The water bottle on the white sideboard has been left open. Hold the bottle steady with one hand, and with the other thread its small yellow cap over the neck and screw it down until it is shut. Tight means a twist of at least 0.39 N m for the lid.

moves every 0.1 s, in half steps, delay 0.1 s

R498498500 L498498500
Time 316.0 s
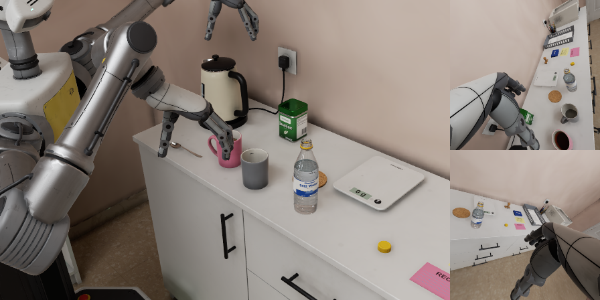C531 R476627461500600500600500494104t509490633i525612635m507613635r489613631e417617394 L495615585500600500400500506104t509510633i525388635m506387635r489387631e445598663

hold
Rr500489501
Rr499455493
Ri501500500r499437468
Rr500448443
Rr500477450
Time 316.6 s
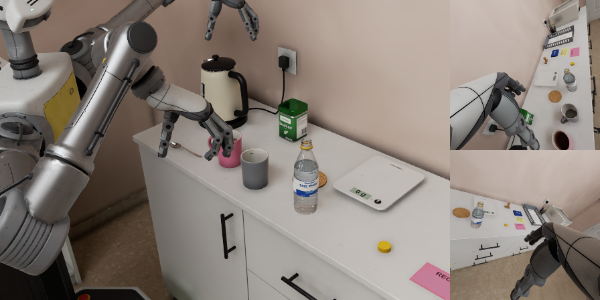C531 R476628461500600500600500494104t509490633i525612635m507613635r488555611e417617394 L495615585500600500400500506104t509510633i525388635m506387635r489387631e445598663

Rr501496474
Rr501500492
Rt500502501i500499500r501500498
R506502504t501506501i500496501m500496500e504498502 L500502500498500500500
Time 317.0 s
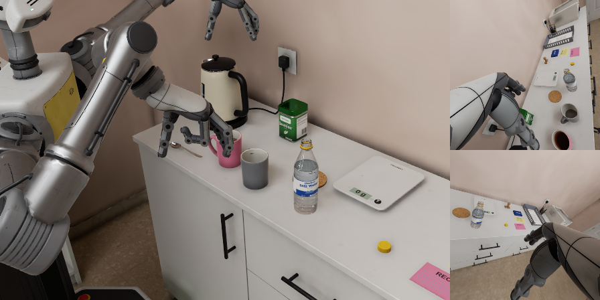C531 R476628461500600500600500494104t509490633i526612635m507613635r489543572e417617394 L495615585500600500400500506104t509510633i525388635m506387635r489387631e445598663

R518506507t501509501i500493500m500493500e506492504 L504506496494498498500
R545516512500502500500t502510500i500491500m500490500e524498511 L515512487488496499500
R575526517500504498500i500490500m500490500 L525520479480496499500
R595536522500504498500i500490500m500489500 L535528473474496499500
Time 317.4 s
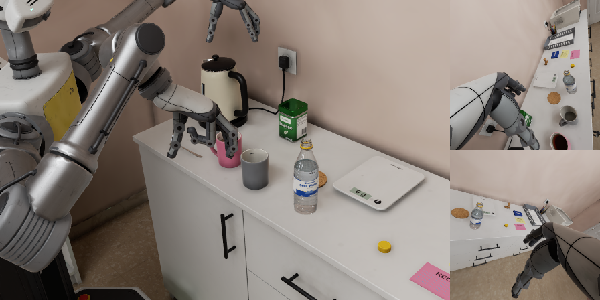C531 R482630463499600500600501493086t510501636i526602635m506604635r489543571e422617396 L497617583500600494400501505104t509510633i525388635m506387635r489387631e446600664

R599540524500504498500t500502499i500490500m500489500 L537532470472494497500
R597540522500504496500t501505500i500491500m500490500 L533530471472494497500
R595538522500504496500t501509500i500496500m500495500 L529526471472494497500
R595540522500504496500t500501500i500499500m500499500 L529528471474494497500
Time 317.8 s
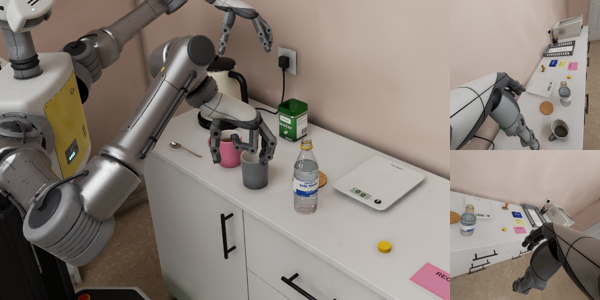C531 R503638467500600500599500490069t511506634i526590636m506590635r489543571e435622404 L505624576502597476400502501104t509510633i525388635m506387635r489387631e449607664

R595542522500504496500t500509500i500495500m500495499r500500499 L531530471474494495500
R597546522500504496500t500501500i500498500m500498500r500501500 L533532469472494495500
R595546522500504496500t501504500r500500501 L533532469472494497500
R593548520500504496500t500505500i500498500m500498500r500500501 L531532469472494497500
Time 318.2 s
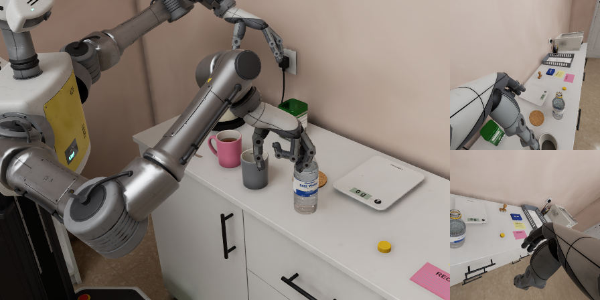C531 R523647472500600500599500487059t512512634i526587636m506587635r489544571e447627413 L513630569505591458400504496104t509510633i525388635m506387635r489387631e451615665

R593548520500504494500t500502500i500501500m500501500 L531532471472494497500
R591550520500504494500 L529532469474494497500
R591552520500504496500e549534560 L529532469474494497500
R589556518500506496500 L531534469472492497500
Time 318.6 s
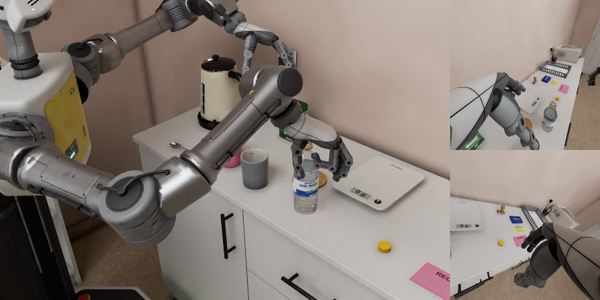C531 R543658476501600500599499485058t513514634i526588636m506588635r489543572e456632424 L520637562509581442400504491104t509510633i525388635m506387635r489387631e453623664

R587562518 L531536469472492497500
R585562518500504494500 L529536469474494497500
R581566519500504494500 L527536467474494497500
R577572517500504496500 L525536469472494497500
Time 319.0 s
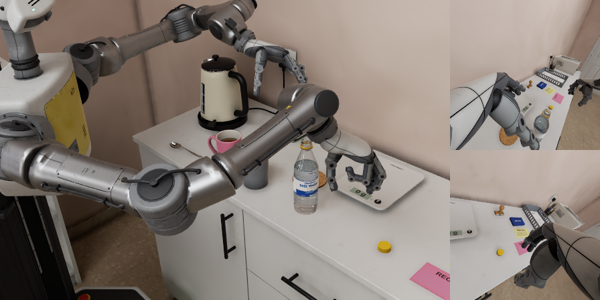C531 R561671480502600500598498482059t513514634i526588636m506588635r489543572e464637438 L527644555513569428401503486104t509510633i525388635m506387635r489387631e456633662

R573578515500504496500 L523538467472492497500
R565584513500504494500 L523540467472492497500
R555590512500506494500 L521542467474494497500
R538588508 L517538471476494497500
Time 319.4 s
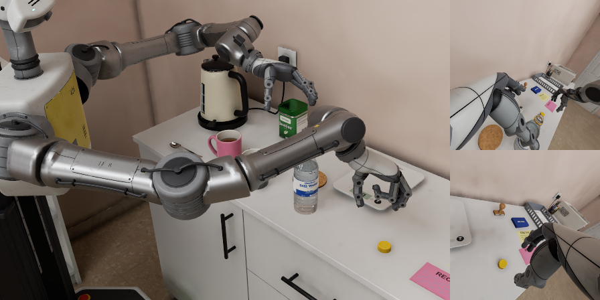C531 R576687484502600500598497479059t513514634i526588636m506588635r489543572e470642454 L532652548517553417402501481104t509510633i525388635m506387635r489387631e458645659

R522576505500504496500 L511532476480494497500
R508554502 L505524484486496497500
R500536498 L499516488492498498500
R498520498 L500516492494498500500
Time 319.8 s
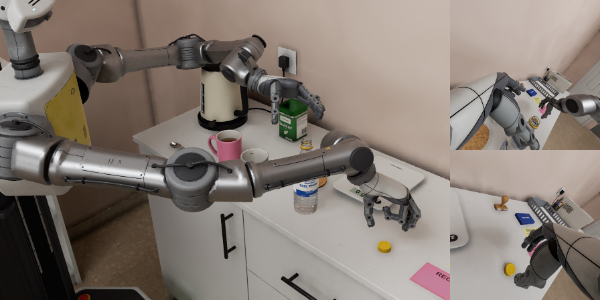C531 R581702484504600500597496477059t513514634i526588636m506588635r489543572e471646462 L535657543520542411402501478104t509510633i525388635m506387635r489387631e458654656

R500510502
hold
R494496500 L494496500
hold
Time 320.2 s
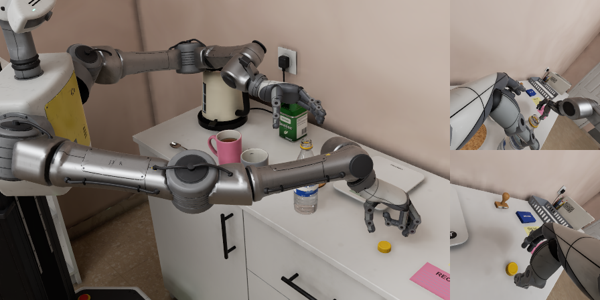C531 R581703485504600499597496477059t513514634i526588636m506588635r489543572e471647462 L536659543521540411403500477104t509510633i525388635m506387635r489387631e458656656

R496498498
hold
L496496498
hold
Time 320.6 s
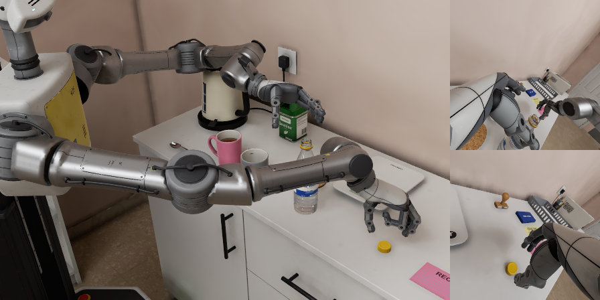C531 R581703484504600499597496477059t513514634i526588636m506588635r489543572e471647462 L535658543521540411403500477104t509510633i525388635m506387635r489387631e458656656

hold
hold
Le504486500
Le506454506
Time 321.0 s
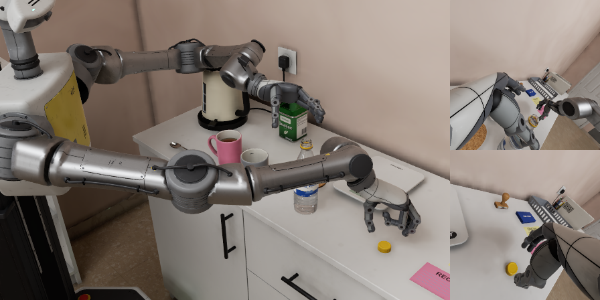C531 R581703484504600499597496477059t513514634i526588636m506588635r489543572e471647462 L535658543521540411403500477104t509510633i525388635m506387635r489387631e458655656

L496498498e508422510
Le510412504
Le508410504
Le510412496
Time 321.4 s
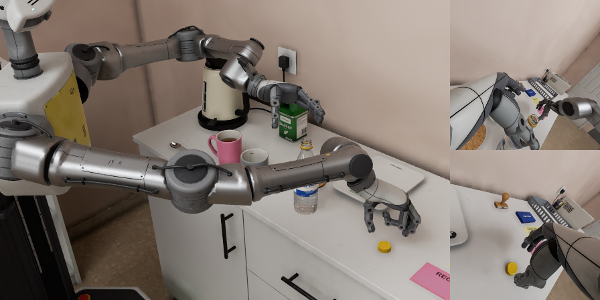C531 R581703484504600499597496477059t513514634i526588636m506588635r489543572e471646462 L535658542521540411403501477104t509510633i525388635m506387635r489387631e459638658

Le509414488
Le507420486
Le505424484
hold
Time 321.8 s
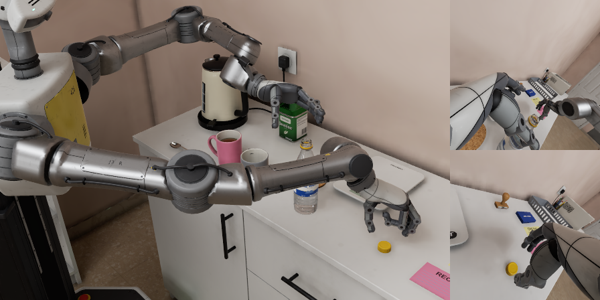C531 R581703485504600499597496477059t513514634i526588636m506588635r489543572e471646462 L535658543521540411403500477104t509510633i525388635m506387635r489387631e460622656

hold
L498500500502500502500
hold
hold
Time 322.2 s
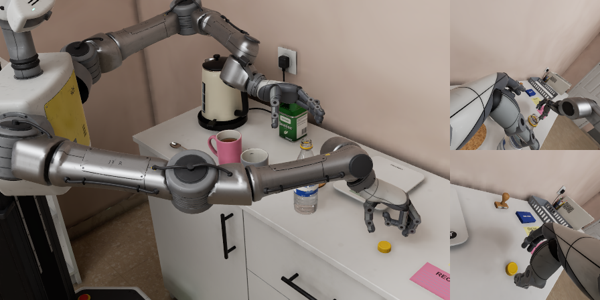C531 R581703485504600499597496477059t513514634i526588636m506588635r489543572e471647462 L535658543521540411403500477104t509510633i525388635m506387635r489387631e460620656

R492502500t500502500i500498500m500498500 L502512490500502500500t500498500i500502500m500502500r500502500e510508490
R490508500t501505500i500495500m500495500 L507530480498504498500t501495501i500505501m500505500r500505500e519522479
R492516500 L511552468498508498500t501494500i500506500m500508500r500508500e527542471
R494522498t501504500i500496500m500496500 L512564459496510500500t501495500i500505500m500505500r500505500e529570469
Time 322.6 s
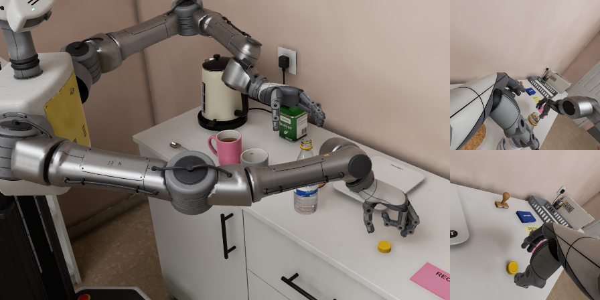C531 R580705485504600499597496476051t513517634i526584636m506584635r489543572e471648461 L537664539518540410402500480096t509505634i525393636m506392635r489392631e463623653

R494528500t500506499i500497499r500500499 L510572458496510500500t501496500i500504500m500505500r500505500e525592471
R494528500t500500499i500499500 L508572458496508498500t500497500i500501500m500501500e519600471
R494528500t500501500i500498500m500499500 L504570454496506498500t500490501i500505501m500504500r500503500e515606465
R496526498t500499500i500500501 L502566452t500499500i501500500m500501500e510608460
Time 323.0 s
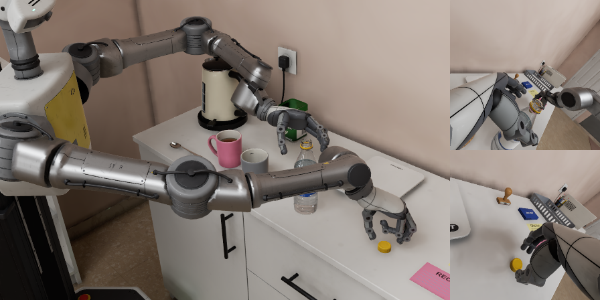C531 R580711485504600499597496477046t514520633i526582635m506582635r489543571e471651462 L539677531513538408401500486089t510501634i525396636m506396635r489397631e467642647

R496522498t500500501r500500501 L498562454t500494500i500503500m500502500e504604460
R494516498i500501500 L496552458t500503499i500500499e500592460
R494510500 L497534468e499566468
R494504500 L495518478i500499500
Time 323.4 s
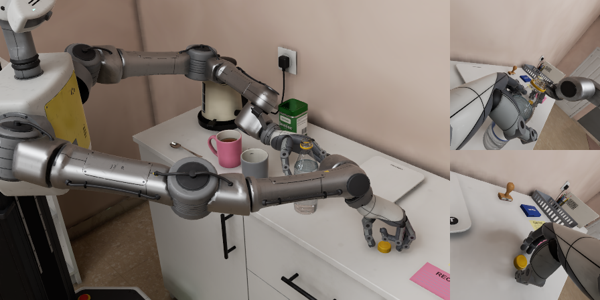C531 R580716485504600499597496477046t514520634i526582636m506582635r489543572e471652464 L539689522512537408401500487082t511497634i525399635m506398635r489398631e467660640

R494500500 L496506490t500502500
hold
hold
hold
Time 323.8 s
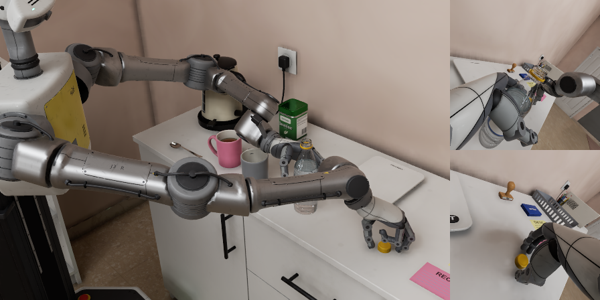C531 R580716485504600499597496477046t514520634i526582636m506582635r489543572e471652464 L539691520512537408401500487086t510500633i525398636m506398635r489398631e467662639

Rt500502500i500498500m500499500 Lt500497500i500501500m500502500r500502500
Rt501505500i500494500m500495500 Lt501494500i500504500m500505500r500505500
R494498498 Lt501494500i500504500m500505500r500505500
Rt501505500i500494500m500495500 Lt501494500i500504500m500505500r500505500
R496498498t501505500i500494500m500495500 Lt501494501i500505500m500505500r500505500
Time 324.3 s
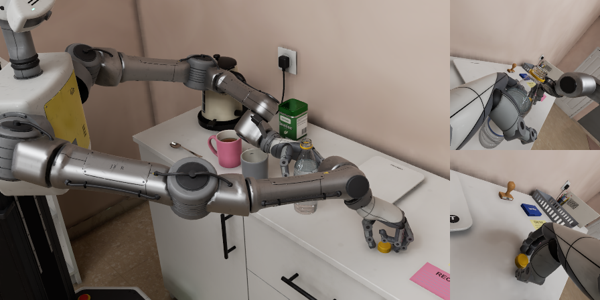C531 R580716485504600499597496477036t514524634i526576636m506577635r489543572e471652464 L539691520512537408401500487075t511494633i525402636m506404635r489403631e467662639

Rt501505500i500494500m500495500 Lt501494501m500505500r500505500
Rt501505500i500494500m501495500 Lt501495500i500505500m500505500r500505500
R496496500t501505500i500494500m501495500 Li500505500m500505500r500505500
R496484500500498500500t500501499i500499499m500495500 Lt501497500i500505500m500505500r500505500
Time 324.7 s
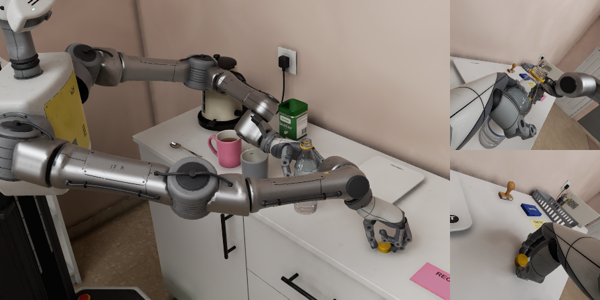C531 R580716485504600499597496477027t515527635i526570636m507571635r489543572e471652464 L539691520512537408401500487062t512487634i525409636m506410635r489410631e467662639

R494464500500494500500t500503499i500497499m500499500 Lt501496500i500505500m500505500r500505500
R494430500500486500500t502515496i499493498m499496498r500500498 Li500505500m500505500r500505500
R494404500500480500500t503527492i498487496m499491495r500500497 Lt501496500i500505500m500505500r500505500
R492388502500476500500t504533488i497483494m499486493r500500497e501466480 Lt501496500i500505500m500505500r500505500
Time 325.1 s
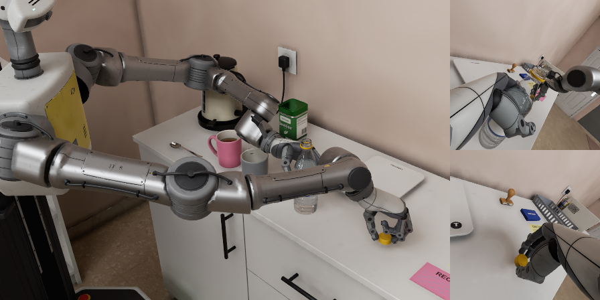C531 R580701485504600499599496487023t515530634i526569636m506569635r489544569e471648459 L539691520512537408401500487050t513482634i525416636m506418635r489416631e467662639

R490388504500476502500t503531489m500487494r500500497 Li500505500m500505500r499500500
R486390511500476502500t503531489r500500497 Lt501496500i500505500m500505500r500499500
R483390517500476502500t503530489r500500497 Lt501496500i500505500m500505500
R473396525500476502500t503530489r500500497 Li500501500m500505500
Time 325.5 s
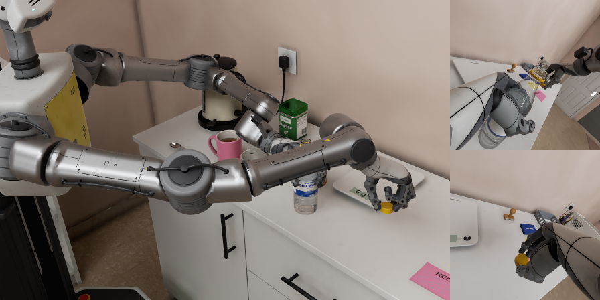C531 R578682487503600500600497502023t515530634i526569636m507569634r489544566e470640454 L539691520512537408401500487040t514478634i525421636m506423635r489415631e467662639

R463402534500478502500t503530489r500501497 Lt501497500i500499500m500505500
R452414546500478502500t503530489r500501497 Lt501497500m500505500
R444424556500476502500t503530489r500501497 Lt501497500m500505500
R437440565500476502500t503530489i497482494e500494496 Lt500497501m500500499e504498494
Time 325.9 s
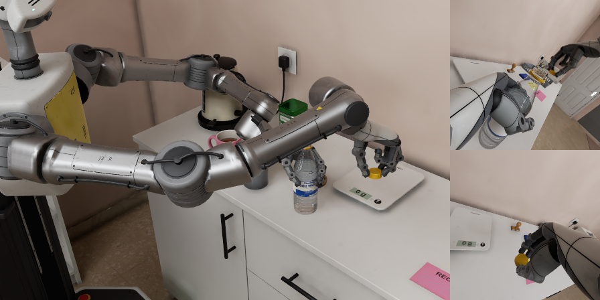C531 R570664496503600500598497519023t515530634i526569636m507569634r489545562e469634450 L539691520512537408401500487035t514475634i525420636m506428636r489415631e467662639

R433452571502476504500t503530489r500501498 Lt500497501m500499500
R427466575502476504500t503530489 Lt500497499i500503499m500503499r500501500
R425476577500476504500t503530489r500502499 Lt501487496i499510498m500508498r500502500
R423488579500476504500t503530489 Lt502478493i499515497m500510497r500503500
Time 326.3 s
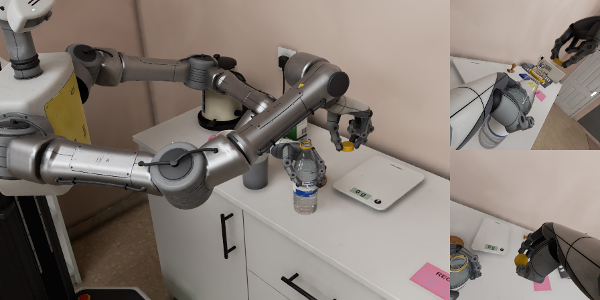C531 R556656510502600500594498535023t515530634i527568636m507569634r489546560e469634448 L539691520512537408401500487029t515471633i525423635m506429635r489416631e467662639

R425498579500478504500t503530489m499488495 Lt502476492i499514497m500510496r500504499
R431510571500480504500t503530489 Lt501477492i499512497m500511496r500505499
R442516560500482502500t503530489 L498500500t500479493r500505499
R462520542500486502500t502530489 Lt500481494
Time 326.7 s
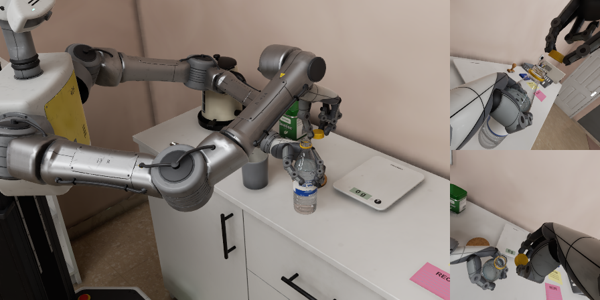C531 R542657525501600499588499548023t515530634i527568636m506569634r489547560e469636449 L539691520512537408401500487020t516465631i525428633m507432635r489419631e467662639

R479520523502492502500t502530489e503526512 L496502500t500481494
R490512508502496502500t502530489 Lt500481494
Rt502530489 L498502500t500480494
Rt502530489 Lt500480494i499509499
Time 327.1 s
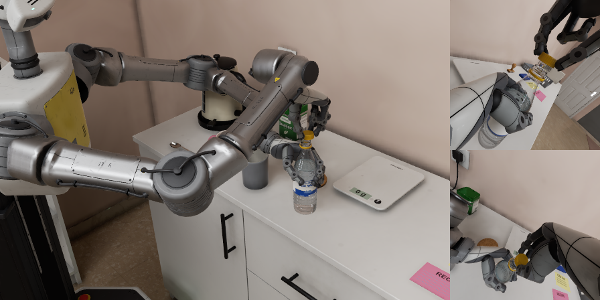C531 R540660528500600500586500552022t515530634i527568636m506569634r489547560e469639450 L539691520512537408401500487020t516466632i525428633m507432635r489419631e467662639

Rt502530489 Lt499480494
Rt502530489 Lt499480493
Rt502530489 Lt499480494i499510498
R496498500t502530489 Lt499480494
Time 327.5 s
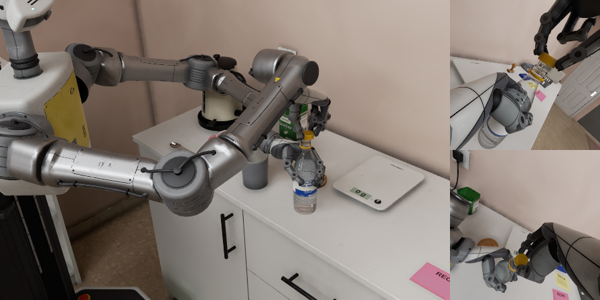C531 R540660528500600500586500552022t515530634i527568636m506569634r489547560e469639450 L539691520512537408401500487020t516466632i525427634m507432635r489419631e467662639

Rt502530489 Lt499480494r500504500
Rt502530489i496482493 Lt499480494
Rt502530489 Lt499480494
Rt502530489 Lt499480494r500505499
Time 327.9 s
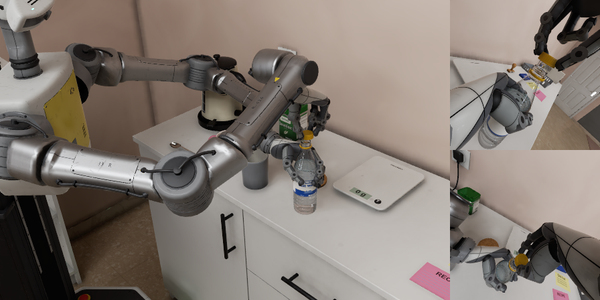C531 R539660528500600500586500552023t515530634i527568635m506569634r489547560e469639450 L539691520512537408401500487021t516466632i525427634m507432635r489420631e467662639

Rt502530489 Lt498480494
R496500500t502530489 Lt498480493
R494504502t502530489 Lt498480493
R494508502t502530489 Lt498480494
R494514500t502530489 Lt498481494
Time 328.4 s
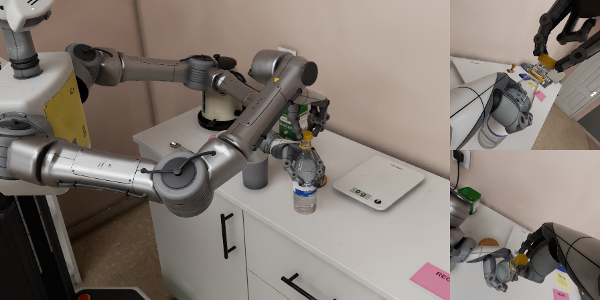C531 R539661528500600500586500552023t515530634i527568635m506569634r489547560e469640449 L539691520512537408401500487020t516466632i525428634m507432634r489420631e467662639

R496516500t502530489 Lt498480494
R498514500t501530489 Lt498480494i499509498
R498510500t501530489 Lt498480494
R498506500t501530489 Lt497480494
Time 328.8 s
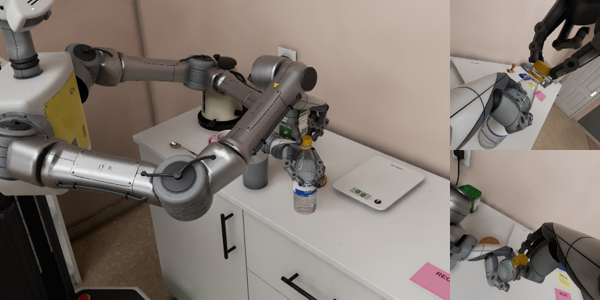C531 R539664528500600500586500552023t515530634i527568635m506569634r489547560e468642449 L539691520512537408401500487020t516466632i525428634m507432634r489420631e467662639

R498502500500506500500t501530489 Lt497480494
R498500500500518500500t501530489m501489496 Lt497480494
R498500500500542500500t501531489 Lt497480494
R498500498500570500500t501531489 Lt497480494i499508499
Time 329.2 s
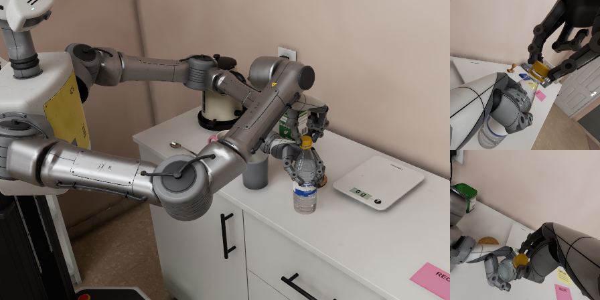C531 R539665528500600500592500539023t515530634i527568635m507569634r489547560e469640449 L539691520512537408401500487020t516466632i525428634m507432634r489420631e467662639

R498500500498590500500t501531489e516472545 Lt497480494
R498500500498596500500t501531489 Lt497480494
R498502502498598500500t501531489e521462573 Lt497481494i499509498
R498502502498598500500t501531489e515432579 Lt496481494
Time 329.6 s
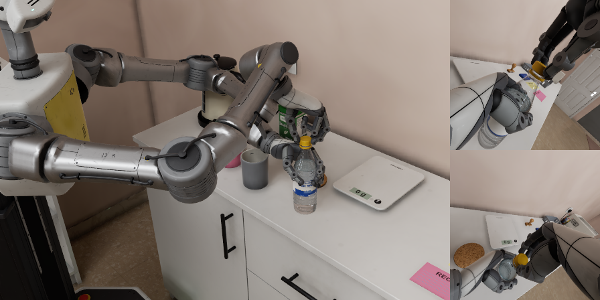C531 R539665528500600501597500475023t515530634i527568635m508569634r489547560e472634459 L539691520512537408401500487021t516466632i525427634m507432634r489420631e467662639

R498502500498598500500t501531489e514416592 Lt496481494
R498500500498596500500t501531489e506416600 Lt496481494r500505499
R498500498498598502500t501531489e499432610 Lt496481494
R498500498498598502500t501531489e493448620 L498500500500500500500t496481494
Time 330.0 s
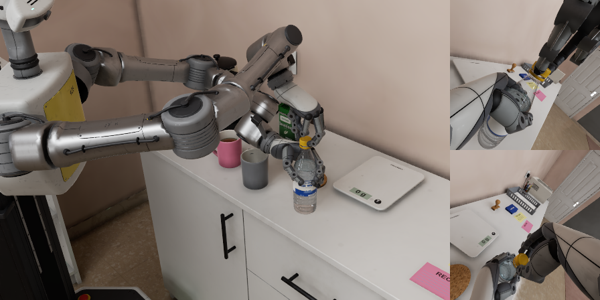C531 R538665528500600501559501419023t515529634i527568635m508569634r489547560e473617477 L539691520512537408401500487020t516466632i525428634m507432634r489420631e467662639

R498500498498596500500t501531489e489468629 Lt496481494
R498500498498590500500t501531489e484490633 Lt496481494
R498500498498580500500t501531489 Lt496481494
R496504496498560500500t501531489 Lt495481494
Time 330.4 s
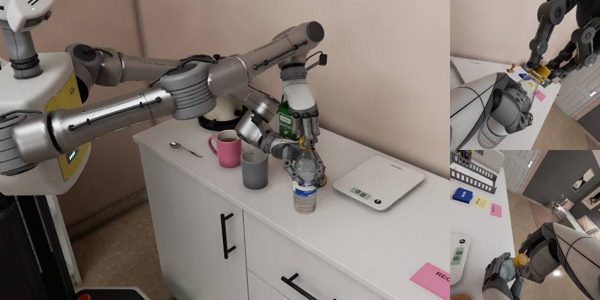C531 R539665528499600500499500400023t515529634i527568635m508569634r489547560e470613502 L539691520512536408401500487020t516466631i525428634m507432634r489420631e467662639

R496502496500540500500t501531489 Lt495482494
R496498496t501531489 Lt495482494
R494498498500506498500t502531489 Lt495482494
Rt502531489 Lt495482495m499509496
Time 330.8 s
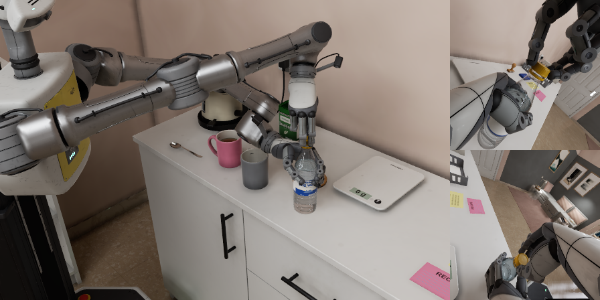C531 R539665529499600500481500402023t515529634i527568635m508569634r489547560e466617517 L539691520512536408401500488020t516466631i525427634m507432634r489420631e467662639

Rt502531489 Lt495483495
Rt501521494i497489497m499493498 Lt494483495
R492498496t500505499i499497499m500498499e502508492 Lt494482495r500505498
R492496496t500499500i501500500m501500500e502510494 Lt494482495
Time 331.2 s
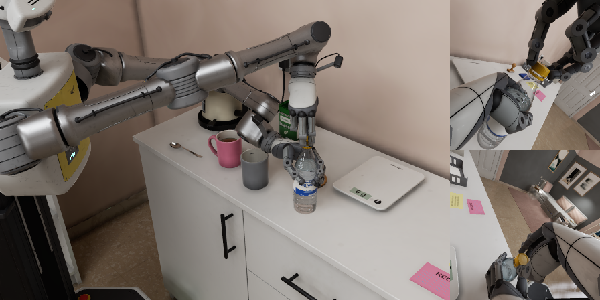C531 R539665529500600499481499402025t515528634i526569635m507570635r489547560e466617517 L539691521511536408401500488020t516466632i525427634m507433634r489420631e467661639

R492494494i501500500m501500500e498508500 Lt494482495
R494494496502494500500t500500499i500501500m500501500 L496502498t494482495m499508497
R494498496502480500500 Lt494482495
R494496494500462500500t500497499i499503499m500503499 Lt494482495
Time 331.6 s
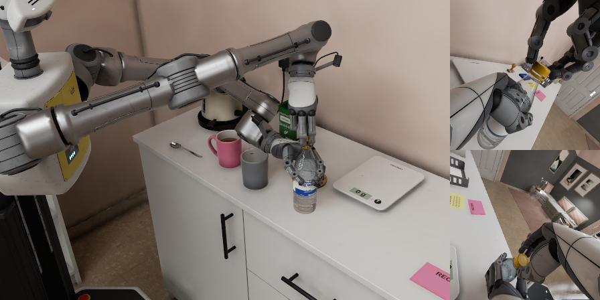C531 R539665529500600499486499401028t515527634i527570636m508572635r489547560e467614511 L539691521512536408401500488021t516467632i525428634m506433634r489421630e467662639

R494496494502436500500t499494500i499508499m500508499r500498504 Lt494481494i499508499
R494498498502416500500i499508500m499509500r500497507e502430398 Lt494481494r501504499
R494498498502406500500t500498501m499504501r500497507 Lt493481494
R494496498502404502500r500499506 Lt493481494
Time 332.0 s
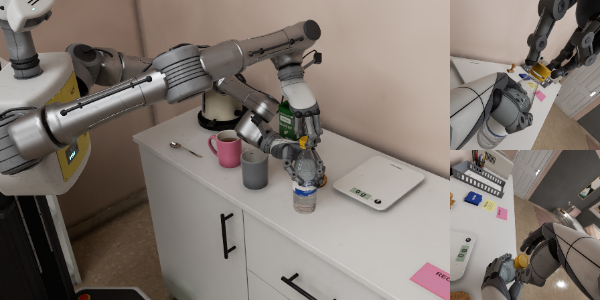C531 R539665528500600499539499408041t514522634i526578635m507580635r489544566e468600490 L539691520512536408401501487021t516467632i525427634m506433634r490421630e467662639

R498496498502402502500r500500504 Lt493482494r500504499
R498498498502402500500r500500503 Lt493482494
R498498498502402500500 Lt493482494
R498496498502402500500 Lt493482495
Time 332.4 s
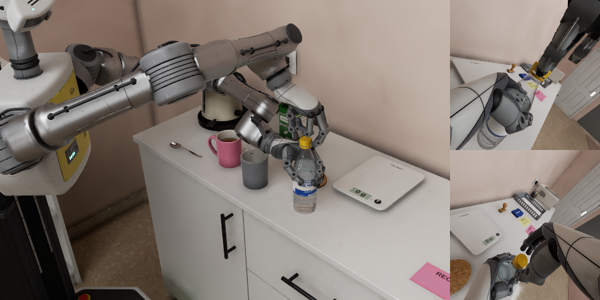C531 R538665528500600499589500455040t514522634i526578635m507579635r489544571e466594470 L539691520512536408401501487020t516467631i525427634m506433634r490421630e467662639

R498498496502402500500 Lt492482495
R498498496502402500500 Lt492482495
R500498498502402500500 Lt492481494
R500498498504408500500 Lt492481494
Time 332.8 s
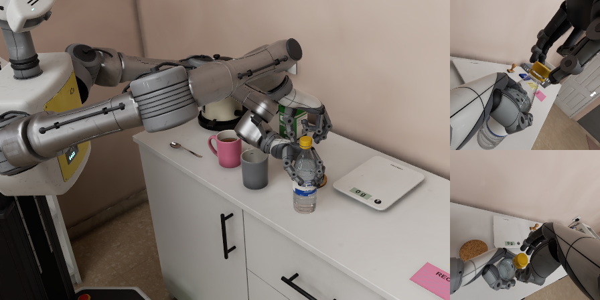C531 R538664528500600498597500523040t514522634i526578635m507579635r489544571e464600452 L539691520512536408401501487021t516467632i525428634m506433634r490421630e467662639

R502498496504424500500 Lt492481494
R502498496504446500500 Lt492482495
R502498498502470500500 Lt492482495
Lt492482495
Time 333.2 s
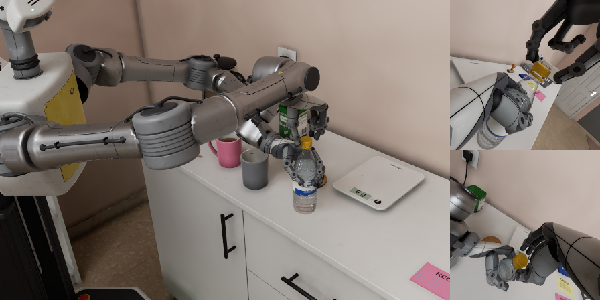C531 R539664528501600500579500561040t514522634i526578635m507579635r489544571e465611445 L539691520512537408401501487021t516467632i525428634m506433634r490421630e467662639

Lt492481494
Lt491481494
R498500500t500503500i500498500m500498500 Lt491481494
Rt501506500i500496500m500495500 Lt491482495
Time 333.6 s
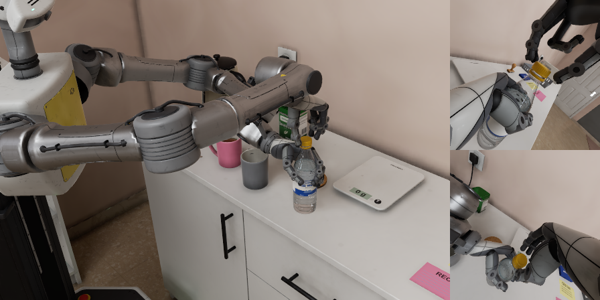C531 R539664528500600500579500561039t514523634i526578635m507578635r489544571e465611445 L539691520512536408401501487021t516467632i525428634m506433634r490421630e467662639

R498500502i500496500m500495500 Lt491482495
Rt501505500i500496500m500495500 Lt491482495
R498500500t500501500i500496500m500495500 Lt491481494
Rt500499500i500496500m500495500 Lt491481494
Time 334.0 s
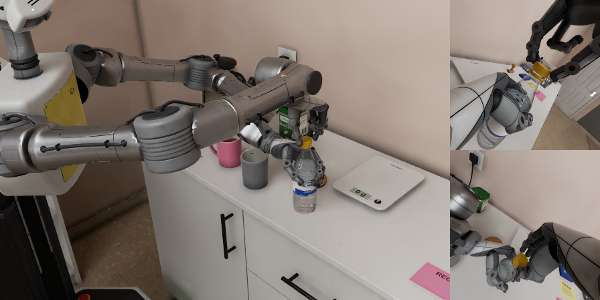C531 R539664528500600500580500561028t515527635i526572635m507571635r489544571e465611445 L539691520512536408401501487021t516467632i525428634m506433634r490421630e467662639

R498500498500502500500t500499500i500496500m500495500 Lt491482494
R498500500500514500500i500495500m500500499 Lt491482495
R498498500500530500500t500503499i500499500m500499499 Lt491482495
R498498500500556500500t502516496i499495498m500494497r500500499 Lt491482495
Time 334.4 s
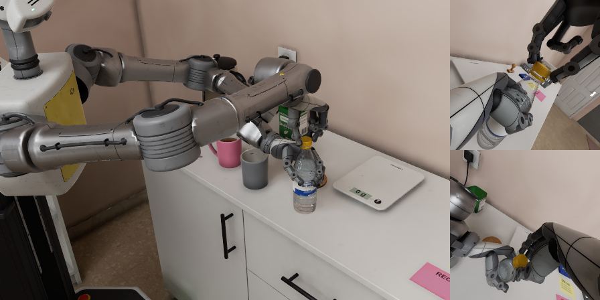C531 R539665528500600500588500548027t515527634i526570636m507570635r489544571e465609446 L539691520512536408401501487021t516467632i525428634m506433634r490421630e467663639

R498500500500578500500t503527492i498490497m499487496r500500497 Lt491481494
R496498500500588500500t503532489i498486495m499485494 Lt491481494i500508498
R498498500498592500500t503530489r500500497 Lt491481494
R498498500498592500500t503530489i498485495m500485494r500500497e510462596 Lt491482495
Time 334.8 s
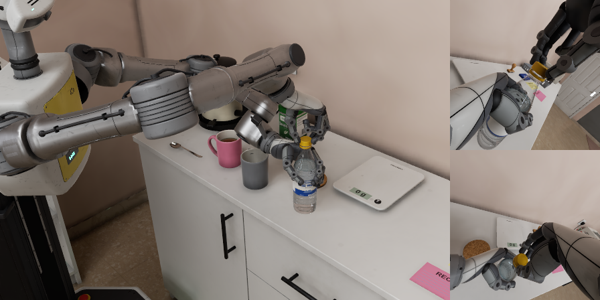C531 R539665528500600501600501496023t515530634i526569635m506568635r489544568e465597457 L539691520512536408401501487020t516467632i526429634m506433634r490421630e467662639

R498498500498592500500t503530489r500500497 Lt491482495i499506499
R498498500498592500500t503530489r500500497 Lt491482494
R498498500498592500500t503530489r500501497 Lt491482494
R498498500498592500500t503530489r500501497 Lt491482495
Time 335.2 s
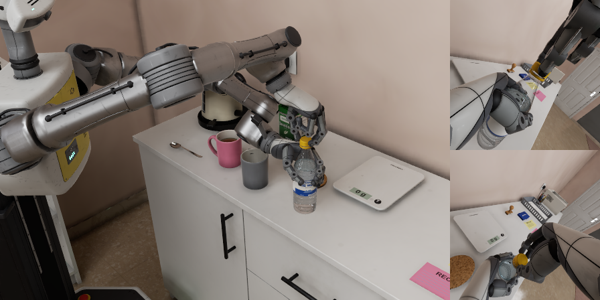C531 R539665528500600501577501436023t515530634i526569635m507568635r489544564e467594476 L539691520512536408401500487020t516466631i526428634m506433634r490421630e467662639

R498498500498588500500t503530489r500501497 Lt491483495i499507499
R496498500498572500500t503530489r500501498 Lt491483495
R496498498498556500500t503530489 Lt491482495
R496498498498542502500t503530489r500502499 Lt491482495
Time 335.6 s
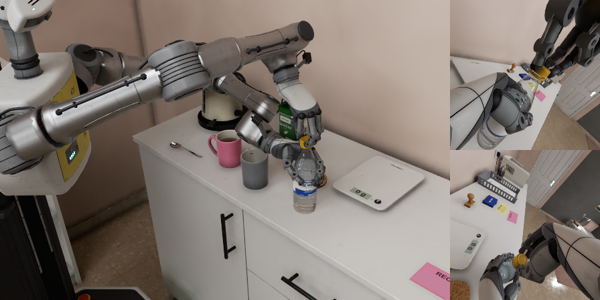C531 R539665528500600500535500406023t515530634i526569635m507568635r489545561e468600491 L539691520512536408401500487020t516467632i526427634m506433634r490421630e467662639

R498498498500536502500t503530489 Lt491482495
R498498498500534500500t503530489 Lt491482494
R496498498500534500500t503530489 Lt491482494
R496498498500534500500t503530489 Lt491482495
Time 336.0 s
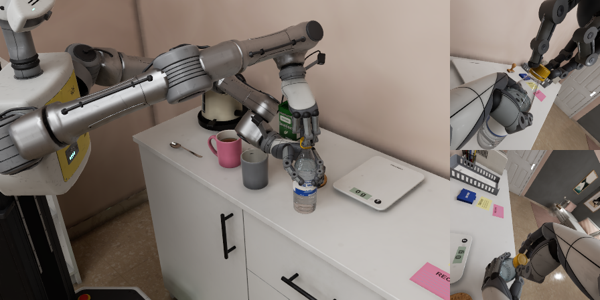C531 R538665528500600500507500400023t515530634i527569635m507568635r489547560e469606500 L539691520512536408401500487020t516466631i526427634m506433634r490421630e467662639

R498498498500532500500t503530489 Lt491483495i499508498
Rt503530489 Lt491483495
Rt503530489 Lt491481494i499510498m500510496
R496498496500502498500t503530489 Lt491481494r500505499
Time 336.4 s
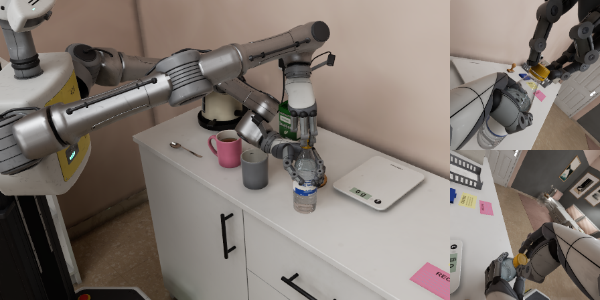C531 R539665529499600500496500400023t515530634i527569635m507568635r489547560e468610505 L539691520512536408401500488020t516466631i526428634m506433634r490421630e467662639

Rt503530489 Lt491481494
Rt503530489 Lt491481495
Rt502522493i497489497m500490496 Lt491481495
Rt500506499i499497499m500497499 Lt491480494i499509499
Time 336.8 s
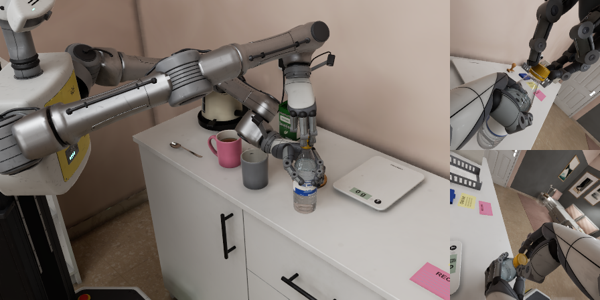C531 R539665528500600500495500400023t515530634i527569635m507568635r489547560e468610505 L539691520511536408401500488020t516467632i526428634m507433634r490421630e467662639

R496494496t500499500i500501500m500501500 Lt491480494
Lt491480494
R496492498i500501500 Lt491480494i498509498
R496486498t500500499i500501500m500500499 Lt491480494m499509497
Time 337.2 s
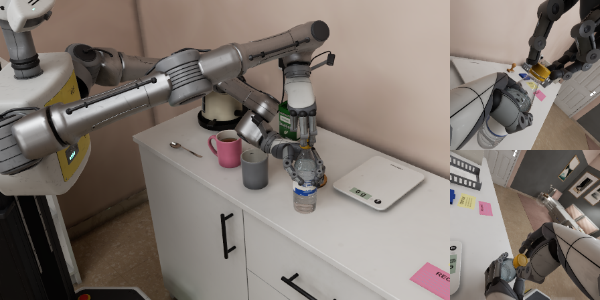C531 R539664528500600500495500400027t515527634i527571635m507570636r489547560e468609505 L539691520512536408401500488020t516467632i526428634m507434634r490421630e467662639

R496482498500496500500t500498500i500503500m500503500 Lt491480494
R496482496500484500500t499496500i500504500m500506500r500498504 Lt491480494
R496484496500466500500t500498500i499504500r500499505 Lt491479493
R498490496500434500500m500503500r500499506 Lt491479493
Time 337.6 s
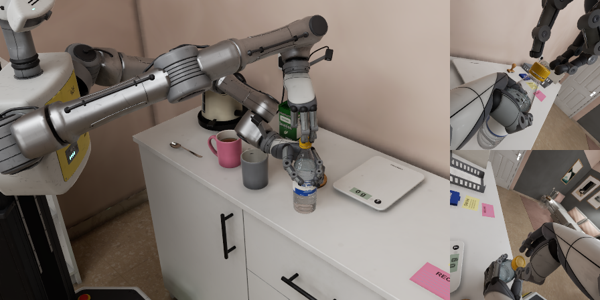C531 R539661528500600499507499400034t514525634i526575635m507576635r489545564e468605501 L539691520512536408401501487020t516467632i525428634m506434634r490421630e467662639

R498494496500406500500r500499506 Lt491479493
R496496496502394500500 Lt491480493
R494496498502400500500r500498504 Lt491480494
R494498498502438500500 Lt491480494
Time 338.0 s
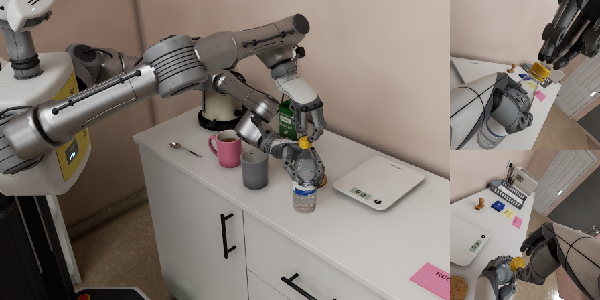C531 R538660528500600499573499432035t514525634i526576635m507576635r489544570e466593480 L539691520512536408401501487020t516467632i525428634m506434634r490421630e467662639

R496498498502476500500 Lt491480494
Lt492479493
Lt492479493
R500500498500498500500t500501501i500498500m500498500 Lt491480494
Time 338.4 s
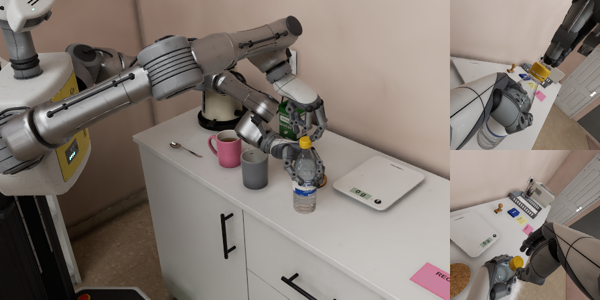C531 R538660528500600500576500435035t514525634i526576635m507576635r489543571e466592477 L539691520512536408401501487020t516467632i525428634m506434634r490421630e467662639

R502500496500484500500t501504501i500495500m500495500 Lt491480494
R502498496500470500500m500495500 Lt491480494
R500498496500464500500t501506500i500495500m500495500 Lt492479493
R498498498500462500500t501506500i500495500m500495500 Lt492479493
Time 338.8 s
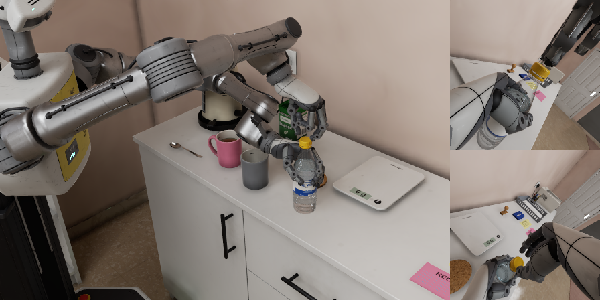C531 R539660528500600499586500449025t515530635i526571635m507571635r489543571e465592472 L539691520512536408401501487020t516467632i525428634m506434634r490421630e467663639

R498500498502462500500t500502500i500499500m500499500 Lt491480494
R498500498502462500500t501508498i499496499m500496499r500501499 Lt491480494
R498502498502464500500t500502500i500499500m500499500r500501500 Lt491480494
R498506498500466500500t500505499i500497500m500497499 Lt491479493
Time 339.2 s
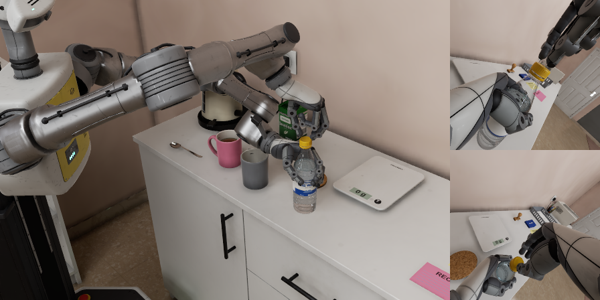C531 R539661528500600500597500474014t516536634i525566635m507567635r489544570e465593464 L539691520512536408401501487020t516467632i525428634m506434634r490421630e467663639

R498510498500478500500t500507498i500496499m500496498r500500497 Lt492479493
R498514498t500498500i500501500m500500501r500499501 Lt491480494
R498518500i500502500m500502501 Lt491480494
R500522498t499493502r500500502 Lt491480494
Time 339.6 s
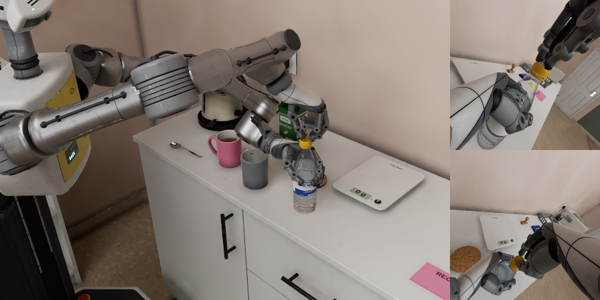C531 R539663528500600500599499484010t517539633i525566635m507564634r489543571e465594461 L539691521512536408401501487020t516467632i525428634m506434634r490421630e467663639

R500530496t499493502 Lt491479493
R502536494500504502500t499492503 Lt491480494m500509496
R502538494498516500500 Lt491480494
R502536494498530500500t498490503 Lt491480494
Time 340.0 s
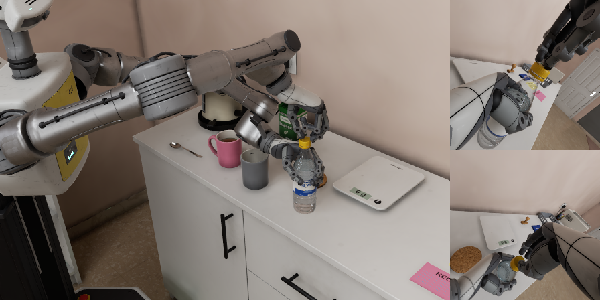C531 R539663528500600501598500480012t517539633i525567635m507567635r489544571e465595462 L539691521512536408401501487020t516467632i525428634m507434634r490421630e467663639

R502538496498536500500t498490503 Lt491480494
R502538496496538500500t498489503 Lt491480494
R500538498496538500500t498489503 Lt491480494
R500538498496538500500t498489503 Lt491480494
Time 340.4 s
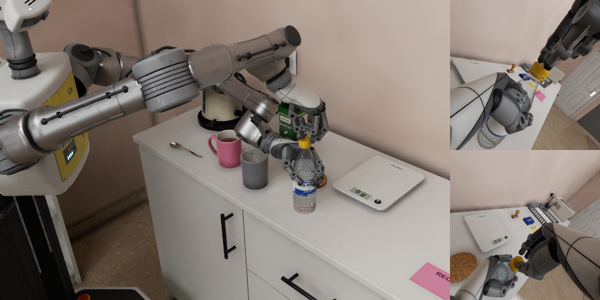C531 R539663527500600502590501456014t516537633i525567635m507567635r489544571e466594469 L538691521512536408401501487020t516467632i525428634m507434634r490421630e467662639

R500538500496536498500t498488503 Lt491480494
R500538500496536498500 Lt491480494
R500538502496538500500 Lt491480494
R500538502494538500500t498489503 Lt491480494
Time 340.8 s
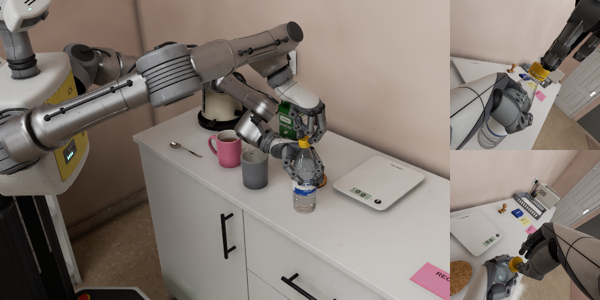C531 R539662527499600502576502435016t516535634i525567635m507567635r489544571e467595475 L538691521512536408401501487019t516466632i525429634m507434634r490421630e467662639

R500538502494538498500t498489503 Lt491480494m500508497r499505498
R500540502494534498500t498489503 Lt491480494
R502540500496522500500 Lt491480494
Lt491481494
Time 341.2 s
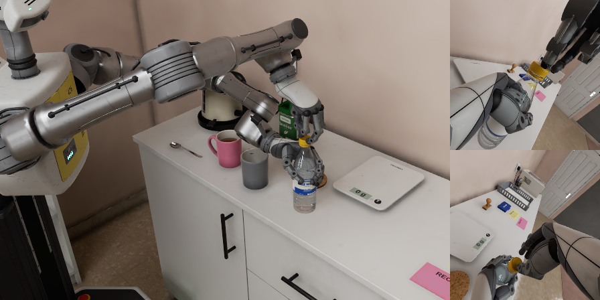C531 R539662527500600502560502420017t516534635i525567635m507567635r489544571e468597482 L539691521512536407401500487018t516466632i525428634m507435634r489421630e467662639

Lt491481494
Lt491481494m499507497
R500538502t498488501i500502500m500502500 Lt491481494
R500524502t497485501i500506500m500505500 Lt491481494
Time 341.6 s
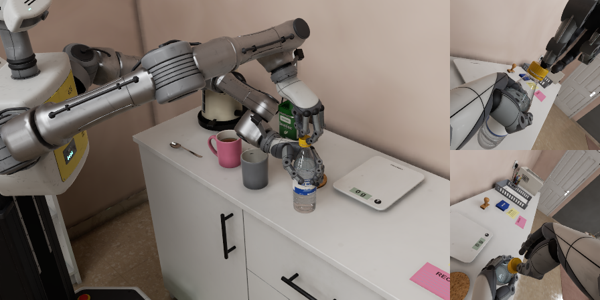C531 R539662527499600503560503420018t516533635i525567635m507567635r489544571e468597482 L539691521512536407401501487018t516466632i525429634m507435634r489422630e467662639

R500510502494500498500t497480500i500509500m500508500 Lt491481494
R498496504494494498500t497480500m500507500 Lt491481494
R494488506496484498500t497482500 Lt491481494
R492482504498462498500t500501499 Lt491480494
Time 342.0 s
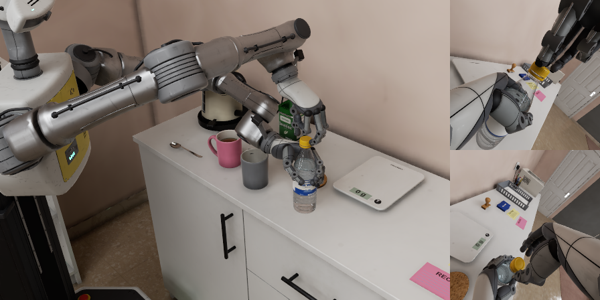C531 R540662528499600500564501423046t512514635i525576635m507576635r489544571e467595481 L539691520512536408401500487018t516466632i525429634m507436633r489422629e467662639

R492488502500438498500t502510499 Lt491480494
R494496498500426498500t502511499 Lt491480494
R496498496500432498500t501507500 Lt491480494
R498498496500458500500 Lt491480493
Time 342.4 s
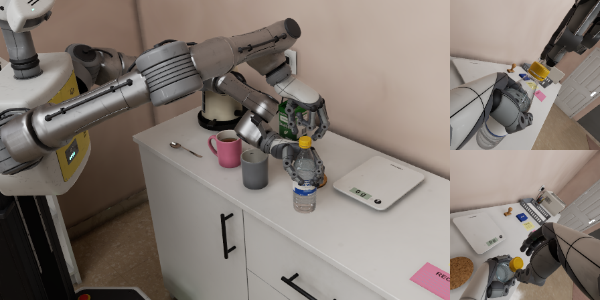C531 R539660528500600499592500460036t514524634i525576635m507576635r489544571e465592468 L539691520512537408401501487018t516466632i525429634m507436633r489422629e467662639

Lt491480493
R498500500502498500500 Lt491480493
Lt491481494
Lt491481494
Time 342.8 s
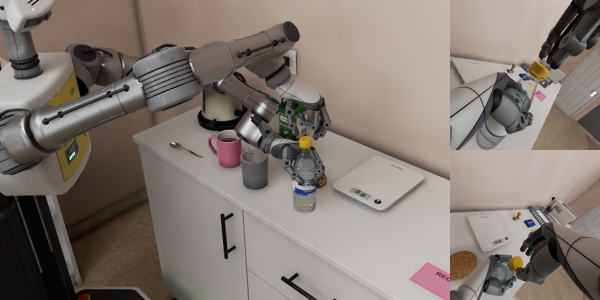C531 R539660528500600500594500466035t514525634i525576635m507576635r489544571e465593466 L539691520512537408401501487018t516466631i525429634m507436633r489422629e467662639

Lt491480494
Lt491480494
Lt491480494
R498500498 Lt491480493m499505498
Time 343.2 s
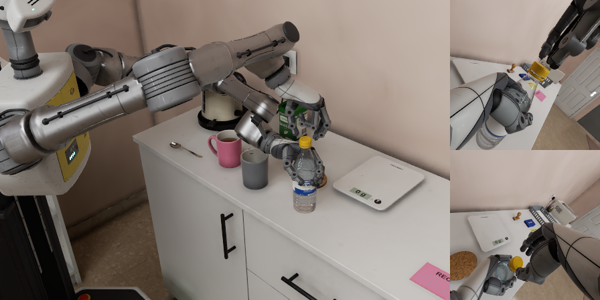C531 R539660528500600500594500466035t514525634i525576635m507576635r489544571e465593466 L539691520512537408401501487018t516466632i525429634m507436633r489422629e467662639

Lt491480493
Lt491480493
Lt491481494m500506498
Ri500501500 Lt491481494
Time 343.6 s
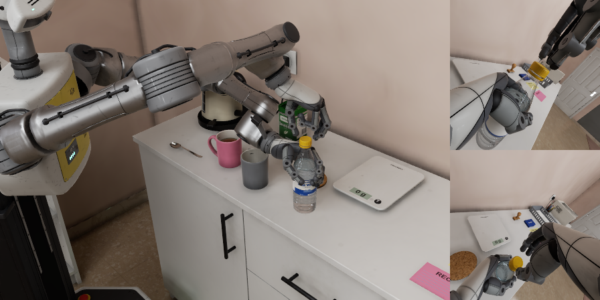C531 R539661528500600500594500466035t514525634i525576635m507576635r489544571e465593466 L539691520512537408401501487018t516466631i525429634m507436633r489422629e467663639

R498498500500490500500t501503500i500498500m500496500 Lt491481494
R496498502500476500500t501505500i500494500m500495500 Lt491480494
R496498504500466500500i500491500m500495500 Lt491480494
R498500500500462500500t501504500i500496500m500495500 Lt491480493
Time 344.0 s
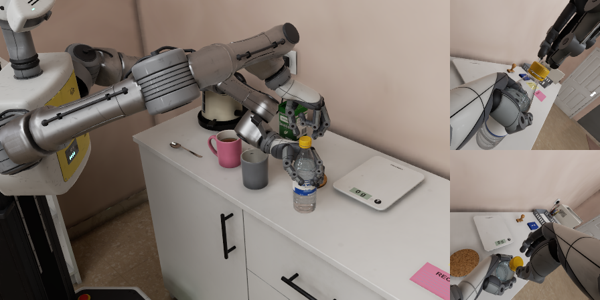C531 R538660529500600499598500480026t515529634i525571635m507571635r489544571e465594462 L539691520512537408401501487018t516466632i525429634m507436633r489422629e467663639

R498500498502462500500t501504500i500496500m500495500e499514468 Lt491480493
R498500498502462500500t501504500m500497500 Lt491480493
R498502498502464500500t500503499i500499500 Lt490481494
R498506498502464500500t501509497i499496499m500496498r500500498 Lt490481494
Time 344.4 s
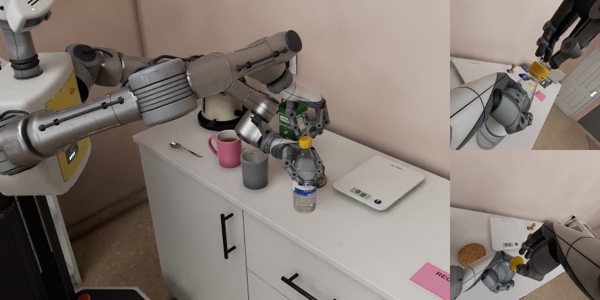C531 R539661529500600500600500507017t516534634i525567635m507567635r489544571e464596456 L539691520512537408401501487018t516466631i525429634m507436633r489422629e467663639

R498508498500472500500t500499500i500501500m500499500r500499500 Lt490480494
R498512500500486500500t500503500i500498500m500498500r500500499 Lt490480494r501504500
R498516500t500506499i500497499m500497499r500500497 Lt490480493
R498520498t501510497i499495499m500495498 Lt490480493
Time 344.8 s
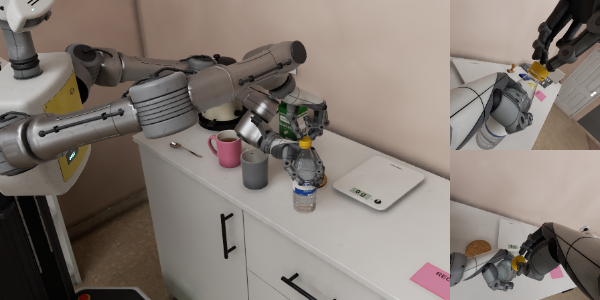C531 R539663529500600500598500520012t516536634i525565635m507564634r489543569e464599453 L539691520512537408401501487018t516466631i525429634m507436634r490422630e467662639

R500526494t500503499i500499500m500499500r500500497 Lt490480493r500504499
R502532494t500502499i500501500m500502501r500500497 Lt490481494
R502536494500510502500t500501500 Lt490481494
R502534494500522502500i500502501m500504502r500501498 Lt490481494
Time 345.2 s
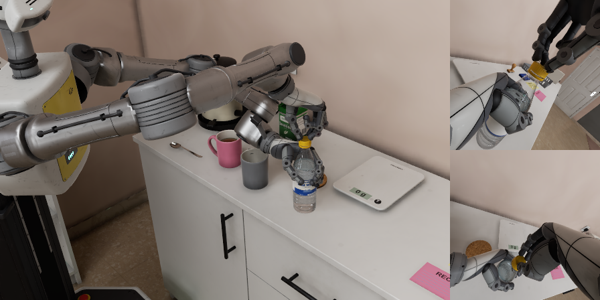C531 R538663529501600501598499518011t516536633i525564634m507561632r489543565e465600453 L539691520512537408401501487017t516466631i525429634m507435634r490422630e467662639

R502534494498530502500t500505500i500500501m500502502 Lt490481494
R502534494498534500500t500507498i500499500m500501501r500501498 Lt490481494
R502534494498536500500t500508498r500501498 Lt490481494
R500536496498536502500t500506499i499500500r500501497 Lt490481494
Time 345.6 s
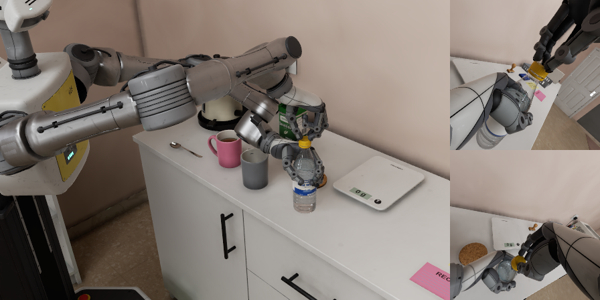C531 R539663529501600501600499497011t516535633i526563634m507562633r489545563e465597457 L538691520512536408401501488017t516466631i525429634m507435634r490422630e467662639

R502534496498536502500t500506499m500502501 Lt490481494
R502534498498536502500t500506499m500501501r500501498 Lt490481494
R500534498498536500500t500506499 Lt490481494
R500534498498536500500 Lt490481494
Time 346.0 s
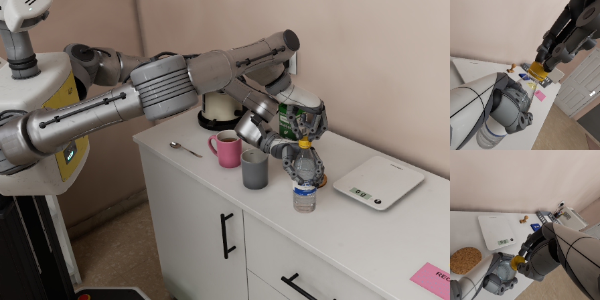C531 R539663528500600501596500474011t516535633i525563634m507562633r489546561e466595464 L538691521512536408401501488017t516465631i525429634m507436634r490422630e467662639

R500534498498528500500 Lt490481494m500505498
R502534500498516500500 Lt490481494
Lt490481494
Lt490482494i499508498
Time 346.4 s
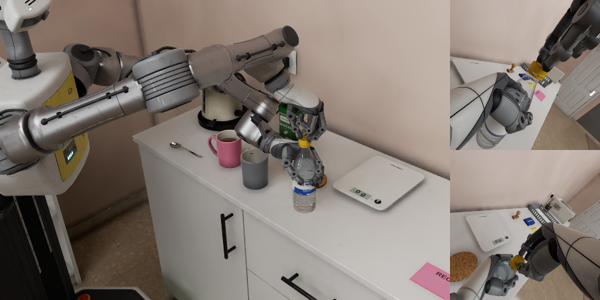C531 R539663528501600501593500463011t516535633i525563634m507562633r489546560e466595467 L538691521511537408401501488016t516465631i525429634m507436633r490423630e467661639

Rt500506499 Lt490482494
R500526498t500505499i500502500m500503501r500500501 Lt490482494
R500510498t499498500i500506501m500508502r500498505 Lt490482495
R500498500498500500500t499492501i500511502m500513503r500497508 Lt490482495
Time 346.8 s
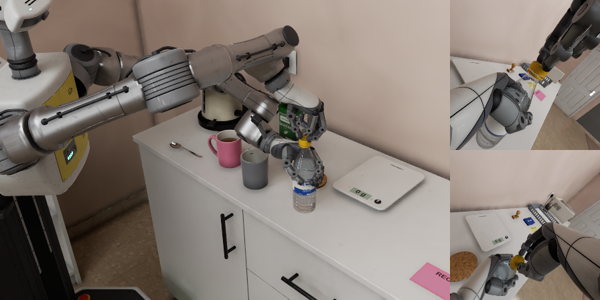C531 R538663528500600501593500463012t516536633i525565634m507563633r489545562e466594467 L539691520511536408401500488016t516465631i526430633m507436633r490423630e467662639

R498486502498494500500t498490501i500511502m500513503r500499506 Lt490482494
R494480502500488500500t498489501m500508501r500499506 Lt490481494m499504499
R492484500500484498500r500500504 Lt490481494
R494494500500486498500t500498500 Lt490481494
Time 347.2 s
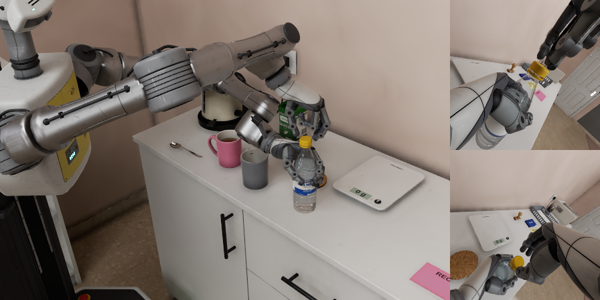C531 R538660529500600500595500470035t514525634i525576636m507576635r489543571e465593465 L539691520512537408401500487017t516466632i526430633m507436634r490423630e467662639

Rt500501500 Lt490481494m500505498
Lt490481494
Lt490481494
Ri500499500 Lt490481493
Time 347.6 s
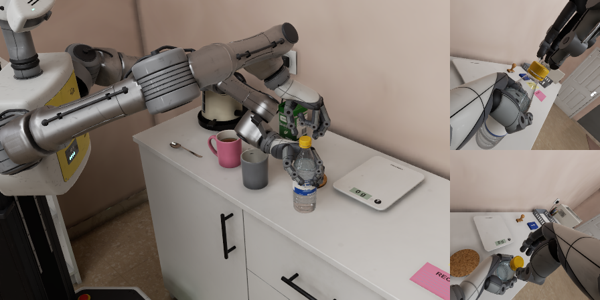C531 R538661529500600500596500473035t514525634i525576636m507576635r489544571e465593464 L539691520512537408401501487017t516466632i526430633m507436633r490423630e467662639

R498498498500492500500t501503500i500495500m500496500 Lt490481493
R500498500500482500500t501504500i500494500m500495500 Lt490481494
R500500500500474500500t501504500i500494500m500495500 Lt490482494r499504499
R498500498500470500500t501504500i500496500m500495500 Lt490482494
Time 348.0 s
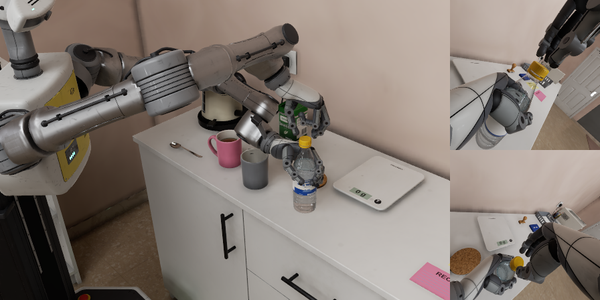C531 R539660529500600499599500483026t515529634i525570636m507572635r489544571e465594462 L539691520512537408401501487016t516465631i526430633m507436633r490423630e467662639

R496500498502470500500m500496500 Lt490481494
R498500498502472500500t501503500 Lt490481494r500504499
R498502498500472500500i500498499m500499499r500500499 Lt490481494
R498504498500470500500t500507499i500496499m500497499r500500497 Lt490481494
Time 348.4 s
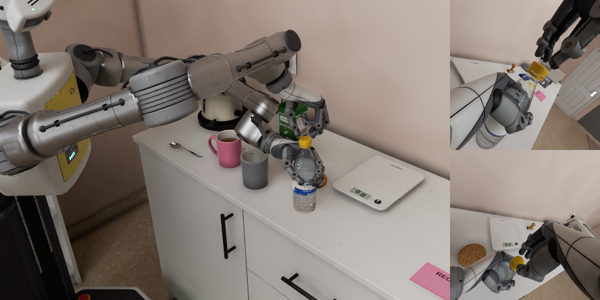C531 R538661529500600499600500504019t516532634i525567636m507568635r489544571e464596456 L539691520512537408401501487016t516465631i526430633m507436633r489423630e467662639

R498508498502478500500t500501500i501500500m500500501r500499500 Lt490481494
R498514498502490500500t500502500i500499500m500499500r500500501 Lt490481494
R498516500t500498501i500502501m500501501 Lt490481494
R498520500i500502500m500501500 Lt490481494
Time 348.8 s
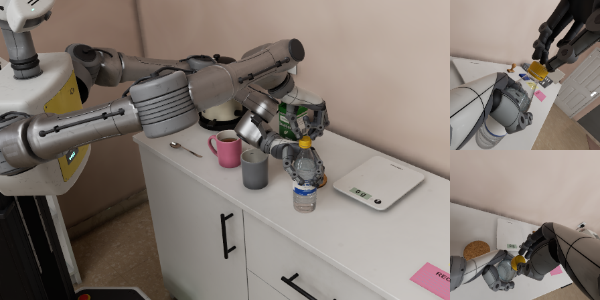C531 R539663529501600500599499515015t516535634i526566635m507566634r489543571e464599453 L539691520512537408401501487016t516465631i526430633m507436633r489423629e467663639

R500526498m500502501 Lt490481494
R500534496m500503502 Lt490481494
R500536496500508502500t500498500 Lt490481494
R502536496500522502500m500504503 Lt490481494
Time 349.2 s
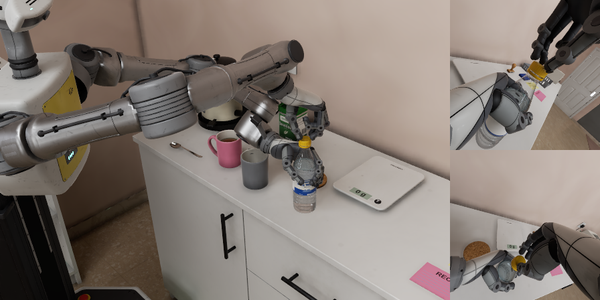C531 R539663529501600501599499513016t516534634i526568635m507565633r489544571e465600454 L538691520512536408401501487016t516465631i526430633m507436633r489423630e467662639

R502536496498532502500 Lt490481494
R500536498498536502500t500502500i500499500m500503502e508494538 Lt490482494
R498534498498536502500t500507499i499497499m500501501r500500497 Lt490482494
R498534498498536502500t501512498i499495499m500499501 Lt490482494
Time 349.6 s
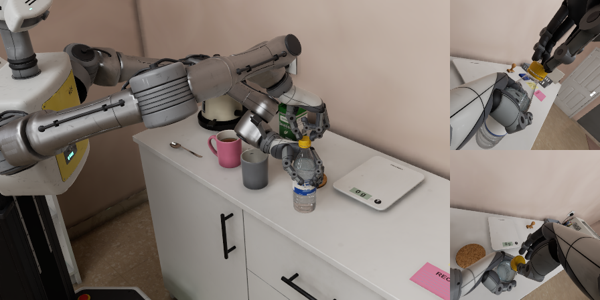C531 R539663529500600500600500490015t516534633i526567635m507565632r489544571e465596460 L538691520512536408401501488016t516465631i526430633m507436633r489423630e467662639

R500534498500536500500t501512497i499495498r500500497 Lt490482494
R500534500500536500500t501511498m500499501r500500497 Lt490482494
R502534500498528500500t500509498i499497499r500500497 Lt490482494
R502534502498516500500t500508498i500499500m500501501r500500497 Lt490482495
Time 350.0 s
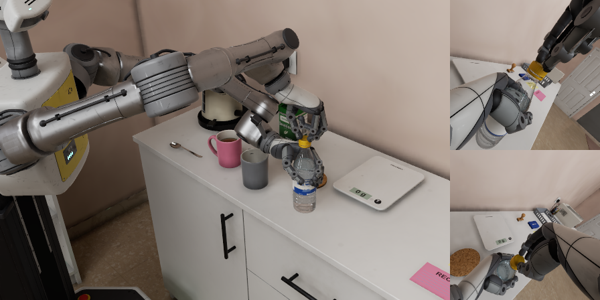C531 R538663529500600501595500469012t516536633i525564634m507563632r489544566e466595465 L538691521512536408401501488015t516464631i526430633m507436633r489423629e467662639

Rt500507498m500502501r500501497 Lt490483495
Rt500506499r500501497 Lt490483495r500504499
Rt500505499i500500501r500501497 Lt490483494
R502524500t500504500i500502501m500504502r500500499 Lt490483494
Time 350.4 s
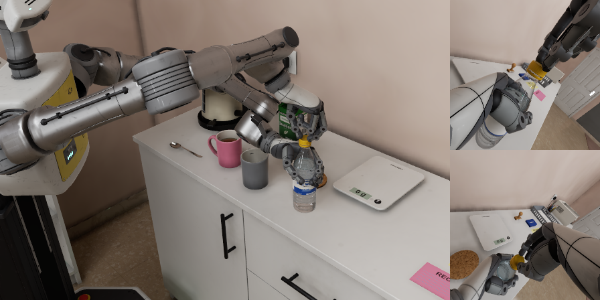C531 R538663529500600501594500467012t516536633i525564634m507563632r489545562e466595466 L538691521511536408401500488015t516464631i526430633m507436633r490423629e467661639

R502510500t499498500i500506501m500508502r500499504 Lt490483494
R500496500498498500500t498492501i500511501m500512503r500499508 Lt490483495
R498486500500492500500t498489501i500511501m500512502r500499508 Lt490483495
R494480500500488498500t498489501i500507501m500506501 Lt490483494
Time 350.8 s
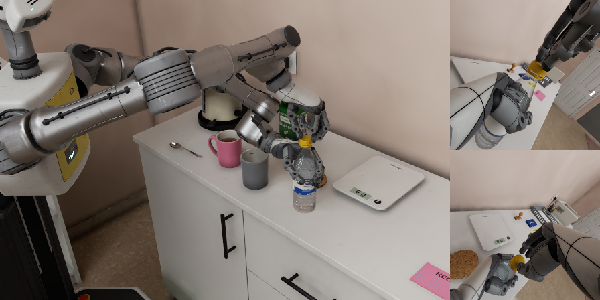C531 R539662529500600500596501471031t515528634i525575635m507575635r489543570e465594466 L539691520512537408401500487015t516465631i526430633m507437633r490424629e467662639

R492484500500484498500t499495500 Lt490482494m499503499
R492494500500486500500t500499500 Lt490482494
Lt490482494
Lt490482494m500504499
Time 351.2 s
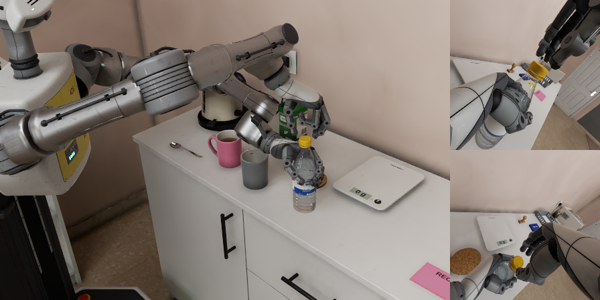C531 R538660529500600500598500478035t514525634i525576636m507576635r489543571e465593463 L539691520512537408401501487015t516464631i525430633m506436633r490424629e467662639

Lt490482494
Ri500499500 Lt490482494
R498500500500494500500t501504500i500496500m500496500 Lt490482494
R498500500500484500500t501505500i500494500m500495500 Lt490482494
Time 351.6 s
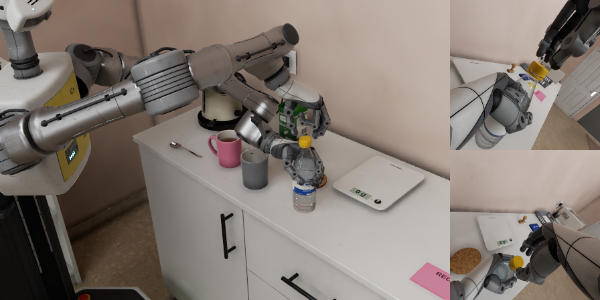C531 R538660529500600500598500479033t515526634i525575636m507575635r489543571e465593463 L539691520512537408401501487015t516464631i525430633m507436634r490424629e467662639

R498500500500476500500i500494500m500495500 Lt490482494
R498498500500474500500t501504500i500496500m500496500 Lt490482494
R498498500502474498500t500499500i500499500m500499500 Lt490482494
R498500498502476498500t500505499i500497499m500497499r500500499 Lt490482494
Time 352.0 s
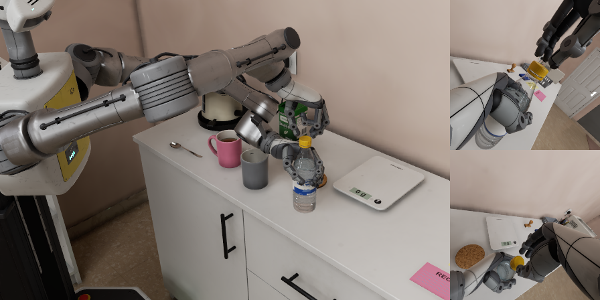C531 R538660530500600500600500497022t515531634i525569636m507569635r489543571e464595458 L539691520512537408401501487015t516464631i525430633m507436634r490424629e467662639

R498504498500476500500t500501500i500499500m500499500r500500501 Lt490482494
R498504498500474500500i500499500 Lt490482494
R498508498502480500500t500505499i500497499m500497499r500500499 Lt490482494
R498514498t500500501i500501500m500500501r500501500 Lt490482494
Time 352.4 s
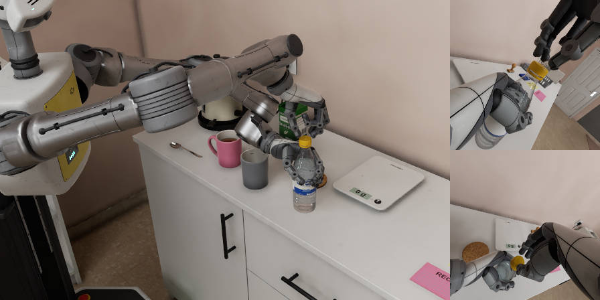C531 R538662529500600500599500514018t516533634i525567635m507568635r489543571e464598454 L539691520512537408401501487015t516464631i525430633m507436634r490424629e467662639

R500518500m500501500r500501500 Lt490482494
R500518500500500500500t500498501m500502501r500500501 Lt490482494
R498526498 Lt490482494
R500534498m500504502 Lt490482494
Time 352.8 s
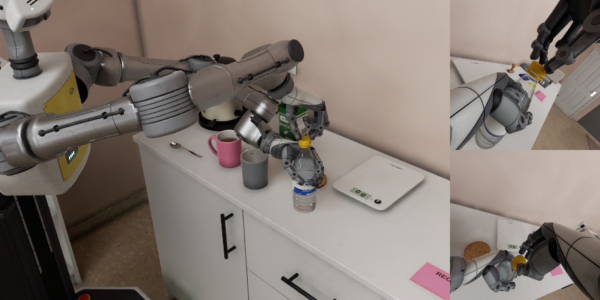C531 R538663530501600500599499515018t516533634i525569635m507565633r489544572e465599454 L538691520512536408401501487015t516464631i525430633m507436634r490424629e467662639

R500536498500510502500m500505503 Lt490482494
R500536500498524502500 Lt490482494
R502536500498534502500m501506504 Lt490482494
R500536502500538502500m500507505 Lt490482494
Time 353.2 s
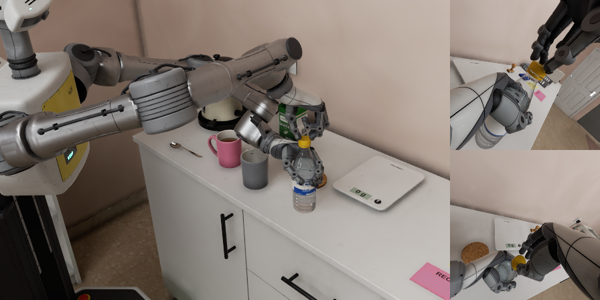C531 R539663529501600500600499498018t516532634i525569635m507565633r489544572e465598457 L538691520512536408401501488015t516464631i526430633m507436634r490424629e467662639

R500536504500538502500m500508505 Lt490483494
R500536504498538500500m500508505 Lt490483494
R500536502498538500500t500503500i500498500m500504503r500500499 Lt490483494
R500536502500540500500t500505499i500497499m500501501r500500497 Lt490483495
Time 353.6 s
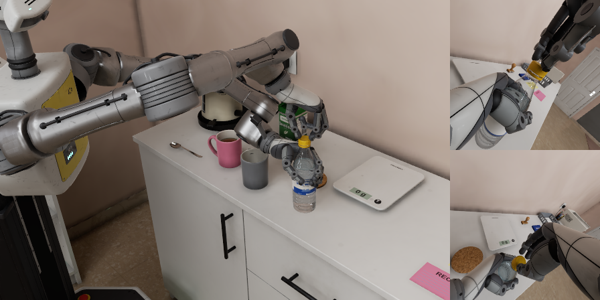C531 R539663530500600500597500476018t516533634i525568635m507566633r489544571e466596464 L538691520512536408401501488015t517464631i526430633m507436634r490424629e467662639

R500536500500530500500t500505499 Lt490483495
R500536500t500504499r500500497 Lt490483495
R500536500498506500500t500505499i500499500m500500502r500500497 Lt490483494
Rt500507499i500498500r500500497 Lt490482494
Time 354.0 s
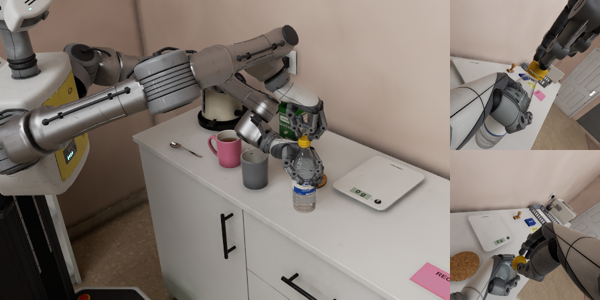C531 R538663530500600500593500464015t516534633i525566635m507565632r489544567e466595468 L538691520512536408401501488015t516464631i526430633m507436634r490424629e467662639

Rt500509498i499497499m500499501r500500497 Lt490483494
R500526500t500506499i500499500m500500502r500500499 Lt490483495
R500512500t499499500i500506500m500506502r500500502 Lt490483495
R500498500500498500500t498490501i500512501m500512503r500500506 Lt490483494
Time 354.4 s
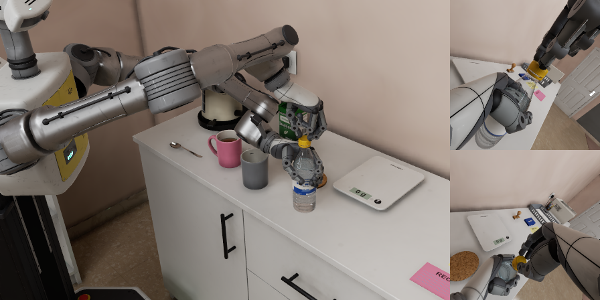C531 R539663530500600500593500463014t516536633i525566635m507565633r489544566e466595468 L538691520512536408401501488015t516464631i526430633m507436634r490424629e467662639

R498488498500492500500t498487501i500513501m500513503 Lt490482494
R496484496500482500500t498486502m500513503 Lt490482494
R494488496500470498500t499494500m500505500 Lt490482494
R494500496500464498500t500499500m500501500 Lt490482494
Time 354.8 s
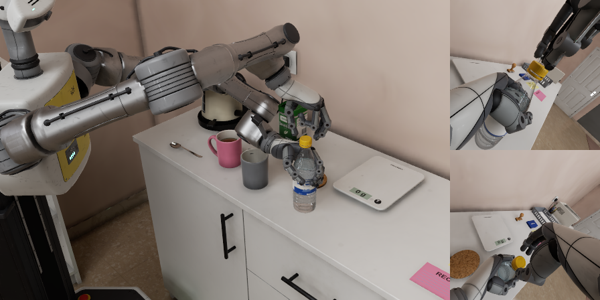C531 R539661530500600499597500475041t514522634i525579636m507580636r489544571e465594464 L539691520512537408401500487015t516464631i526430633m507437634r490424629e467662639

R496510496502464500500 Lt490482494
R498514496502468500500 Lt490482494
R498518498502470500500 Lt490482494
R498512500500478500500 Lt490482494
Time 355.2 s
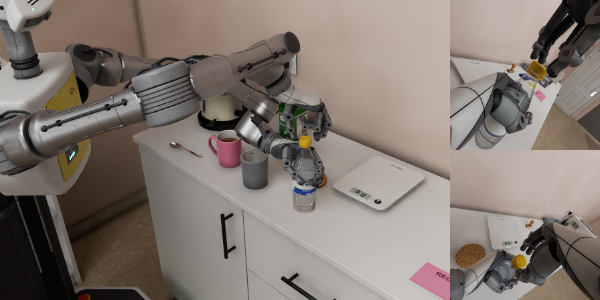C531 R538664529500600500600500499040t514523634i525579636m507579636r489544571e465598457 L539691520512537408401500487015t516464631i526430633m507437634r490424629e467662639

R498506500 Lt490482494
Lt490482494
R498500498502500500500 Lt490482494
Lt490482494
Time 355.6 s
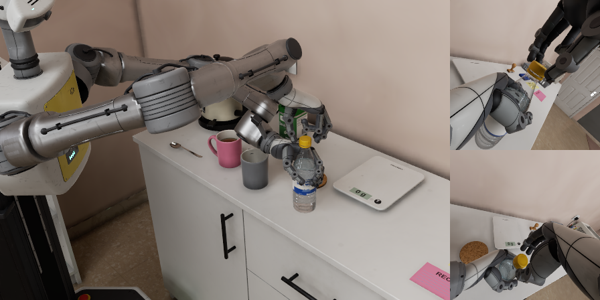C531 R538665530500600500600500504040t514523634i525579636m507579636r489544571e465599456 L539691520512537408401501487015t516464631i526430633m507437634r490424629e467662639

Ri500499500m500499500 Lt490482494
Rt501504500i500496500m500496500 Lt490482494
R496500500t501505500i500495500m500495500 Lt490482494
Ri500495500m500495500 Lt490482494
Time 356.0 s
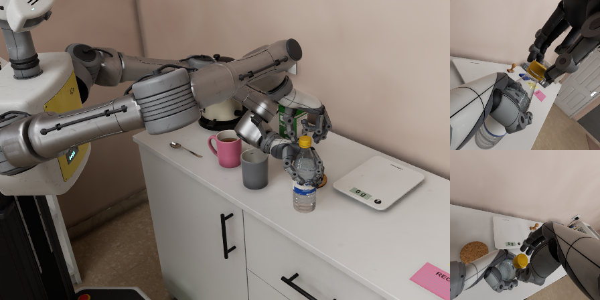C531 R538665529500600500600500504034t515526634i525575636m507576636r489544571e465599456 L539691520512537408401501487015t516464631i526430633m507437634r490424629e467662639

Rt501504500i500495500m500495500 Lt490482494
Ri500495500m500495500 Lt490482494
Rt501503500i500494500m500494500 Lt490482494
Rt500506499i500496499m500497499 Lt490482494
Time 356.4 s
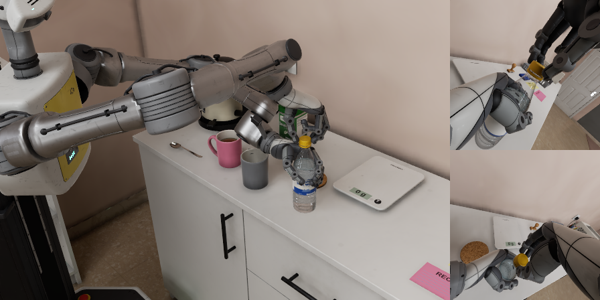C531 R538665529500600500600500504027t515528634i526571636m507571636r489544571e465599456 L539691520512537408401501487015t516464631i526430633m507437634r490424629e467662639

Rt501518495i499492497m499492496r500500498 Lt490482494
Rt503529490i498487495m499487494r500500497 Lt490482494
Rt503530489i498486495m499486494r500500497 Lt490482494
R498498498500508500500t503530489i498484495m500485494r500500497 Lt490482494
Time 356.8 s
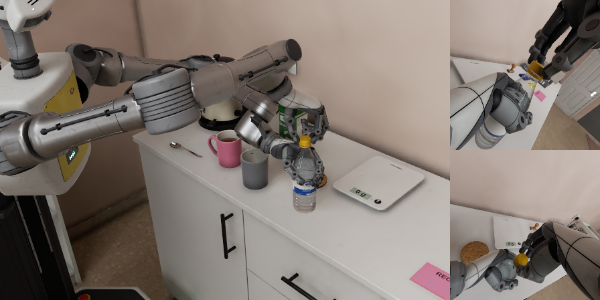C531 R538665530500600500600500504023t515531634i526570635m506570635r489544568e465599456 L539691520512537408401501487015t516464631i526430633m507437634r490424629e467662639

R498498498500522500500t503529489r500500497 Lt490482494
R498498500500530500500t503529489r500500497 Lt490482494
R498498502500534500500t503530489r500501497 Lt490482494
R498498500498534500500t503530489r500501497e506490544 Lt490482494
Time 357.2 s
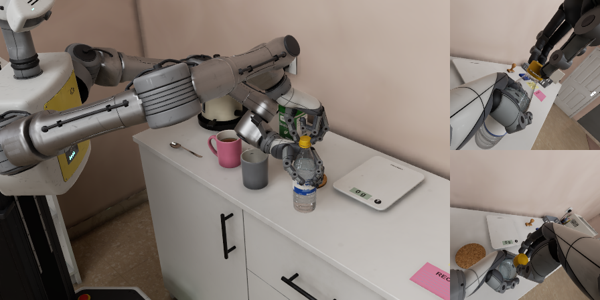C531 R538665530500600501599500486023t515531634i527569635m507570635r489544564e466597460 L539691520512537408401501487015t516464631i526430633m507437634r490424629e467662639

R498498500498536500500t503530489i496486495r500501497 Lt490482494
R498500500500536500500t503530489 Lt490483494
R498500498500536500500t503530489r500501498 Lt490483494
R498500498498528500500t503530489 Lt490483495
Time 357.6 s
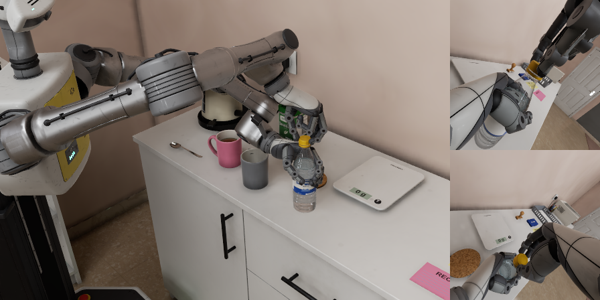C531 R538665530500600501593500462023t515530634i527569635m507570635r489545561e466595468 L539691520511537408401500488014t517463630i526430633m507437633r490425629e467662639

Rt503530489r500501499 Lt490484495
Rt503530489 Lt490484495r500503499
Rt503530489 Lt490483494
Rt503528490m499486494 Lt490483494
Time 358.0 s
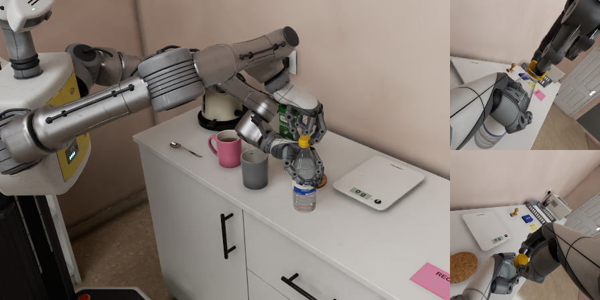C531 R538665530500600500590500457023t515530634i526569635m507570635r489546560e466595470 L539691520511537408401500488014t517463631i526431633m507437633r490425629e467662639

Rt501514496i498494498m499493497 Lt490483495
Rt500499500i500501500m500499500 Lt490484495
Rm500501500 Lt490484495
Ri500501500 Lt490483494
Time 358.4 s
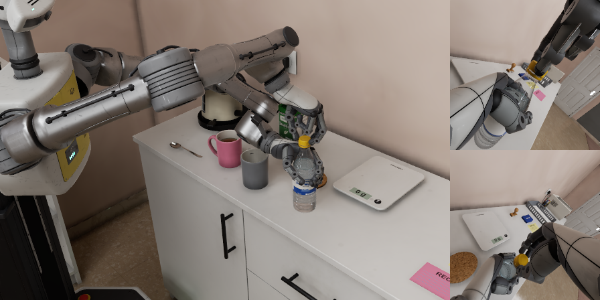C531 R538665530500600499590500457027t515528634i527570635m507571636r489546560e466595470 L539691520512537408401501488014t517464631i526431633m507437633r490425629e467662639

Rt500501500i500501500m500501500 Lt490483494
Rt500499500i500501500m500501500 Lt490483494
Rt500498500i500503500m500503500 Lt490484495
R498498498 Lt490484495
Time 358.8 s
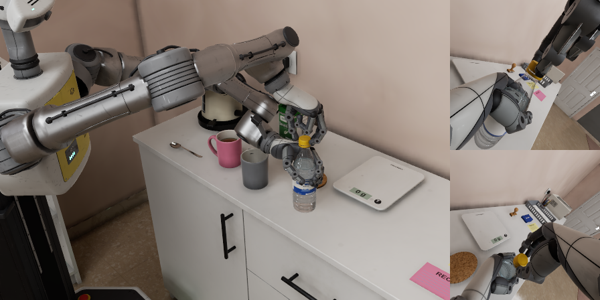C531 R538665530500600499590500457030t515527634i527572635m507573636r489546560e466595470 L539691520512537408401500487013t517463631i526431633m507437633r490425629e467662639

R498496498502498500500r500500501 Lt490484495
R498496498502494500500i499500500r500498505 Lt490483494
R498494498500484500500t500501500i499500500r500499506 Lt490483494
R498492498500474500500r500499506 Lt490483494
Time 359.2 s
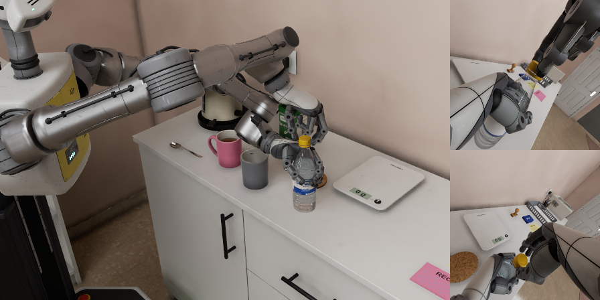C531 R538665530500600500592500462032t515526634i526574635m507575636r489545565e466595468 L539691520512537408401500487013t517463631i526431633m507437633r490425629e467662639

R498492498500454500500r500499506 Lt490484495
R498496496500430500500 Lt490484495
R498498496502436498500r500499503 Lt490484495
R498498496502466498500i500501500 Lt490483494
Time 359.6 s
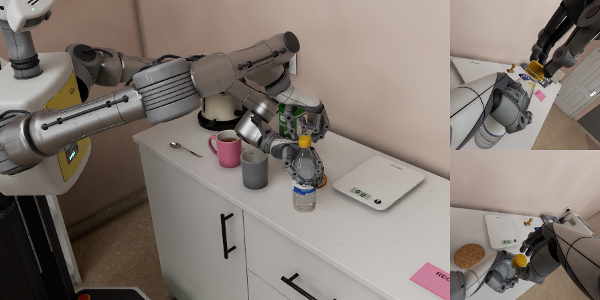C531 R538664529500600499600500500031t515527634i526574635m507575636r489544571e465597457 L539691520512537408401500487014t517464631i525431633m507437633r490425629e467662639

Lt490483494
Lt490483495
Rm500499500 Lt490484495
Rt501504500i500497500m500495500 Lt490483495
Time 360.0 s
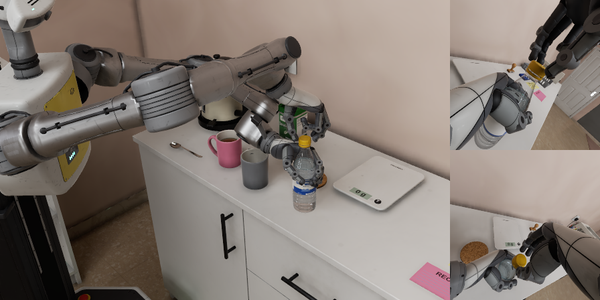C531 R538664530500600499600500504032t515527634i526575635m507575636r489543571e465598456 L539691520512537408401500487014t516464631i525431633m507437633r490425629e467662639

R498500500t501505500i500496500m500494500 Lt490483494
R498500502i500496500 Lt490483494
Rt500504499i500499500m500498499 Lt490483494
Rt501513497i499496499m499494497r500501498 Lt490483495
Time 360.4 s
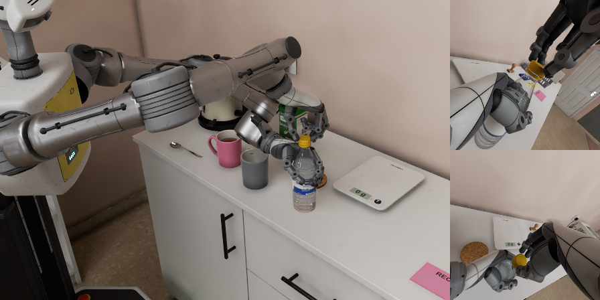C531 R538664530500600500600500504026t515529634i526571635m507570636r489543571e465598456 L539691520512537408401500487013t517463631i525431633m507437633r490425629e467662639

R498502500t502520494i499492498m499491496r500500497 Lt490484495
R498504500t501517495i499493498r500500497 Lt490483495
R500508500t501513497m500493498r500500497 Lt490483494
Rt500506499i499497499m500496499r500500497 Lt490483494
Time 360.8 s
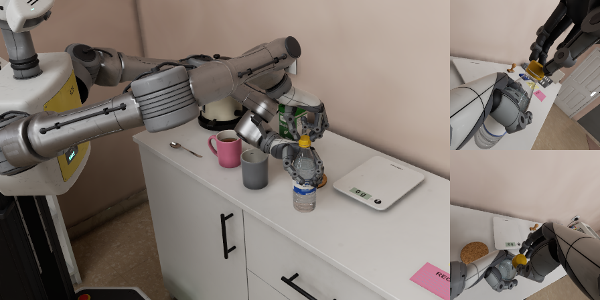C531 R538664530501600500600499504021t516532634i526570635m506569635r489544568e465598456 L539691520512537408401500487014t517464631i525431633m507437633r490425629e467662639

Rt500505499i499498500m500497500r500500497 Lt490483494
Rt500506499m500497499r500501498 Lt490484495
Rt500507499 Lt490484495
Rt500507499r500501500 Lt490484495
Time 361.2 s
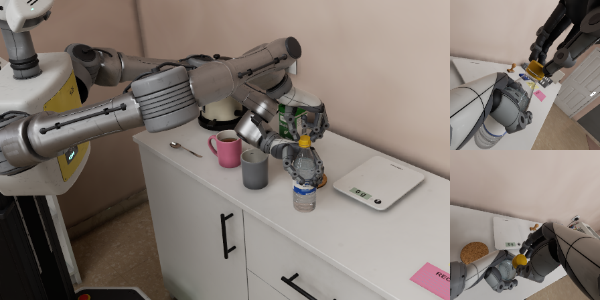C531 R538664530500600500600500504024t515530634i525570635m506569635r489544564e465598457 L539691520512537408401500487013t517463631i525431633m507437633r490425629e467662639

R498510500t500507498i500498499m500497499r500500501 Lt490483494
R498514500t500508498r500500502 Lt490483494
R498518500t500508498 Lt490483494
R500518500t500509498 Lt490484495
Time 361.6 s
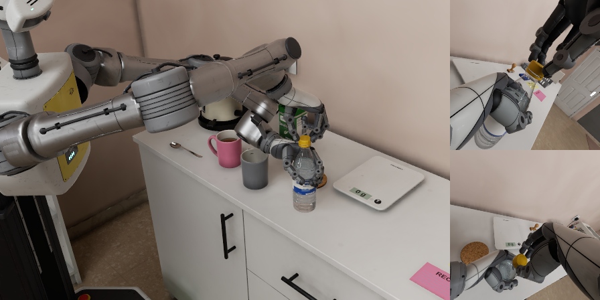C531 R538665530501600500600499504025t515529634i525571635m506569635r489545566e465599457 L539691520512537408401500487013t517463631i525431633m507437633r490425629e467662639

R500518500t500510498i500497500m500496499 Lt490484495
Rt500512497 Lt490484495
R498514500500508500500t500513497i499496499m500495499 Lt490484495
R500508500500518500500t500514497i499496499r500500499 Lt490483494
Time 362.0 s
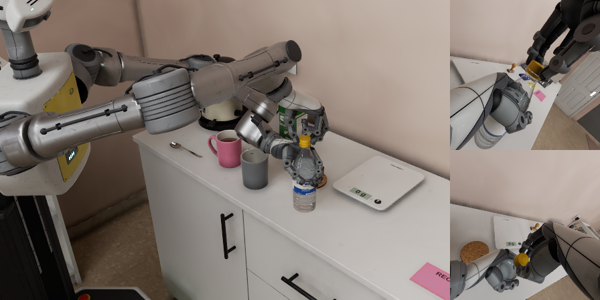C531 R538666530501600500600499502024t515529634i526570635m506569635r489545566e465599457 L539691520512537408401500487013t517463631i525431633m507437633r490425629e467662639

R500508500500526500500t500515497i499495499m500494499 Lt490483494
R500508500500530500500t500516496m500494498 Lt490483494
R498508500500530500500t500518496m500493498r500500499 Lt490484495
R498508502500530502500t500519495i499495499 Lt490484495m500504498
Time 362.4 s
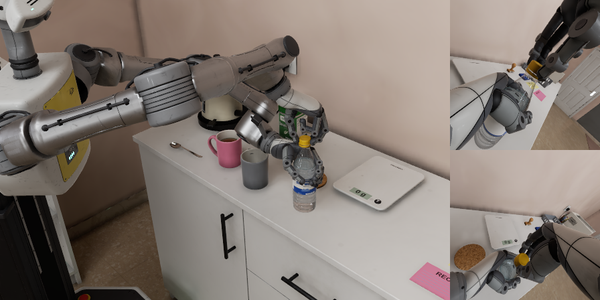C531 R538666530501600500599499483024t515529634i526569635m507569635r489545565e466597462 L539691520512537408401500488013t517463631i525431633m507437633r490425629e467662639

R500508500498530502500t500520494i499494498m500492497r500500499 Lt490484495
R500508500498528500500t500521494m499491497 Lt490484495m500503499
R498508500500522500500t501522493m499490496r500501499 Lt490484495
Rt501524492m499489496r500501499 Lt490483495
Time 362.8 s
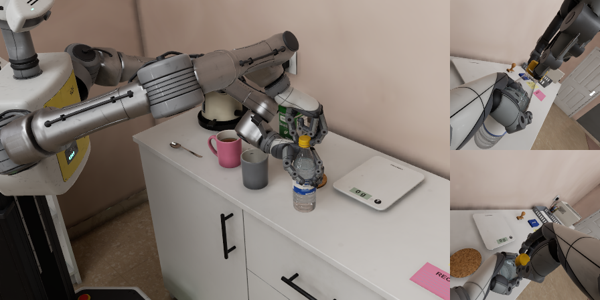C531 R538666531500600500594500466023t515529634i526568634m507570635r489545564e467597467 L539691520511537408401500488013t517463631i526431633m507438633r490425629e467662639

R498506496t501525492i499495498m500488496r500501499 Lt490483495
Rt501525492i498494498r500500499 Lt490483495
Rt501525492r500500499 Lt490483494
Rt500512497i499497499m499494498 Lt490483494
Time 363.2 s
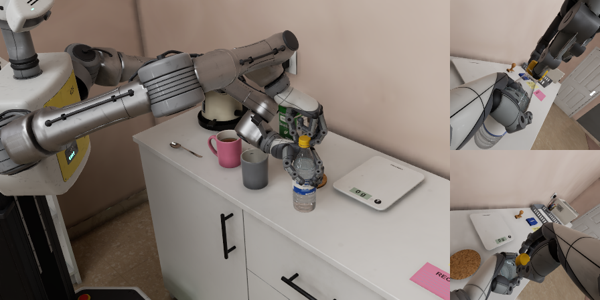C531 R538666531500600500594500465023t515530634i526568634m507571635r489546563e467596468 L539691520511537408401500488014t516464631i526431633m507438633r490425629e467662639

R498504498t500500499i501500500m499500500r500500501 Lt490483494
R498500498t500499500i500501500r500500501 Lt490484495
R498498498i500501500m500501500 Lt490484495
R498492498500498500500t500500501i500502500 Lt490483495
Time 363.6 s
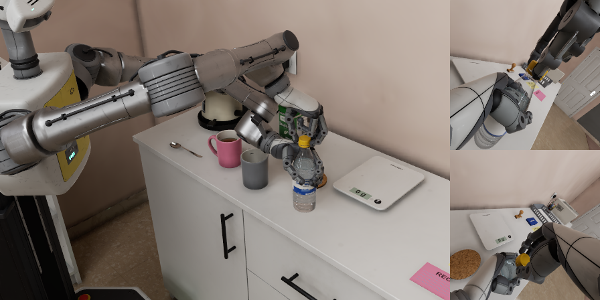C531 R538666531500600500594500465027t515528634i526569634m507572635r489546564e467596468 L539691520512537408401500487014t517464631i526431633m507438633r490425629e467662639

R496488496500492500500t500499500i500502500m500501500 Lt490483494
R496484496500482500500i500502500m500501499 Lt490483494
R496484496500472500500i500501500m500501500 Lt490483494
R498488496500460500500 Lt490483495
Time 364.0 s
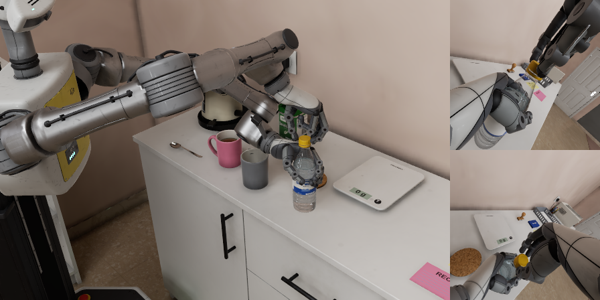C531 R538664530500600500597500476030t515527634i526572634m507573635r489546564e466596464 L539691520512537408401500487013t517463631i526431633m507438633r490425629e467662639

R498494498500448500500r500500501 Lt490483495
R498498498500456500500i500501501r500499504 Lt490483495
R498500496502478498500i499502501r500499505 Lt490483494
Rr500499505 Lt490482494
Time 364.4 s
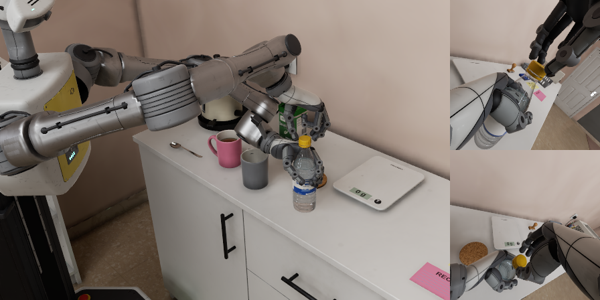C531 R538663530500600499600500504031t515527634i526573635m507574635r489545567e465598457 L539691520512537408401500487014t516464631i525431633m507438633r490425629e467662639

R498500500r500499504 Lt490483494
Lt490483494
Rt501504500i500497500m500496500 Lt490483494
Rt501505500i500496500m500495500 Lt490483495
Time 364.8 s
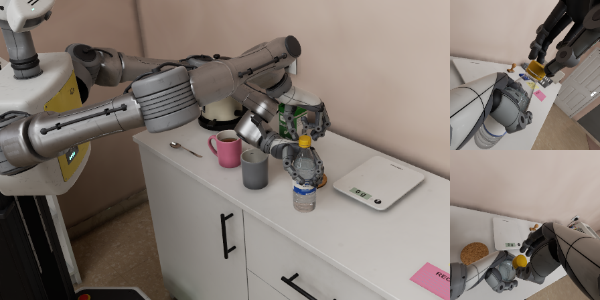C531 R538663530501600500600499504027t515529634i525572635m507572635r489544571e465598456 L539691520512537408401500487013t517463631i526431633m507438633r490425629e467662639

Ri500495500m500495500 Lt490483495
Rt500501500i500501500m500499500 Lt490483495
Rt500506498i500499499m500498498r500500499 Lt490483494
Rt500507498r500500497 Lt490482494
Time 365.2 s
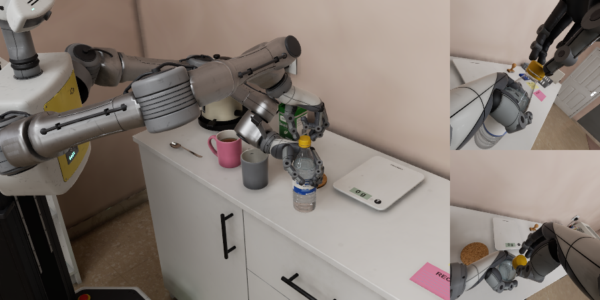C531 R538663530501600500600499504024t515530634i525570635m507570635r489544571e465598456 L539691520512537408401500487014t516464631i525431633m507438633r490425629e467662639

Rt501508499i500496500m500496499 Lt490483494
R498502498t500506499i500497500r500500497 Lt489483494
R498504498t500506499 Lt489483494
R498508498500500502500t500506498i499497499m500496499 Lt489483495
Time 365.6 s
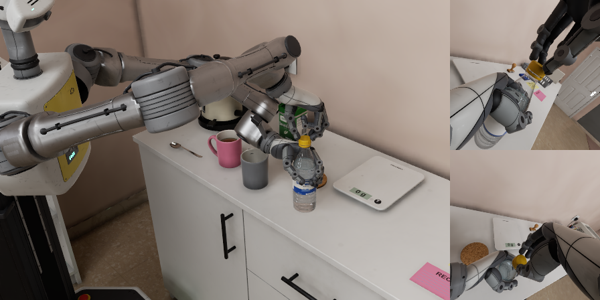C531 R538663530501600500600499504021t515532634i526568635m507569635r489544567e465598456 L539691520512537408401500487013t517463631i526431633m507438633r490425629e467662639

R498510498t500507498 Lt489483495
R498512500t500507498 Lt489483494
Rt500507499i500498500r500501499 Lt490482494
R498512498t500507499 Lt490483494
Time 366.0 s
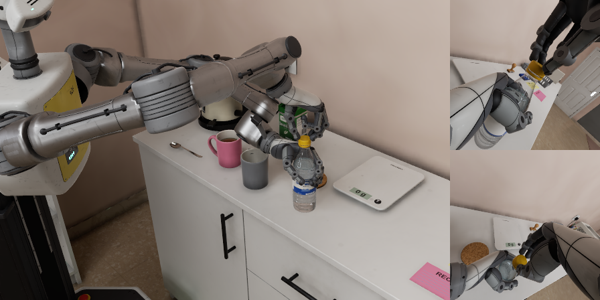C531 R538664530500600500600500504021t515531634i525568635m507569635r489544567e465599456 L539691520512537408401500487013t517463631i525431633m507438633r490425629e467662639

Rt500507499m500497500 Lt489483494
Rt500507498 Lt489483494
Rt500507498 Lt489483495
Rt500507498 Lt489483495
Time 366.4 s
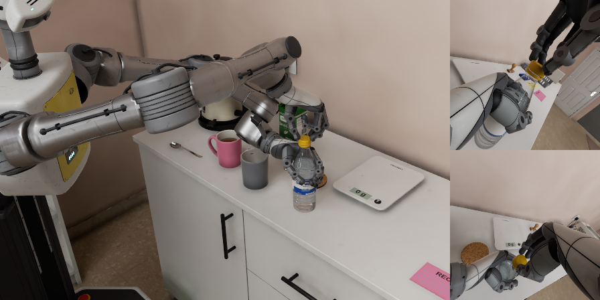C531 R538664530500600500600500504021t515531634i526568635m507569635r489545566e465599456 L539691520512537408401500487013t517463631i526431633m507438633r490425629e467662639

R498516498t500507499 Lt489483494
R498518498t500507499r500499501 Lt490482494
R498520498t500507499 Lt489483494
Rt500507499 Lt489483494
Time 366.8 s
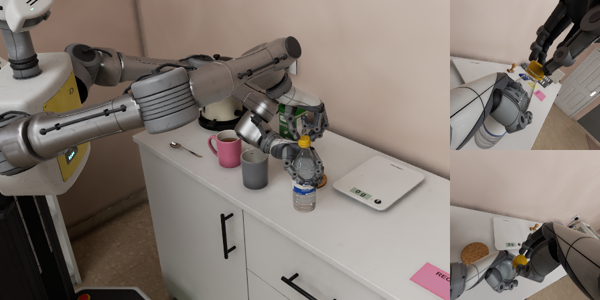C531 R538664530500600500600500504021t515531634i526568635m507569635r489544567e465599456 L539691520512537408401500487013t517463631i525431633m507438633r490425629e467662639

R500522498 Lt489483494
Lt489483494
R498522498 Lt489484495
Lt489484495
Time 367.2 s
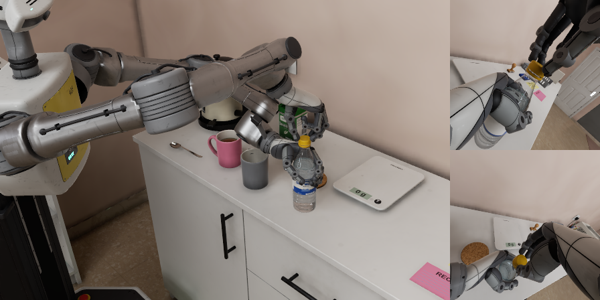C531 R538664530500600500600500504023t515530634i526569635m507569635r489544567e465599456 L539691520512537408401500487013t517463631i525431633m507438633r490425629e467662639

Lt489483495
Lt489483494
R498520498498506500500 Lt489483494
R498520500498514500500 Lt489483494
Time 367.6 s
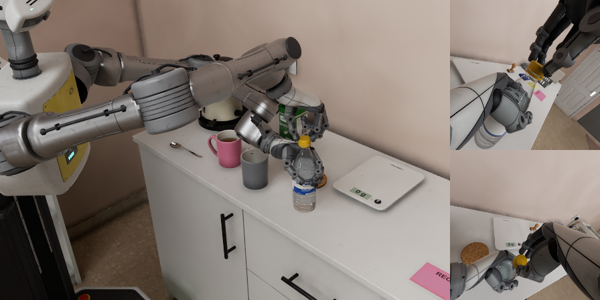C531 R538664530500600500600500502023t515530634i526569635m507569635r489544567e465599457 L539691520512537408401500487013t517463631i525431633m507438633r490425629e467662639

R498520500500522500500e505496526 Lt489483494
R500520500500524502500 Lt489483495
R500520500500526502500 Lt489484495
R498516498498526500500t501511498i499496499m500494498 Lt489483494
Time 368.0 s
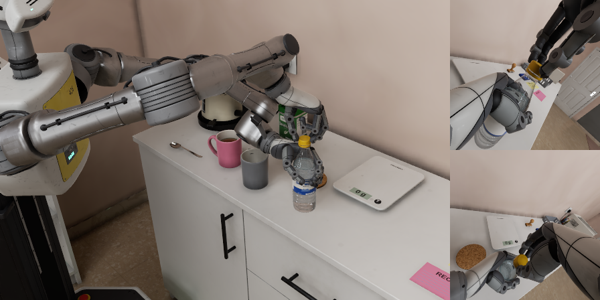C531 R538666530500600500599500486025t515529635i526569636m507570636r489544567e466597462 L539691520512536408401500487014t516464631i525431633m507438633r490425629e467662639

R496506498498518500500t501512497 Lt489483494
Rt501514497i499495499m500493498r500501499 Lt489483494
R498506498500504500500t502515496i499495498m499492497 Lt489483494
Rt502516496i499494498 Lt489483494
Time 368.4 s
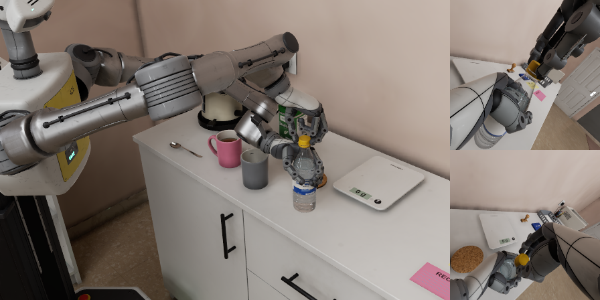C531 R538666530500600500598500478024t515529635i526569635m507570636r489545566e466596464 L539691520512537408401500487013t517463631i525431633m507438633r490425629e467662639

Rt502517496m499491497r500500499 Lt489483495
Rt501511498i499497500 Lt489484495
Rt503517498i498488496 Lt489483495
Lt489483494
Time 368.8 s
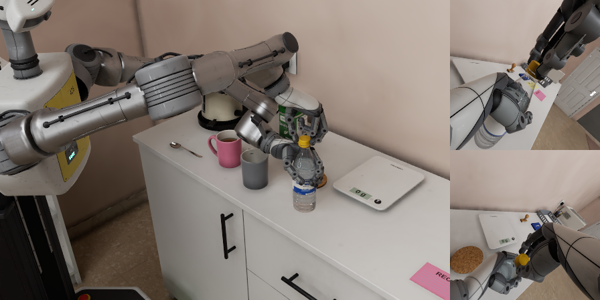C531 R538666530500600500598500478024t515529635i526568635m506570635r489545565e466596464 L539691520512537408401500488014t516464631i525431633m507438633r490425629e467662639

Lt489483494m500502499
Ri498490497 Lt489483494
Lt489483494
Lt489483494
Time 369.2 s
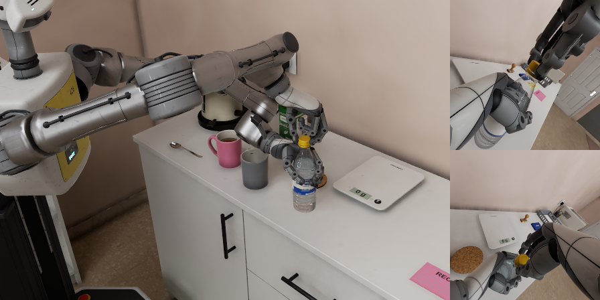C531 R538666530500600500598500478024t515529636i526567635m506570636r489545565e466596464 L539691520512537408401501487013t517463631i525431633m507437633r490425629e467662639

Lt489483495
Lt489483495
Lt489483495
Lt489483494
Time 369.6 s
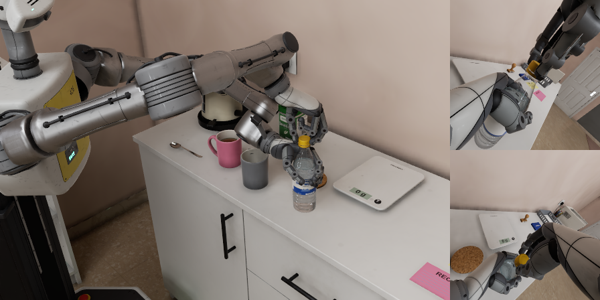C531 R538666530500600500598500478024t515529636i526567635m506570636r489545565e466596464 L539691520512537408401501487014t516464631i525431633m507437633r490425629e467662639

Lt489482494
Lt489483494
Rm500496499 Lt489483494
Rm500488495 Lt489483494
Lt489483495
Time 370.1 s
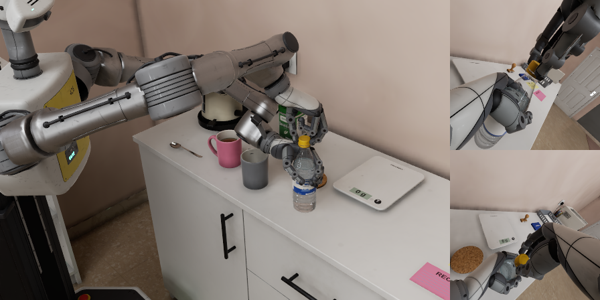C531 R538666530500600500598500478024t515529636i526567635m507570636r489545565e466596464 L539691520512537408401501487013t517463631i526431633m507437633r490425629e467662639

Lt489483495
Lt489483495
Rm499489496 Lt489482494
Lt489482494
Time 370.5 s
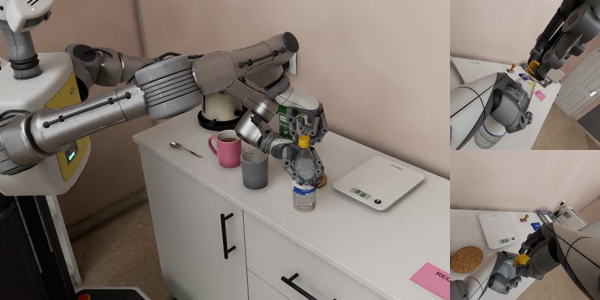C531 R538666530500600500598500478024t515529636i526567635m507570635r489545565e466596464 L539691520512537408401501487014t516464631i525431633m507437633r490425629e467662639

Lt489482494
Lt489483494
Lt489483494
Lt489483494
Lt489483494
Lt489483495
Lt489483495
R498504498500504500500 Lt489483495
R498500498500510500500 Lt489482494
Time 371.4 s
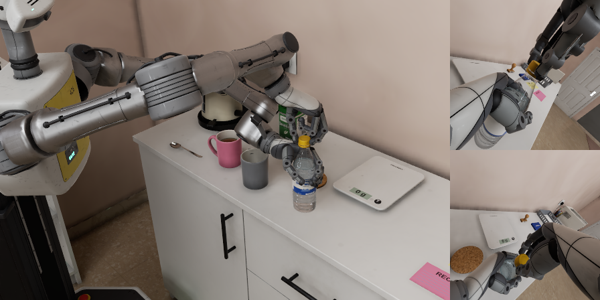C531 R538666530500600500598500478023t515529636i526567635m506570635r489545565e466596464 L539691520512537408401501487014t516464631i526431633m507437633r490425629e467662639

R498498500500518500500 Lt489482494
R498500500500528498500 Lt489482494
R498500500500532498500 Lt489482494
R498498500500534500500 Lt489482494
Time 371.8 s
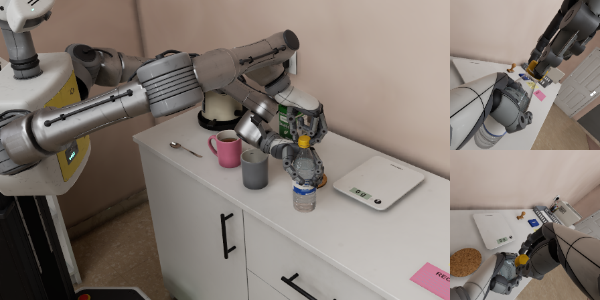C531 R538666530500600500593500464023t515529636i526566635m506570635r489545565e467595469 L539691520512537408401501487014t516464631i526431633m507437633r490425629e467662639

R498498498498536500500 Lt489482494
R496500498498536500500 Lt489483494
R496498498500528498500 Lt489483494
Lt489482494
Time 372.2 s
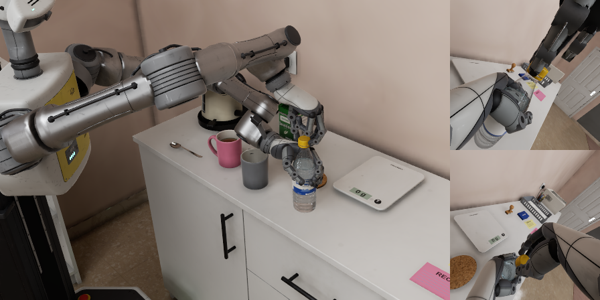C531 R538666531500600500582500443022t515529636i526564634m506570636r489545565e467596476 L538691520512537408401501488014t516464631i526431633m507438633r490425629e467662639

Lt489482494m500502500
Lt489482494
Rt503516497 Lt489482494
Rt501508499i499497499m500495498 Lt489482494
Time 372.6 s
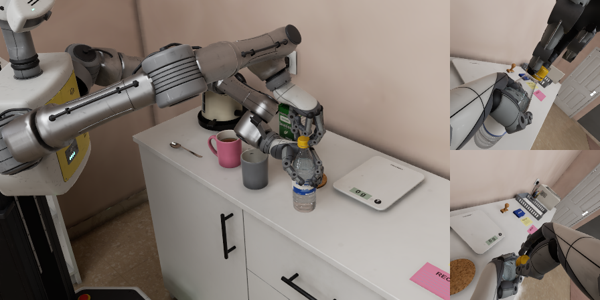C531 R538666530501600500580500441022t515529636i526564634m506570636r489545565e467596476 L538691520512537408401501487014t516464631i526431633m507437633r490425629e467663639

Rt500500499i500501500m500499500 Lt489482494
Rt500499500m500501500 Lt489482494
Lt489482494
Rt500499500i500500499m500500499 Lt489482494
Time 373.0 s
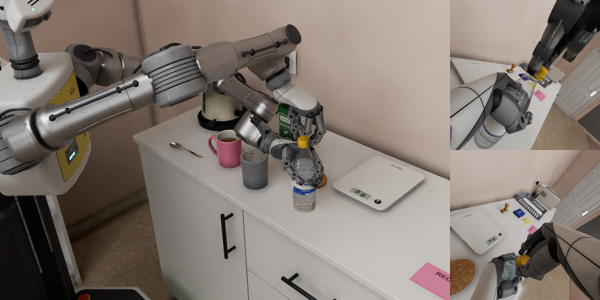C531 R538666530501600500580500440026t515528636i526566635m507572636r489545565e467596476 L538691520512537408401501487014t516464631i526431633m507437634r490425629e467663639

Rt500499500i500501500m500501500 Lt489482494
Rt499495499i500505500m500505500r500500501 Lt489482494
Ri500509501m500507500r500499503 Lt489482494
R498498498t500498498i499510500m500504499r500499504 Lt489482494
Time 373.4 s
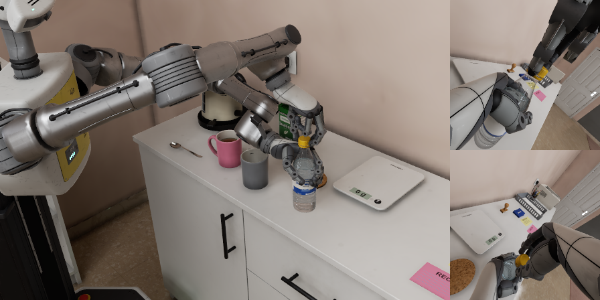C531 R538666530500600500580500440032t514525636i526570635m507576636r489545566e467596476 L539691520512537408401501487014t516464631i526431633m507437634r490425629e467662639

Rt500501499i499505501r500499504 Lt489482494
Rt500503499i499500500m500498500 Lt489483494
Ri500497500m500497500r500500502 Lt489483494
Ri500498500m500497500 Lt489483494
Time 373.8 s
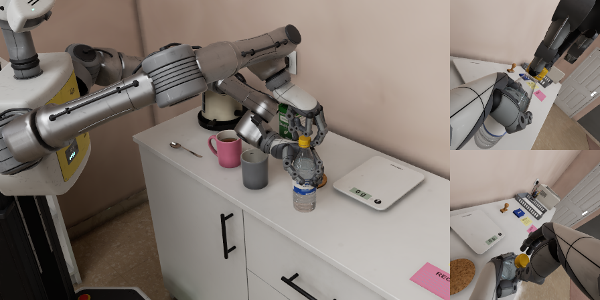C531 R538666530500600500580500440036t514525634i525576635m507578635r490543570e467596476 L539691520512537408401500487013t517464631i525431633m507437634r490425629e467662639

Lt489483495
R498492498500496500500 Lt489483495
R496484498500490500500 Lt489483495
R496480496500482500500 Lt489482494
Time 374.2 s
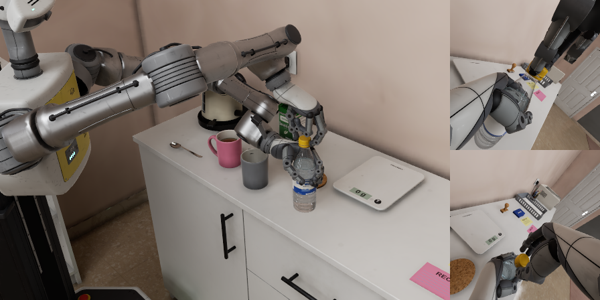C531 R538665530500600500581500442033t515526634i525575635m507575635r489543571e467595475 L539691520512537408401500487014t516464631i525431633m507437634r490425629e467662639

R496480496500470500500 Lt489482494
R498486496500450500500 Lt489482494
R498492496500424502500 Lt489482494m499503499
R500498498502426506500 Lt489482494
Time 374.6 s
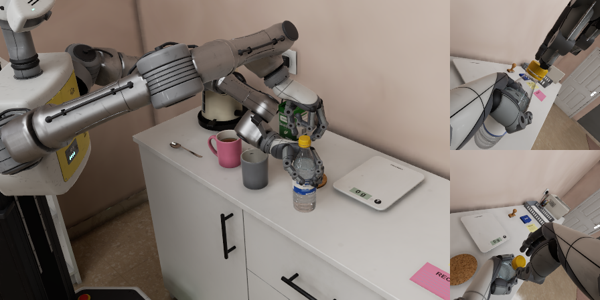C531 R538662530500600499597500475033t515526634i525575635m507575635r490543571e465594465 L539691520512537408401500487014t516464631i525431633m507437634r490425629e467662639

R504500498505446514500 Lt489482494
R506500502503464520500 Lt489483494
R506500504501470524500 Lt489483494
R504500502501478518500 Lt489483494
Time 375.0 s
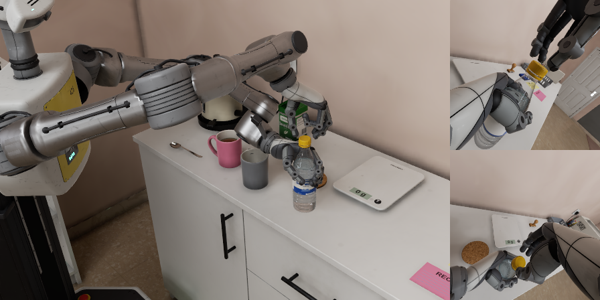C531 R539662531490599499599510504033t515526634i525575635m507575635r490543571e467601460 L539691520512537408401500487013t517464631i525431633m507437634r490425629e467662639

Lt489483494
R498498498502498502500 Lt489483494m500503498
Lt489483494
Ri500499500 Lt489483495m500503499
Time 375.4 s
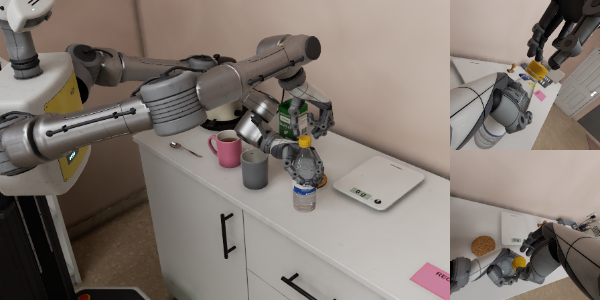C531 R539662531483599498598517511033t515526634i525575635m507575635r490543571e467602461 L539691520512537408401500487013t517463631i525431633m507438633r490425629e467662639

R498500498t501504500i500496500m500497500 Lt489483495m500502500
R498502498t501505500i500495500m500495500 Lt489483495
R498502498t500502500i500499500m500498500 Lt489482494
R498504500t500506499i500496499m500497499r500500499 Lt489482494m500503499
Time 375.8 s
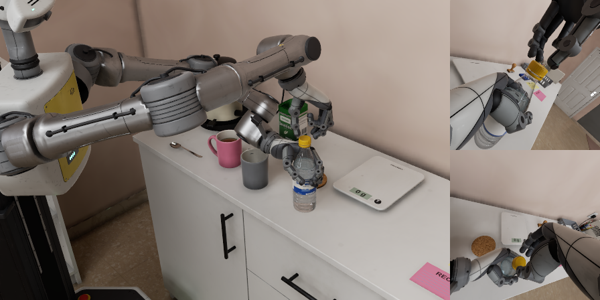C531 R539662531483599498598517511025t515530634i525571636m507572635r490543571e468603460 L539691520512537408401500487014t516464631i525431633m507437633r490425629e467662639

R498506500t500501500i500499500m500499500r499500500 Lt489482494
R498508500t500503500i500498500 Lt489483494
R498508498t500507498i499496499m500496499r500500498 Lt489483494
R496508498t500501500i500499500m500499500r501500500 Lt489483494
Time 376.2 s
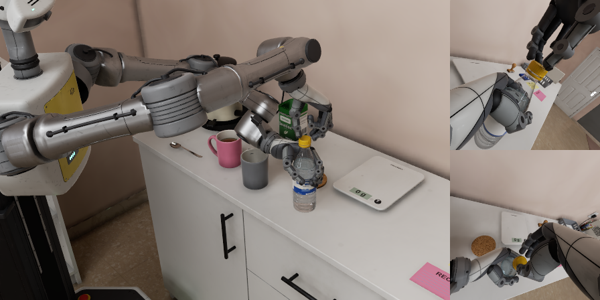C531 R539664531483599498598517511021t516532634i525569635m507570635r489543571e468603460 L539691520512537408401500487013t517464631i525431633m507437633r490425629e467662639

R498510498t500498500i500502500 Lt489483494
R498514498m500501501 Lt489483495
R498518498t500497501 Lt489483495
R498522498 Lt489483494
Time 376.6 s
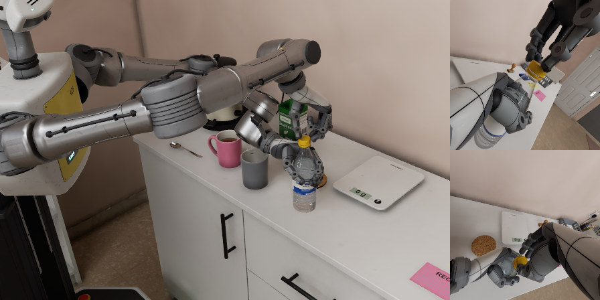C531 R539664531484599499598516511022t516532633i525570635m507570635r490543571e468604460 L539691520512537408401501487014t516464631i525431633m507437633r490425629e467662639

R498524498 Lt489482494
R498526498 Lt489482494
R498528498 Lt489483494
Lt489483494r500502500
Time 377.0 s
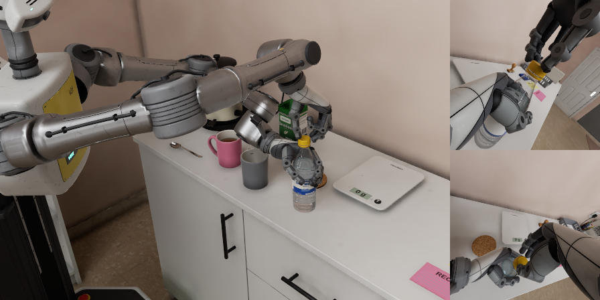C531 R539664531483599499598517511023t515532634i525570635m507570636r490543571e468604461 L538691520512536408401501487013t517464631i525431633m507437633r490425629e467662639

Lt489483494
Rt499498502 Lt489483494
Lt489483495r500503499
R498530496 Lt489483495
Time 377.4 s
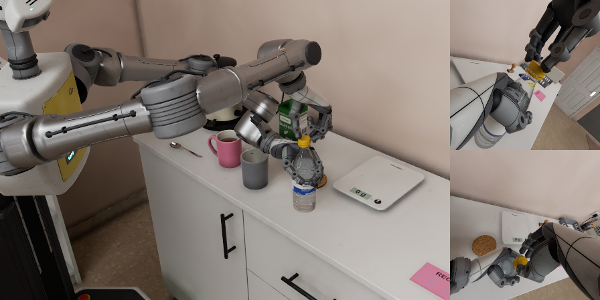C531 R539664531483599499598517511023t515531634i525570635m507570636r490543571e468604461 L538691520512537408401501487013t517463631i525431633m507437633r490425629e467662639

R498534496 Lt489483494
R498538496 Lt489482494
R498540498 Lt489483494
Lt489483494
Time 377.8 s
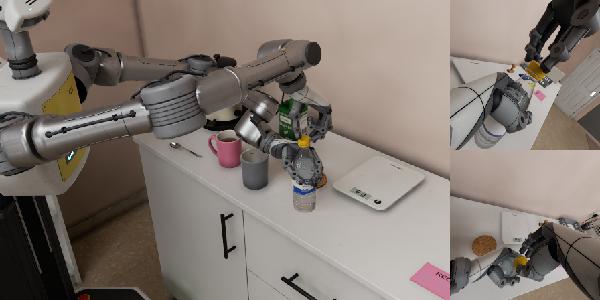C531 R539664531483599499598517511023t515531634i525570635m507570636r490543571e468605461 L538691520512537408401501487013t517463631i525431633m507437633r490425629e467662639

R498542496 Lt489483494
Lt489483494
Lt489483494
Rt500498501i500501500m500499500 Lt489483494
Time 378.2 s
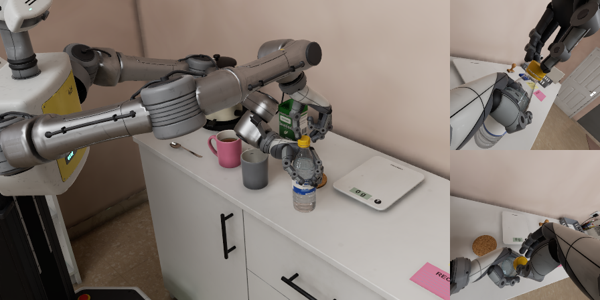C531 R539664531482598499598518511023t515531634i525570635m507570636r490543571e468605461 L538691520512537408401501487013t517463631i525431633m507437633r490425629e467662639

Rt500502500i500497500m500496499 Lt489483494
Rt501504500m500494500 Lt489483494
Rt500503500i500496500 Lt489484495
Ri500496501m500501500 Lt489484495
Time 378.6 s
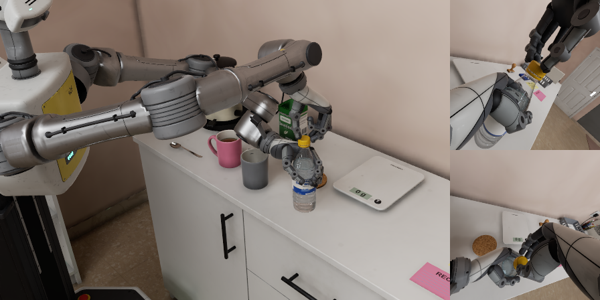C531 R539664531482598499598518511020t515531634i525567635m507567636r490543571e468605461 L538691520512537408401501487013t517463631i525431633m507437633r490425629e467662639

Ri500496500m500501499 Lt489484495
Ri500495500 Lt489483494
Rt500499500i500498499m500498499 Lt489483494
Rt501511497i499493497m500492497r500500499 Lt489483494
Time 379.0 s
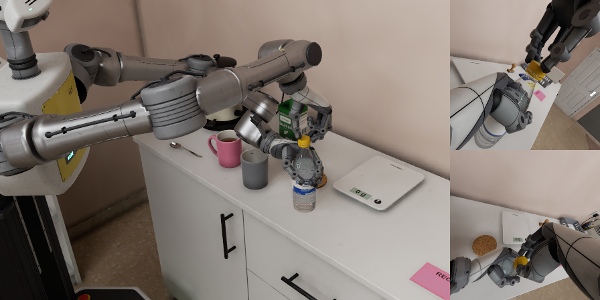C531 R539665531482598499598518511019t515531633i526564636m507568635r490543571e468605461 L538691520512537408401501487013t517463631i525431633m507437633r490425629e467662639

Rt502522493i498488495m499487495r500500497 Lt489483494
Rt503529491i497485494m499485494 Lt489484494
Rt503529491r500500497 Lt489484495
Rt503528491r500500497 Lt489484495
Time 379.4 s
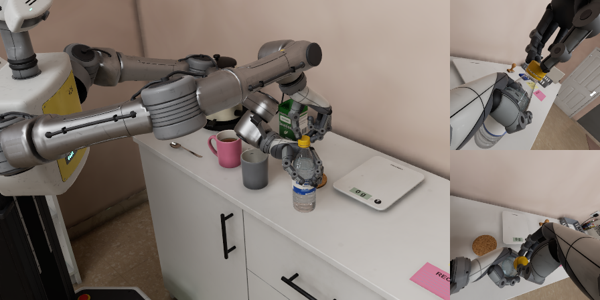C531 R539665531482598499598518511016t516532632i525562635m506566635r490543568e468605461 L538691520512537408401501487013t517463630i525431633m507437633r490425629e467662639

Rt503528491r500500497 Lt489484495
Rt503528491r500500497 Lt489483494
Rt503528491r500501497 Lt490483494
R498538496498508498500t503528491r500501497 Lt489483494
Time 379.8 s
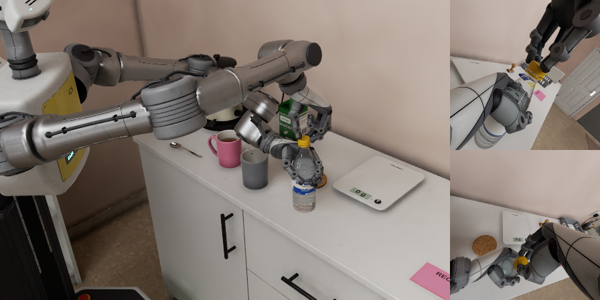C531 R539665531483598499598517511016t516532632i525562635m506566635r490544564e468605461 L538691520512537408401501488013t517463630i525431633m507437633r490425629e467662639

R498538496498518498500t503528491 Lt489484495
R498538496498526498500t503528491r499501498 Lt489484495
R498538496498530498500t503528491 Lt489484495
R498538498498530496500t503529491r499501499 Lt490483495
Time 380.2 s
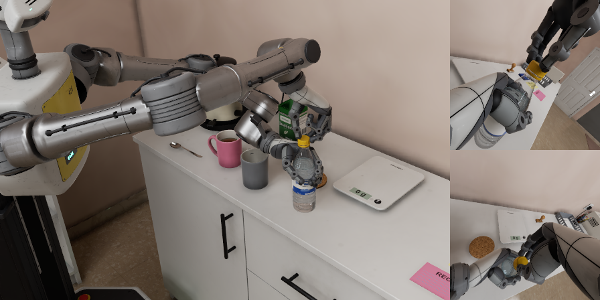C531 R539665531482598502598518496017t516531633i525562635m506565635r489545561e468603463 L538691520512536408401501488013t517463631i525431633m507437633r490425629e467662639

R500538498498528496500t503529490r500501499 Lt490483495m499503498
R500538498498522498500t503529490r500501499 Lt490483495
Rt503529490 Lt490483495
R498538500t503529490 Lt489483494
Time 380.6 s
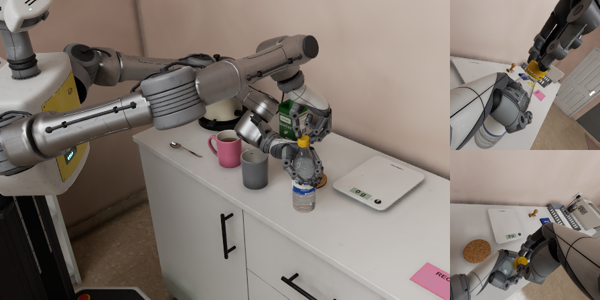C531 R540665531483598504597518484016t516531633i525562635m506565635r489546560e468602465 L538691520511536407401500488013t517463631i525431633m506438632r490426629e467662639

Rt503529490 Lt489483494
Rt503528491 Lt489483494
R498538500498510498500t503528491 Lt489484495
R498540500498520498500t503528491 Lt489484495
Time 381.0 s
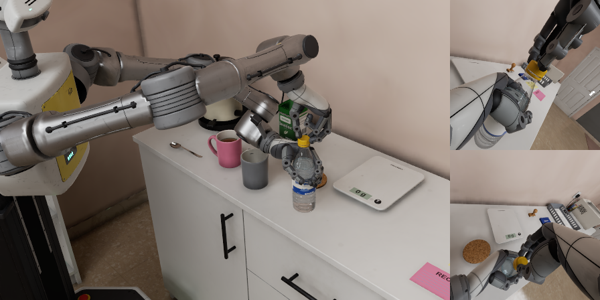C531 R539665531483598504597518482016t516531633i525562635m506565635r489546560e468602466 L538691520511536408401500488012t517463631i525431633m506438632r490426629e467662639

R498540500496526498500t503528490 Lt489484495m500502500
R500542500496526498500t503529490 Lt489484495
R500542500498522498500t503529490 Lt489484495r499502500
Rt503528491 Lt489484495m500503499
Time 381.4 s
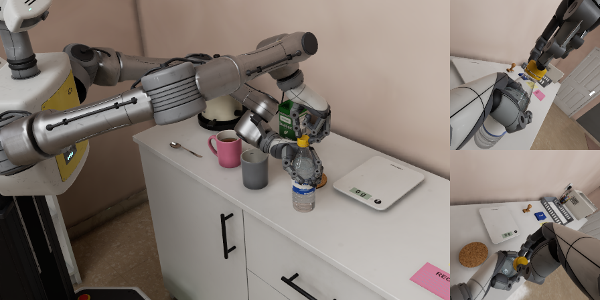C531 R539665531483598507593518468015t516532632i525562635m506565635r489546560e469601469 L538691520511536407401500488012t517463631i525431633m507438633r490426629e467661639

R500542500t503528491 Lt489484495r499502500
Rt503528491 Lt489484495r500503499
Rt502527491i498488495m500488494 Lt489484495
R498536502t501513497i499494498m500494498 Lt489484495
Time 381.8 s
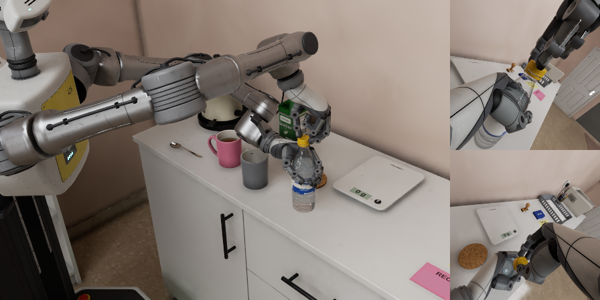C531 R540665531483598507593518467015t516532633i526561634m507565635r489546560e469601469 L538691520511536407401500488012t517462631i525431633m507438633r489427629e467661639

R498526502t500499500i499500500m499500500 Lt489484495
R500516502i499501500m499501500 Lt489484495i499506499
R498504502i499501500 Lt489484495
R496490502t500500501i500501500m500501500 Lt489484495
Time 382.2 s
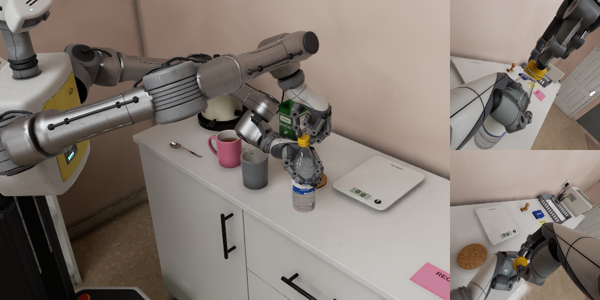C531 R540664531483598507592518466019t515530632i526563635m506566635r489546560e468601469 L539691520512536408401500488012t517463631i525432633m507438633r489427629e467662639

R496478502498502496500t500499501m500501500 Lt489484495
R496468500 Lt489483494
R494466500t500500499 Lt489483494m500501500
R496476498t500501500i500505500m500503500r500498505 Lt489483494
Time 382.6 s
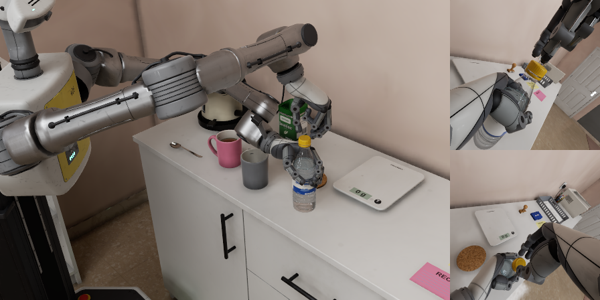C531 R540659531485599506592516465020t515529633i526564635m506567635r489546560e467597469 L539691520512537408401500487012t517463631i525432633m507438633r489427629e467662639

Rt500501501i500506500 Lt489484495
Rm501503500r500499506 Lt489484495m500502499
Rt500501501r500499506 Lt489484495
Rt500499500i500503500m500502500r500499506 Lt493485495
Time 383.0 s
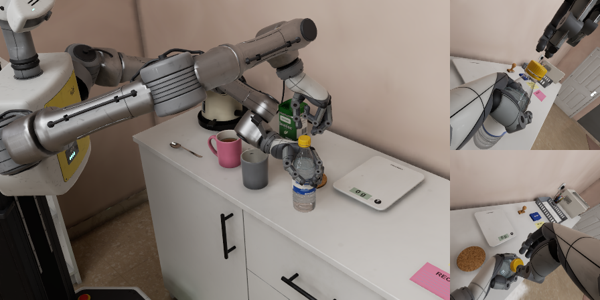C531 R540658531485599506592516465024t515530634i526570635m507570635r489544567e467597469 L539691520512537408401500487012t517463631i525432633m507438633r489427629e467662639

R496496500t499496500i500506500m500505500 Lt495493498i500503500m500501500r500501500
R496492500500498500500t499492500i500509500m500508500 Lt500500499i500499500m500500501r500499500
R496482498500494498500t498490500i500510500m500510500 Lt500501500m500499500
R496472496500492496500t498489500i500510500m500511500 Lm500499500r500499500
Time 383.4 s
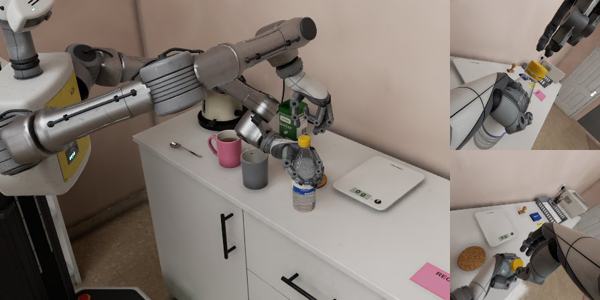C531 R540656531485599505593516467039t514523634i526579635m507578635r489543571e467596469 L539691520512537408401500487017t516466631i526430633m507437633r489426629e467662639

R496464492500490496500t498489500i500510500m500511500 Lt500499500i500499500m500498500r500499500
R494464490500490496500t498489500i500511500m500511500 L498500500t500499500i500499500m500498500r500498500
R490468488500490496500t498489500i500511500m500511500 L498498500t499503500i500495500m500493500r500494500e498510496
R489468484498490494500 Lt498511502i499488502m500485501r500489501e498514494
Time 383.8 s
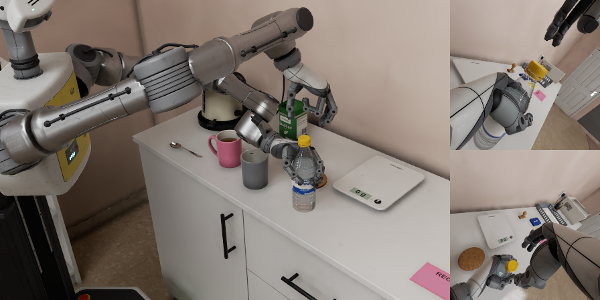C531 R539650529488599504595513473067t512509634i526593635m507593635r489543571e465593466 L539691520512537408401500487022t516468631i526427633m507434633r489423629e467663639

R487468483498488494500 L498498498t497519502i499481501m500478501r500487502
R487468481500488496500t500499500 L496498498t497520502i499482501m500482501r499487502
R485472479500490496500 Lt498514501i500487501m500487501r499488501
R485474475500490496500 Lt498510501i500491501m500490501r499488500
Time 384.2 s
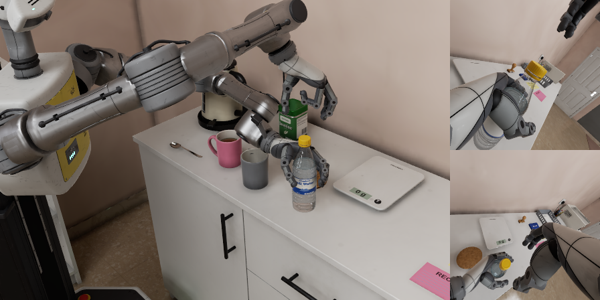C531 R537643526491600502598509481075t511505634i526596635m507596635r489543571e462589460 L539691520512537408401500487065t512489634i525405635m507411635r489407632e466664639

R483478475500490496500 Lt499509500i500492500m500490501r500489500
R483478473500490496500e485488471 Lt498510500i500491500m500490500r500489500
R483480473500490496500 L498494502t498510500i500491500m500489500r500489500
R483480473500490496500 L496488508t498511499i500494500m500489499r500492500
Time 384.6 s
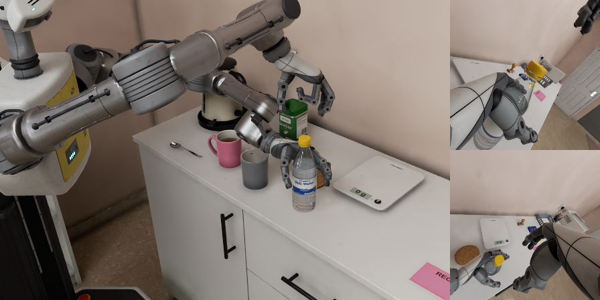C531 R534639520494600501599506488075t511505634i526596635m507596635r489543571e458586452 L539691520512537408401500487090t510502634i525393636m507398636r488392632e466664639

R481482473500490496500 L497476516t499508499i500496500m499490500r500495500
R481484471498490496500 L495462526t499505499i500496499
R481486471498490496500 L493448534m500497500
R481488471500488496500 L494438538
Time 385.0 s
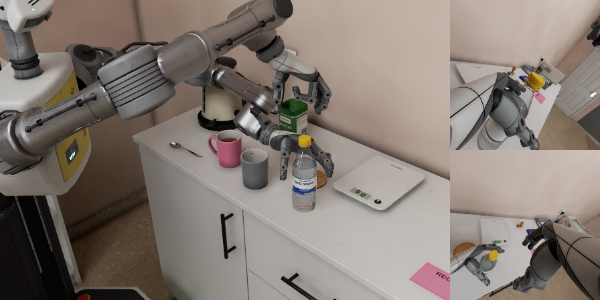C531 R531636515498600500600502495075t511505634i526596635m507596635r489543571e454585445 L538684526512537408401500487104t509510633i525388635m506388635r488387632e465658644

R483490473500490496500 L492432540
R487492475500492498500 L492432542
R489492482500494498500 L494432542
R492494490 L494432542
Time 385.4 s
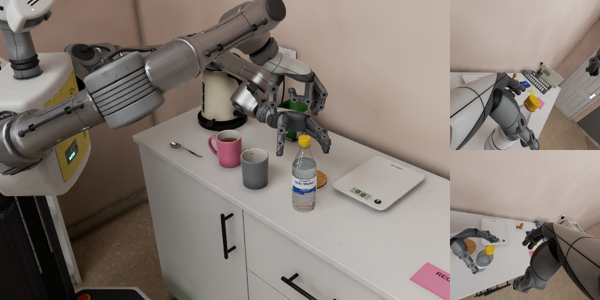C531 R529634509500600500600500502075t511505634i526596635m507596635r489543571e451585438 L537670534513537408401500487104t509510633i525387635m507387635r488387632e463645652

L492432542
L492432542
L491444534
L495462524
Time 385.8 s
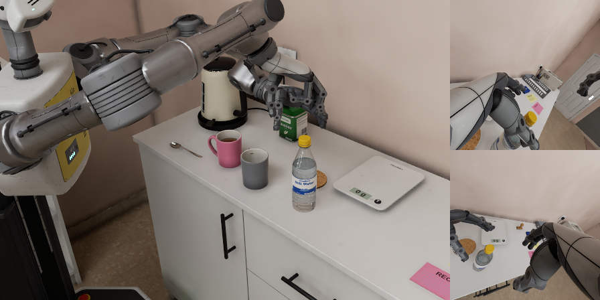C531 R528634509500600500600500502075t511505634i526596635m507596635r489543571e451585438 L536657543513536408401500487104t509510633i525387635m507387635r488387632e459632658

L497480512
hold
L496496498
hold
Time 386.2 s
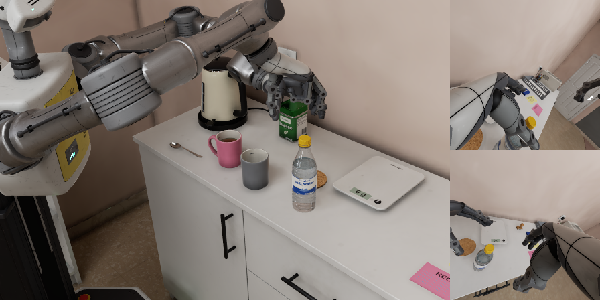C531 R528634509500600500600500502075t511505634i526596635m507596635r489543571e451585438 L536655545512537408401500487104t509510633i525387635m507387635r488387632e458628660

hold
hold
hold
R496498498 L496500496
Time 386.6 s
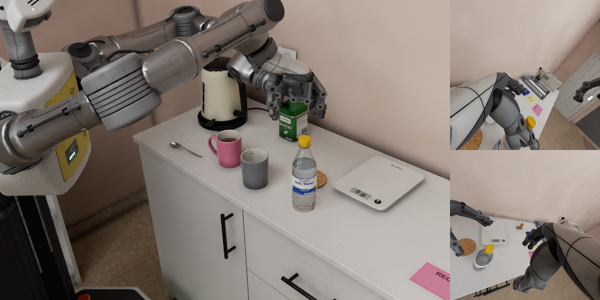C531 R528634509500600500600500502075t511505634i526596635m507596635r489543571e451585438 L536655545512537408401500487104t509510633i525387635m507387635r488387632e458628660

hold
hold
hold
hold
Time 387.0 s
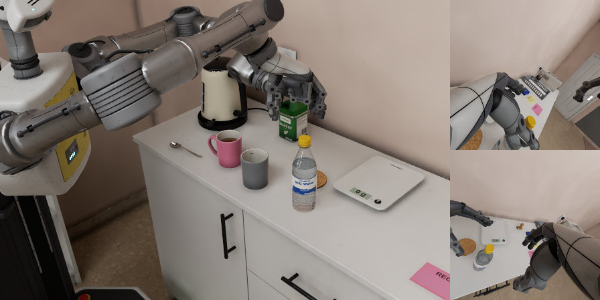C531 R528634509500600500600500502075t511505634i526596635m507596635r489543571e451585437 L536655544512537408401500487104t509510633i525387635m507387635r488387632e458629659

hold
hold
hold
hold
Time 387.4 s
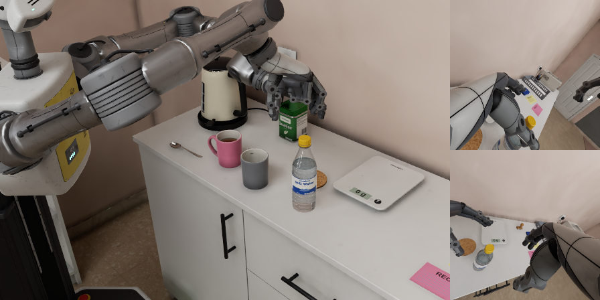C531 R528634509500600500600500502075t511505634i526596635m507596635r489543571e451585437 L536655544512537408401500487104t509510633i525387635m507387635r488387632e458629659

hold
hold
hold
hold
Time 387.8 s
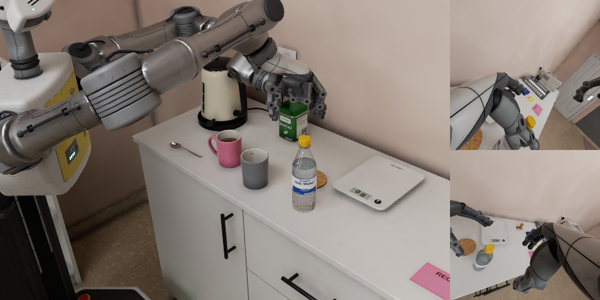C531 R528634509500600500600500502075t511505634i526596635m507596635r489543571e451585437 L536655544512537408401500487104t509510633i525387635m507387635r488387632e458629659

hold
hold
hold
hold
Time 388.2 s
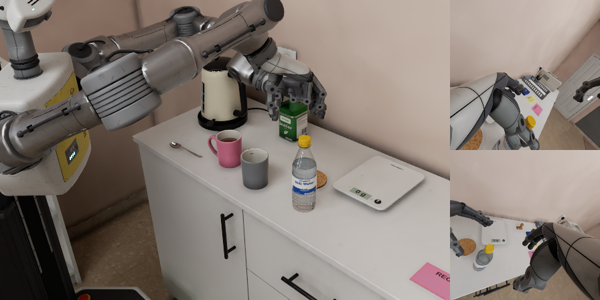C531 R528634509500600500600500502075t511505634i526596635m507596635r489543571e451585437 L536655544512537408401500487104t509510633i525387635m507387635r488387632e458629659

done
